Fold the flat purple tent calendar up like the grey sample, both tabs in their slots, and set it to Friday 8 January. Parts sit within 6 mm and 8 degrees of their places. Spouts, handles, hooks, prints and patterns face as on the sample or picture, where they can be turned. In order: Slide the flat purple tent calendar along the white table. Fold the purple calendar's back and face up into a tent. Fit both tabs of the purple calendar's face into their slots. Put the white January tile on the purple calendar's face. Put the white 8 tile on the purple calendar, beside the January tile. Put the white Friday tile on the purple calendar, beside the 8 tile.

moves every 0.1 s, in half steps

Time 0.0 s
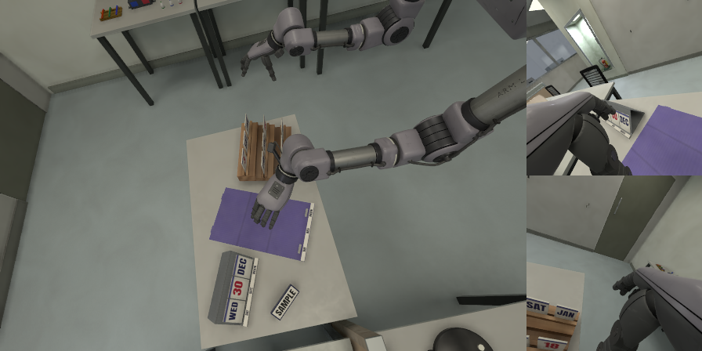C564 R473683438488599489405492531096t515488623i526605624m505606625r484606622l460602603e583648439 L480695315488599500563508577096t515512623i526395624m505394625r484394622l460398603e585643332

hold
B502504506
B505515520
B509530539
B512542553
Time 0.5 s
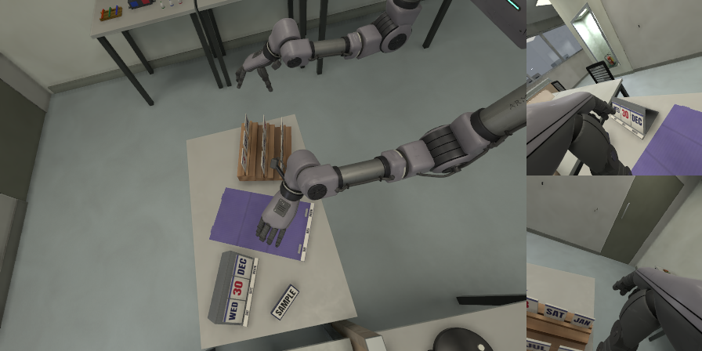C564 R468683419489599488403492523096t515488623i526605624m505606625r484606622l460602603e579648431 L485695297488599499557508582096t515512623i526395624m505394625r484394622l460398603e587643325

B514547561
B514545558
B512539550
B508527535
B503511515
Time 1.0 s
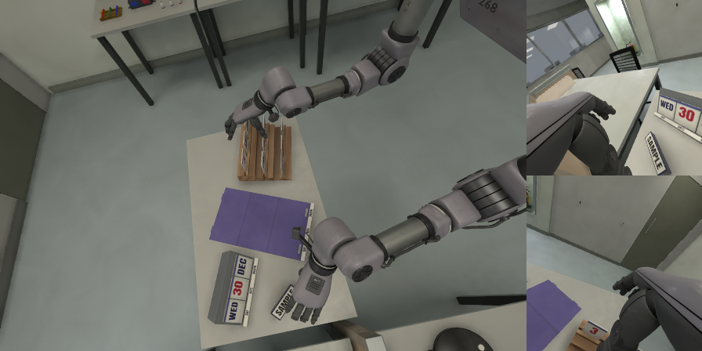C564 R464683370491599486400492506096t515488623i526605624m505606625r484606622l460602603e570648401 L502694253488599496541508591096t515512623i526395624m505394625r484394622l460398603e598643298

hold
hold
hold
hold
hold
hold
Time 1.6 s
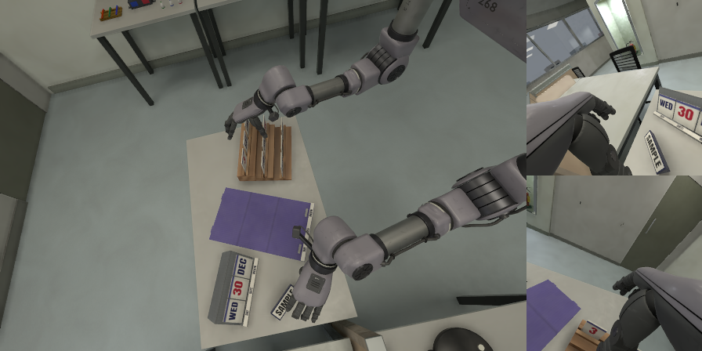C564 R464683372491599486401492506096t515488623i526605624m505606625r484606622l460602603e570648401 L501695255488599497542508591096t515512623i526395624m505394625r484394622l460398603e599643298

Lt500501500i500498500
Lt500507497i501491495m500495497r500498499
Lt500516492i502481489m500490494r499492495l499495497
Lt500521488i503477484m500482488r498482489l497487490
Lt500519486i502480484m500482486r498481486l496480483
Lm500483486r498482486l496482482
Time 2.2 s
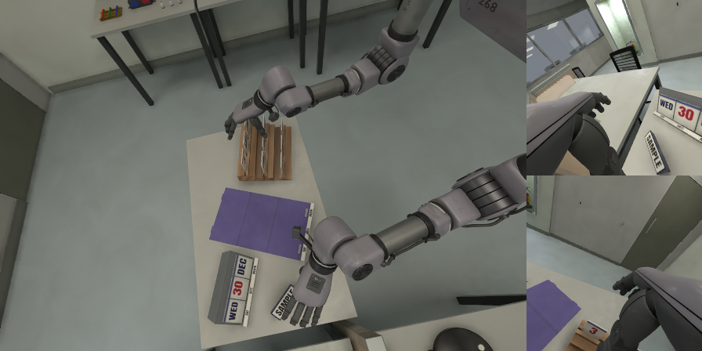C564 R464683372491599486401492506096t515488623i526605624m505606625r484606622l460602603e570648400 L501695255488599496542508591096t515535610i529371609m505375612r482376610l457384592e599643298

Li501494493m500489491
Lr499494494
Li500499498l499498497
R497500499 L504500486496494501500t500496503i499506505m500504504r501505504l501504505
R494500494 L513498460486482502500m500505505r501505505
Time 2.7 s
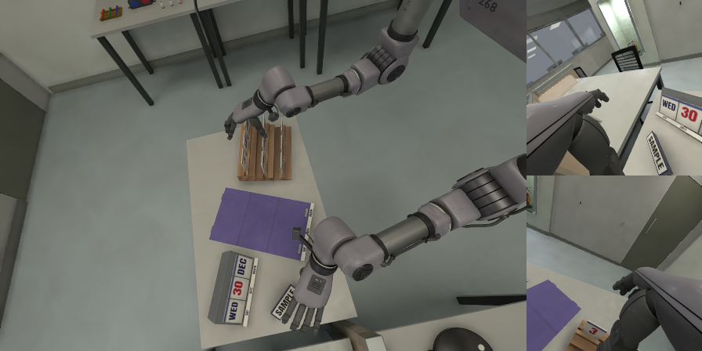C564 R464683372491599486401492506096t515488623i526605624m505606625r484606622l460602603e570648400 L502695252488599494538510592096t515536608i529370607m505369607r481370604l456378586e599643298

R490500488497498499500 L517496440478472503500m500506505
R488500489 L518492436476470503500t500497502i500501500m500501500r500502502
R487500491497500499500 L518486436475472506500t500493504i500503501m500502500
R490500488497500499500 L520480437473474506500t500500499i500501501m500501501
R490500488497498499500 L519476440471474509500t500502499i500500501
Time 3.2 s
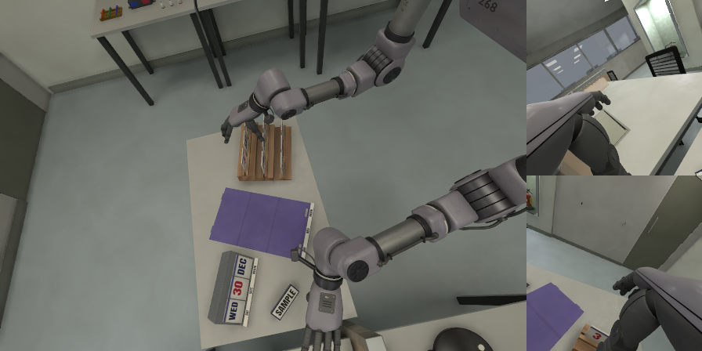C564 R461683369493598484400494505096t515488623i526605624m505606625r484606622l460602603e567648398 L507691234488594468513533593096t515530611i528375610m505373611r482373608l456381589e597643296

R488498489 L516474443472476511500
R489500491498500501500 L515468447470480511500t500502499
R490500488497500499500 L516460445468480512500
R491500490497498499500 L516458451469482514500
R488498489 L513456454469484514500
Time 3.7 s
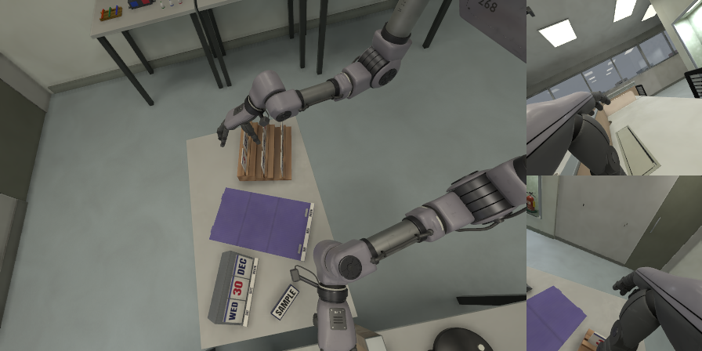C564 R458683366494598482400494504096t515488623i526605624m505606625r484606622l460602603e564647397 L512680219485580441491558581096t515533610i528374610m505373611r482373608l456381589e595641295

R491500490497498499500 L512452457467486514500
R490498488 L510446459467490516500
R489498491498500501500 L510442464465492517500
R490500488497500499500 L507442469465492517500
R490500488497498499500 L504440474465496517500
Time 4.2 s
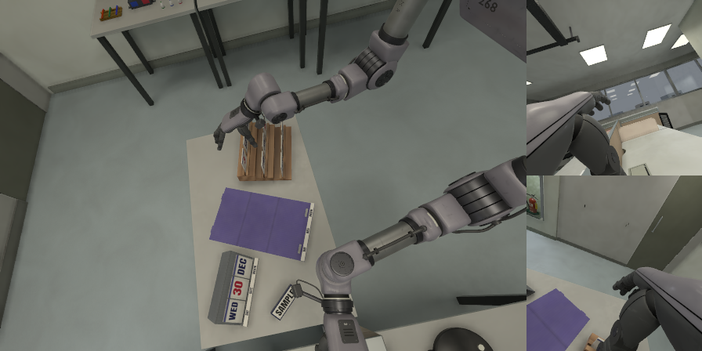C564 R455683363495598480400496503096t515488623i526605624m505606625r484606622l460602603e560646395 L514665208481555419474577558096t515533610i528374610m505373611r482373608l456381589e592640294

R488496489 L504436478467498516500
R491498490497500499500 L503436482465500517500
R490498488497500499500 L500434485465502517500
R490498488497498499500 L497432490465504517500
R490498488 L496432495465506517500
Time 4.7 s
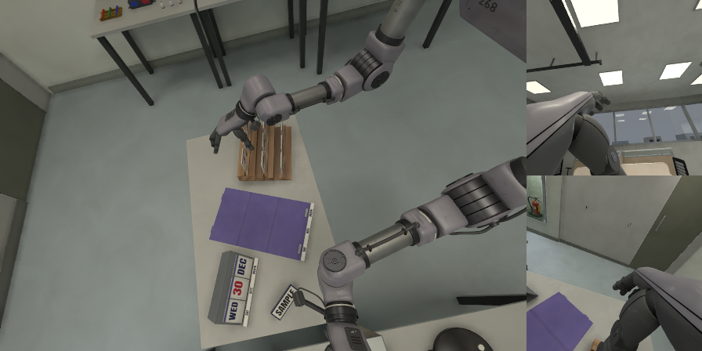C564 R453682360496597478400496502096t515488623i526605624m505606625r484606622l460602603e557645393 L514646204473524407463587533096t515533610i528374610m505373611r482373608l456381589e590639293

R491498490498498501500 L492434502465510515500
R491498490 L492436507467512514500
R491498490497500499500 L488434510467514514500
R490496488496500499500 L487436512469514514500
R488496489 L485436519468516512500
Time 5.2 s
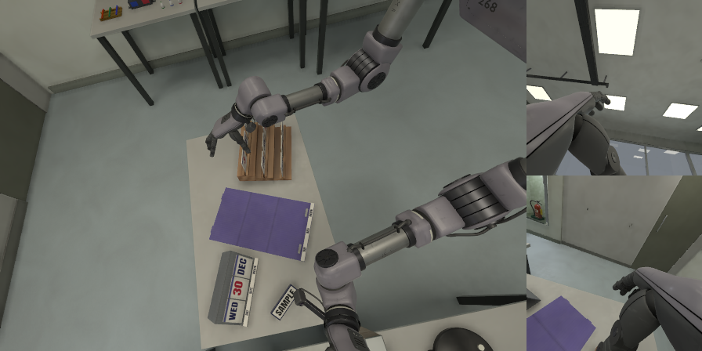C564 R450681357496597475400497502096t515488623i526605624m505606625r484606622l460602603e554644391 L510627206461492408454588512096t515533610i528374610m505373611r482373608l456381589e588638292

R491498490497498499500 L486442523468518510500
R490498488 L484444528468520510500
R490496488497498499500 L480444531469522509500
R490496488 L479448534471524507500
R491496490497500499500 L480452536470524505500
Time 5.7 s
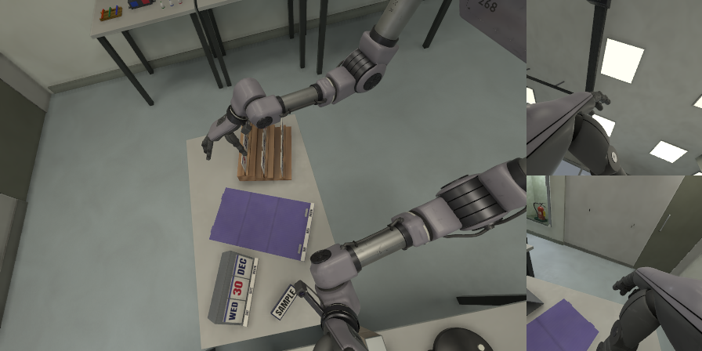C564 R447681354498596474400498500096t515488623i526605624m505606625r484606622l460602603e551643390 L505611215445464424448585497096t515533610i528374610m505373611r482373608l456381589e586637291

R490496488 L479454540472526504500
R490496488497498499500 L476458543473528502500
R492496488 L475462548473528502500
R491496490498498501500 L475466548473528500500
R490496488 L476468549474530498500
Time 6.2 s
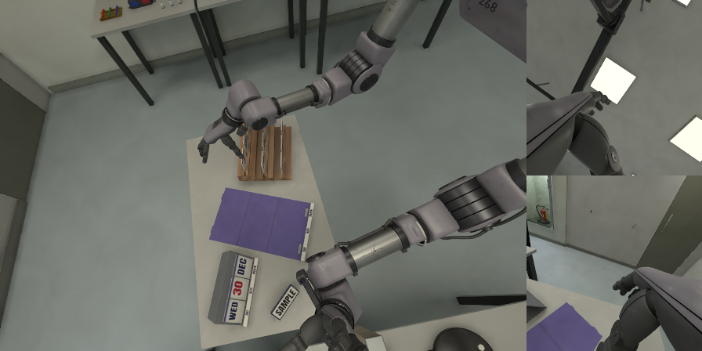C564 R445680351499596472400498499096t515488623i526605624m505606625r484606622l460602603e548641388 L497600229430448451446583489096t515533610i528374610m505373611r482373608l456381589e584635290

R491496490497500499500 L476474551475530495500
R492496488497500499500 L475478554475530495500
R491496490497498499500 L475482554477530494500
R490494488497498499500 L475486554479530492500
R491494490497498499500 L475490556478530490500
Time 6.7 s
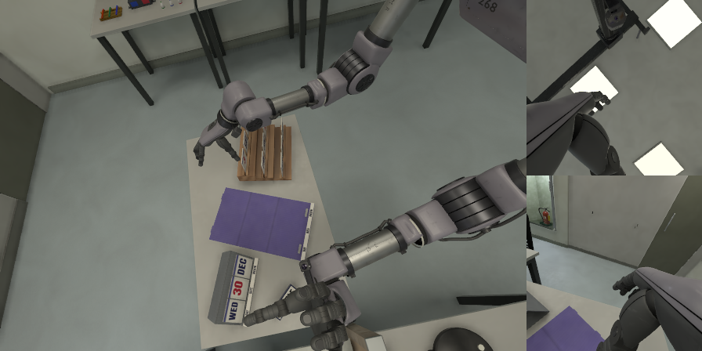C564 R443678348500595470400500498096t515488623i526605624m505606625r484606622l460602603e545639386 L490595244417446483448584487096t515533610i528374610m505373611r482373608l456381589e583634289

R492496488 L475494556479530488500
R492496488498500501500 L475498556481530487500
R493494490496500499500 L477502555481530485500
R493494490 L479506555480530483500
R491494490498498501500 L479510553481530481500
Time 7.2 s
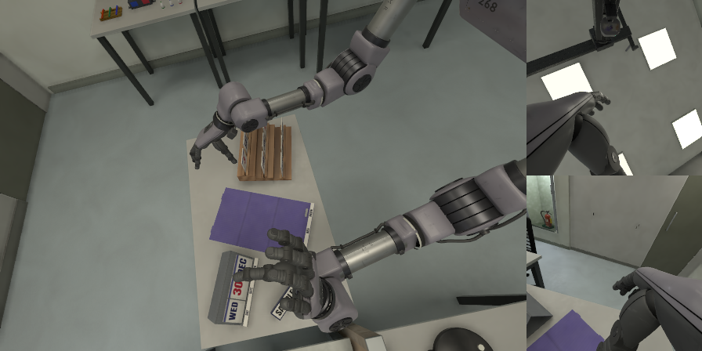C564 R440677344501594467400500497096t515488623i526605624m505606625r484606622l460602603e543638384 L483595261410458516456589485096t515533610i528374610m505373611r482373608l456381589e581633288

R490494488498498501500 L479512553483528480500
R493496492 L486510542489522485500
L493506519
L499502504497504499500
R500500500
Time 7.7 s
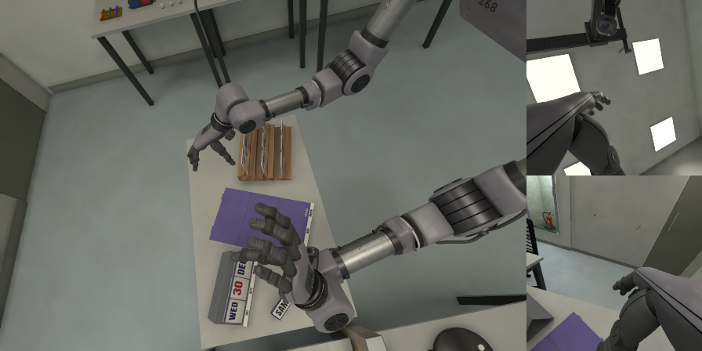C564 R439676343501594467400500496096t515488623i526605624m505606625r484606622l460602603e541637383 L481597268410468530462591483096t515533610i528374610m505373611r482373608l456381589e580632287

hold
R497498499499500498500 L497506509496506495500
R494496494497498499500 L489514531491516484500
R491494490 L483520545487522477500
R491494490 L484524549486524475500
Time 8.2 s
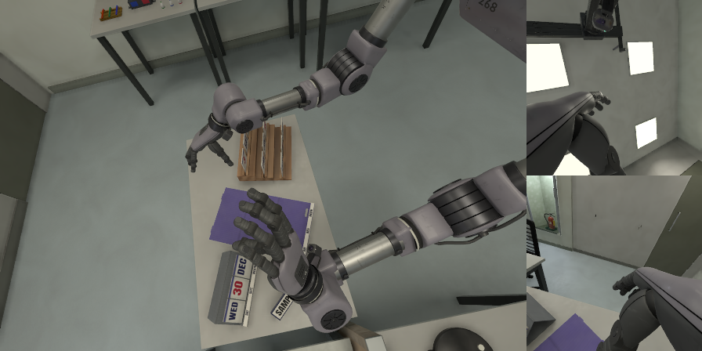C564 R438675342502594466400501496096t515488623i526605624m505606625r484606622l460602603e540636383 L478601276411481543471594481096t515533610i528374610m505373611r482373608l456381589e579631287

R492494488497500499500 L485528546486524475500
R492494488497498499500 L487530546487522473500
R493492490497498499500 L488534543487522471500
R493492490 L490536541487520471500
R493494490497500499500 L490536536487520471500
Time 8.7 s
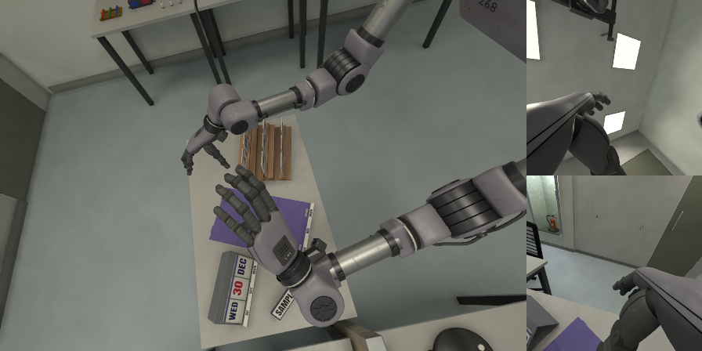C564 R436674338503593464400502495096t515488623i526605624m505606625r484606622l460602603e537634381 L475611288421510560492596473096t515533610i528374610m505373611r482373608l456381589e578630286

R493494490 L492540536489518470500
R491492490498498501500 L496540533488516468500
R493492490498498501500 L496542533487516466500
R493494490497498499500 L496542526488514468500
R493494490 L498546526490512468500
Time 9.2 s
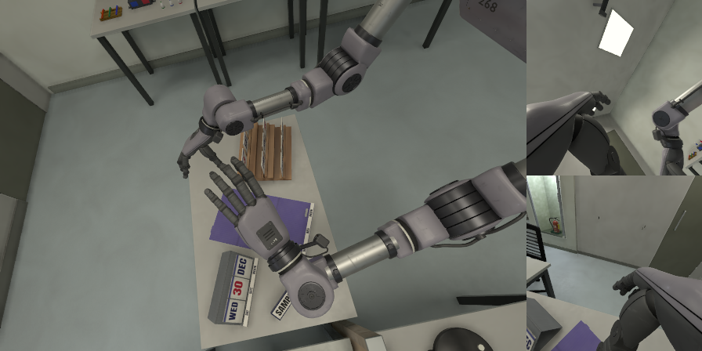C564 R434672335505592462400502493096t515488623i526605624m505606625r484606622l460602603e535632379 L474624297437538568516591463096t515533610i528374610m505373611r482373608l456381589e576629285

R493492490498500501500 L501546523489510466500
R493492490497498499500 L501546523487510464500
R493492490497498499500 L502546518487508466500
R491492490 L503546516489506466500
R495492489498500501500 L506548513489506464500
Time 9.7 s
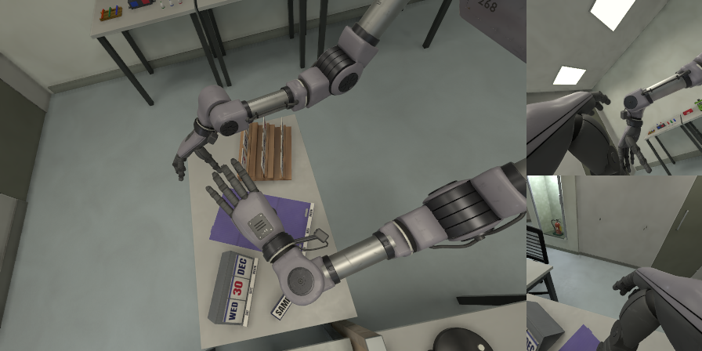C564 R432670333505592460400502492096t515488623i526605624m505606625r484606622l460602603e532629378 L475638303459562567541578452096t515533610i528374610m505373611r482373608l456381589e575627285

R495492489496498499500 L505548511487504464500
R493492490 L507550508487502464500
R493492490 L509548508487500466500
R495492489497500499500 L509546503487498466500
R495492489497498499500 L509546501487498464500
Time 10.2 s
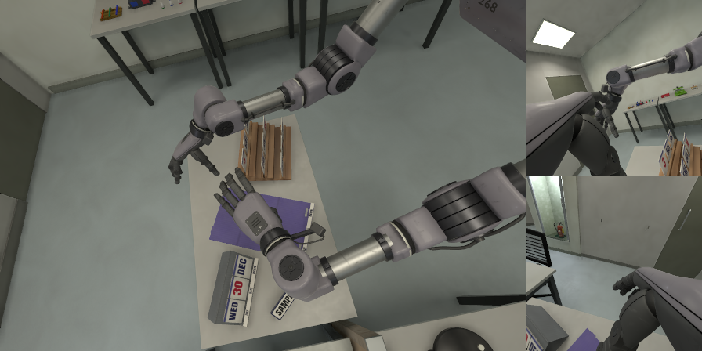C564 R430668330507590458400503491096t515488623i526605624m505606625r484606622l460602603e530627376 L478652304484579559562554444096t515533610i528374610m505373611r482373608l456381589e573626284

R493492492 L510548499487496464500
R493490490498498501500 L511546496485496465500
R495492489 L515546493486494467500
R495492489497500499500 L514546491486492467500
R493490490497500499500 L515544489484492467500
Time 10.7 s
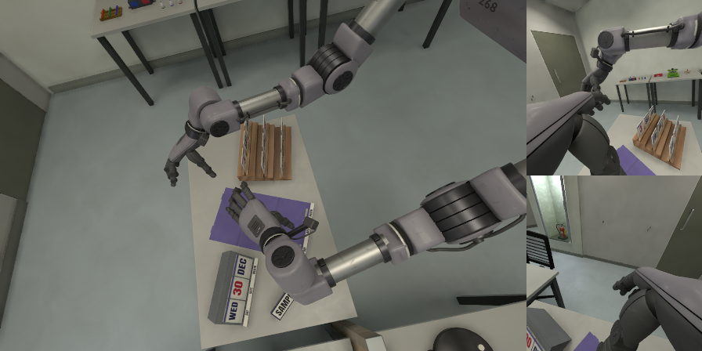C564 R429665327507590456401503490096t515488623i526605624m505606625r484606622l460602603e528625375 L483665302508587548578524443096t515533610i528374610m505373611r482373608l456381589e572625283

R493490490497498499500 L515542487484490467500
R495492491 L512532490487492477500
L507516496493496490500
hold
hold
hold
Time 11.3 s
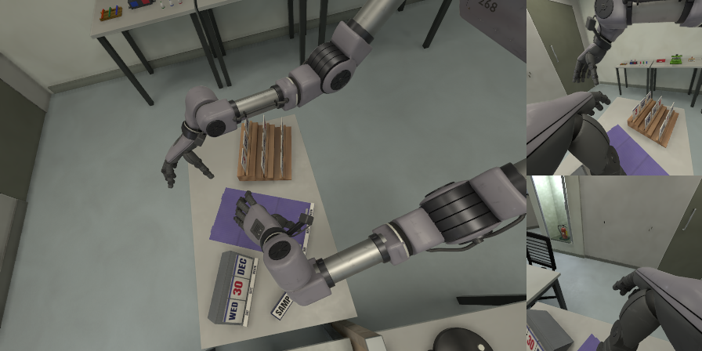C564 R428664326508589456401504489096t515488623i526605624m505606625r484606622l460602603e526623374 L485670301519589541583508445096t515533610i528374610m505373611r482373608l456381589e571624283

hold
hold
L498500501
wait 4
R500504500 L500504500
R500512500e501512502 L500510500e498510501
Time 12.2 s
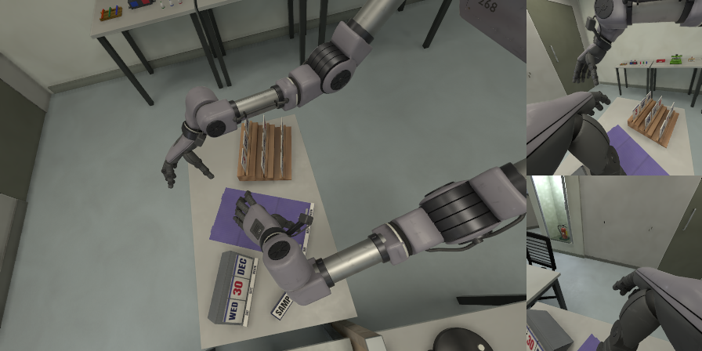C564 R428664325508589456401504489096t515488623i526605624m505606625r484606622l460602603e526623374 L485671301519589541583508445096t515533610i528374610m505373611r482373608l456381589e571624283

R500520500e501522502 L500518500e500520500
R500528500e501532502 L501528502e500530500
R500534500e501536502 L501534502e500536500
R500540500e501540502 L500542500e499538498
R500548500e501542502 L500548500e497538499
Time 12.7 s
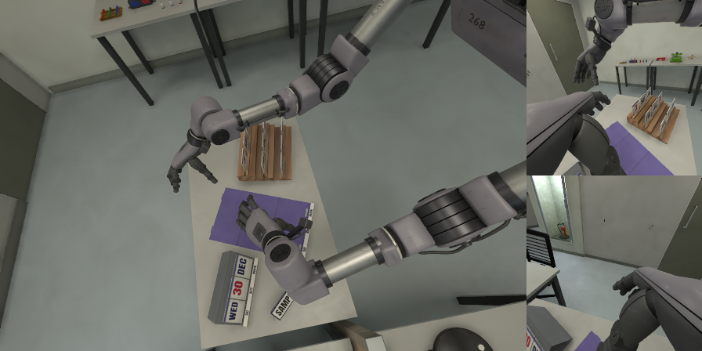C564 R428674326508589456401504489096t515488623i526605624m505606625r484606622l460602603e526631374 L485680301519589541583508445096t515533610i528374610m505373611r482373608l456381589e571632283

R500550500e501542502 L500550500e497538499
R500546500e501542502 L502546499e499540498
R500540500e500540500 L502540499e499540498
R500540500e500542500 L500540500e499540498
R500540500e500542500 L500542500e497540499
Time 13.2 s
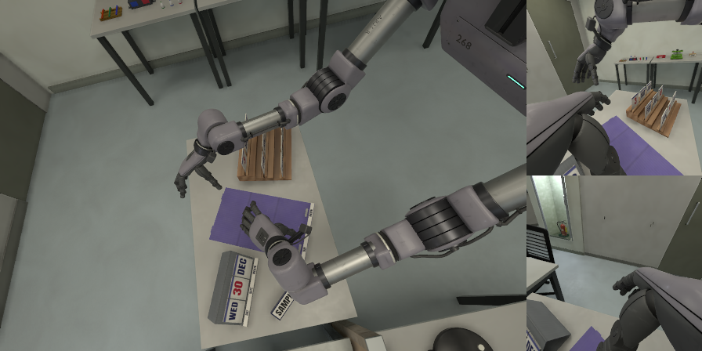C564 R428686326508589456401504489096t515488623i526605624m505606625r484606622l460602603e526642374 L485692301519589542583508445096t515533610i528374610m505373611r482373608l456381589e571642282

R500538500e500542500 L500538500e497540499
R500540500e500542500 L500538500e499540498
R500540500e500540500 L500538500e500540500
R500540500e500540500 L500540500e500538500
R500538500e500540500 L500538500e499540498
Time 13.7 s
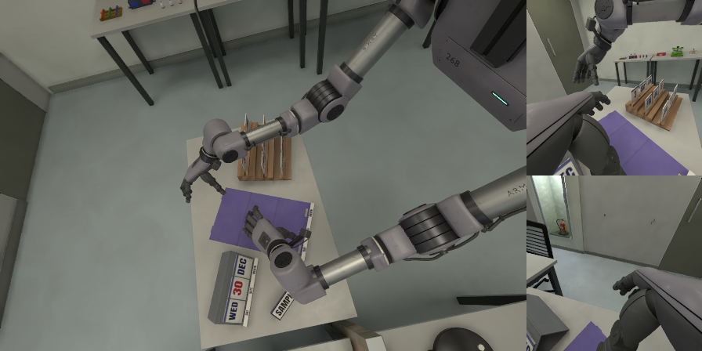C564 R428697326508589456401504489096t515488623i526605624m505606625r484606622l460602603e526653374 L485703301519589541583508445096t515533610i528374610m505373611r482373608l456381589e571653282

R500540500e500542500 L500542500e497540499
R500540500e500542500 L500542500e499540498
R500542500e500542500 L500540500e500540500
R500538500e500540500 L500536500e500540500
R498538501e500542500 L500538500e500540500
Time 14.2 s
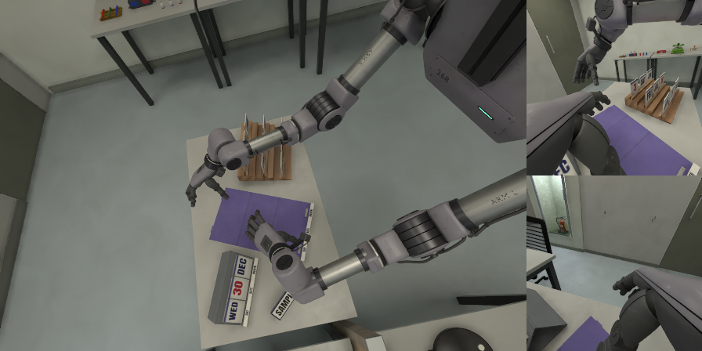C564 R428707326508589456401504489096t515488623i526605624m505606625r484606622l460602603e526664374 L485714301519589541583508445096t515533610i528374610m505373611r482373608l456381589e571664282

R500540500e500542500 L500542500e499540498
R500540500e500542500 L500542500e500540500
R499542498e500542500 L500542500e500540500
R500544500e500542500 L500542500e500540500
R500540500e501542502 L500540500e500540500
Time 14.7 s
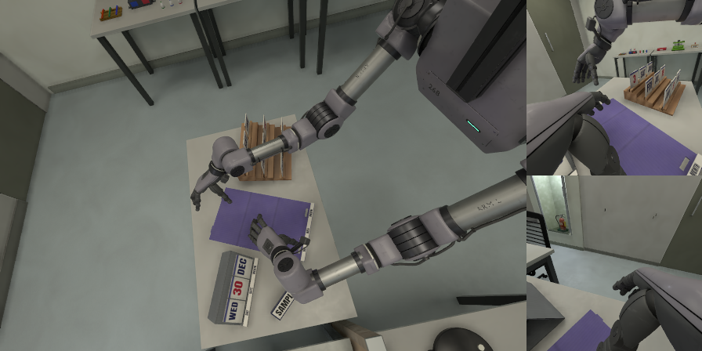C564 R428719326508589456401504489096t515488623i526605624m505606625r484606622l460602603e526675374 L485725301519589541583508445096t515533610i528374610m505373611r482373608l456381589e571675282

R500540500e501542502 L500538500e500540500
R500540500e500542500 L500540500e500540500
R500538500e500542500 L500540500e500540500
R500540500e500542500 L500540500e500540500
R500544500e500542500 L500542500e500542500
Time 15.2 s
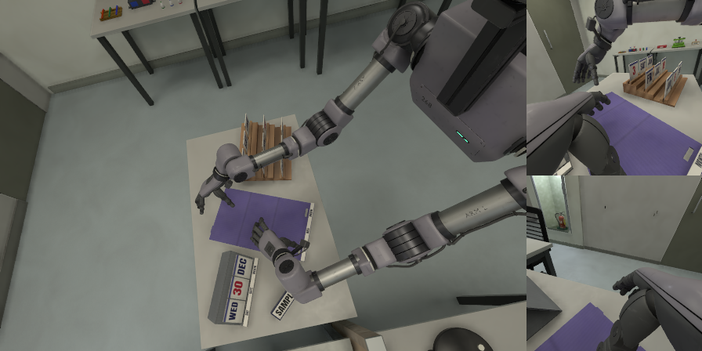C564 R428728326508589456401504489096t515488623i526605624m505606625r484606622l460602603e526686374 L485734301519589541583508445096t515533610i528374610m505373611r482373608l456381589e571686282

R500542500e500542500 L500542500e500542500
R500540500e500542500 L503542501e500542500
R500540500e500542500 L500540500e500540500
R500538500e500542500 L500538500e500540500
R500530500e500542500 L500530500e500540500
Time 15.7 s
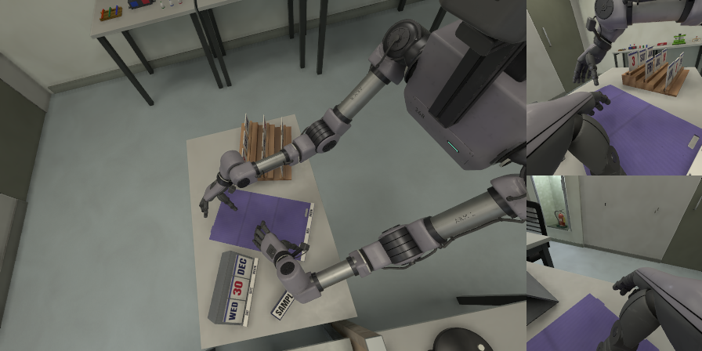C564 R428740326508589456401504489096t515488623i526605624m505606625r484606622l460602603e526697374 L485746301519589541583508445096t515533610i528374610m505373611r482373608l456381589e571697282

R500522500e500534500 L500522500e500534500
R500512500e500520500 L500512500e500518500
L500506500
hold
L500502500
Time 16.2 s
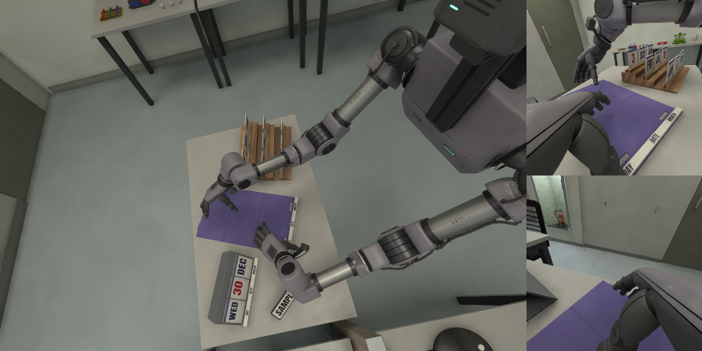C564 R428742326508589456401504489096t515488623i526605624m505606625r484606622l460602603e526701374 L485749301519589541583508445096t515533610i528374610m505373611r482373608l456381589e571702283

R500504500
hold
L496502501500498500500
L480508504500488500500
L460516506497478499500
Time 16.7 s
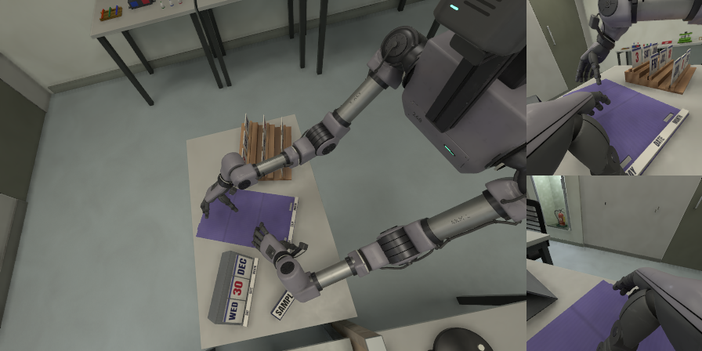C564 R428743326508589456401504489096t515488623i526605624m505606625r484606622l460602603e526701374 L482750301516589542586508450096t515533610i528374610m505373611r482373608l456381589e571702283

L450522509497472499500
L450522509496472501500
R500500500 L452522508496472501500
L457522509496474501500
L471522507498484501500
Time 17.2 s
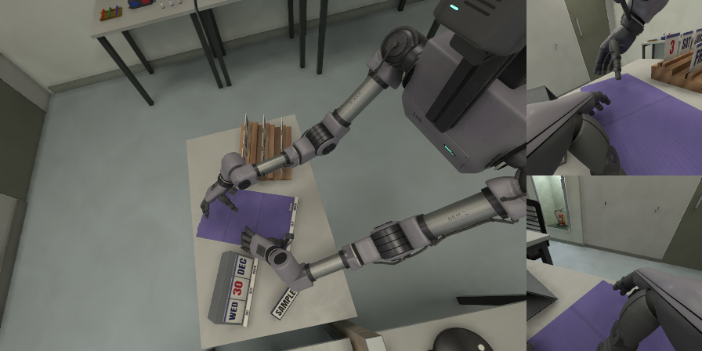C564 R428742326508589456401504489096t515488623i526605624m505606625r484606622l460602603e526701374 L470755304507590543596506472096t515533610i528374610m505373611r482373608l456381589e566697285

L490526503498492501500
L511518501498496501500
L528512504500496500500
L550508507501492497500r500503502
L568508510501490497500
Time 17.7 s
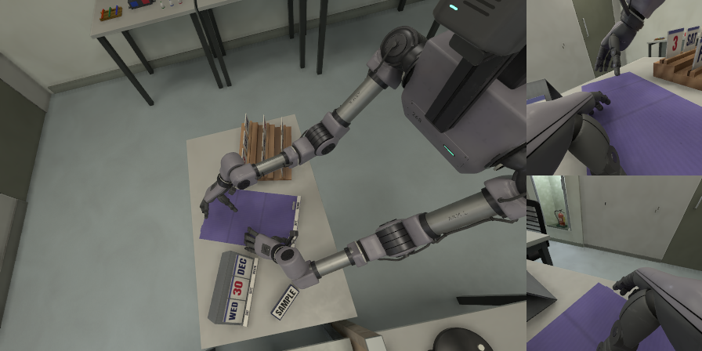C564 R428742325508589456401504489096t515488623i526605624m505606625r484606622l460602603e526701374 L475757304503590543597507478096t515533610i528374610m505373611r482371606l456381589e572704289

L575508512499490498500r500504502
L575508512499490498500
L571508512501492497500r500504503
L567508513501492497500
L565508513501490497500r500504503
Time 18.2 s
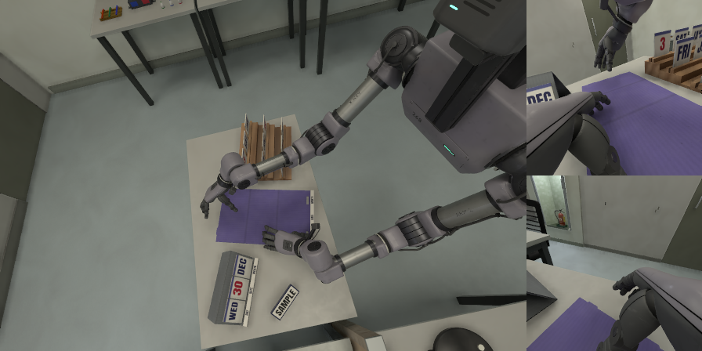C564 R428742325508589456401504489096t515488623i526605624m505606625r484606622l460602603e526701374 L492757307499591542599508487096t515534609i528374610m505373611r482372607l456381589e592719298

L567508515501490497500r500505503
L569508514501490497500
L567508513501490496500
L567508513501490496500t499499500
L565508515503492497500r501506503
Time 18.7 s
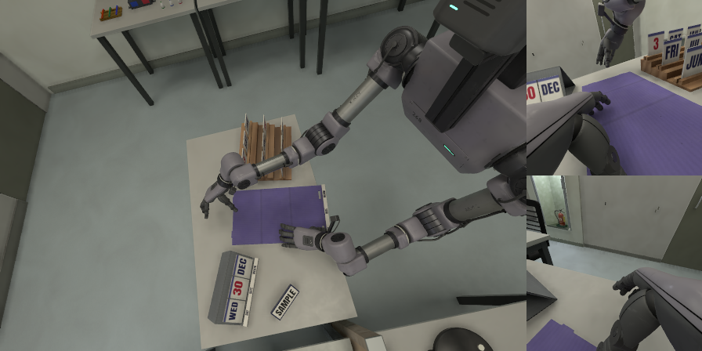C564 R428742325508589456401504489096t515488623i526605624m505606625r484606622l460602603e526701374 L507757311494591542600508497096t515533610i528374610m505373611r482372607l456381589e609725307

L565508515503492497500
L563508514501490496500t499499500
L554508513501492496500
L541506510501496497500r501506504
L525502505500498506500r501507504
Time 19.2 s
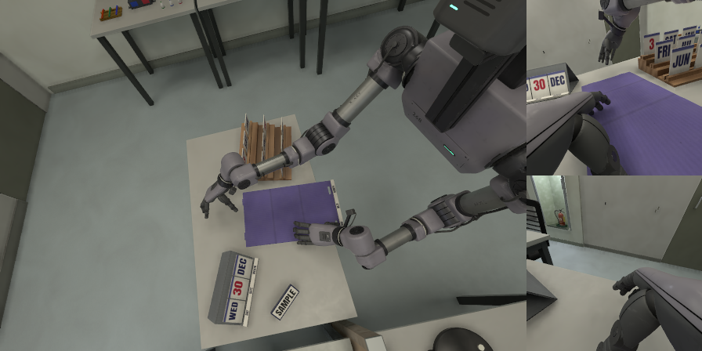C564 R428742326508589456401504489096t515488623i526605624m505606625r484606622l460602603e526701374 L519757313491590542600508503096t515532610i528374610m505373611r482374608l456381589e623726313

L513498502499498517500t499501499
L509496503498500528500
L511496503498502534500r500501501
L513496502498500534500r500499500
L511498503496500528500
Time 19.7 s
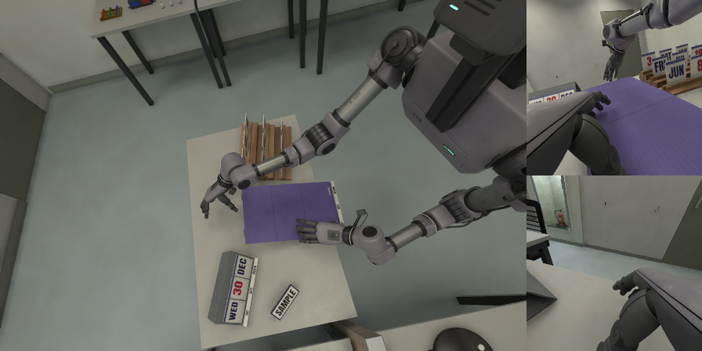C564 R428742325508589456401504489096t515488623i526605624m505606625r484606622l460602603e526701374 L520754313468586540594533503096t516533610i528374610m505373611r482377610l456381589e633726317

L509502501497500518500t498501499r500498499
L505506503r500498499
Lt497501499r500497499
Lt497501499r500498499
R504502501498500501500 Lt497501499r500498499
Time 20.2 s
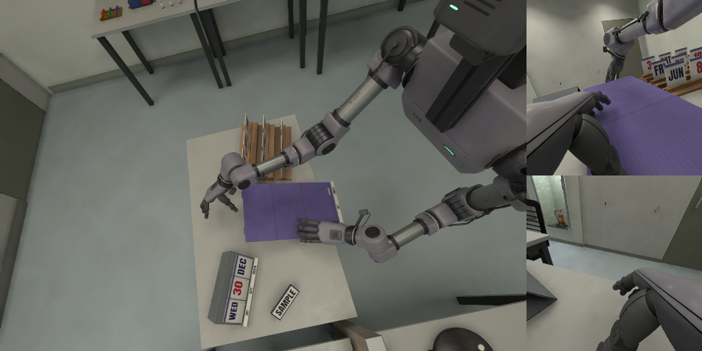C564 R428742325508589456401504489096t515488623i526605624m505606625r484606622l460602603e526701374 L520754313464585539593538503096t516533610i528374610m505373611r482374609l456381589e635726319

R516512505498502501500 Lr500499499
R530524509 Lr500499499
R538524507 Lr500499499
R535514504 L505508503500502500500
R523504501 L499510503501502491500t497501499
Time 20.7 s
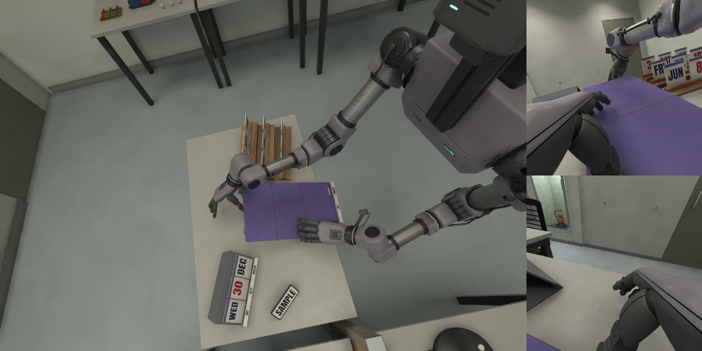C564 R435746327507589455401503490096t515488623i526605624m505606625r484606622l460602603e533708376 L520754314466585539593536503096t515533610i528374610m505373611r482372607l456381589e635726319

R513498500 L494514502502502480500
R511494501 L492516500502500474500
R517496501 L494516500504500472500r500501501
R528498502496496499500 L498518501503502470500
R538496501491492499500t501497499 L500518500503502470500t498498501r500502501
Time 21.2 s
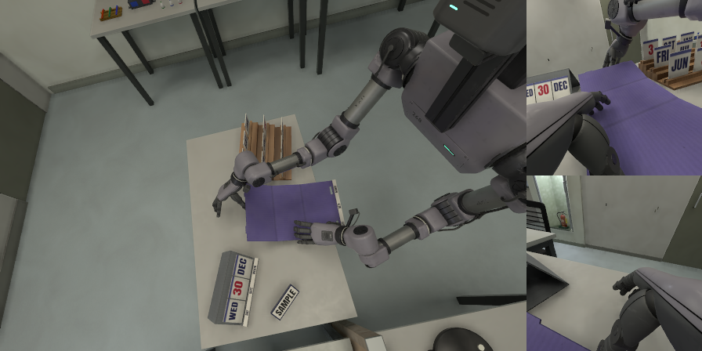C564 R440745327508588453401503488096t514491624i526605624m505606625r484606622l460602603e537711377 L519756314487590542599512503096t514536608i528374610m505373611r482372607l456381589e626726315

R551480501491492499500t501495499 L502514499502500480500r500502501
R561464502491492499500t502494498 Lt500497502r500503502
R572458503493488498500t502494498 Lr500503503
R576460504493482498500 Lt501497502
R569470508496480499500t501496499 L503508501t502497502r500504503
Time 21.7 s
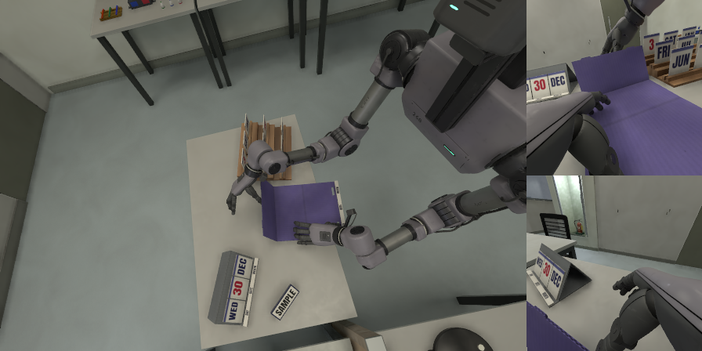C564 R457736328515585449403502476096t516490624i526605624m505606625r484606622l460602603e548718381 L519757313492590542600508503096t513535608i528374610m505373611r482371606l456381589e623726314

R547488510499482498500 Lt502496503r501505503
R494504508501492497500t500493498 Lt502496503
R441516506504504499500t499492497 Lt502496503r501506504
R410520507504510501500 Lt502496503
R406522508504512501500t499495498 L503502503t502495503
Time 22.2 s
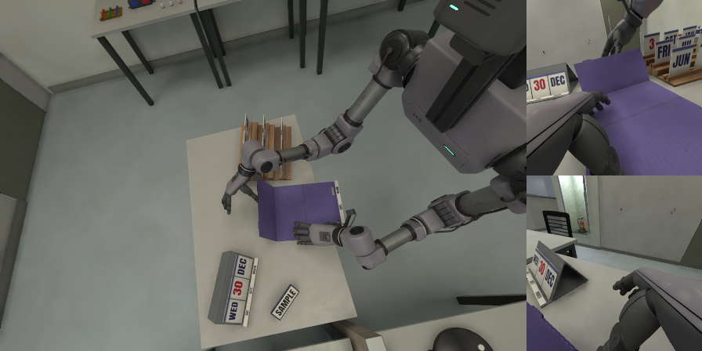C564 R448738330516586451403504475096t516485622i526605624m505606625r484606622l460602603e542716383 L519757313492591542600508503096t515534609i528374610m505373611r482373607l456381589e623726314

R409524509504512501500 L506482505t502495503
R408524508505512503500t500499500 L513462507503502497500
R406522506505514503500t500503501 L543464516506514498500t500501500r500500499
R408520506507514502500t500505502 L575484527508524500500t499503498r500497498
R420520504505512503500 L585496530510526499500
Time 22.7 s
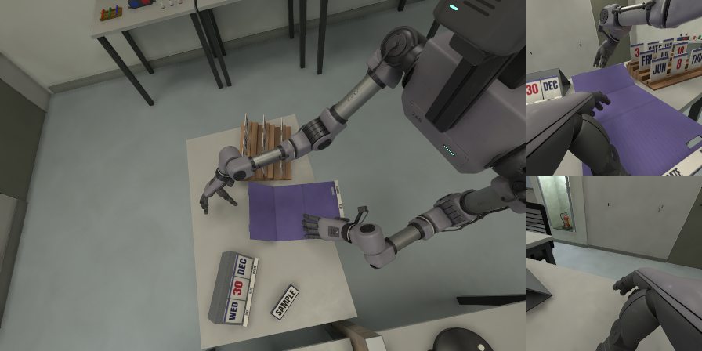C564 R424744331511588453401504485096t515486622i526605624m505606625r484606622l460602603e524702380 L530751318497589546599507492096t516532611i528374610m505373611r482375609l456381589e628727314

R434518504505510503500 L573500527510524499500t499502498
R439514504505508503500 L568500525508524500500r500499499
R461506504 L578500528508526500500
L590500535510528499500
L600504538512530498500
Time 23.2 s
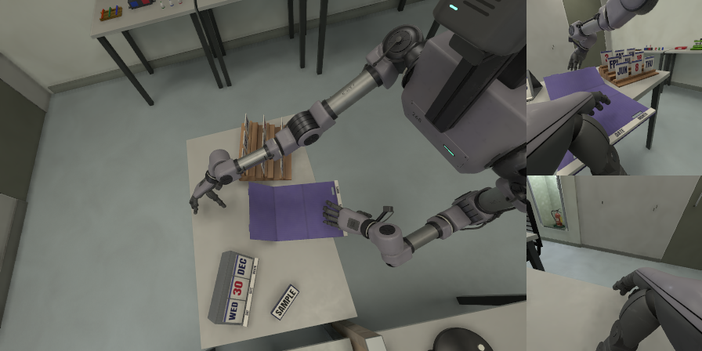C564 R415747332508589455401504489096t515488623i526605624m505606625r484606622l460602603e512685375 L552751326509585552595508470096t515532610i528374610m505373611r482374608l456381589e642725315

R501502502500502500500 L600502538513532500500
L595500537513532500500
L586500534510530499500
L555500521508518498500
L521500506504508499500
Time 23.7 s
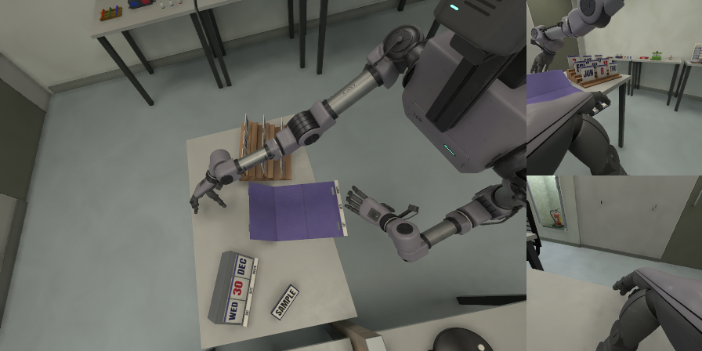C564 R415747332508589455401504490096t515488623i526605624m505606625r484606622l460602603e512685375 L573750335521580556586512450096t515532610i528374610m505373611r482374608l456381589e656721318

R499500498
hold
hold
hold
R501500502
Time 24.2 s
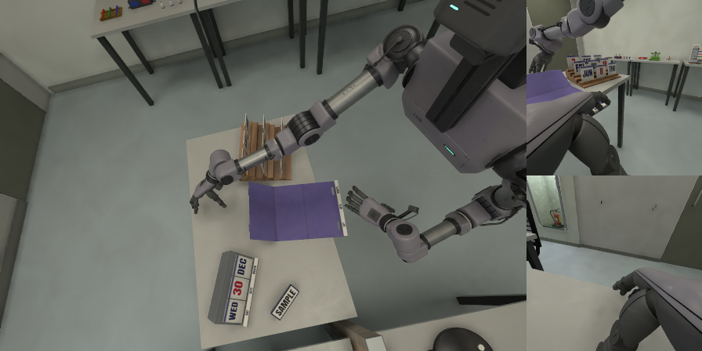C564 R415747332508589455401504490096t515488623i526605624m505606625r484606622l460602603e512685375 L573751334522580556585512449096t515532610i528374610m505373611r482374608l456381589e656722317

R501500502
hold
hold
hold
L503510503500508500500
L506518506502516499500
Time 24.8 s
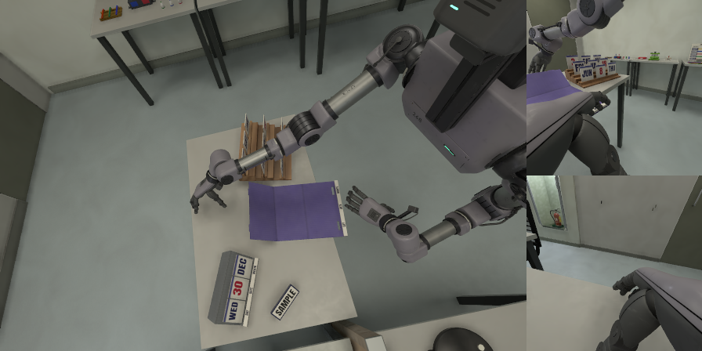C564 R415747332508589455401504490096t515488623i526605624m505606625r484606622l460602603e512686375 L573751334523580555584512448096t515532610i528374610m505373611r482374608l456381589e655722317

L507522508504520499500
L502520506502520499500
L484512501500512500500
L460506498
L437500499
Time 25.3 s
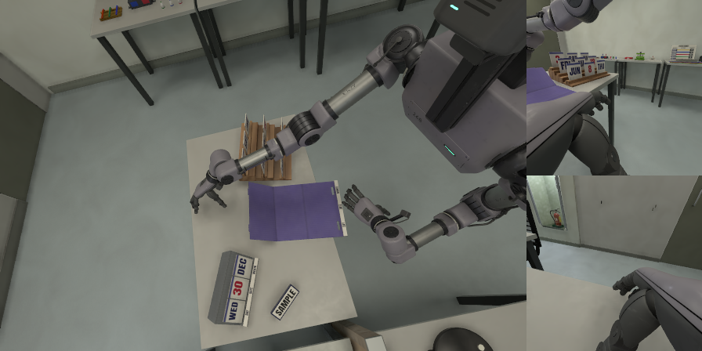C564 R415747332508589455401504490096t515488623i526605624m505606625r484606622l460602603e512686376 L570755335530579553577512437096t515532610i528374610m505373611r482374608l456381589e647724318

L422500497500500500500
L415500497
L419500496
L434498497
L453496498
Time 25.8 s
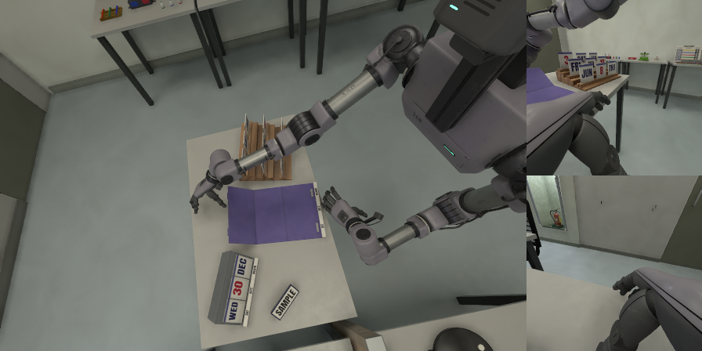C564 R415747332508589455401504490096t515488623i526605624m505606625r484606622l460602603e512686375 L550755335531579553577512437096t515532610i528374610m505373611r482374608l456381589e626726316

L477482499
L492470494
L488476476
L476490457
L471496446
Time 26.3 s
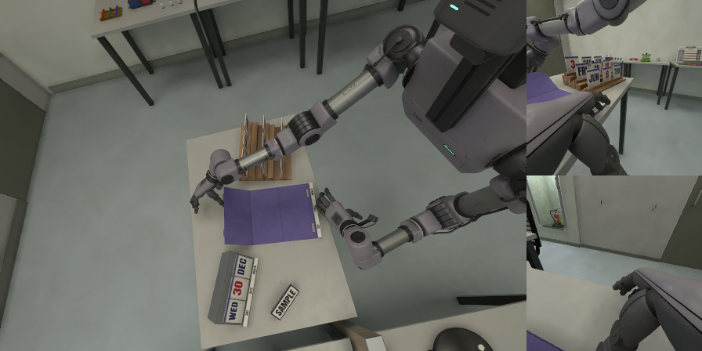C564 R415747332508589455401504490096t515488623i526605624m505606625r484606622l460602603e512686376 L544751330531579553577512437096t515532610i528374610m505373611r482374608l456381589e620727311

L469500447
L460512466
L452524488
L465532501
L485532500
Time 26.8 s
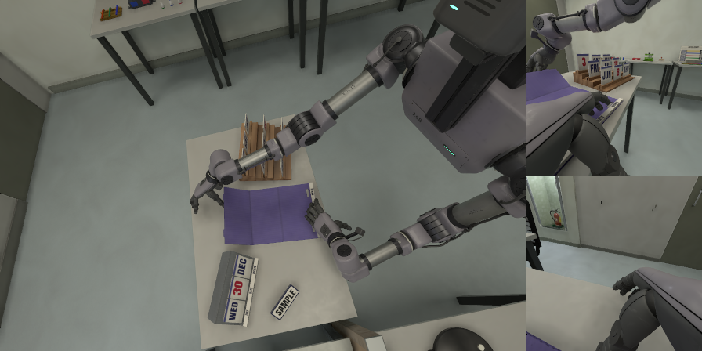C564 R414747332508589455401504490096t515488623i526605624m505606625r484606622l460602603e512686376 L534754322531579553577512437096t515532610i528374610m505373611r482374607l456381589e611725302

L500522500
R502502499
Lr500501501
hold
R504500501 Ll500499499
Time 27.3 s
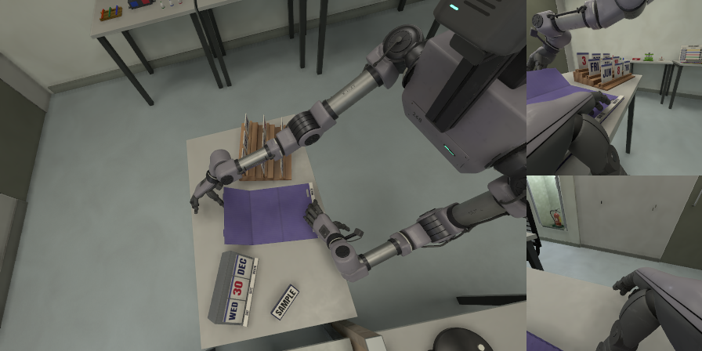C564 R415747332508589455401504490096t515488623i526605624m505606625r484606622l460602603e512686375 L534757322529579553577514437096t515532610i528374610m505373611r482372607l456380588e611725302

R522498504496502501500 Lr500502502
R544498507494504500500
R564500510491502499500 Ll500499499
R568500508491500499500
R565504507491500499500
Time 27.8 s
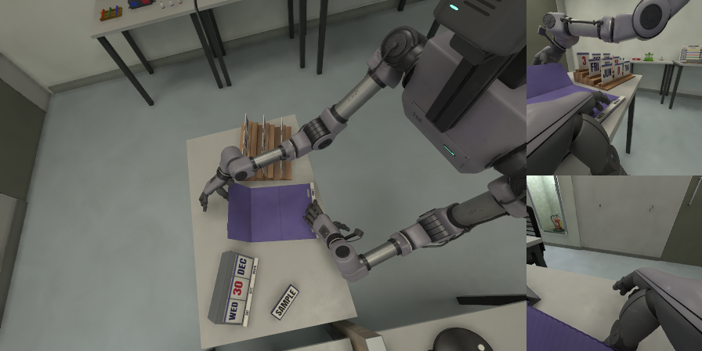C564 R426746334507586450400503492096t515488623i526605624m505606625r484606622l460602603e526704381 L534757322529579553577514437096t515532610i528374610m505373611r482372607l456379587e611725302

R563508506493500498500 Lr500503502l500501501
R549498504496500499500
R534478502 Lr500504502
R527462500497498499500t500498499
R530454501495498497500t500501500i500499500m500499500r500499500
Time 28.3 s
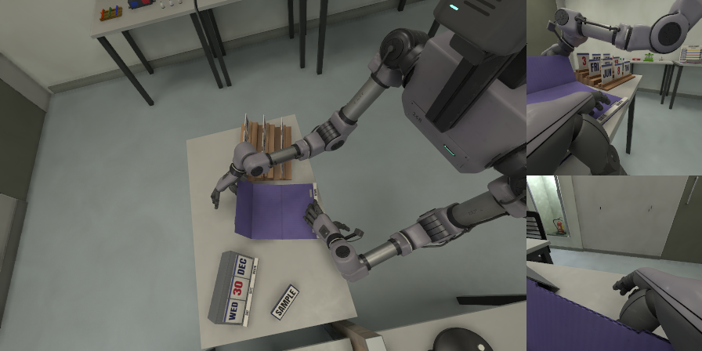C564 R437742335507585447400503492096t514492624i526605624m505606625r484606622l460602603e537713385 L533757322529579554577514437096t515532610i528374610m505373611r482373607l456380588e611726302

R537454503493496492500t501503500i500496501m500496500r500496500l501497502 Lr500503502
R543454503491494484500t501505500i499493501m500492500r501493500l501495503
R553456502492494480500t501503500i499491501m500490500r501490500l502492504 Lr500504503
R561458502493494479500t500502499i499494500m500489500r501489500l502492504
R570462503493492479500t500501499i500496500m500495500r500495500l501496502
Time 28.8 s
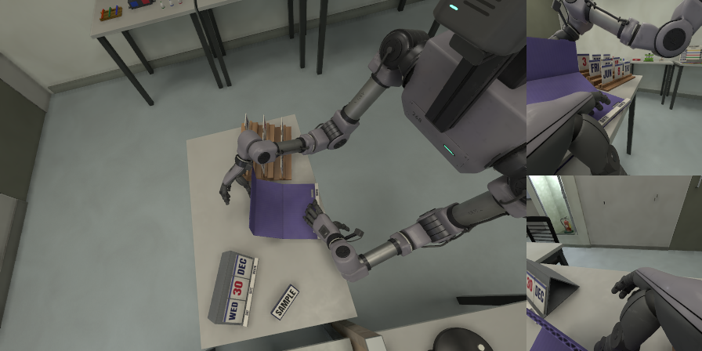C564 R450730335520579442402515488077t515503625i525595626m505596625r485595622l462594607e540715388 L533756322528579554577515437096t515532610i528374610m505373611r482373607l456380588e612726302

R577468505493492479500i500496500m500496500r500496500l501497501
R581478506495492478500t500497500 Ll500500501
R587488504497494478500t500495500
R589498504497494478500t500494500
R591508503497494478500t500493500l500499500
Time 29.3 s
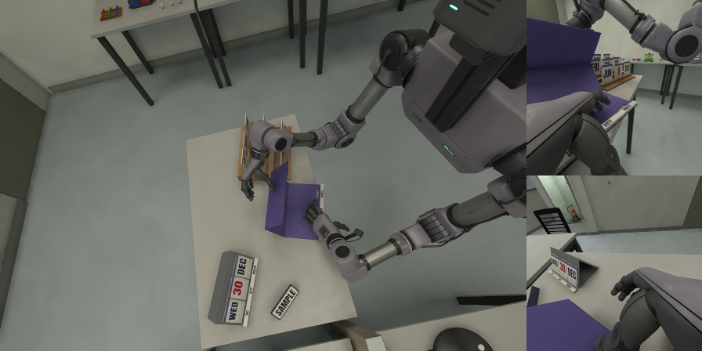C564 R473724336537572441407533481071t516506625i525592626m505592625r485592622l463591608e548720391 L533757322529579554577514437096t515532610i528374610m505373611r482374608l456381589e611726302

R587518504497492478500t498493499
R581526504498492480500l500499501
R556522504500496485500l500499501
R524512503t496499500
Rt496500500l500501500
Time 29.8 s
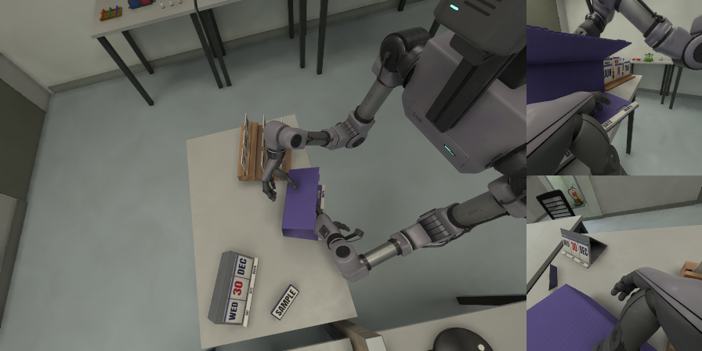C564 R490728337549565442414546478078t517498624i525592626m505592625r485592622l463590609e557723393 L533757322529579554577514437096t515532610i528374610m505373611r482374608l456381589e611726302

Rt496502500
Rt496503500
R498502501t496504500 L503506501l500499498
R494504500501498502500t496505500 L498506501r500502501 B498501499
R490504501 L494506502 B496503498
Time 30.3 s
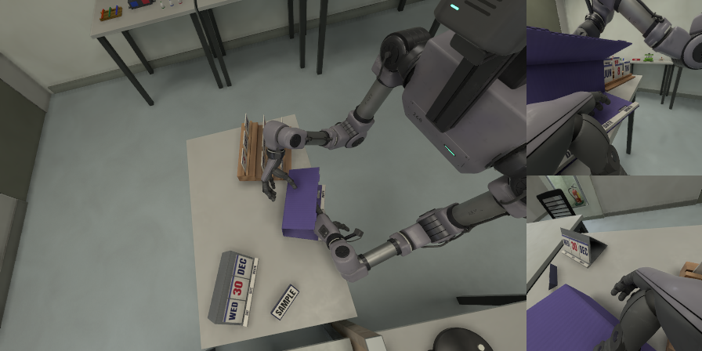C564 R489728338550565442414546477078t515499624i525592626m505592625r485592622l463590609e557723393 L533756322529579553576515437096t515532610i528374610m505373611r482375608l457382590e611725302

R488504502t497506500 L490506503l500499498 B495505498
R485504500t497506500 L489506504498498494500l500498497 B494506498
R479502500 L485506505 B492507497
R477502501499498503500t497506501 L482506503r500501501l499498497 B491508496
R475504501t498506501 L480506504500498494500l499498496 B490509496
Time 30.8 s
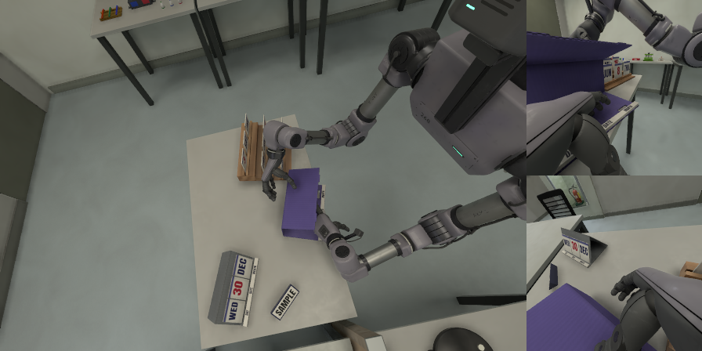C564 R490728338550564442414546477076t514501624i525592626m505592625r485592622l463590609e558722393 L533757322529579553576514437096t515532610i528374610m505373611r482374608l457381590e612725300

R471504501501498502500t498506501 L476506505l499498496 B490510496
R471502501t498507500 L475506506499496496500r500501501l499497496 B489510496
R469502501 L473506506l499497495 B488510495
R469504501499498503500t499506500 L475506506498498494500l499496494 B488511495
R469504501 L475504506498498494500l499496494 B488511495
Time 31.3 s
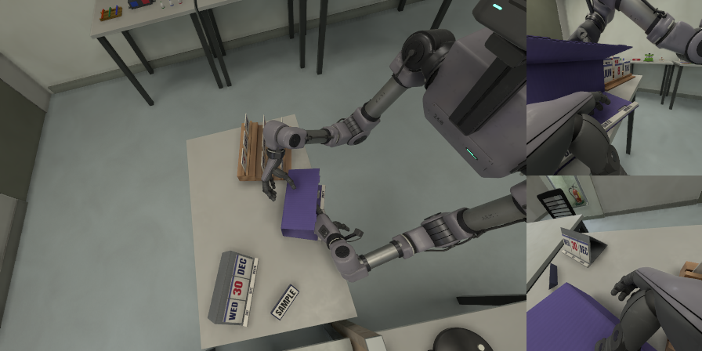C564 R490728338550565442414546477073t514503624i525592626m505592625r485592622l463590609e559719393 L533757322529579554577514437096t515532610i528374610m505373611r482372607l456379587e612723298

R469502501 L474504504l499496493 B488511496
R471504501501500502500 L476504505499498496500l499497495 B489510496
R473504500501498502500t499503501 L476504505l500501500 B490509496
R475502499 L478504505499498496500r500504502l500502502 B491509496
R477502501 L482504503499498496500 B491508497
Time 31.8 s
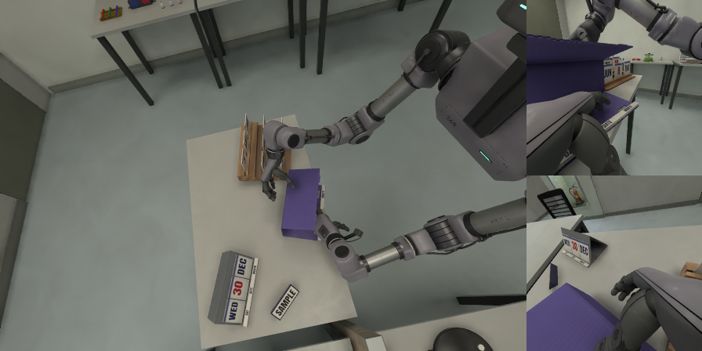C564 R489728338550565442414546477074t514503625i525592626m505592625r485592622l463590609e561716392 L533757322529579554577514437096t515532610i528374610m505373611r482373607l456380588e613720295

R481504500t500503500 L486506502l500499499 B492507497
R485504500 L490506503499498496500r500503502 B494505498
R489502499 L494504502 B496504498
R492502500501500502500 L494504502r500504503 B497503499
R496504499 Lr500504503
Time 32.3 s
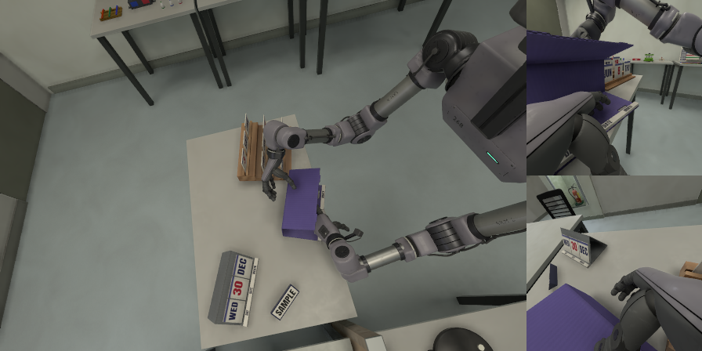C564 R490728338550565442414546477074t515502625i525592626m505592625r485592622l463590609e562714391 L533757322529579554577514437096t515532610i528374610m505373611r482373607l456379587e613719293

Lr500504503
hold
Lr500505503l500501500
R499502498
hold
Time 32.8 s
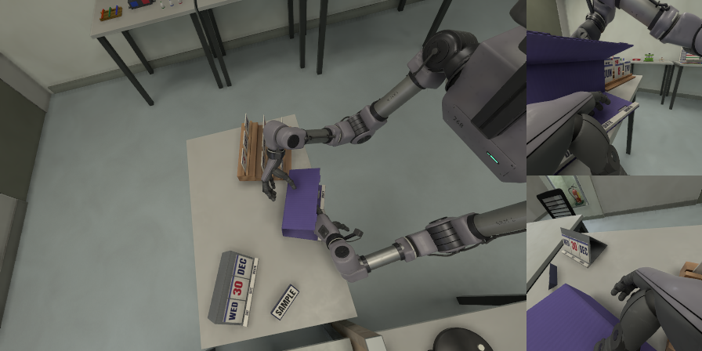C564 R490728338550565442414546477075t515502624i525592626m505592625r485592622l463590609e562714391 L533757322529579554577515437096t515532610i528374610m505373611r482373608l456381589e613719293

hold
Rt499505500 Ll499497497
Lr500504502
Ll500498498
R502500499500500500500 L502500499500500500500
R509500503500506500500 Lr500504502
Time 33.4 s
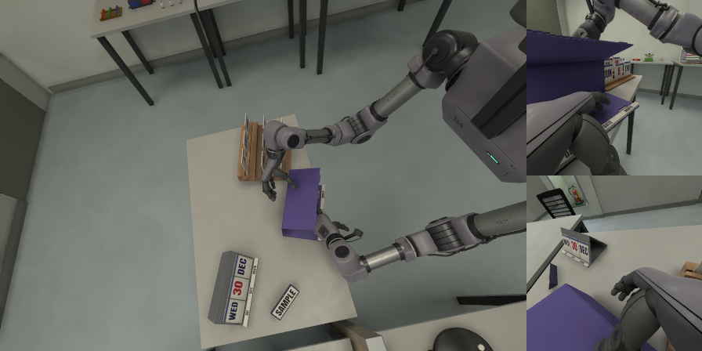C564 R490728338550565443414546477074t515503624i525592626m505592625r485592622l463590609e562714391 L533757322528579554576515437096t515532610i528374610m505373611r482375608l456379587e613719293

R519500509499516503500 Ll500501501
R529502512499520503500 Lr500501500
R533504513499522503500
R531502513499522503500t499500500 Lr500499500
R531502513498522501500
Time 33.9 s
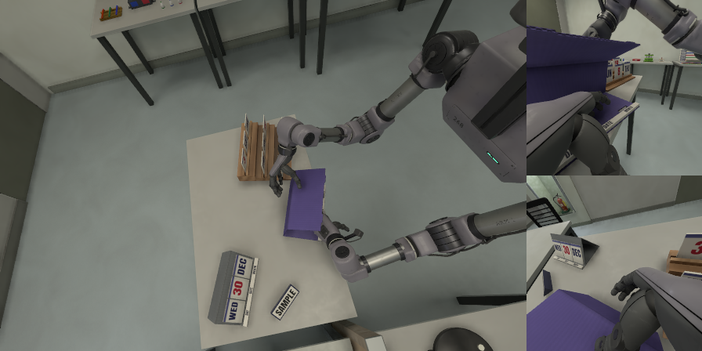C564 R496727340539565434411545492070t516506625i525592626m505592625r485592622l463590609e572720394 L533756322529579554576515437096t515532610i528374610m505373611r482375608l456380588e613719293

R524500509498518501500t498498500
Rt498497500
Rt498497500 Lr500500499
Rt499497499
Rt499497499 Lr500499499
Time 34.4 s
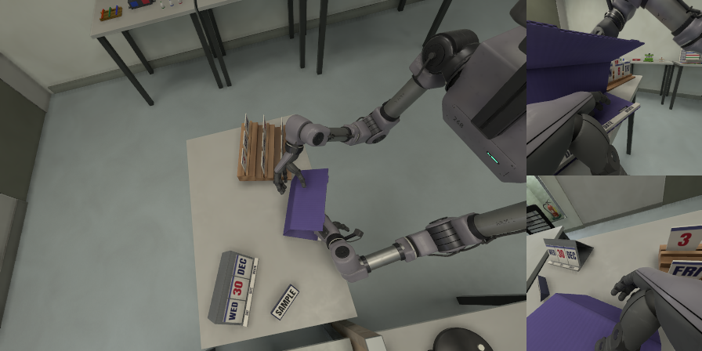C564 R499727341534564431411545498073t515504625i525592626m505592625r485592622l463590609e577722394 L533757322529579554576515437096t515532610i528374610m505373611r482375608l456380588e613719293

R503502501
Rt499498500
hold
hold
hold
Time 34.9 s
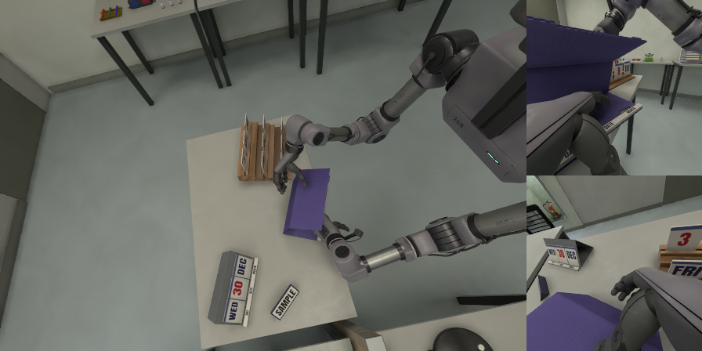C564 R499727342534564431411545498076t514501624i525592626m505592625r485592622l463590609e577722395 L533757322529579554577515437096t515532610i528374610m505373611r482374607l456380588e613719293

R501502496510494499500t500497500i500502500m500502500r500503500l499503499
R500500494520490498500t500493500i501506500m500506500r499506500l499506498
R500498492525488499500t500490500i501508500m500509500r499509500l498507497
R500500492524488497500t500488498m500510500r499508500l498507497
R505502494517492495500i500505500m500506500r499506500
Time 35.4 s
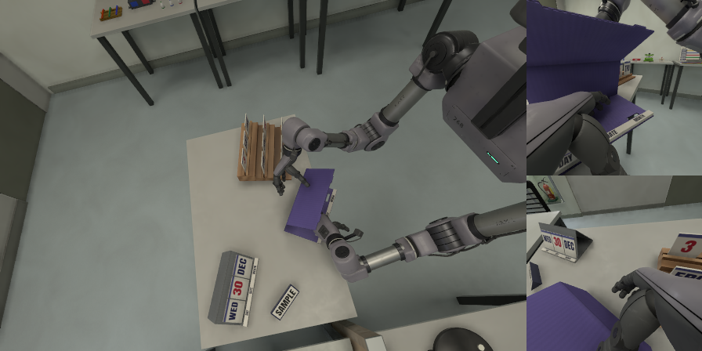C564 R499728341540573445412547499096t515489623i525600626m505600625r484600622l461597606e573719384 L533757322529579554577515437096t515532610i528374610m505373611r482374607l456380588e613719293

R507502496506498492500t500496498i500503500
R508508500501500483500
R508512500499500477500t500501500
R504516499500500473500t501503501
R502518499501500475500t501505502
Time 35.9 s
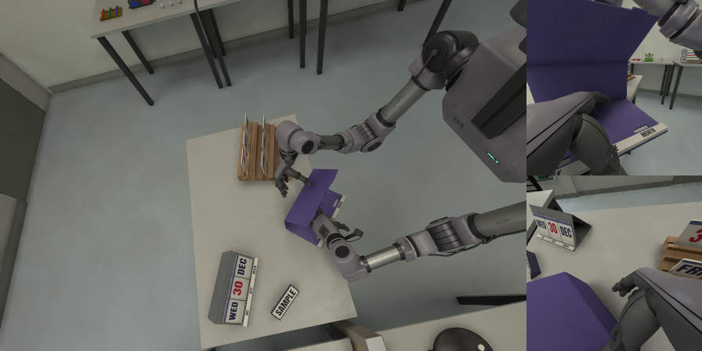C564 R501730340553567448421561499096t515485622i525601626m505603625r484603622l461599605e569717384 L533757322529579554577515437096t515532610i528374610m505373611r482374607l456380588e613719293

R501518497500500485500t501507502
R502516499t501508502
R500514500t500510503
R498514501t500510502
R494516500t499509502
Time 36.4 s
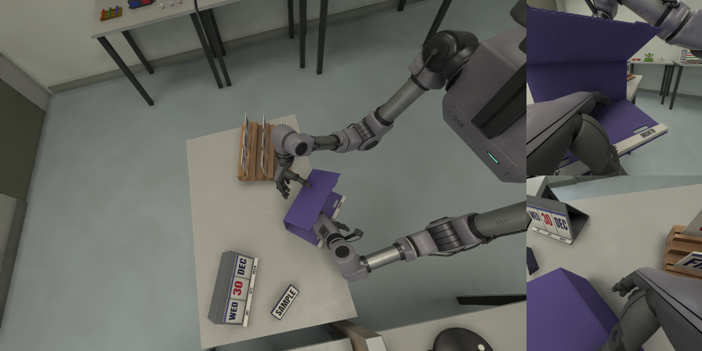C564 R501733340557563447426567498096t516486622i525601626m505603625r484603622l461599605e567716385 L533757322529579554577515437096t515532610i528374610m505373611r482373607l456380588e613719293

R494516502502502499500t499509502
hold
R499506498501500502500t498508502
hold
hold
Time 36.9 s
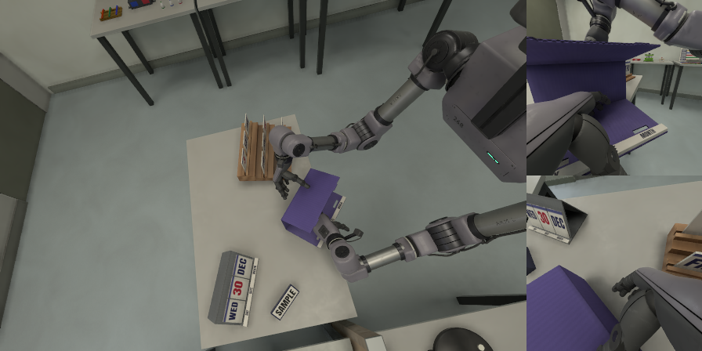C564 R501735341558562448426568499096t515487622i525601626m505603625r484603622l461599605e566716385 L533757322529579554577515437096t515532610i528374610m505373611r482373607l456380588e613719293

R502508499t498509502
R502512499 L504498499
R502516499t498509502 L520486490500502500500
R502516499 L540476481500504500500
L567480473500506500500
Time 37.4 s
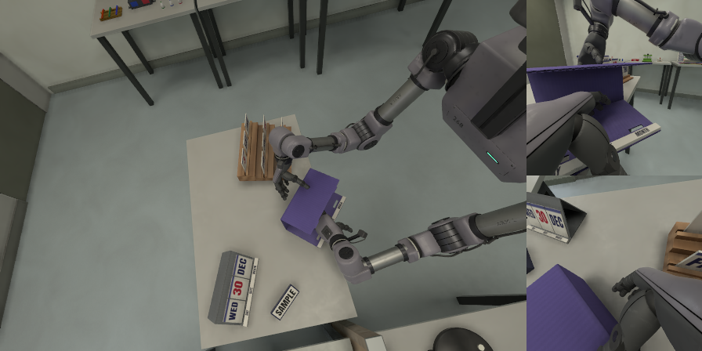C564 R500736341558562448426568499096t515486622i525601626m505603625r484603622l461599605e567716385 L537754320529579553576515436096t515532610i528374610m505373611r482373607l456380588e617720293

L587490471500512500500
L601498481499518498500
R502506499 L603500495501522497500
L600500507501524497500
L593504511499524498500
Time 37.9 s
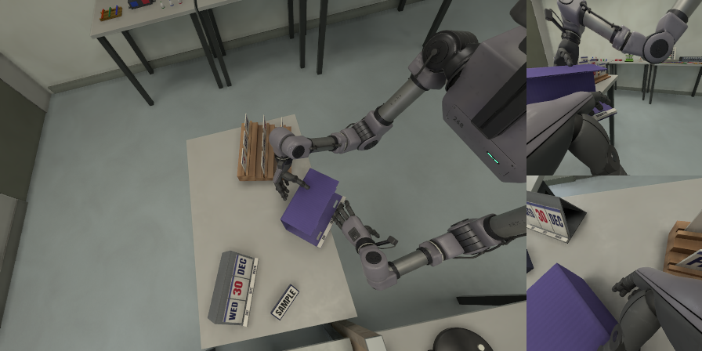C564 R500737341558562448426568499096t515487622i525601626m505603625r484603622l461599605e567716385 L563752317537579548565514425096t515532610i528374610m505373611r482373607l456380588e634726293

L564518518500516500500
L537528524
L514520519
Rt498508502 L504508505
Rt497508501
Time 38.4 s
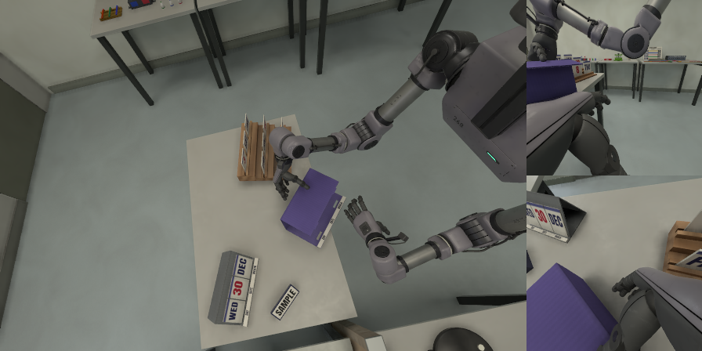C564 R500737341558562448426568499096t515487622i525601626m505603625r484603622l461599605e567716385 L572757321541580545559515421096t515532610i528374610m505373611r482373607l456380588e641727297

hold
hold
hold
hold
Rt499505501 L501500497
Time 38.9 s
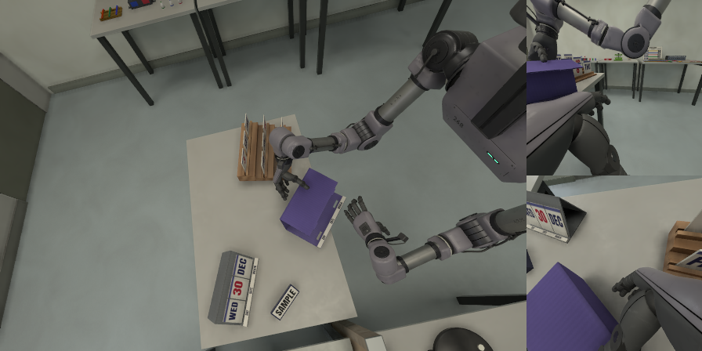C564 R500737341558562448426568499096t514490623i525601626m505603625r484603622l461599605e567716385 L572757321541579545559515421096t515532610i528374610m505373611r482373607l456380588e641727297

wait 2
Rt500505501
hold
R499504496 L499500498
R496504493t500505501 L496500495 B497500498
R490504486 L491500492 B494500496
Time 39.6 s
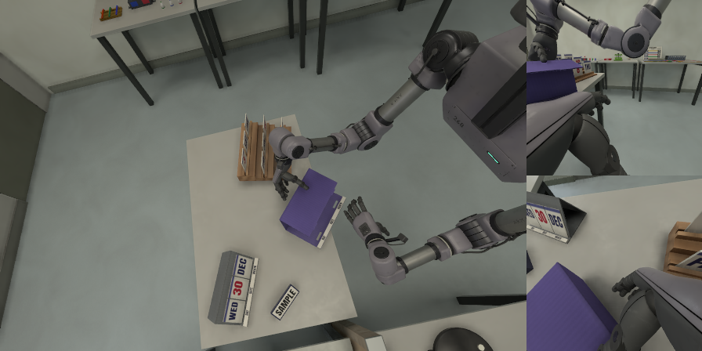C564 R500737340558562448426568499096t515490623i525601626m505603625r484603622l461599605e567716385 L572756320541580545559515421096t515532610i528374610m505373611r482373607l456380588e641727297

R488506483501498502500t500505501 L489502491500498500500 B492501494
R483504478 L486502488500496500500 B489501493
R479504473501496502500 L480500481500496500500 B487501492
R478504471 L480500483500496500500 B486501491
R475504472501496504500 L478500484500496500500 B486502491
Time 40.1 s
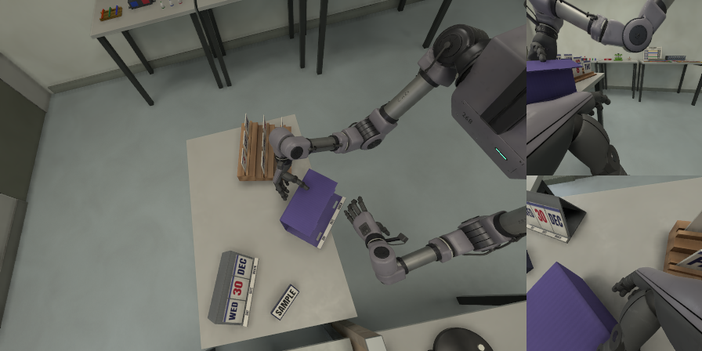C564 R500737340558562448427568499096t516490623i525601626m505603625r484603622l461599605e568712383 L572757321541579545559515421096t515532610i528374610m505373611r482373607l456380588e641726295

R475504472 L478500482500496500500 B486502491
R477504472499496503500 L477500480500496500500 B486501491
R479504473t498505501 L481500485 B487501491
R481504479501498502500 L484500488500498500500 B489501492
R486504483 L488500489500498500500 B491501494
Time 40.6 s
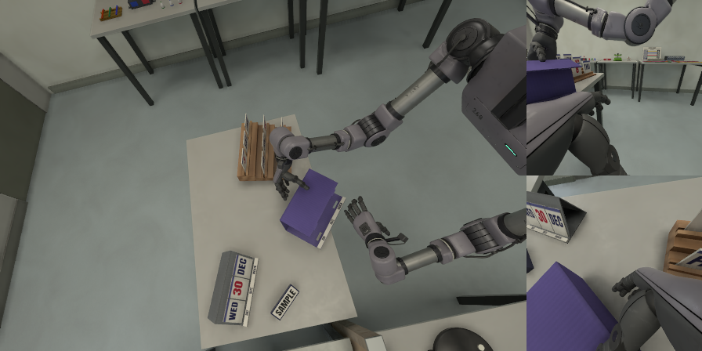C564 R501737341558562447427568499096t516490623i525601626m505603625r484603622l461599605e570706382 L573757320541579545559514420096t515532610i528374610m505373611r482373607l456380588e641725293

R490504488501498504500 L491500492500498500500 B494500496
R496504495 L497500497
Rt497505501
hold
Rt496505501
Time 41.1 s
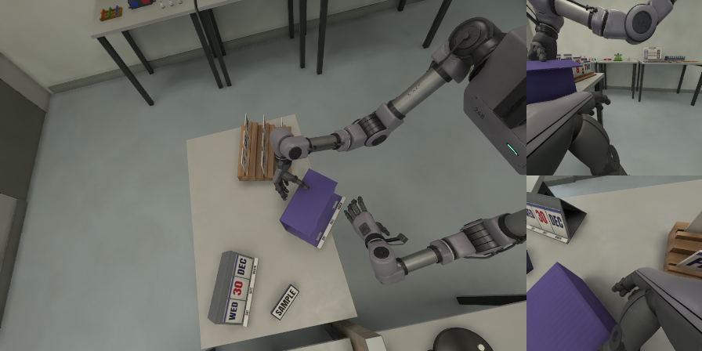C564 R500737340558563448426567499096t515489623i525601626m505603625r484603622l461599605e570704382 L572756320541579545559515421096t515532610i528374610m505373611r482373607l456380588e642725292

Rt497506501
hold
hold
R502500499500500500500 L493500513
R500500500t498507503m500499500r500499500l500498501 L486500523
R496500499499500504500t500505502i500498500m500495500r500495500l501496502 L482498522
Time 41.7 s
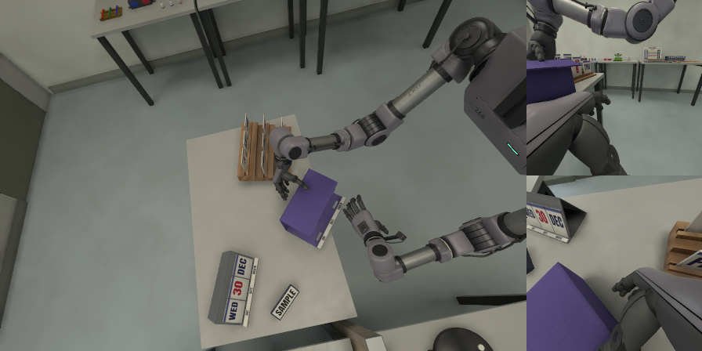C564 R500736340558562448427568499096t515490623i525601626m505603625r484603622l461599605e570704382 L571757323541579545559515421096t515532610i528374610m505373611r482373607l456380588e640725294

R490498495498498507500i499494500m500492500r501492500l501493503 L480498517
R484498488497498509500t500503501i499492499m500489500r501490500l502492503 L477500513500502500500
R474496485495498512500m500489500r501490500l502491503 L469500516l500499499
R470494484494496514500t500503501i500495499m500489500r501489500l502492502 L464500518500504500500
R472494485494496514500t500499500i500496500m500495500r500496500l501495501 L464500518l500498498
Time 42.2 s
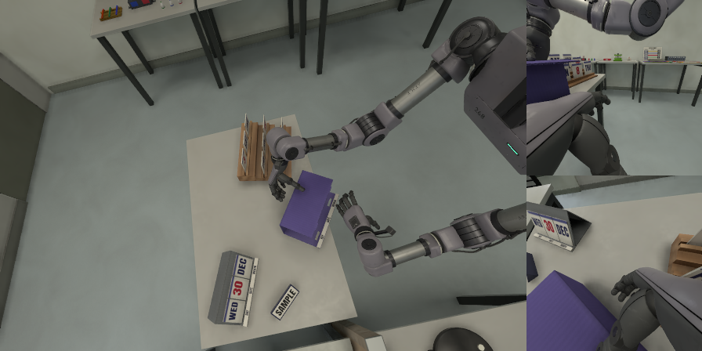C564 R495735338555564447422562495086t515488623i525592625m505588625r485589622l464587609e568701381 L564756327542579544558515420096t515532610i528374610m505373611r482373607l456381589e633723296

R474494485494496514500i499494500m500496500r500496500 L464500518500502500500
R474496485494498514500 L465500517500504500500
R475496487494498514500t499502501i500501500m500499500r500497500 L463498516
R475494487493496513500t499512503i500497500m500498499r500499500 L460498514501502502500l500499498
R476494489493496513500t499513503i500496500m500497499 L460500514501502502500
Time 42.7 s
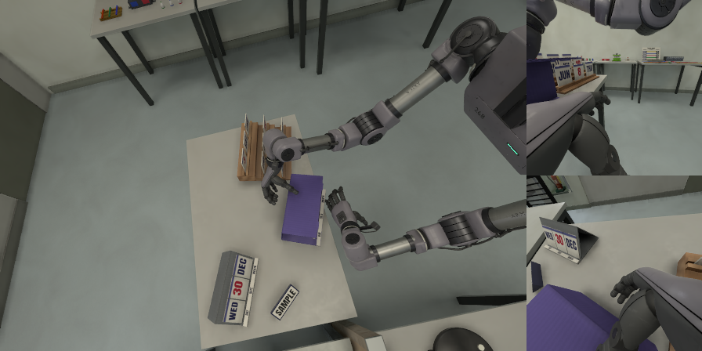C564 R488733334549567445416553489083t516487623i524587625m505584625r486585622l464585610e565698380 L554756331544579543555515418096t515532610i528374610m505373611r482373607l456380588e622718297

R477496488493496513500t499515504i499493500m500497500 L460500514498502501500l500498498
R482498491495498510500t499515503i500493500m500498500 L468500512498502501500
R489500493496498508500t499514503i500494500 L478500509500502500500
Rm500495500r501492500l501495500 L489500504l500498498
R499504498t499504500i500501500m500497500l502492500
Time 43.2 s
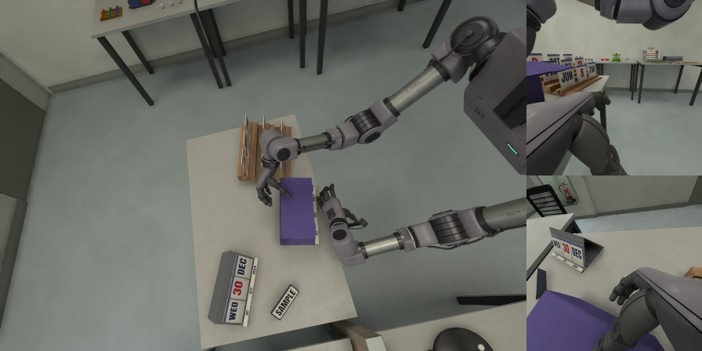C564 R483732332546568443413546484065t516499626i523578625m505581625r486583622l464583610e563696380 L547756334545579542554514417096t515532610i528374610m505373611r482373607l456379587e614713297

Rt499502500r501493500
R502504499
Rt499504500i500499500m500498500r500497500l500498500
Ll500501500
hold
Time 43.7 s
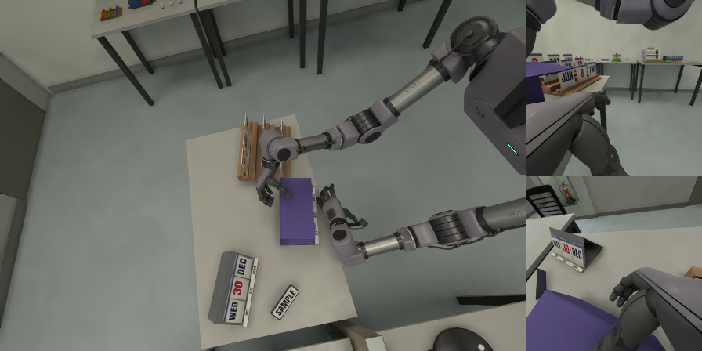C564 R483732332546568443413546484064t516499625i523578625m505577625r487575622l466576610e563696380 L547756334544579542554514417096t515532610i528374610m505373611r482373607l456379587e614713297

Rl500499500 Ll500501501
hold
hold
hold
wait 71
R502504499500500508500
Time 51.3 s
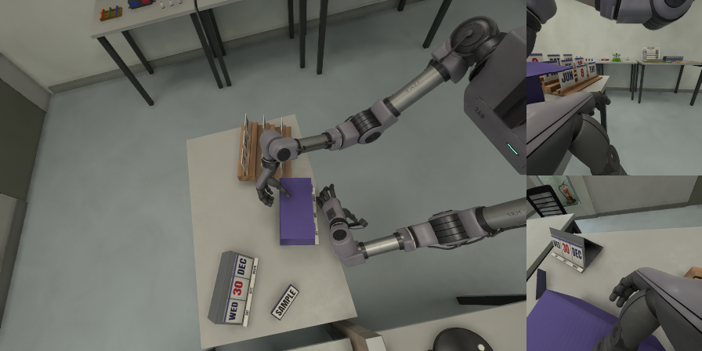C564 R483732332546568443413546484063t516499625i523578625m505576625r487574622l466575610e563696380 L547756334544579542554514417096t515532610i528374610m505373611r482373607l456379587e614713297

R504504499501500516500 L503498495
R508506500500502519500 L518482471500492500500
R511506501500502521500 L531466444500482500500
R515508500500500521500 L529466426500472500500
R514510498500500521500 L517474419500468500500
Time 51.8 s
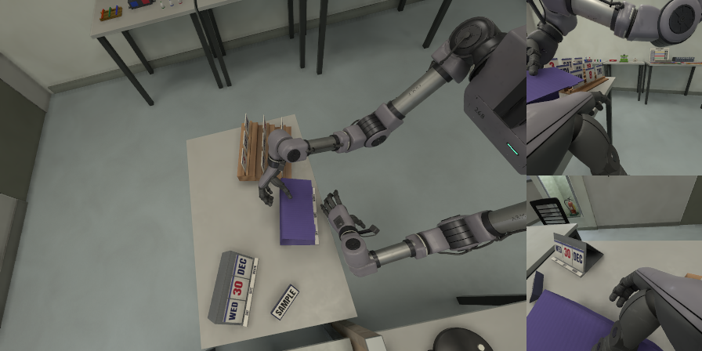C564 R485732332535575443406531484064t517498625i523578625m505576625r487574622l466575610e570703380 L551751324538579547563514424096t515532610i528374610m505373611r482373607l456380587e623718293

R515510500500500521500 L506478417500464500500
R516512499500500519500t498506501 L505482423502466499500
R518514498501500516500 L507490454502480499500
R515514500500500515500 L503496482
R507508502501500510500
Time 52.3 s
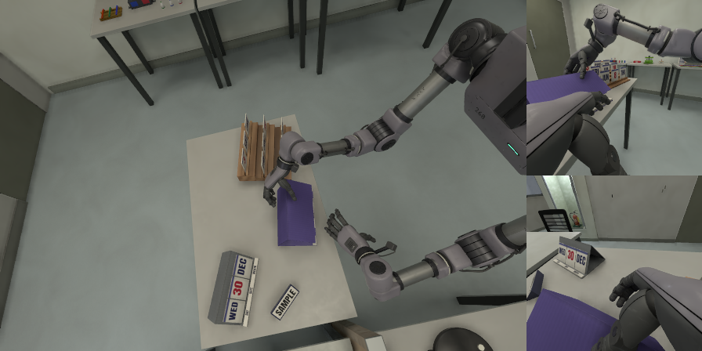C564 R488734331523579443403517484063t517499625i523578625m505576625r487574622l466575610e579710379 L552747309527579555579515440096t515532610i528374610m505373611r482373607l456380587e633721283

hold
Rt498505500i500499500m500499500r500499500l500499500
hold
Rl500499500
Rt498504500i500498500m500498500r500498500l500498500
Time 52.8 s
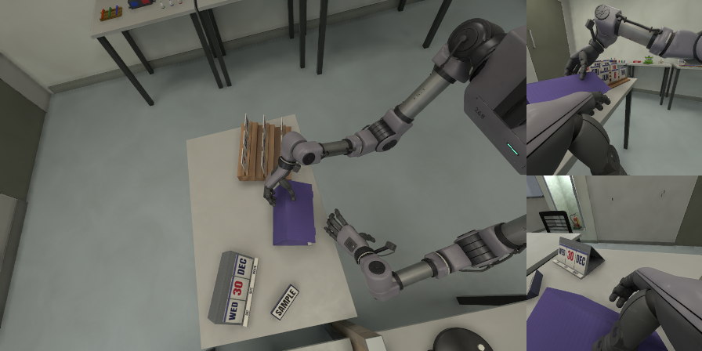C564 R488734332521580443402515484058t517502625i523576625m505575625r487573622l466574610e580710379 L552747309527579555579515440096t515532610i528374610m505373611r482373607l456380587e632721283

hold
hold
hold
hold
R502504499
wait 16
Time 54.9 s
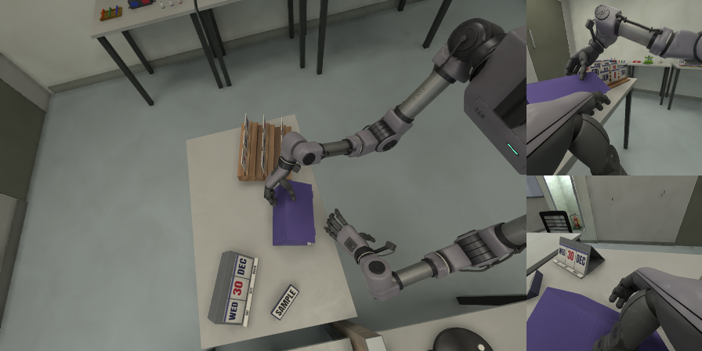C564 R488735332521580443402515484057t517503625i523576625m505574625r487572622l467573610e580710379 L552747309527579555579515440096t515532610i528374610m505373611r482373607l456380587e632721283

Rt499505500i500498500m500499500l500499500
Rr500498500l500498500
Rm500498500
Rt498504500i500498500m500497500r500497500l501497500
Ri500498500
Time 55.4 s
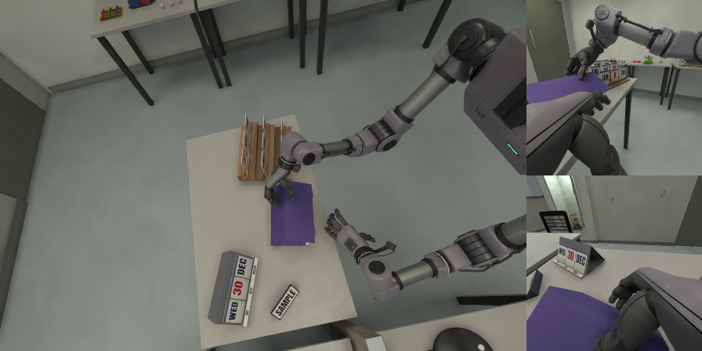C564 R488735332521580443402515484051t517506625i523573625m505571625r487569622l467570610e580710379 L552747309527579555579515440096t515532610i528374610m505373611r482373607l456380587e632721283

Rt498505499i500497499m500498500r500498500l501497500
Rm500498500r500498500
Rt499505499i500497499m500497500r500497500l501497500
Rt499507500i500495500m500495500r500495500l501495500
Rm500495500r500498499
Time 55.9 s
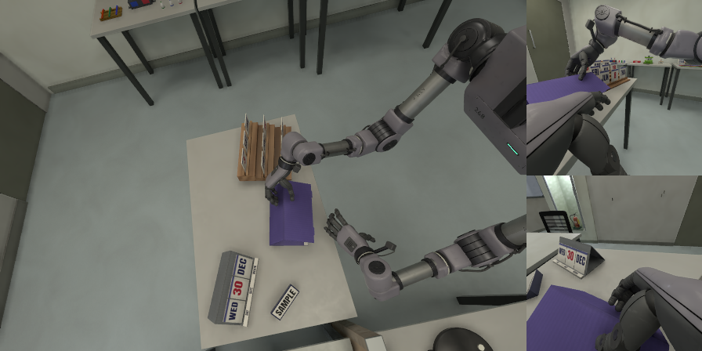C564 R488735332521580443402515484043t516509624i522568625m505566625r487567622l468565610e580710379 L552747309527579555579515440096t515532610i528374610m505373611r482373607l456380587e632721283

Rt499508500i500496500m500496500r500498499l501496500
Ri500497500m500497500r500497499l501497500
Rr500499500
R501502502499502498500t499506499i500499500
R497506505498510494500t499504500i500501501
R494510508499518490500t499503500m500498500
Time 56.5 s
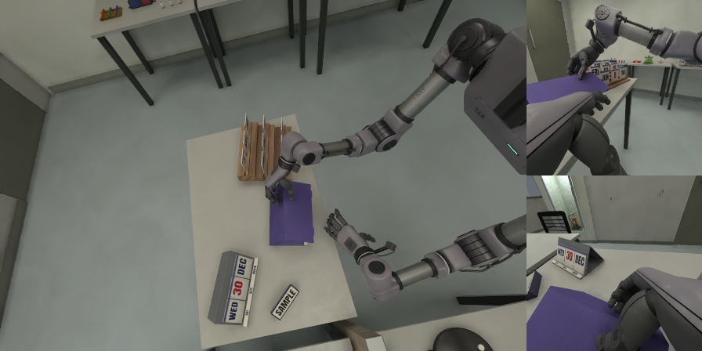C564 R487735332521579442402516487040t516509624i522564625m505564625r487567622l469562610e580710379 L552747309527579555579515440096t515532610i528374610m505373611r482373607l456380587e632721283

R494514506500514485500t499503500i500502500m500499500
R492514502500506485500t500503500
Rt499504500m500501500
R501506502499500496500t499504500
R503506501
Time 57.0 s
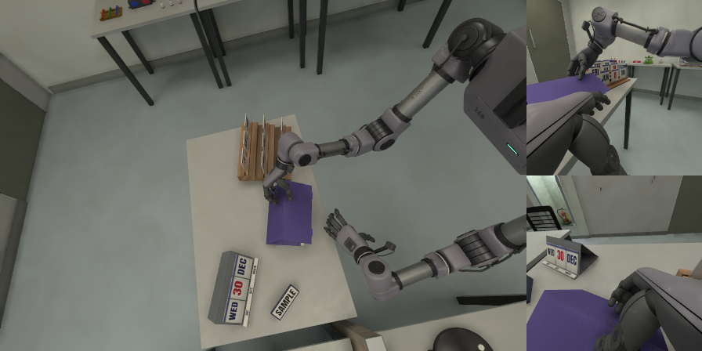C564 R486736333524577441403524493045t516505624i522566625m505564625r487567622l469561610e577709379 L551747309527579555579515440096t515532610i528374610m505373611r482373607l456380587e632721283

hold
Ri500501500
L498498507
L490490543502506499500
L479480582503512501500
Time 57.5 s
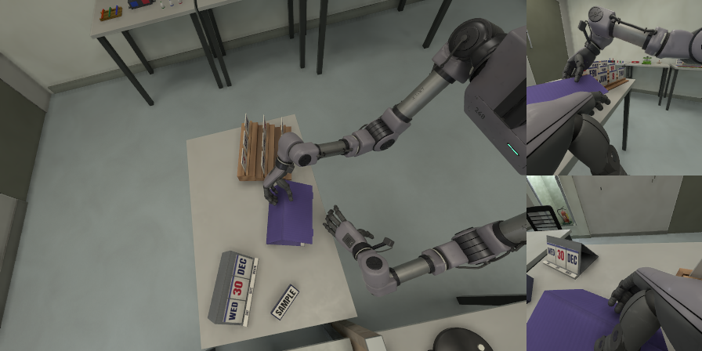C564 R486736333524577441403524492046t516505624i522567625m505564625r487567622l469561610e577709379 L550745315529579555577515438096t515532610i528374610m505373611r482373607l456380587e631721285

Rt499505500 L472472605504514501500
Rt499508500i500498500m500499500 L467472596504514501500
Rt499509500 L447476567503510501500
L432482536
Rt499507500 L441500512
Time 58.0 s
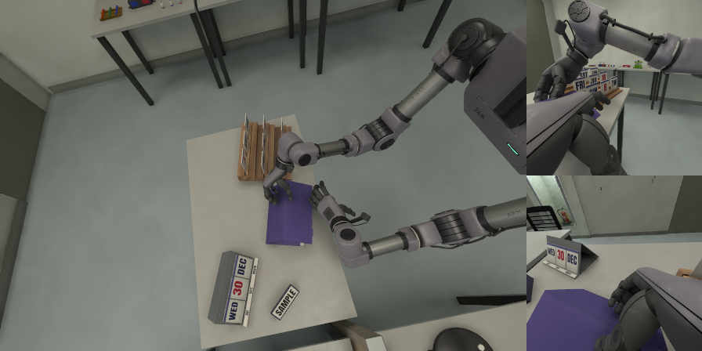C564 R486736333524577441403524492044t516506624i522565625m505563625r487567622l469562610e577709379 L537739333533578554571517432096t515532610i528374610m505373611r482373607l456380587e616715298

Ri500501500 L463520503500500500500
R499504503500500494500t499505500m500501500 L477524501
R495500504499500490500 L482516502l500501501
R489496504498502488500 L478512503
R488496502498502488500t500504500i501507500m500506500r500505500l499506500 L478510503
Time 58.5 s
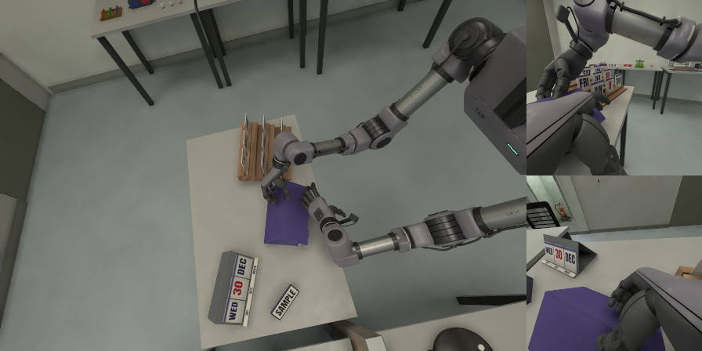C564 R484736333529575440405531493040t515510624i522567625m505564625r487567622l469562610e574707380 L530744334533578554571517431096t515532610i528374610m505373611r482373607l456381589e608710296

R489496499498500488500t500509500i501508501m500510500r499508500l497514500 L479508500l500500501
R492496500498500488500t500508500i501508501m500510500r499509499 L479508500
R492498500501500489500r499507499l498509499 L482508502l500499499
R494500502500500492500m500503500 L484508503
Rr500502500 L492506500l500499499
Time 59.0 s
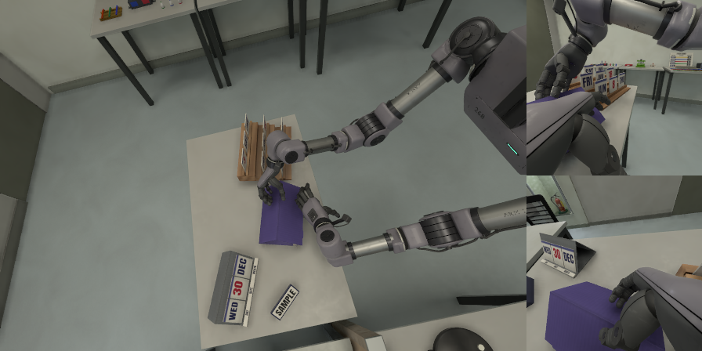C564 R482735333536571440408539492042t515518624i523575626m505575625r486579621l466576609e568702380 L525746334533578554571517432096t515532610i528374610m505373611r482373607l457382590e603705294

R500500500 Ll500499499
Rr500499500 Ll499498497
Rr500498500
R500500500r500497500 L498498501l499497497
R496496499r500496501 L494488502500498500500l500498498
R490494501 L489476505500496500500
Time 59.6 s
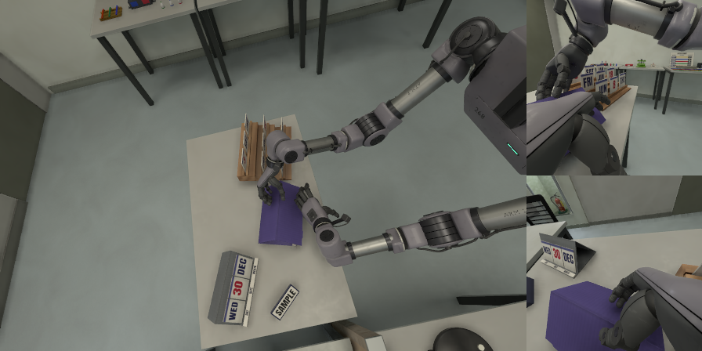C564 R482735333536571440408539492042t515518624i523575626m505575625r486578621l466576609e568701380 L525745334532578554571518432096t515532610i528374610m505373611r482373607l456381589e602705294

R486492502r500496500 L485472507500494500500l499497496
R486492502 L481472508500494500500l499496496
R488492502r500497500 L479480507499494498500l499496495
R487494500r500497500 L479490507499494498500
R492496500 L481502506502494499500l500499499
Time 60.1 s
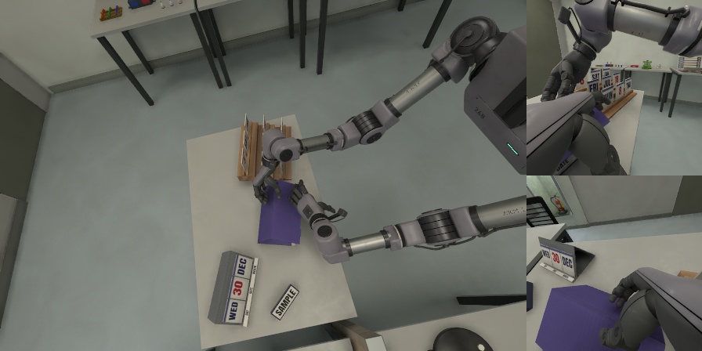C564 R478732333535571440408539492042t515518624i523575626m505575625r487576622l466576609e564698380 L520739336530578555575517436096t515532610i528374610m505373611r482373607l456377585e600703295

R496498501 L481512506502494499500
R500500500r500497499 L483518507500494500500l500501501
L483520507l500501501
L489514504l500501501
L496504501499498498500
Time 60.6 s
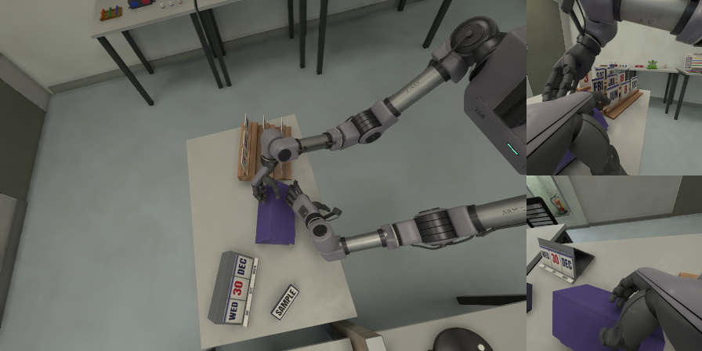C564 R478732334535571440408539492042t515518624i523575626m505575625r487576622l466576609e564697380 L516743338527578557577518439096t515532610i528374610m505373611r482373607l456379587e597699295

Ll500501501
hold
hold
Ll500499499
Rt500498500i500501500m500501500r500499500l500501500
R505498494499500504500t500495500i500505500m500505500r500504500l499504500
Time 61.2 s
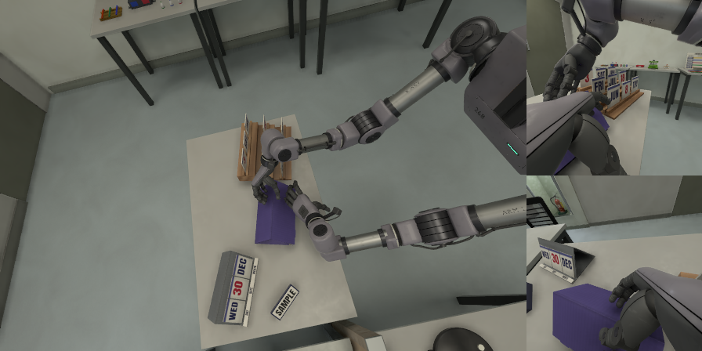C564 R478732334535571440408539492042t515518624i523576626m505576625r487575621l466576609e564697380 L516743338527578557578517439096t515532610i528374610m505373611r482373607l456381589e598700295

R507496489499498509500t500492500i501508500m500508500r499507500l499505501
R509500487500498513500t500489500i501510500m500511500r499509500l498510500
R509504487498500515500t500488500i501511500m500511500r499512500l498508500 Ll500500501
R506506486497500516500t500489500i501511500m500511500r499515500l498509499
R506510486497498516500r499511500l499506499
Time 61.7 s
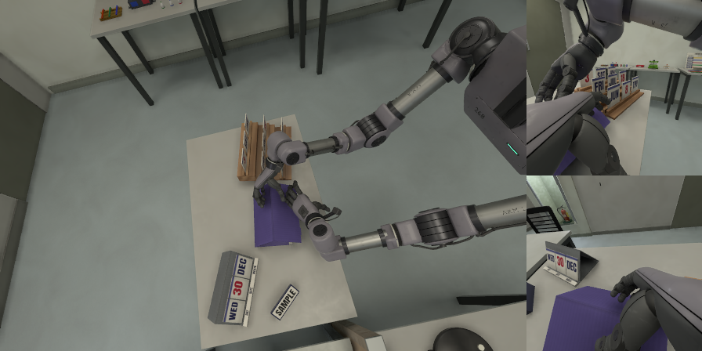C564 R479732330527574439404528491071t515504624i524590626m505590625r485591622l463589609e569702379 L516743338527578557578517439096t515532610i528374610m505373611r482373607l456380588e598700295

R504512486498498515500t500496500r500504500l499504499
R503514489498498515500r500499500l499502499
R500516492498500513500
R500518492497500511500
R500518492497500509500
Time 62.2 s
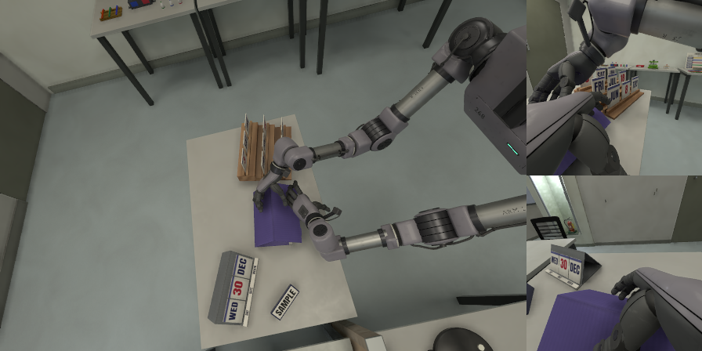C564 R479736327518576438402515489079t515500624i525594626m505594625r485594622l463590609e574706378 L516743338527578557578517439096t515532610i528374610m505373611r482373607l457381590e598700295

R498520494499498509500
R497518497 Ll499497497
R496516499498500501500l499503499
R494514500l499504499
R494514500l499504498 Ll500498498
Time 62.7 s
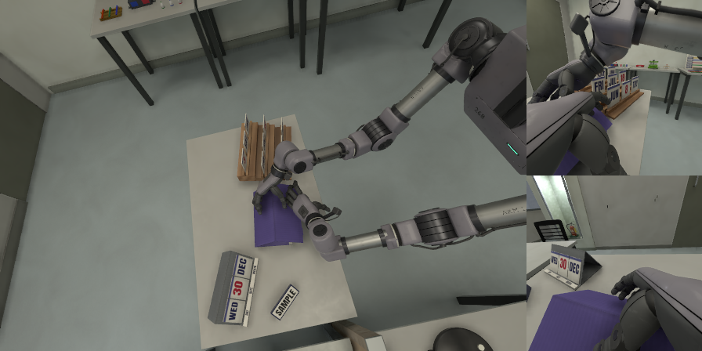C564 R478740327515576437401510489079t515500624i525594626m505594625r485594622l462592608e575706378 L516743338527578557578517439096t515532610i528374610m505373611r482373607l456379588e598700295

R496514501l499503499
R500512500 L502500499
L513496496
L527492487l500501501
R503504501t499502500 L548496464l500501502
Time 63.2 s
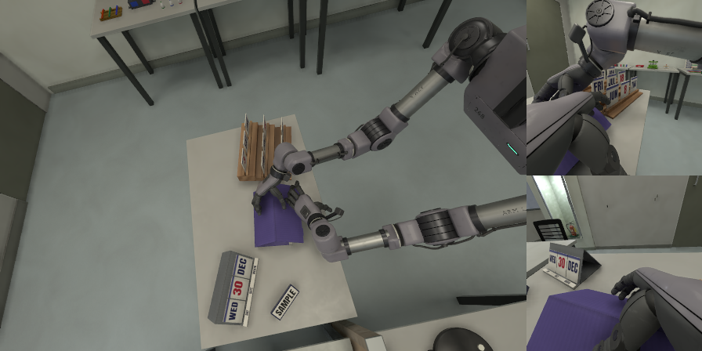C564 R477742327515576437401510489080t515498624i525594626m505594625r485594622l462595607e574706378 L518742336527578557578517439096t515532610i528374610m505373611r482373607l456379586e601703295

L561502441
Rt499503500l500499500 L569508431
L563508434
L539504458
Rt499503501 L515502487
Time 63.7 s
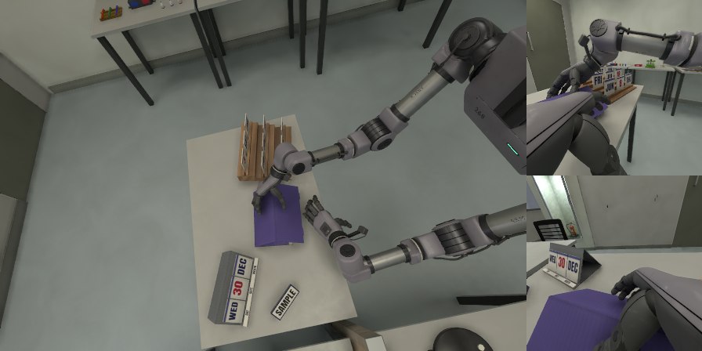C564 R477742326515576437401510489080t515498624i525594626m505594625r485594622l462593607e574706378 L533743321527578557578517440096t515532610i528374610m505373611r482373607l456381589e615714289

Rt499504501
hold
Rt500502500m500498500r500498500l500499501
R500502500t500501500i500497500m500496500r500495500 L500500500
R496500501
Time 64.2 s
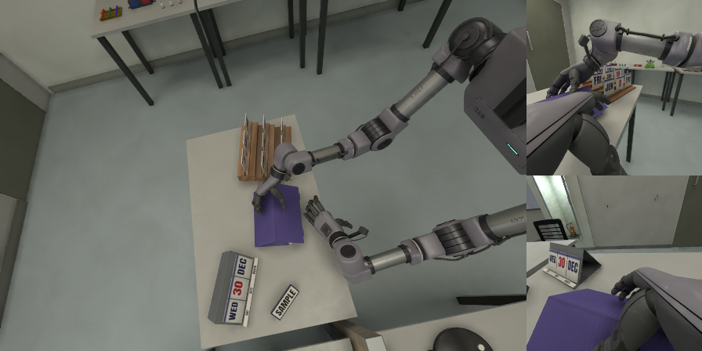C564 R477742327515576437401510489080t515498624i525593626m505592625r485593622l462593607e574706378 L533743322527578557578517439096t515532610i528374610m505373611r482373607l456381589e615714289

R494498500501500496500t500501500r500499500l500501500
R492496500500500492500t500505501i500501500r500499500l501495502
R485494500500500487500t500510501i500499500m500499500r500499500l500501499
R481492500500500487500m500498500l500499500
R485494500500500492500t499510501i500498500l500499500
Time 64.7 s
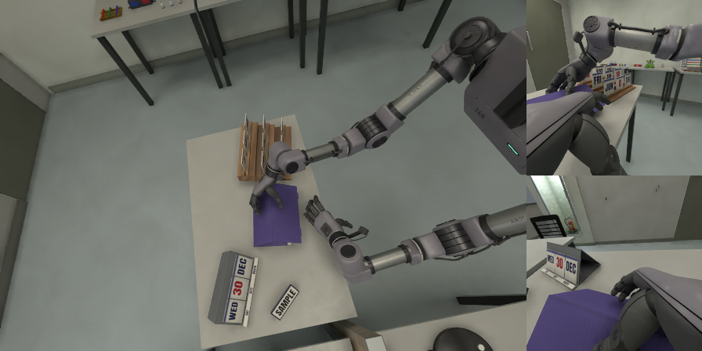C564 R474740327521575437402518488075t516500625i524591626m505589625r485591622l463592608e568700378 L533743322527578557578517439096t515532610i528374610m505373611r482373607l456381589e615714289

Rt499508501i500498500l500498501
Rt499508500i500498500m500499500r500499500
Rm500499500
Rl500499500
R497500499501502496500t498507500i500498500m500498500l500499500
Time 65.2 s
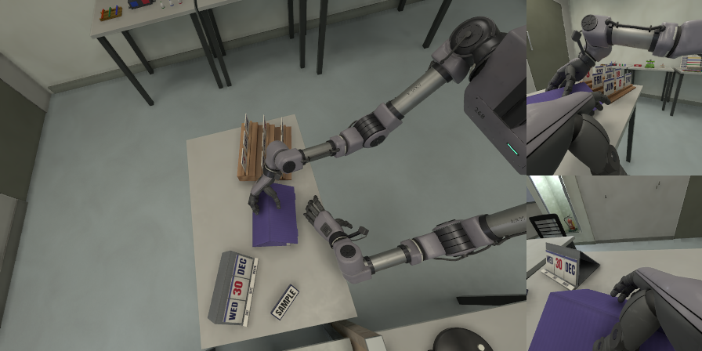C564 R474740327522575437402519488070t517503625i524589626m505588625r485591621l463591608e567699378 L533743321527578557578517439096t515532610i528374610m505373611r482373607l456381589e615714289

R491498499501502489500t498508500m500497500
R487496500500500487500i500498500l500499500
R485496500499500490500i500498500
R485498500500500492500r500499500
R485500500500500492500r500499500
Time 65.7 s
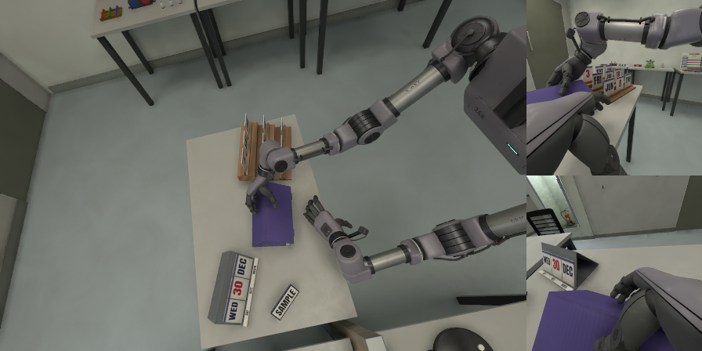C564 R470739326528573438404527489066t516504624i524586626m505585625r485590622l463589609e560692377 L533743322527578557578517439096t515532610i528374610m505373611r482373607l456381589e615714289

R485498500500500494500t499508500i500498500m500498500
R488500502501500496500r500499500l500501500
Rt499509500m500498500
Ri500499500m500498500r500499500
Ri500498500
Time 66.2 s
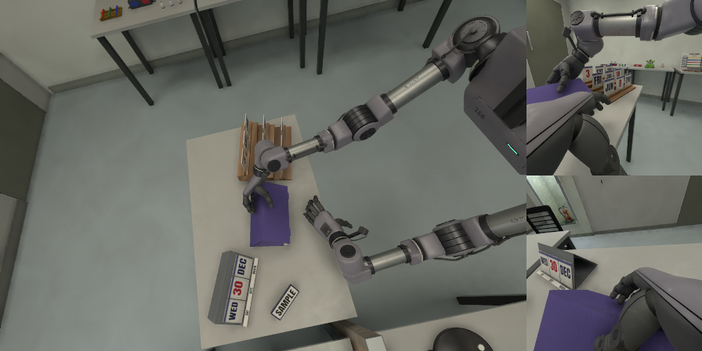C564 R468738327531572438405530489062t517507625i524584626m505583625r485589621l463590609e556685377 L533743322527578557578517439096t515532610i528374610m505373611r482373607l456381589e615714289

R500502500
hold
hold
R500502500499500498500
hold
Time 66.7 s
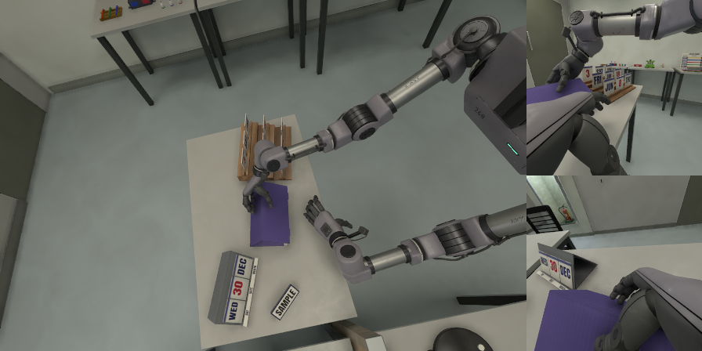C564 R468738327531572438406531489061t517507625i524582626m505583625r485589621l463590609e556685377 L533743322527578557578517439096t515532610i528374610m505373611r482373607l456381589e615714289

R498502501
R498502501
R496500501
hold
Rr500498500
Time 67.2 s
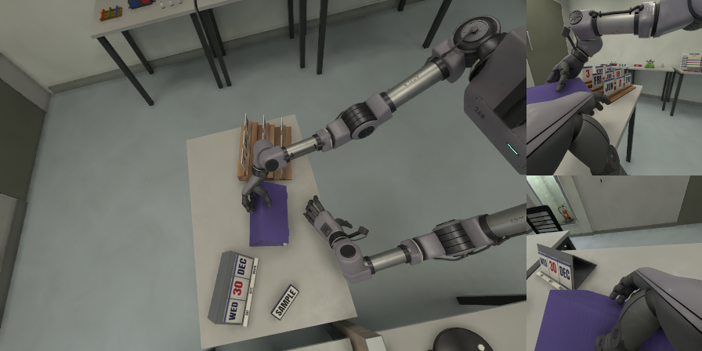C564 R467738327531572438406531489060t517508625i524582626m505583626r485589621l463590609e554683377 L533743322527578557578517439096t515532610i528374610m505373611r482373607l456381589e615714289

Rt499508500i500499500m500497500
hold
hold
L483498493488494510500
L464498486477488520500
Rm500496499 L457498482472486523500
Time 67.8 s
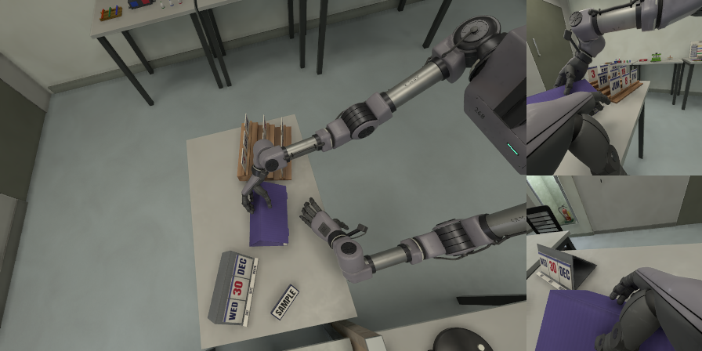C564 R467738327531572438406531489059t517508625i524581626m505583626r485589621l463590609e554683377 L528743319517585549579518442096t515532610i528374610m505373611r482373607l456381589e615714290

L457500484472486523500
L457498484472486523500
L458498486471486522500
L455500485469486522500
L450500486472486523500
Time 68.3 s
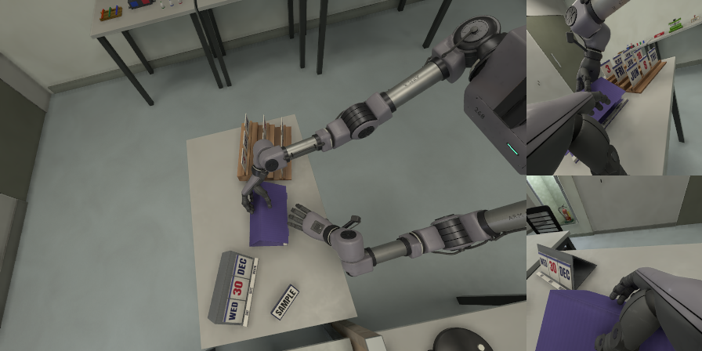C564 R467738327531572438406531489059t517508625i524581626m505582625r485589621l463590609e554682377 L515743314493597525583519447096t515532610i528374610m505373611r482373607l456381589e615714294

L436496490480490517500
L425494494488494510500
L440502496
Rm500497500l500499500 L466514500
L485518500
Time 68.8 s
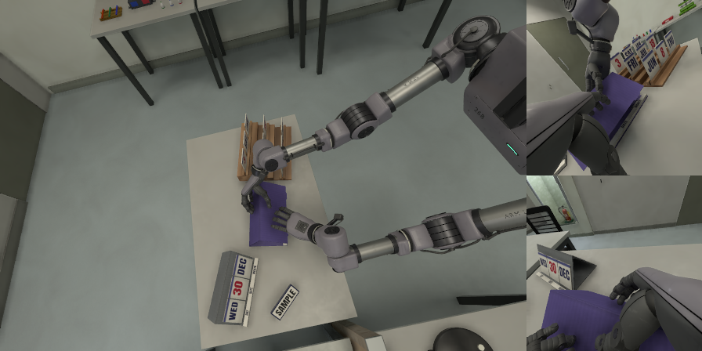C564 R467738327531572438406531489057t516510625i524581626m505582625r486588621l463589609e554683377 L501745312486598517584521449096t515532610i528374610m505373611r482374608l456381589e606707293

R502504499t499508500i500499500m500497500r500498500l500499500 L488510502
R500502500r500499500l500498501 L485508500
R500502500 L485508500
R502502499r500499500 L488506502r500498499
L490504501r500497499
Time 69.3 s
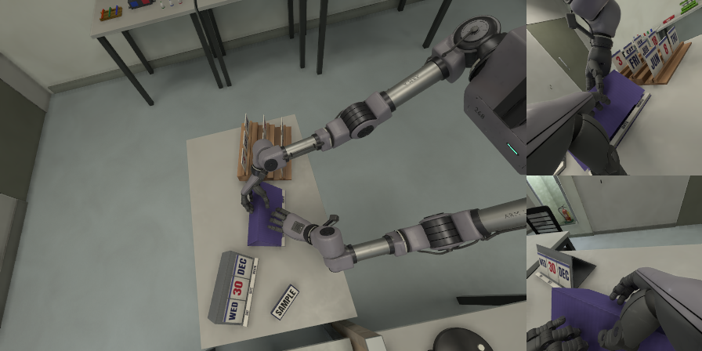C564 R466738327531572438405531489051t516516625i524581626m505582625r486588621l463588610e554682377 L497746312485597517583521449096t515532610i528374610m505373611r482376608l456381589e603705292

hold
Rr500499500l500501500 L498502501r500496499
Rt499498500i500499500m500497500r501493500l501496500 Lr500496498
Rl501495500 Lr500495498
Rm500496500r501493500l501495500
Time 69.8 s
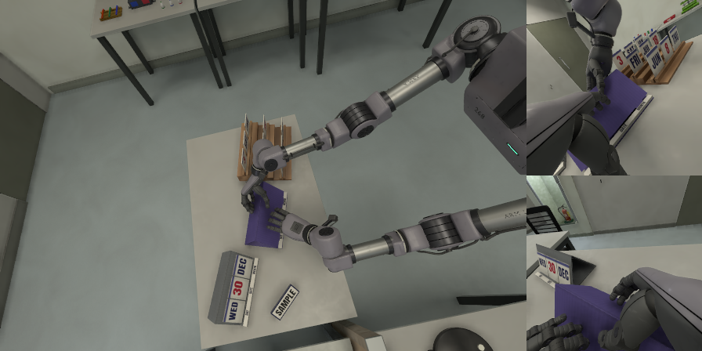C564 R466738327531572438406531489051t515515625i523580626m505581625r486584622l465581611e554682377 L497747312485597517584521449096t515532610i528374610m505373611r482373608l456381589e602704292

R501500497r501494500l500499499 Lr500496498
Ri500498500m500499500r500498500l499504498
R503500497t500503499m500499499l498509498 L499502503r500498498
Rt500507499i500496499m500498499 L497502503
R505500496 L495502504r500499499
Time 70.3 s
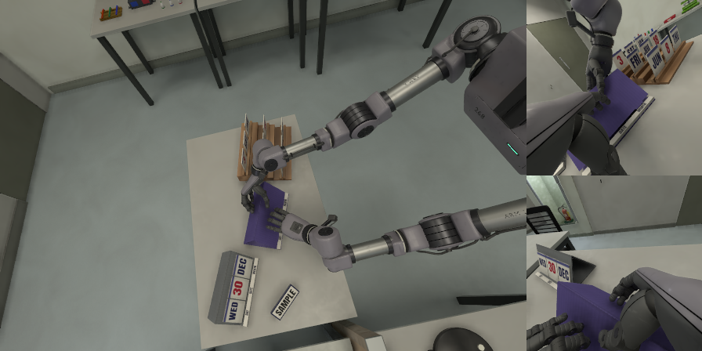C564 R466738327531572438405531489047t515516624i523577625m505580625r486583622l464587610e554682377 L496747312485597517584522450096t515532610i528374610m505373611r482372607l456381589e602704292

Rr500499500 L493502504
Rm500497500
Rt500501500r500499500 L499502504r500499500
Rt500499500i500501500m500498500
Rt500498500i500502500
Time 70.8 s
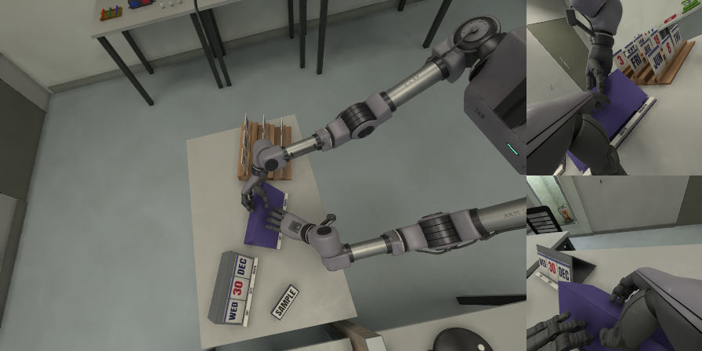C564 R466737327531572438405531489045t515518624i523576625m505581625r486583622l463588609e554682377 L495747313485597517584522450096t515532610i528374610m505373611r482373608l456381589e601703292

Rt500497500
Ri500502500 Lr500499499
Rm500497500r500495500l501494500
R505502496498500501500r501494500 L502504499
R508502498499500503500m500496500r501493500 L502506499
R510504497501500504500r501493500l500498500 L504510501
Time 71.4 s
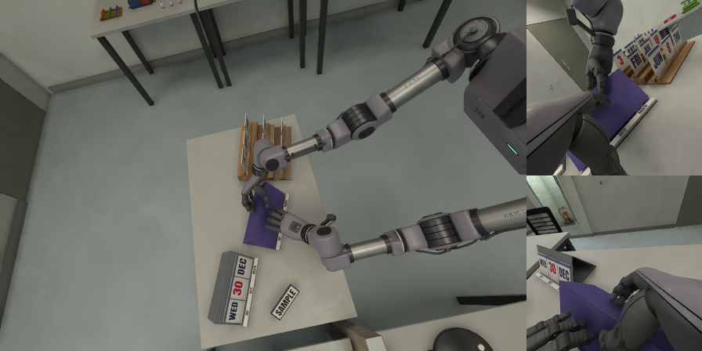C564 R467738327530572438405530489048t515516624i523578625m505579625r486581622l465582610e555684377 L495747313485597517584522449096t515532610i528374610m505373611r482374608l456381589e601703292

R509504495502500506500l501497500 L504510501
R507506496499500504500 L504508501
R505510496
R503512497 L503506501
R505512496 L503508501
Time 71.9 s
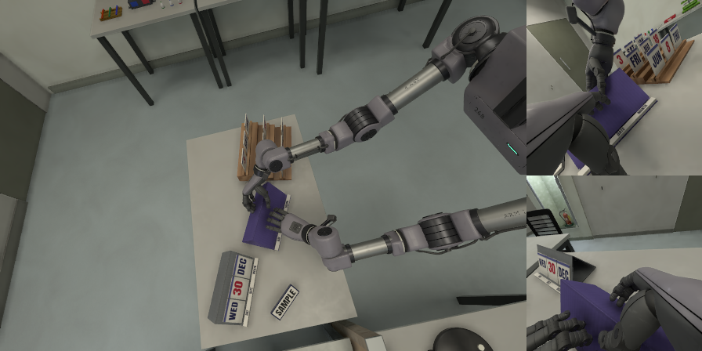C564 R467738327527574438404526490048t515514624i523578625m505577625r487577621l465579610e557687377 L496748313484597517583522450096t515532610i528374610m505373611r482373607l456381589e601703292

Rm500501500 Lr500500501
L504506501
Rr500498500
Rm500501500
Rt500503500r500499500 Lr500501501
R508510498 L503506503
R506510498 L501508504r500502501
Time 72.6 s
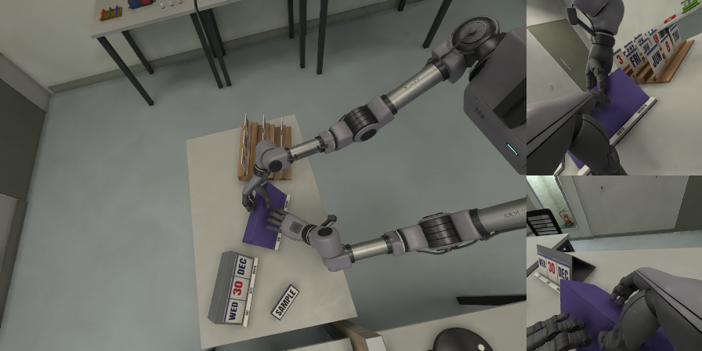C564 R467739327527574438404526489049t515514624i523578625m505578625r486578621l465579610e557687377 L496748312484597517583523450096t515532610i528374610m505373611r482372607l456381589e602704292

hold
Rr500499501 L501506504r500501501
Rt499504500
Lr500501502
Rr500499500
R507506496 L501506504
R507504496t499505500 L499506504
L499506504
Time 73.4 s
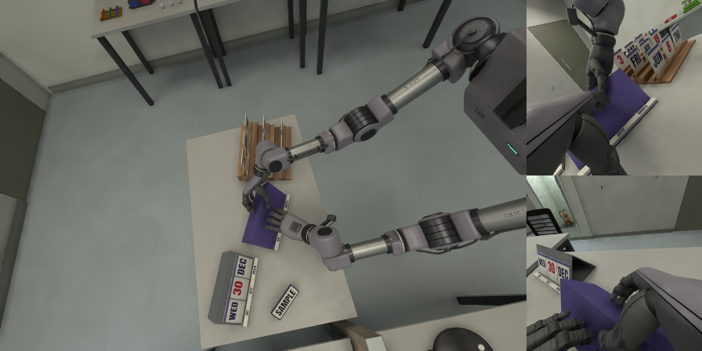C564 R467739327527574438404526490048t515515624i523578625m505579625r486580622l465579610e557687377 L495748313483597517583523450096t515532610i528374610m505373611r482374609l456381589e601703292

Rr500497500
L501506504r500499500
Rt499503500m500498500r500496500 Lr500499499
L503506503r500498499
Rr500495500 L513502500
L527494498r500498499
Rt499503500m500498500 L551490495501500496500
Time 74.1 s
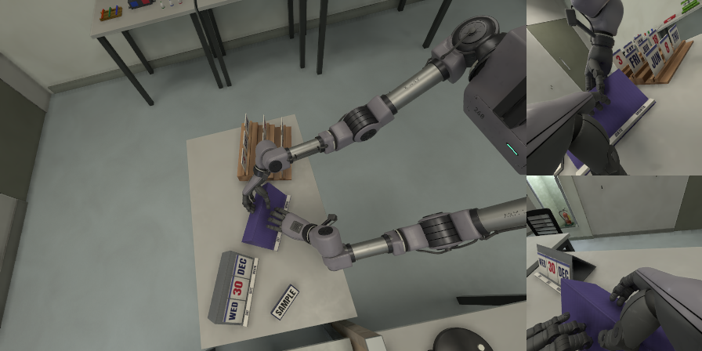C564 R467739327527574438404526490048t515515625i523578625m505579625r486579622l465579610e557687377 L497747313485597517584522450096t515532610i528374610m505373611r482373608l456381589e603705293

L578490495503496495500
R506500498m500499500r500496499 L597494497505492494500
R506494500 L602496498506492494500r500501500
R502488499 L602496498508492493500
R500484500m500501500 L598494499506492494500
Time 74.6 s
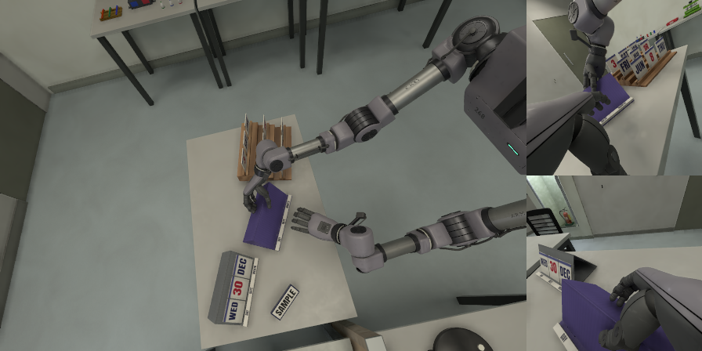C564 R468738327528573438404527489047t514516625i523578625m505577625r487577621l465579610e558688377 L521745312487597520587521456096t515532610i528374610m505373611r482374608l456381589e625719298

R497486499 L598494499506492494500
Rt500499500r500502500 L602494498506492494500
Rt501498500 L604496497507492496500
Rr500503501 L604494497507492496500
Rt501498500 L600494498506494494500
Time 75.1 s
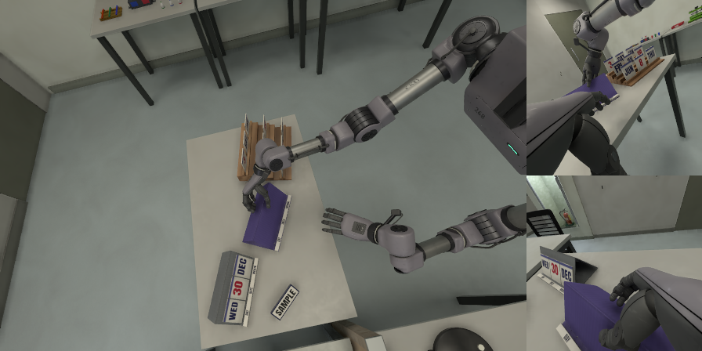C564 R468736327528573438404527489047t515516625i523578625m505578625r486578621l465579610e558688377 L548743312489596525591520464096t515532610i528374610m505373611r482374608l456381589e649727300

L602494498506494494500
R500500500 L600496498506492494500
L598496499506492494500
L567496500505496496500
hold
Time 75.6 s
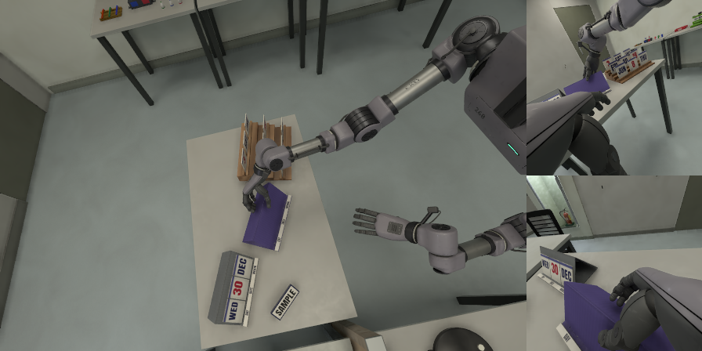C564 R468736327528573438404527489048t515515625i523578625m505578625r486579622l465579610e558688377 L573742312491595529594517471096t515532610i528374610m505373611r482374608l456381589e674726296

L500498500502500499500
hold
hold
hold
hold
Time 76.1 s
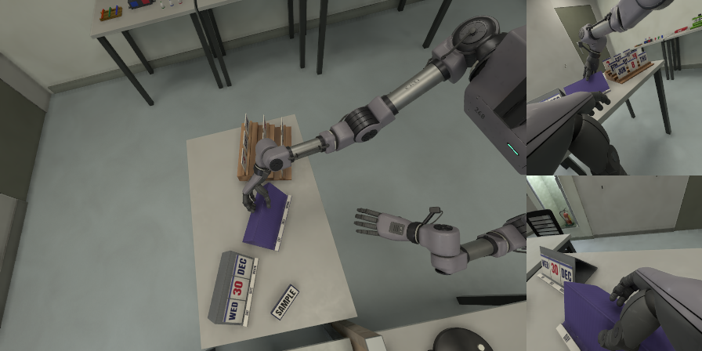C564 R468736327528573438404527489048t515515625i523578625m505578625r486579622l465579610e558688377 L573742312492595530594517471096t515532610i528374610m505373611r482374608l456381589e674726295

R499498498
hold
hold
hold
R504504501501508510500t500497500i500503501m500502500r500502500l499503500
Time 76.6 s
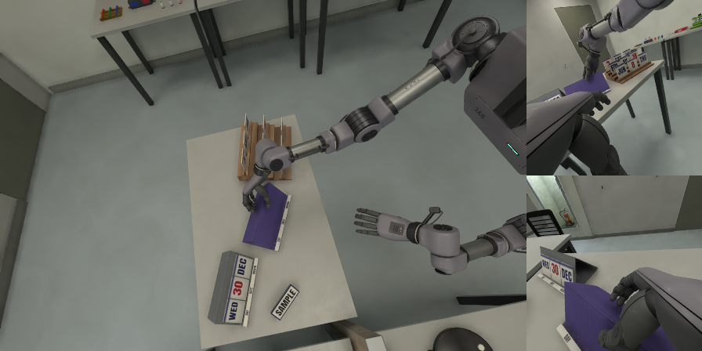C564 R468736326528573438404527489048t515515625i523578625m505578625r486579622l465579610e558688377 L573742312492595530594517471096t515532610i528374610m505373611r482374608l456381589e674726295

R509506501502514520500t500494500i501506501m500506500r499506500l499505500
R515512500501518523500l499505500 L502502499
R513514500499518523500l499503500
R509516501499518523500
R509518501500516521500
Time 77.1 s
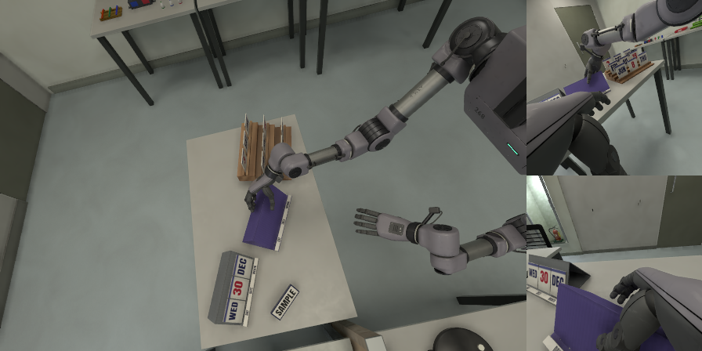C564 R469738327503577436400507504059t515510625i524584626m505584625r486584622l464584610e572703375 L573742312491595530594517471096t515532610i528374610m505373611r482374608l456381589e674726295

R506520500500510513500
R502518499
hold
hold
R502502499 L502500499
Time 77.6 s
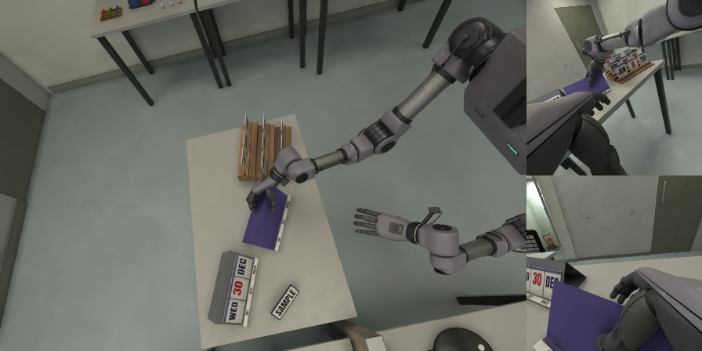C564 R469742327496577436400501509060t515509625i524584626m505584625r486585622l464584610e576706375 L573742312491595530594517471096t515532610i528374610m505373611r482374608l456381589e674726295

Rt500503500i500498500m500496500r500497500l501498500
Rt500504500i500496500r500500499l501496500
Rm500496500
Rt500506500i500499500m500499500r500499500l501496500
Rt501518498i500494499m500496499r500498500l499500500
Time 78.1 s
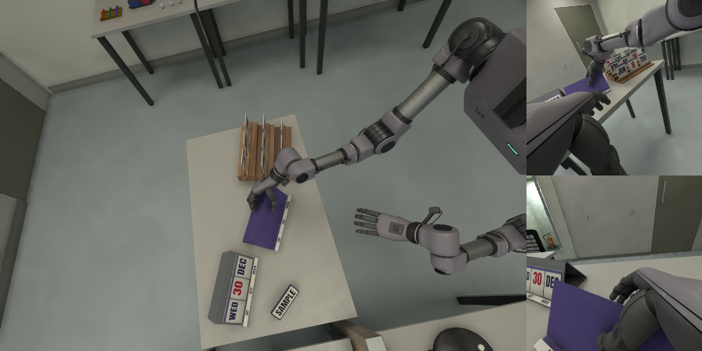C564 R470742327496577436400502509055t515511625i524581626m505582625r486585621l465581610e576706375 L573742312491595530594517471096t515532610i528374610m505373611r482374608l456381589e674726295

Rt501528494i499489498m500493498r500496500l500499500
Rt501526495
Rt500521496m500491499
Rt499514498i500495500m500492499r500498500l500499500
R500502500t499510499i500498500m500493500
Rt499508499i500499500m500494499r500499500
Rt498506499i500501500m500495499
Rt498505499
Rt498504500i500502500m500496500
Ri500501500
Rt499507500i500499500m500495500
R502500499t499509499i500497500m500494499l500499500
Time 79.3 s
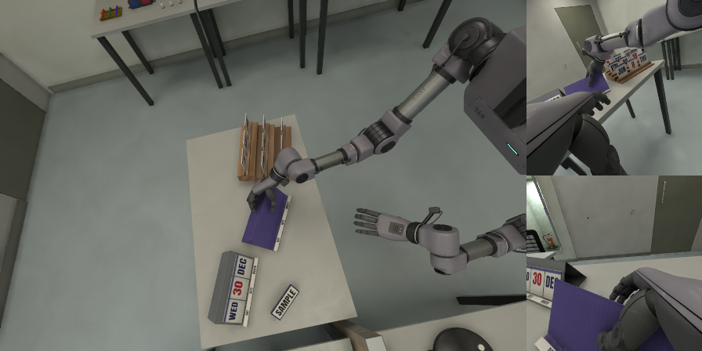C564 R469742327495577436400501509053t516512625i523579625m505582626r486584621l465582609e576706375 L573742312491595530594517471096t515532610i528374610m505373611r482374608l456381589e674726295

R502498499t499511499
Rt499510499r500498500
Rt499509499i500499500m500495499l500498500
R498500501t499507499
Rt499506499i500501500m500496499
Rt500511499i500498500m500494499l500498500
Rt500519498i500494499m500493499r500498500
Rt501523497i499492499m500491499r500497500l500497500
hold
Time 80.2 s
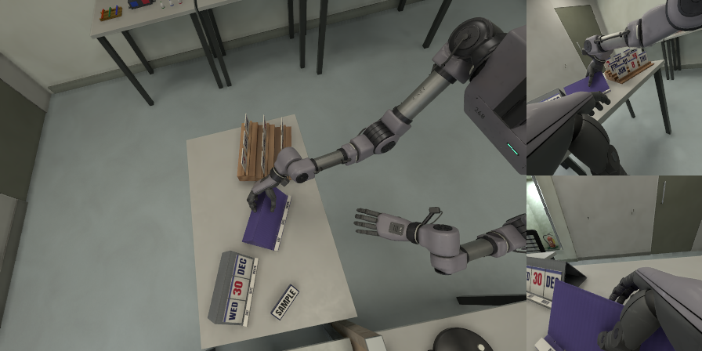C564 R470741327496577436400502509050t515514625i523576625m505582626r486584621l465581609e576706375 L573742312491595530594517471096t515532610i528374610m505373611r482374608l456381589e674726295

Rt500520497i500494499l500497501
Rt500518497i500495499l500497501
Rt500516498i500496500l500497500
Rt500514498i500497500m500492498l499499500
Ri500498500l499499500
Rt500507499i500499499m500496499r500499500
Rt500501500i500500499m500500501r500501500l500499500
Rt500499500m500501500l500500501
Ri500501500m500501500r500501500l500501500
Rm500501500r500501500l500501500
Rt500499500i500502501m500502500r500502500l500502500
Rt500497500i500503500m500503500r500503500l499503500
Rr500502500
R502484508t500498500i500502500m500501500l500501500
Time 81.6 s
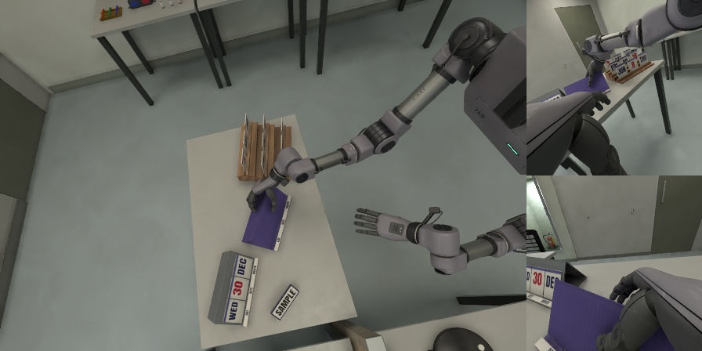C564 R470741327496577436400502509059t516509625i524580625m505585626r486587622l464584609e576706375 L573742312491595530594517471096t515532610i528374610m505373611r482374608l456381589e674726295

R507458521t499500500i500503501m500499500r500499500l500499500
R508440531t500501500r500498500l500499500
R508434533i500502500r500497500
R510434532t500501500r500497500
R510434532
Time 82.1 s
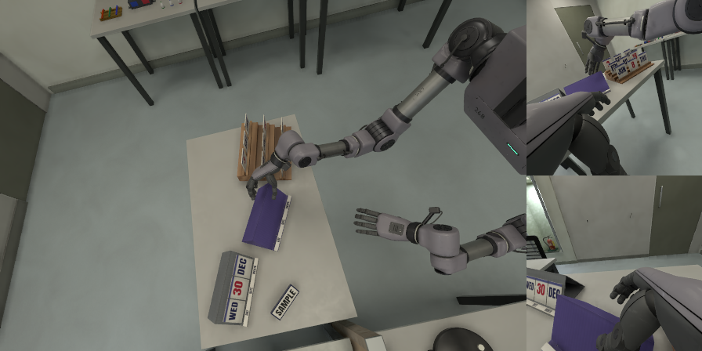C564 R472725335495577436400502509059t515510625i524583625m505584626r486584622l464583610e577708378 L573742312491595530594517471096t515532610i528374610m505373611r482374608l456381589e674726295

R502444547502498499500t500503500i500497500m500496500r500497500l501497500
R487464573506496500500t500506500i499493500m500493500r501494500l501494500
R478476593511494501500t500509500i499490500m500490500r501492500l502491500
R476482598513494502500t500511500i499489500m500489500r501490500l502490500
R475484596513494502500t500511500i499489500m500488500r501489500l502490500
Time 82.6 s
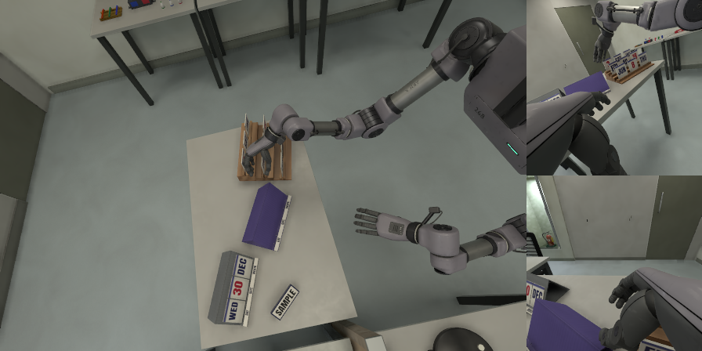C564 R468717357497582442400500505037t515520625i523572625m505572626r487574622l467573610e571707392 L573742312491595530594518471096t515532610i528374610m505373611r482374608l456381589e674726295

R478484597511494503500t500510500i500495500m500494499r501489500l501496500
R478486597511494501500t500503500i500495500m500494499r500495500l501496500
R476488598511496501500t500504500r500497500l501497500
R475492596513496502500t500502499m500498500r500499500
R478496597513494502500t500508498i500496499m500498500
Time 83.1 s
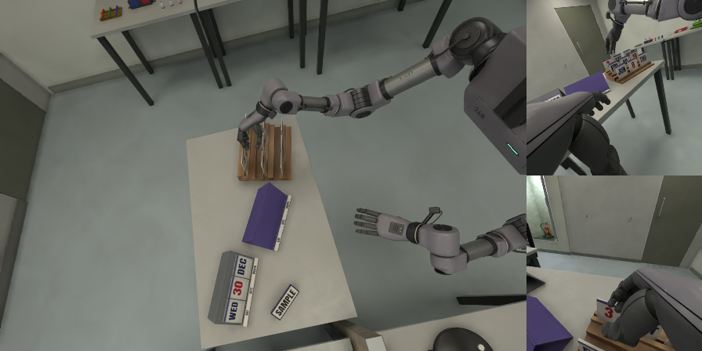C564 R462714383498588452400498500022t515528624i522565625m505565625r488566622l468567610e564702410 L573742312491595530594518471096t515532610i528374610m505373611r482374608l456381589e674726295

R478498597513494502500t500501500i500499500m500501500
R476498598511494503500t500504500i500498500m500499500
R476500598511494503500t500498501i500501500m500501500
R477500595513496502500i500501500
R478508593513496502500
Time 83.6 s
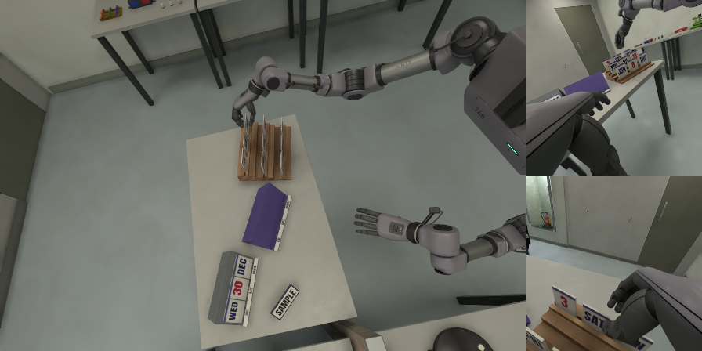C564 R455714409499592462400496494020t515530624i522564625m505565625r488566622l468566610e559693424 L573742312491595530594518471096t515532610i528374610m505373611r482374608l456381589e674726295

R480518586511496501500
R486522563509498501500
R492512530
hold
R501500497500500500500m500499500
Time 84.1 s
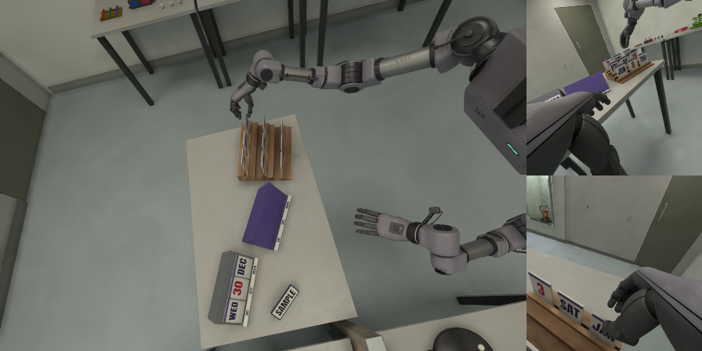C564 R453717420499594466400496492021t515529624i522565625m505565625r488566622l468566610e557687428 L573742312491595530594517471096t515532610i528374610m505373611r482374608l456381589e674726295

hold
hold
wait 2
R497500499
hold
hold
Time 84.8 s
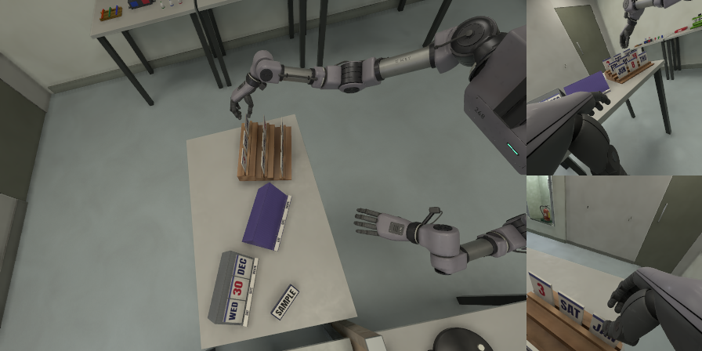C564 R453717420499594466400496492020t515529624i522565625m505564625r488566622l468566610e557687428 L573742312491595530594517471096t515532610i528374610m505373611r482374608l456381589e674726295

hold
R500514500
R500526500
R500532500
R500528500t500502500i500499500m500499500r500498500l501497500
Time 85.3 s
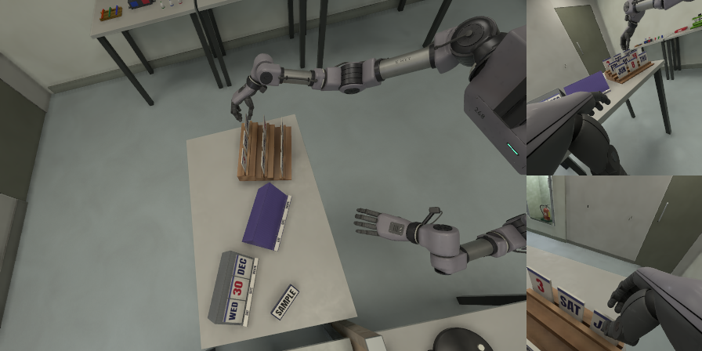C564 R453722420499594466400496492020t515529624i522565625m505564625r488566622l468566610e557688427 L573742312491595530594517471096t515532610i528374610m505373611r482374608l456381589e674726295

R500522500t500504500i500496500m500496500r500495500l501495500
R500516500t500504499i500499500m500499500
R500508500t500501500r500499500
Rt500501500i500498500m500498500r500499500
R500500500t500504499m500498500
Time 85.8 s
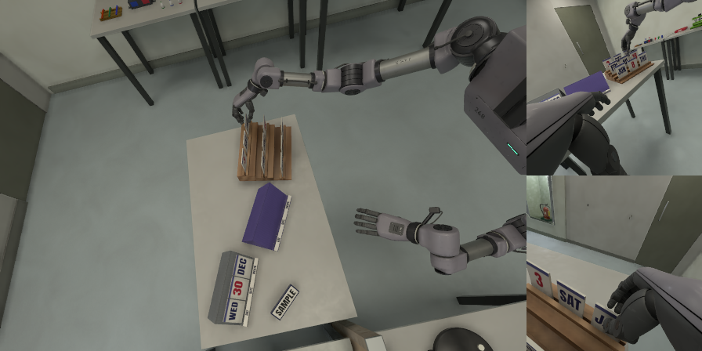C564 R453725420499594466400496492015t515532624i522563625m505563625r488562622l469562610e557689427 L573742312491595530594517471096t515532610i528374610m505373611r482374608l456381589e674726295

Rt499500500i500499500m500499500l501498500
Rt500503500i500498500m500497500r500496500l501494500
Rt500502501i500495500m500495500r500495500
Rt500503500i500495500r500495500l501494500
Rt500504500i500495500m500495500r500495500l501495500
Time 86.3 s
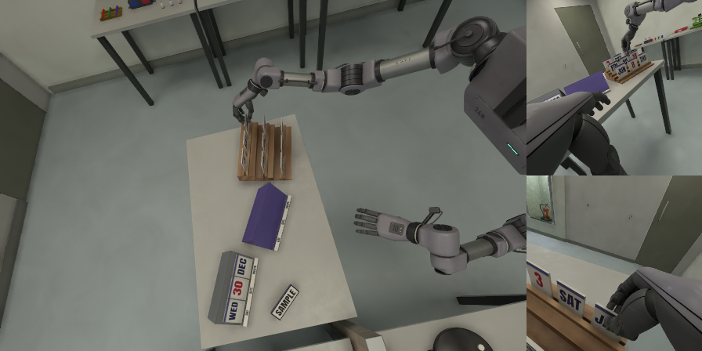C564 R453725420499594466400496492006t515536624i521557625m505557625r488557622l470556610e557689427 L573742312491595530594517471096t515532610i528374610m505373611r482374608l456381589e674726295

Rt500505500i500495500m500495500r500495500
Ri500495500m500495500r500495500
Rt500501499i500498499m500500499r500496500l500498500
Rt501507497i500497498m500500499
Rt501513495i500495497m500499498
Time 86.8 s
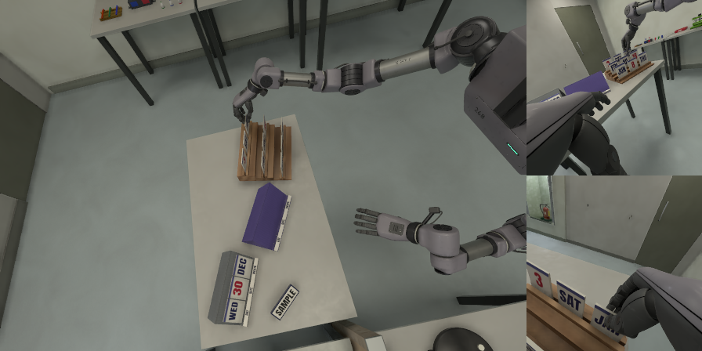C564 R453725420499594466400496492001t515538624i521555625m505554625r489551622l471551610e557689427 L573742312491595530594517471096t515532610i528374610m505373611r482374608l456381589e674726295

Rt502515495i499494498m500497499
Rt501513495i499493497r500497499
Ri499492497m500496498
Rt501511496
hold
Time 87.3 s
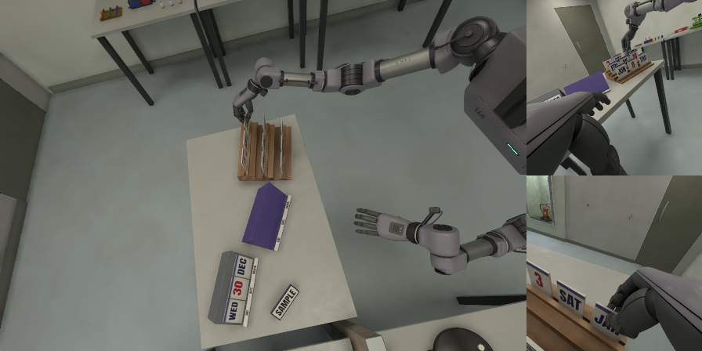C564 R453725420499594466400496492000t515540624i521555625m505554625r489549622l471551610e557689427 L573742312491595530594517471096t515532610i528374610m505373611r482374608l456381589e674726295

R499492498
R500476500
R500450500
R500422500
R498400501
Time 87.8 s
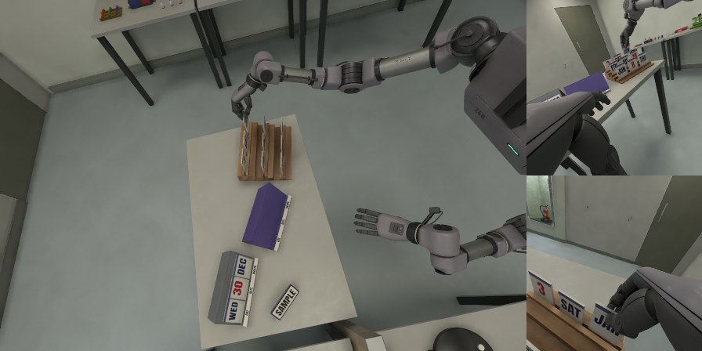C564 R453715420499594466400496492000t515540624i521555625m505554625r489549622l471551610e556687428 L573742312492595530594517471096t515532610i528374610m505373611r482374608l456381589e674726295

R499396503
R500418500
R500460500
hold
hold
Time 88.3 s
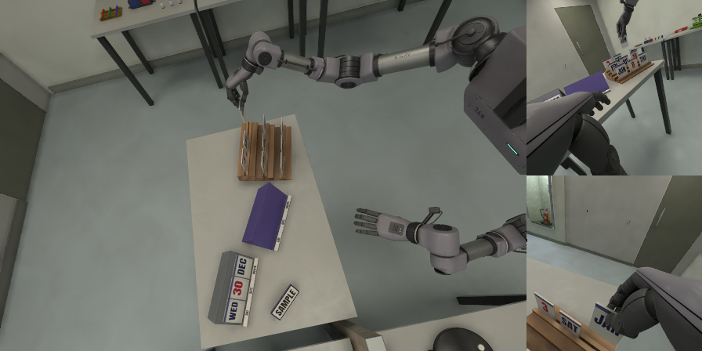C564 R453699420499594466400496492000t515540624i521555625m505554625r489549622l471551610e553682429 L573742312491595530594517471096t515532610i528374610m505373611r482374608l456381589e674726295

R500500500
B497501505
B489502519
B480503536
B474504545
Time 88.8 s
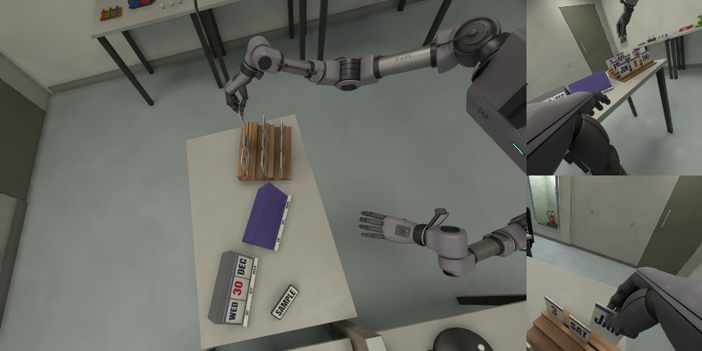C564 R453699410501594466401496487000t515540624i521555625m505554625r489549622l471551610e554681424 L579741308490595529596518476096t515532610i528374610m505373611r482374608l456381589e681726297

B476504543
B484503528
hold
hold
hold
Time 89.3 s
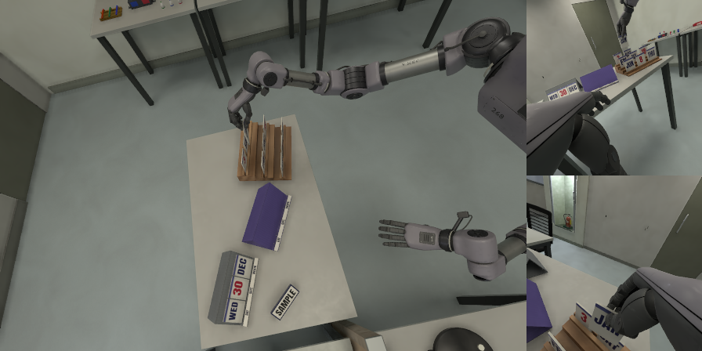C564 R456699394503594466402496479000t515540624i521555625m505554625r489549622l471551610e555682416 L591742303487595528597518485096t515532610i528374610m505373611r482374608l456381589e693726301

hold
hold
hold
hold
R520500464500506500500
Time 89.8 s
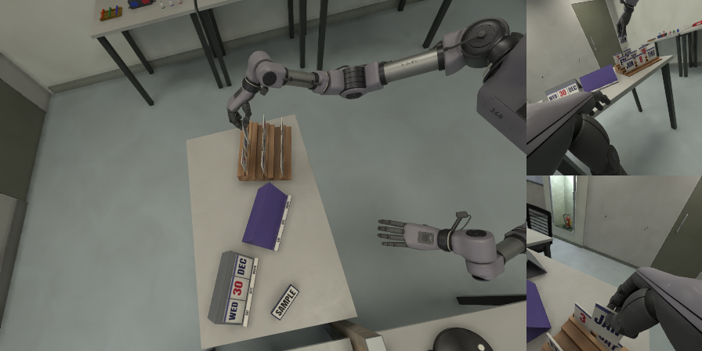C564 R456699394503594466402496479000t515540624i521555625m505554625r489549622l471551610e555682416 L591742303487595528597517484096t515532610i528374610m505373611r482374608l456381589e693726301

R541502429500514500500
R552512411500516500500
R549516414500516500500
R547516414500516500500
R547514414500516500500
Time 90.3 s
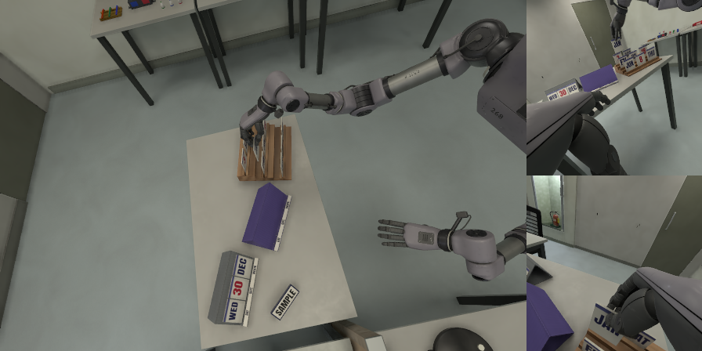C564 R468702373498594466400495493000t515540624i521555625m505554625r489549622l471551610e564697406 L591742303488595528597517484096t515532610i528374610m505373611r482374608l456381589e693726301

R549516414500516500500
R549518414499514498500
R547520416500514500500
R546526419500514500500
R541542424500514500500
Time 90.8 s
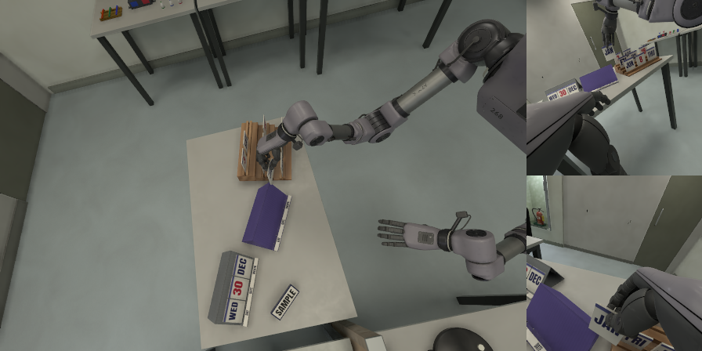C564 R481707351493594467400495507000t515540624i521555625m505554625r489549622l471551610e576706383 L591742303488595528597517484096t515532610i528374610m505373611r482374608l456381589e693726301

R538558432500512500500
R532570442500510500500
R527580452500510500500
R518586469
R509586482500502500500
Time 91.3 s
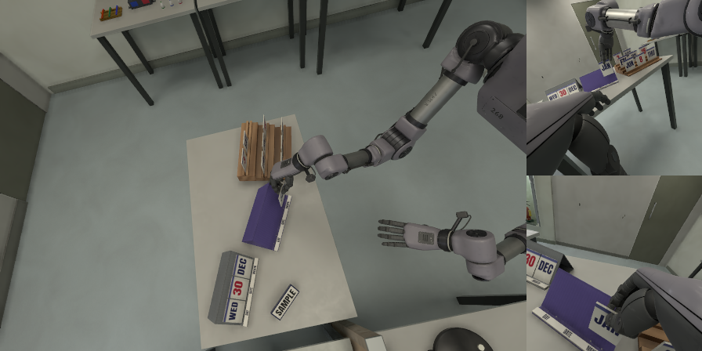C564 R489726336490594467401495516000t515540624i521555625m505554625r489549622l471551610e591712371 L591742303488595528597517484096t515532610i528374610m505373611r482374608l456381589e693726301

R505556494
R502520499
hold
hold
R500500500
hold
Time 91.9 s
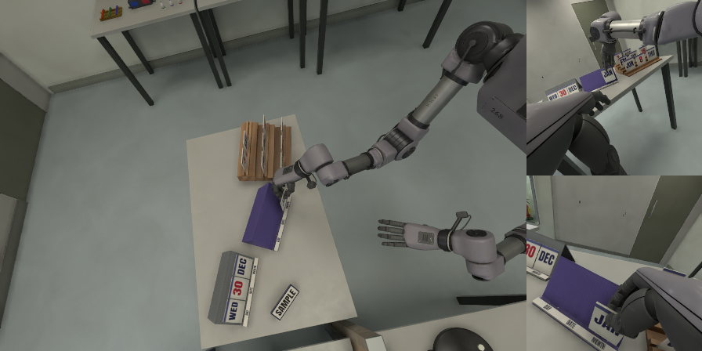C564 R489733336490594467402495517000t515540624i521555625m505554625r489549622l471551610e593713372 L591742303487595528597517485096t515532610i528374610m505373611r482374608l456381589e693726301

R498506501502502499500
R494518500501502497500
R494522500
R498518501
R501512502500502500500
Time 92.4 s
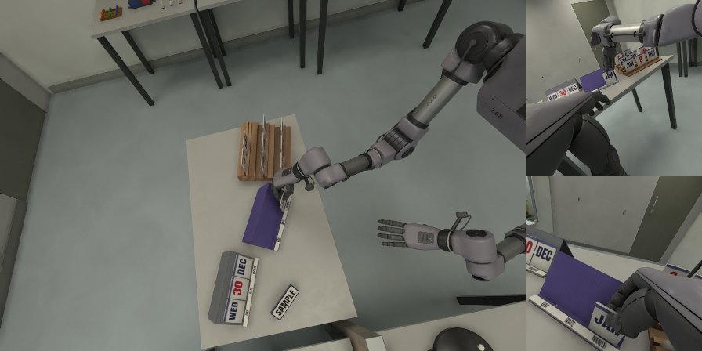C564 R489737336491594468402496517000t515540624i521555625m505554625r489549622l471551610e592713372 L591742303487595528597517484096t515532610i528374610m505373611r482374608l456381589e693726301

R500508500
R500504500t501506498i500496499m500498499r500499500
Rt500501500i500499500m500499500r500499500
Rt500499500i500501500m500501500r500501500l500501500
hold
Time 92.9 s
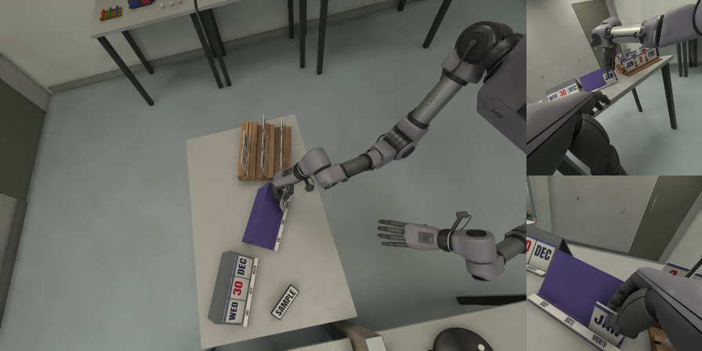C564 R489738336490594468402496518002t515538624i521556625m505554625r489549622l471551610e593713372 L591742303487595528597517484096t515532610i528374610m505373611r482374608l456381589e693726301

Rt500499500i500501500m500502500r500502500l500502500
Ri500501500m500502500r500502500l500502500
Rt500497500i500504500m500504500r500504500l499504500
Rt500496500
Rt500497500m500503500r500503500l499503500
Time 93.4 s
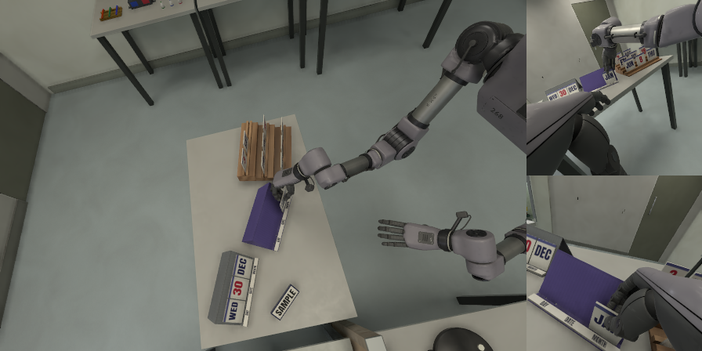C564 R489738336490594468402496518009t515535624i522560625m505558625r489554622l470555610e593713372 L591742303487595528597517484096t515532610i528374610m505373611r482374608l456381589e693726301

Rm500502500r500505500l499504500
R498498501t500499500r499507500l499507500
R494494502m500501501l499505500
R490490503
R490488503
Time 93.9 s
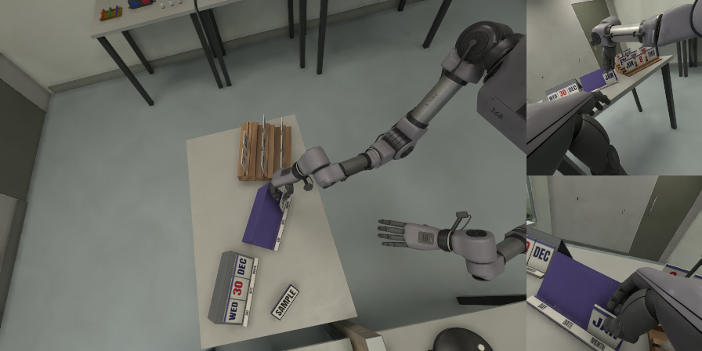C564 R487736336490594468402496518012t515534624i522560625m505560626r488561622l469561610e592713372 L591742303487595528597517485096t515532610i528374610m505373611r482374608l456381589e693726301

R490486501
R492486500
R492484502
R492480502
R494466502
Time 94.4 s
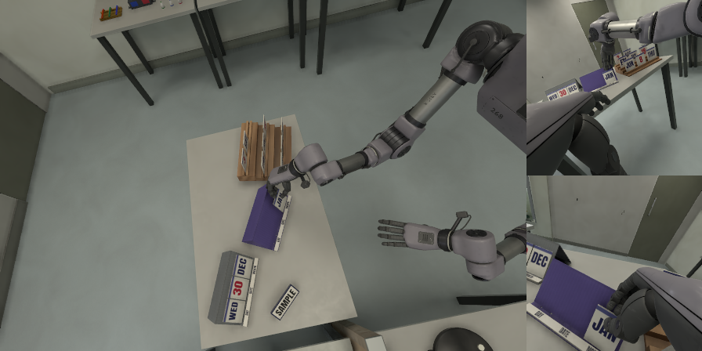C564 R485732337490594468402496518012t515534624i522560625m505560626r488561622l469561610e589711372 L591742303487595528597517485096t515532610i528374610m505373611r482374608l456381589e693726301

R498442501
R502444499
R502468499
hold
hold
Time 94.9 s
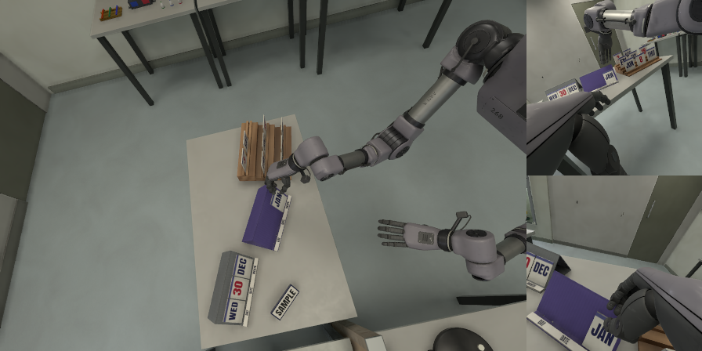C564 R485723337490594468402496518012t515533624i522560625m505560626r488561622l469561610e587709370 L591742303488595528597517484096t515532610i528374610m505373611r482374608l456381589e693726301

hold
hold
R501496537500494500500t500498500i500502500m500502500r500501500l500502500
R505492576500490500500t500495500i500505500m500505500r500504500l499505500
R506492601500488500500
R507498603500488500500
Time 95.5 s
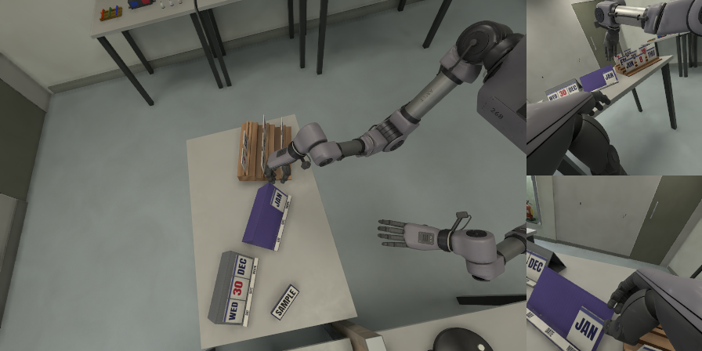C564 R486722350492594468401496512019t515530624i522564625m505564626r488564622l468565610e585713383 L591742303487595528597517485096t515532610i528374610m505373611r482374608l456381589e693726301

R506500601500488500500i500501500
R508502600500486500500
R507504598498486501500
R506506601497488499500
R506508601499488498500
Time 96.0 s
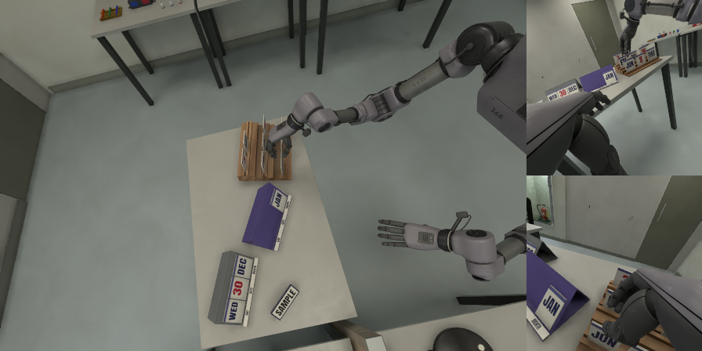C564 R488723376496594466400496501021t515529624i522565625m505565626r488565622l468566610e585713417 L591742303487595529597517485096t515532610i528374610m505373611r482374608l456381589e693726301

R506510601500488500500
R506520588498490501500
R505530572498492501500
R503524543500494500500
hold
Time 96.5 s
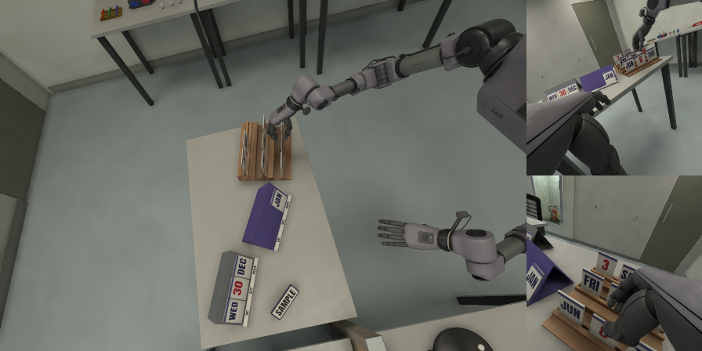C564 R489728397499594466400496492021t515529624i522565625m505565626r488565622l468566610e589703445 L591742304488595528597517485096t515532610i528374610m505373611r482374608l456381589e693726301

hold
hold
R499514498
R501528497
R501534496
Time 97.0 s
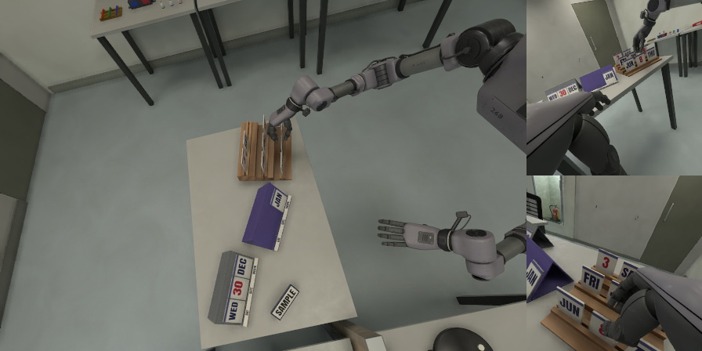C564 R489731397499594466400496492021t515529624i522565625m505565626r488565622l468566610e590705444 L591742303487595528597517484096t515532610i528374610m505373611r482374608l456381589e693726301

R501530497t500501500i500498500m500498500r500498500l501497500
R500522500t500504500i500495500m500495500r500496500l501495500
R500516500i500498499m500498499
Rt500500501i500499500m500498500r500499500
R500504500t500502500i500499500m500499500r500499500
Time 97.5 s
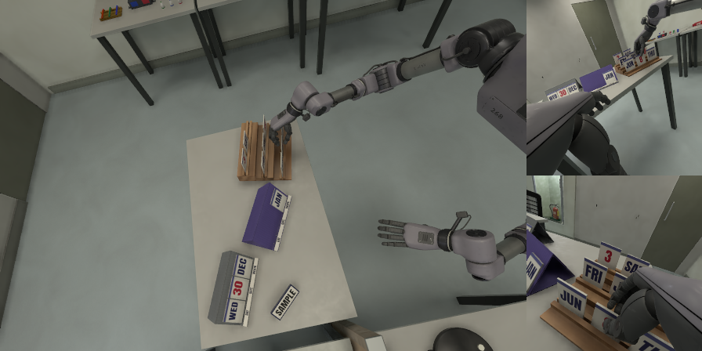C564 R489736396499594466400496492015t515532624i522562625m505562625r488561622l469562610e591707441 L591742303487595528597517484096t515532610i528374610m505373611r482374608l456381589e693726301

Rt500503499i500498500m500498500
Rt500502500i500499500r500498500l501497500
Rt500504500i500497500m500496500r500495500l501494500
Ri500496500m500495500r500495500l501494500
Rt500504500i500495500m500495500r501494500l501493499
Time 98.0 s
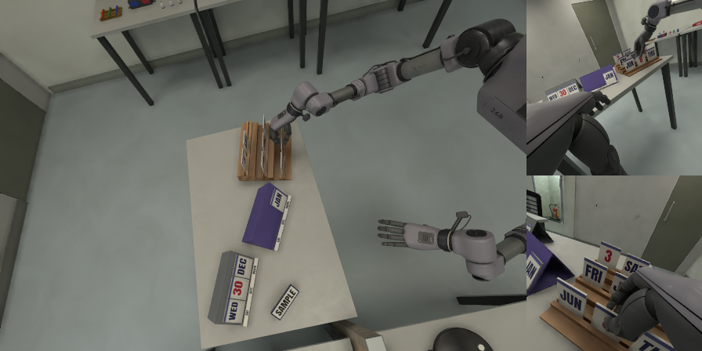C564 R489736397499594466400496492008t515535624i521559625m505558625r488557622l470557610e591707441 L591742303487595528597517484096t515532610i528374610m505373611r482374608l456381589e693726301

Rt500504500i500495500m500495500r501494500
Rt500504500i500495500m500495500
Rt500504500i500495500l500499500
Rt500503499i500498499m500499499r500497500l500498500
Rt501509496i500497498m500499498
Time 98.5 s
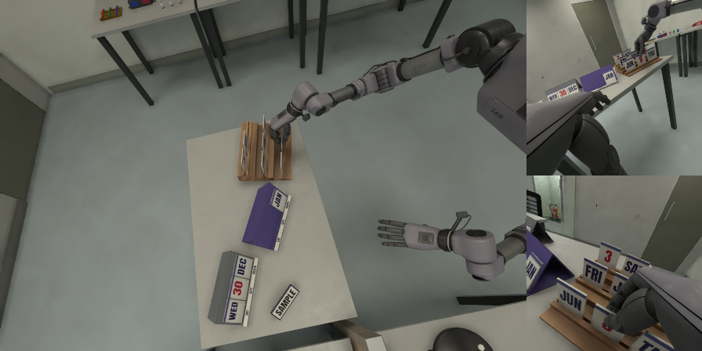C564 R489736397499594466400496492001t515537625i521554626m505553626r489551622l471552609e591707441 L591742303487595528597517484096t515532610i528374610m505373611r482374608l456381589e693726301

Rt502515494i500494497m500498498
Rm500497498
Ri499492497m500496498r500497499
Rt501512496
hold
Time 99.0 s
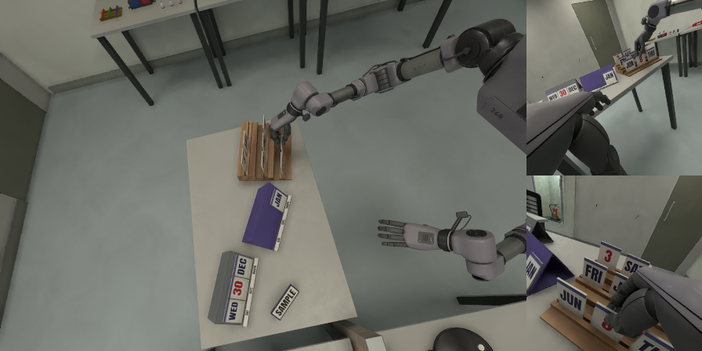C564 R489736397499594466400496492000t515540624i521555625m505553625r489549622l471551609e591707441 L591742303487595528597517484096t515532610i528374610m505373611r482374608l456381589e693726301

Rr500499499
R500492500
R500476500
R498452501
R498428501
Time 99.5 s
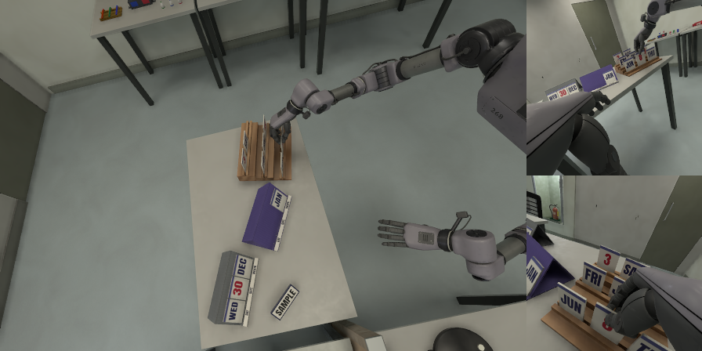C564 R489731396499594466400496492000t515540624i521555625m505553625r489549621l471551609e590705443 L591742303487595528597517484096t515532610i528374610m505373611r482374608l456381589e693726301

R500434500
R500466500
hold
hold
hold
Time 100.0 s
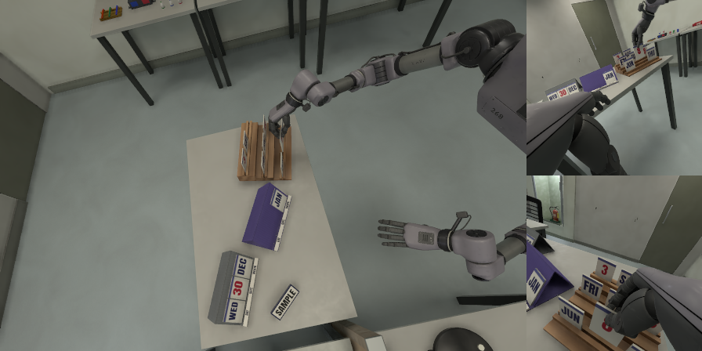C564 R489722396499594466400496492000t515540624i521555625m505553625r489549621l471551609e587701446 L591742303488595528597517484096t515532610i528374610m505373611r482374608l456381589e693726301

R500458492
R499420477500502500500
R495426449500504500500
R492458421500506500500
R494484399498508501500
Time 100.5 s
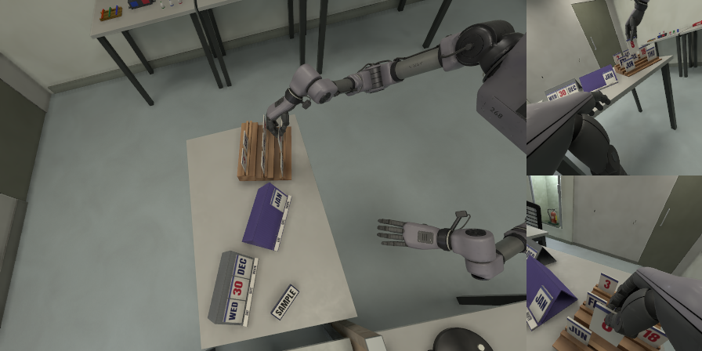C564 R488709387498594466400495495000t515540624i521555625m505553625r489549621l471551609e581704434 L591742304487595528597517485096t515532610i528374610m505373611r482374608l456381589e693726301

R495496395500508500500
R495500397500508500500
R493500395500510500500
R493508397502510499500
R493514395502508499500
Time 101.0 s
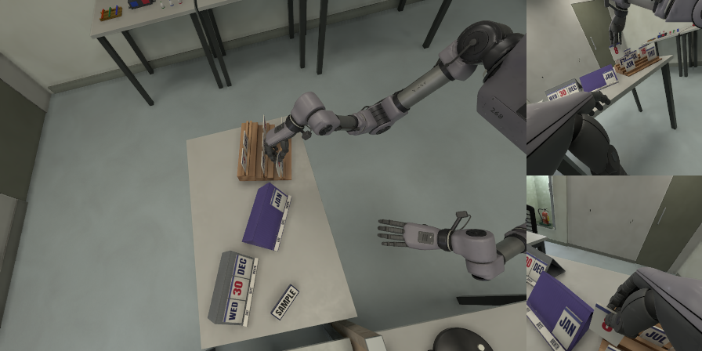C564 R487709359495594466400496503000t515540624i521555625m505553625r489549621l471551609e579710393 L591742303487595528597517484096t515532610i528374610m505373611r482374608l456381589e693726301

R494524399500508500500
R495530401500508500500
R493534404500508500500
R494534406501508502500
R493538404501508502500
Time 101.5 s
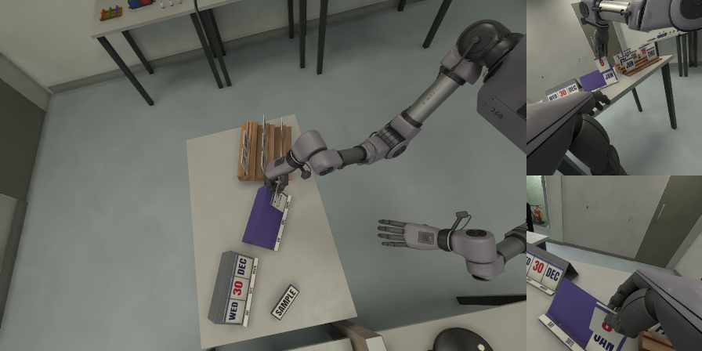C564 R485717332493594467401496510000t515540624i521555625m505553625r489549621l471551609e584706368 L591742303487595528597517484096t515532610i528374610m505373611r482374608l456381589e693726301

R496544411498508501500
R497568442
R497582471
R500560494
R500522500501502502500
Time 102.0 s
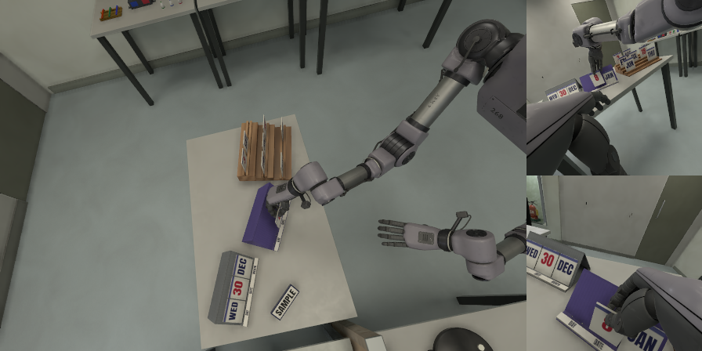C564 R484733318492594466401496514000t515540624i521555625m505553625r489549621l471551609e587704361 L591742303488595528597517485096t515532610i528374610m505373611r482374608l456381589e693726301

hold
R500500500500500500500
R501504502
R499514503500504500500
R496522499502508499500
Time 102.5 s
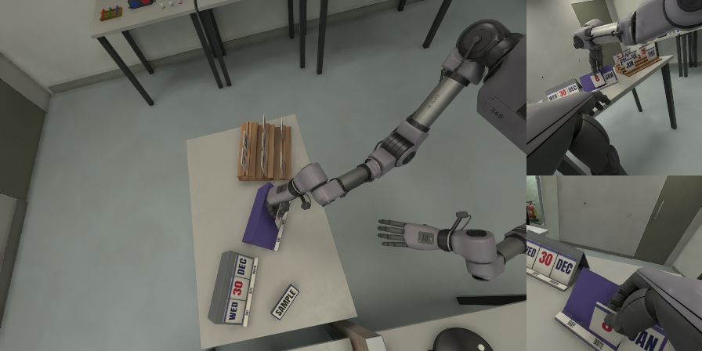C564 R484734318491594467401495515000t515540624i521555625m505553625r489549621l471551609e587705361 L591742303487595528597517485096t515532610i528374610m505373611r482374608l456381589e693726301

R497522499502508499500
R499516498
R500510500
R501506502t500509497i500493498m500497499r500499500
Rt500503499i500498499m500499500r500499500
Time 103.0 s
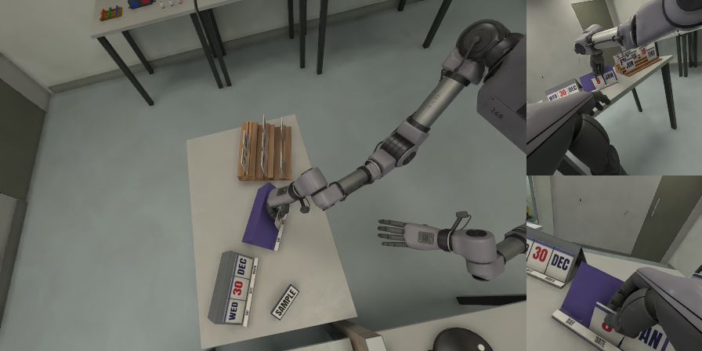C564 R484738318490594468402496519000t515540624i521555625m505553625r489549622l471551609e587705361 L591742303487595528597517484096t515532610i528374610m505373611r482374608l456381589e693726301

Rt500499500i500501500m500501500r500501500
Rl500501500
Rt500499500i500501500m500501500r500501500l500502500
Ri500501500m500502500r500501500
Rt500497500i500503500m500503500r500503500l499504500
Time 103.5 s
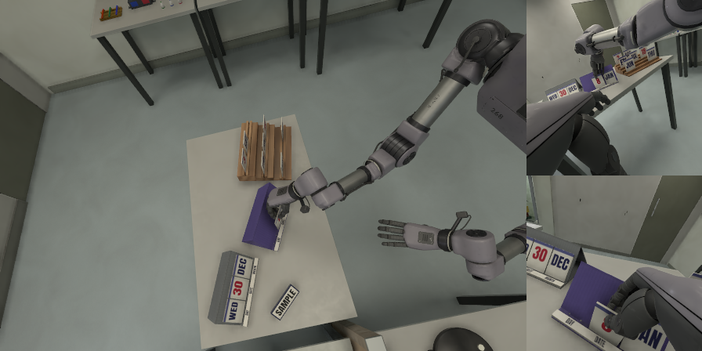C564 R484738318490594468402496519003t515537624i521557625m505555625r489550622l471552609e587705361 L591742303487595528597517484096t515532610i528374610m505373611r482374608l456381589e693726301

Rt500496500i500504500m500504500r500504500l499504500
hold
Rt500498500m500503500r499506500l499506500
Rr499507500l499506500
R496496499m500502500
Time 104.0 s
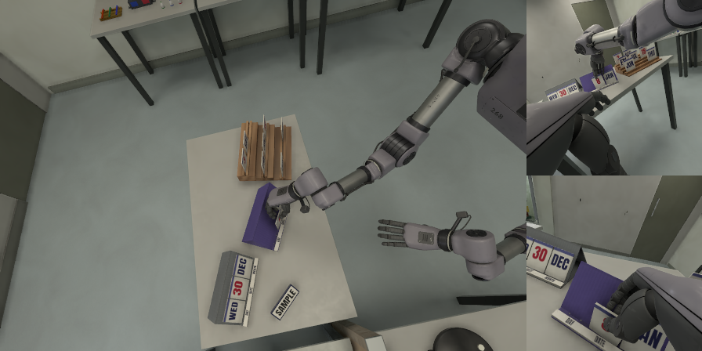C564 R484738318490594468402496519011t515534624i522560625m505560625r488558622l469559609e587705361 L591742303487595528597517484096t515532610i528374610m505373611r482374608l456381589e693726301

R492490500
R490488503
R490488503t500499500
R490486503
R490484503
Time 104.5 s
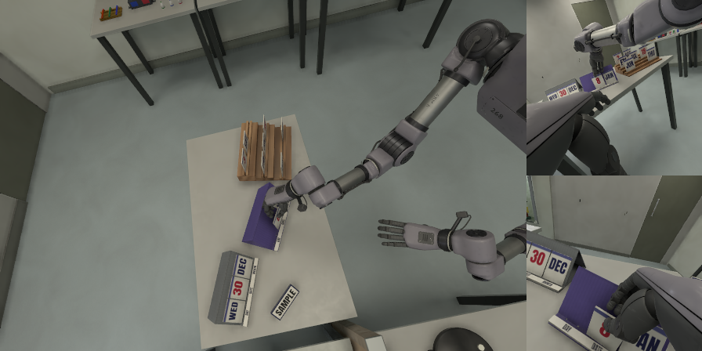C564 R481735319490594468402496519012t515533624i522560625m505561625r488561622l469561609e585703361 L591742303487595528597517485096t515532610i528374610m505373611r482374608l456381589e693726301

R492482502
R494476502
R498454501
R500436500
R499454498
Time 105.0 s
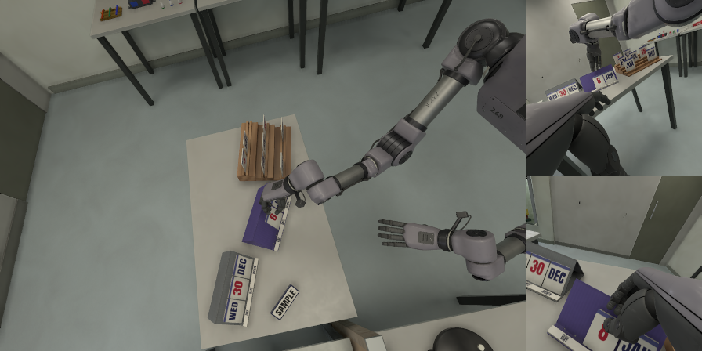C564 R480725319489594468402495519013t515533624i522560625m505561625r488561622l469561609e583701360 L591742303487595528597517485096t515532610i528374610m505373611r482374608l456381589e693726301

hold
hold
hold
R494492533500494500500t500498500i500502500m500502500r500502500l499503500
R486486569500490500500t500496500i500504500m500504500r500505500l499505500
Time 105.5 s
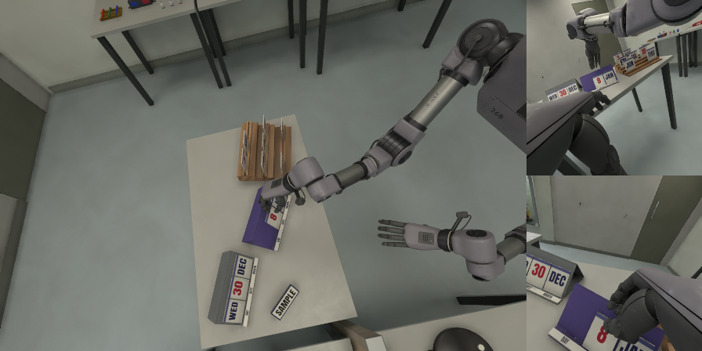C564 R480722321490594468402496517013t515533624i522561625m505561625r488561622l469562609e582701361 L591742303488595528597517484096t515532610i528374610m505373611r482374608l456381589e693726301

R483488593500488500500
R483492595500488500500
R484494591498488501500i500501500
R482496591500488500500
R481496594500486500500
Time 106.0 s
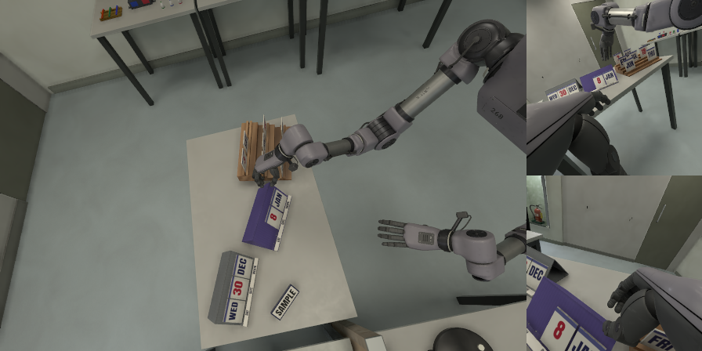C564 R475720346493594467400495506020t515529624i522564625m505565625r488566622l468566609e576706381 L591742303487595528597517485096t515532610i528374610m505373611r482374608l456381589e693726301

R483496593499486498500
R483498593499488498500
R484500591500488500500
R486510582500490500500
R486520571500490500500
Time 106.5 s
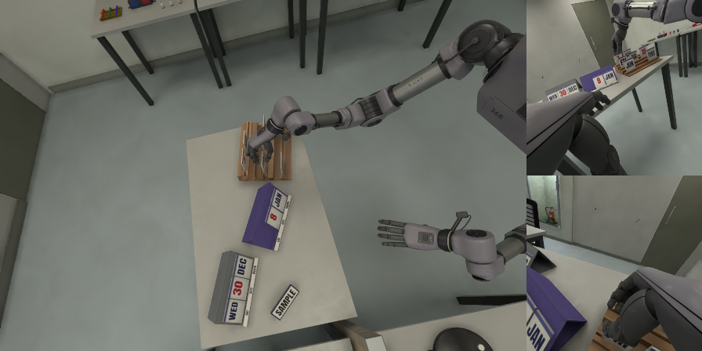C564 R471720370498594466400496494020t515529624i522565625m505565625r488566622l468566609e571705404 L591742303487595528597518485096t515532610i528374610m505373611r482374608l456381589e693726301

R490516543
R497506516
hold
R501500497
R500502500
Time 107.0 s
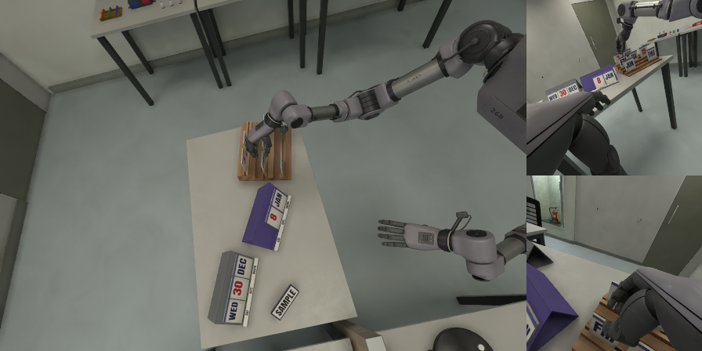C564 R470722375499594466400496492020t515529624i522565625m505565625r488566622l468566609e571704409 L591742303487595528597517484096t515532610i528374610m505373611r482374608l456381589e693726301

R500514500
R500526500
R502532499
R500530500t500501500i500498500m500499500r500498500
R500524500t500504500i500496500m500496500r500495500l501496500
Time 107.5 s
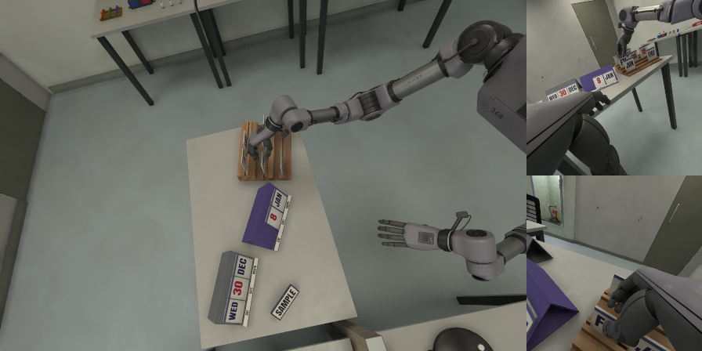C564 R470729375499594466400496492020t515529624i522564625m505564625r488565622l468566609e572705409 L591742303488595528597517484096t515532610i528374610m505373611r482374608l456381589e693726301

R500514500i500497500m500499500
R500508500t500500501m500499500r500499500l500500501
Rt500501500i500499500m500498500r500499500l500499500
Rt500504499i500497499m500498500l500498500
R500500500t500502500i500498500m500499500r500498500l500498500
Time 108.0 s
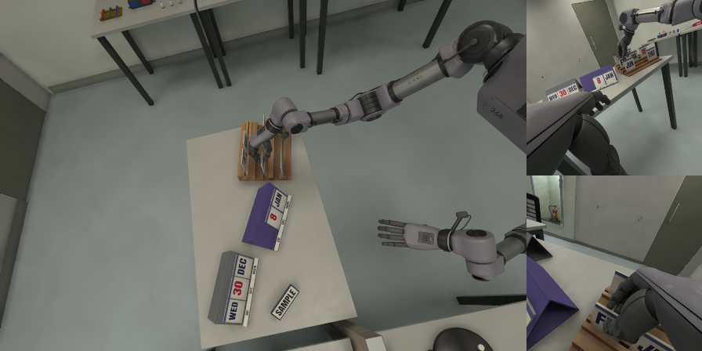C564 R470731375499594466400496492013t515533624i522561625m505561625r488561622l469563609e573706409 L591742303487595528597517484096t515532610i528374610m505373611r482374608l456381589e693726301

Rt500504500i500496500m500497500r500495500l501496500
Ri500496500m500495500r500494500l501496500
Rt500504500i500495500r501494500l501495500
Rt500504500i500495500m500495500r501494500l501495500
Rt500504500i500495500m500495500l501495500
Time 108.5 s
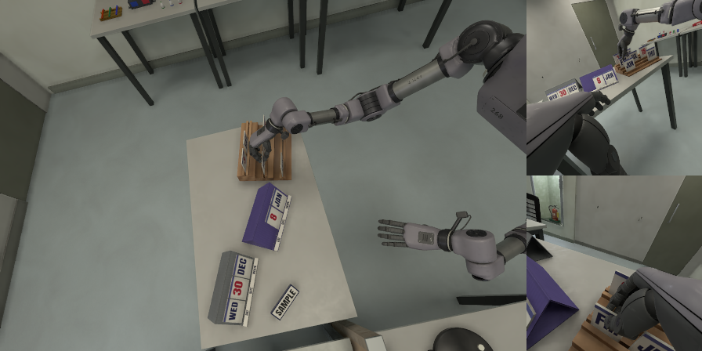C564 R470731375499594466400496492003t515537624i521555626m505556625r489554622l470557609e573706409 L591742303487595528597517484096t515532610i528374610m505373611r482374608l456381589e693726301

Rt500499500i500499500m500495500l501495500
Rt500504499i500497499m500500499r500496499l501495500
Rt501510497i500495498m500500499
Rt502516494i499493497m500500498
Ri499492497m500498499
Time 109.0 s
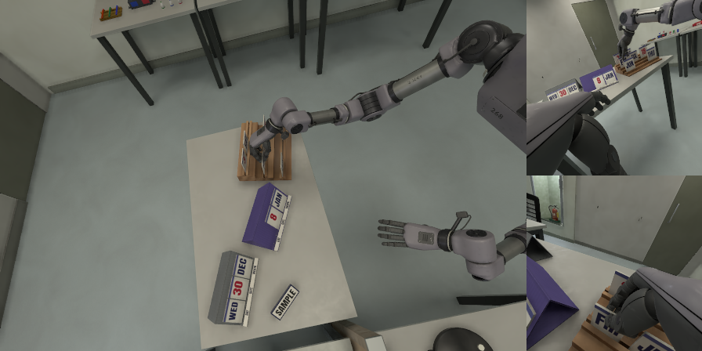C564 R470731375499594466400496492000t515539624i521554626m505554625r489550622l471551609e573706409 L591742303487595528597517484096t515532610i528374610m505373611r482374608l456381589e693726301

Ri499491497m500496499r500498499l500499500
Rt501513496m500496499
Ri499490496l500499500
hold
R500498500
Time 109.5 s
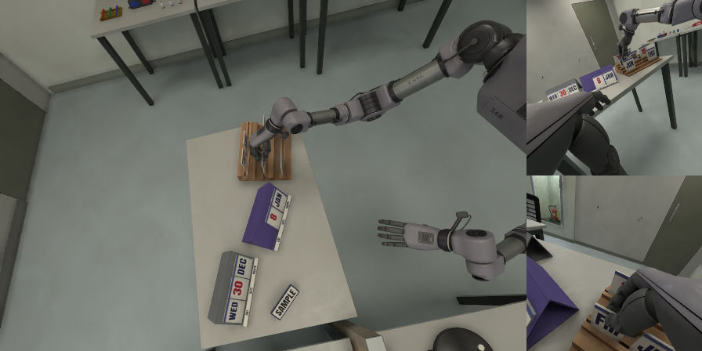C564 R470731375499594466400496492000t515539624i521554626m505553625r489549621l471550609e573706409 L591742303487595528597517484096t515532610i528374610m505373611r482374608l456381589e693726301

R500486500
R500466500
R500440500
R500426500
R498446501
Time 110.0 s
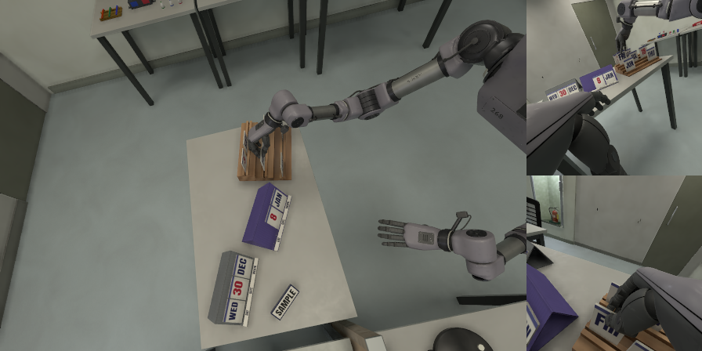C564 R470719375499594466400496492000t515539624i521554626m505553625r489549621l471549609e570703409 L591742303487595528597517485096t515532610i528374610m505373611r482374608l456381589e693726301

R500482500
hold
hold
R504476465500504500500
R507450429499508498500
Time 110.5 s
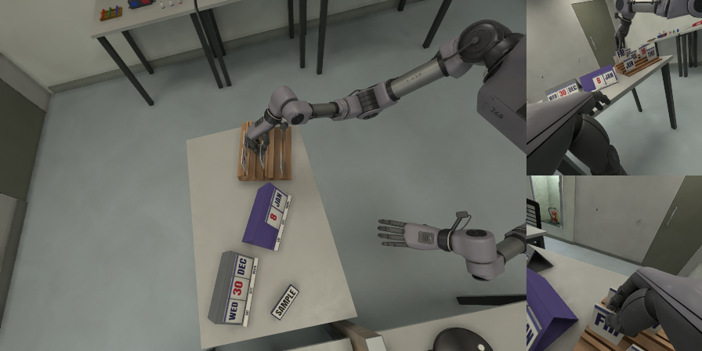C564 R470715373498594466400496493000t515539624i521554626m505553625r489549621l471549609e569702407 L591742304488595528597517485096t515532610i528374610m505373611r482374608l456381589e693726301

R510446403499508498500
R510458398500510500500
R513478400500510500500
R514492397499510498500
R514498395499510498500
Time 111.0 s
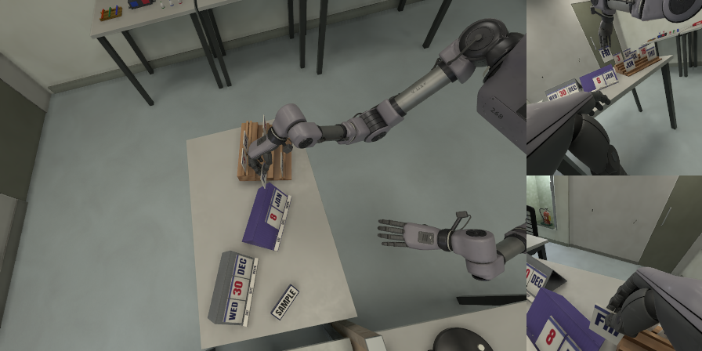C564 R473706347497594466400497502000t515539624i521554626m505553625r489549621l471549609e570700381 L591742303488595528597517484096t515532610i528374610m505373611r482374608l456381589e693726301

R511500394499510498500
R512510396502510499500
R512522398502510499500
R513538406500510500500
R511552409499510498500
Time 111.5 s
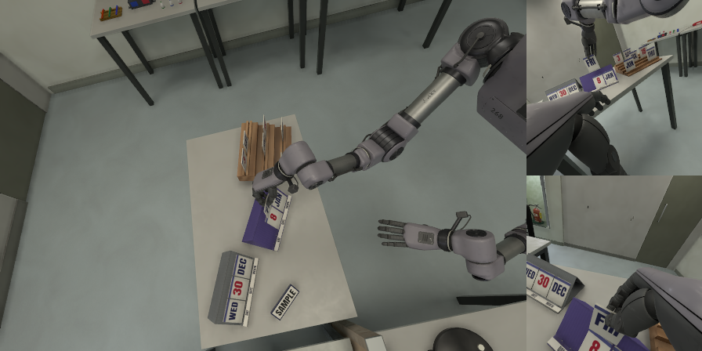C564 R477711319494594467401498512000t515539624i521554626m505553625r489549621l471549609e576694359 L591742303487595528597517484096t515532610i528374610m505373611r482374608l456381589e693726301

R511558415500510500500
R510564417500508500500
R508578439498506501500
R504586467498504501500
R503560489
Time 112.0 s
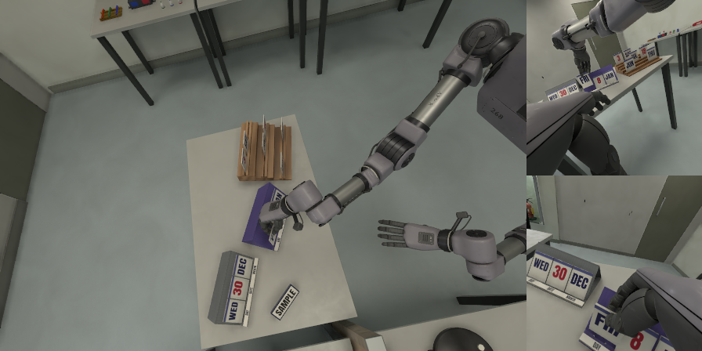C564 R479729301493594467402499518000t515539624i521554626m505553625r489549621l471549609e579690351 L591742303487595528597517484096t515532610i528374610m505373611r482374608l456381589e693726301

hold
R498502501
hold
Rt502514495r500499500
R498512501500502500500
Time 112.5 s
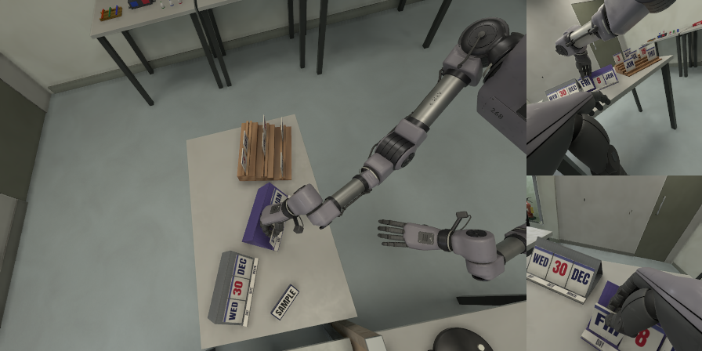C564 R479732301493594467402499518000t515539624i521554626m505553625r489549622l471549609e579690351 L591742303487595528597517485096t515532610i528374610m505373611r482374608l456381589e693726301

R496524501500506500500
R496524501
R498516501
R500508500
R500504500t501511496i499493497
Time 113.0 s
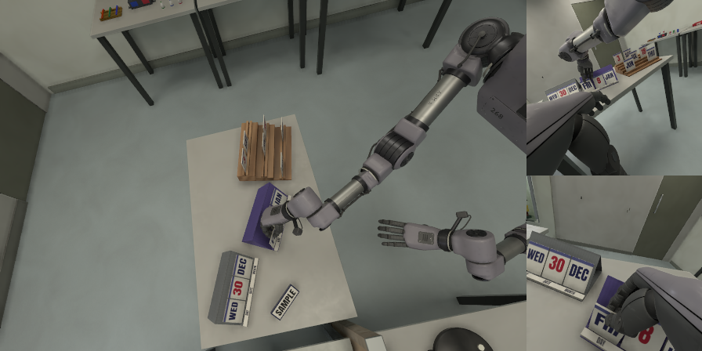C564 R478737301492594467402499521000t515539624i521554626m505553625r489550622l471549609e578689352 L591742303487595528597517484096t515532610i528374610m505373611r482374608l456381589e693726301

Rt500504499i500498499m500499499r500499500
Rt500499500i500501500m500501500r500501500
Rl500501500
Rt500499500m500501500r500502500l500502500
Rt500499500i500501500m500501500
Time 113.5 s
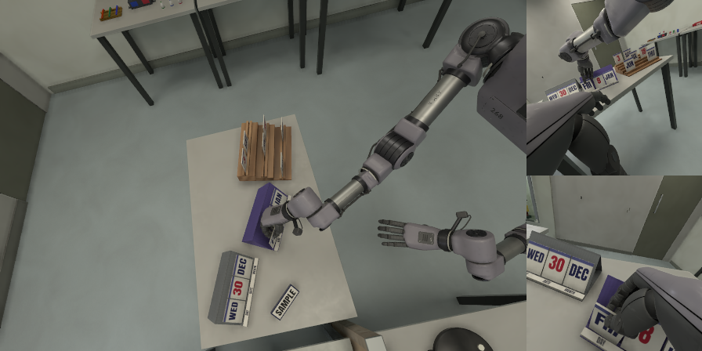C564 R478737301492594467402499521003t515537625i521555626m505554625r489551622l471550609e578689352 L591742303487595528597517484096t515532610i528374610m505373611r482374608l456381589e693726301

Rt500497500i500503500m500503500r500503500l499504500
Rt500495499i501506499m500506500r499507500l499504500
Rr499510500l499507500
Rt500498500i500503500r499507500l499505500
Rl499506500
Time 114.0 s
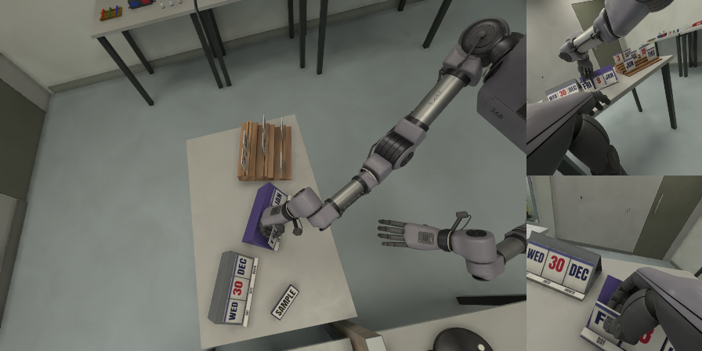C564 R478737301492594467402499521013t515532624i522561625m505560625r488560622l470557609e578689352 L591742303487595528597517484096t515532610i528374610m505373611r482374608l456381589e693726301

R496496501l499505500
R492492502
R490488503
R490488503
R490488503
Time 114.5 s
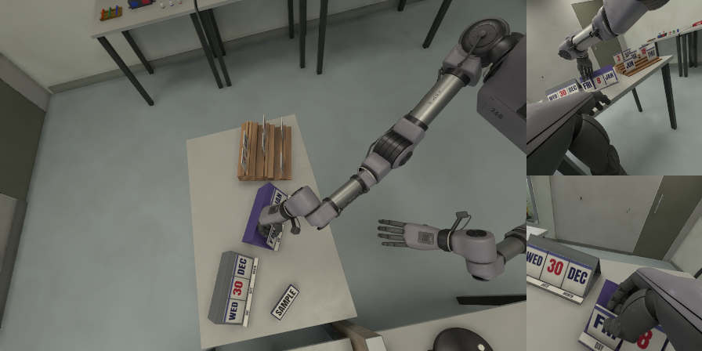C564 R477735301492594467402499521013t515533624i522561625m505560625r488561622l469562609e577688352 L591742303487595528597517485096t515532610i528374610m505373611r482374608l456381589e693726301

R490486503
R492482502
R494474502
R496454501
R500438500
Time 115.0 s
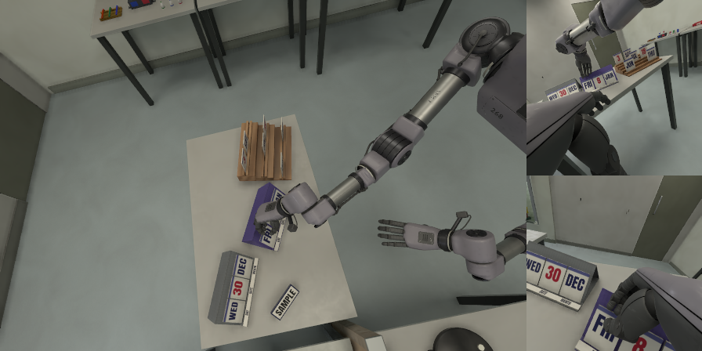C564 R475728302492594467402499521013t515533624i522561625m505560625r488561622l469562609e575686351 L591742303487595528597517485096t515532610i528374610m505373611r482374608l456381589e693726301

R502456499
R502484499
R502500499500500500500
R500500500
R501496504t500499500i500501500m500502500r500502500l500501500
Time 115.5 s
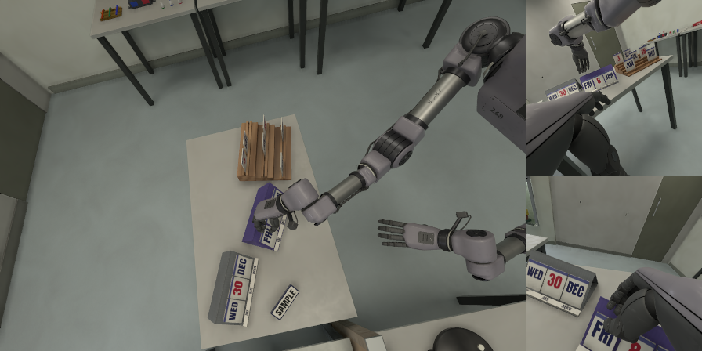C564 R475722302492594467402499521013t515533624i522561625m505560625r488561622l469562609e575686351 L591742303488595528597517484096t515532610i528374610m505373611r482374608l456381589e693726301

R510480520t500495500i500505500m500505500r500505500l499505500
R522464537t500492500i501508500m500509500r499508500l498508500
R529456546t500489500i501511500m500511500r499509500l498509500
R529456546t500491500i501509500m500509500r499509500l498509500
R529454546t500494500
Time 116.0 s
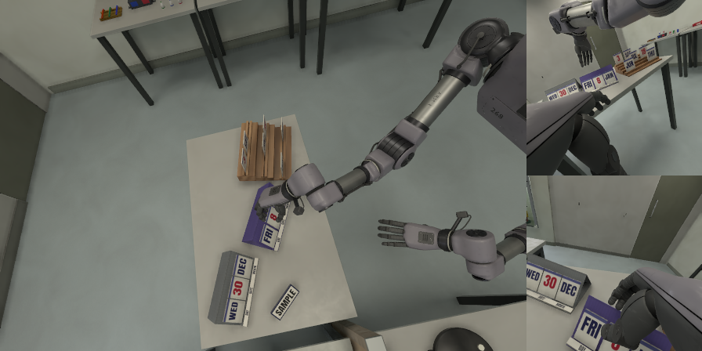C564 R481714311491594467402498521034t515522625i523572625m505572625r487571622l467572609e580693353 L591742303488595528597517484096t515532610i528374610m505373611r482374608l456381589e693726301

R527454546
R527454548i500501500
R526456544
R517472528
hold
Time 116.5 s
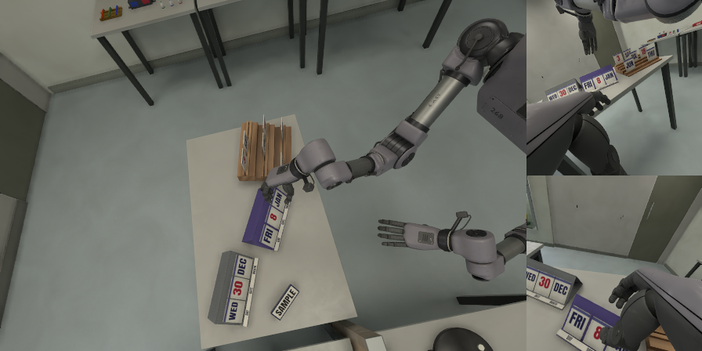C564 R487703322491594467402498521039t515520625i523574625m505574625r487574622l466575609e583698356 L591742303488595528597517484096t515532610i528374610m505373611r482374608l456381589e693726301

hold
hold
hold
hold
hold
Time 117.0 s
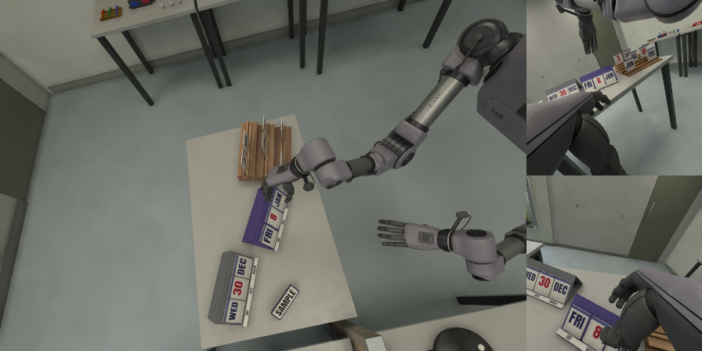C564 R487703322492594467402499521039t515520625i523574625m505574625r487574622l466575609e583698356 L591742303487595528597517484096t515532610i528374610m505373611r482374608l456381589e693726301

hold
hold
hold
hold
hold
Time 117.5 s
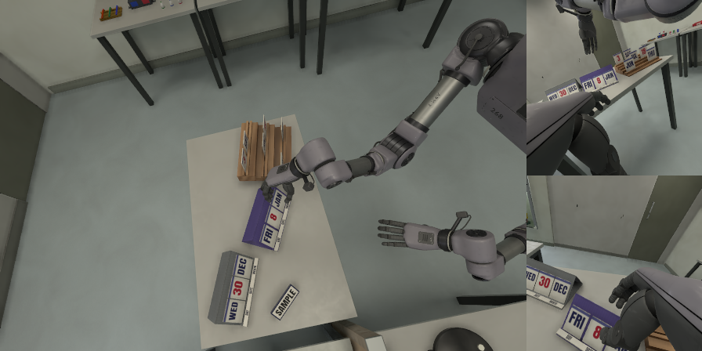C564 R487703322492594467402499521039t515520625i523574625m505574625r487574622l466575609e583698356 L591742303487595528597517484096t515532610i528374610m505373611r482374608l456381589e693726301

done
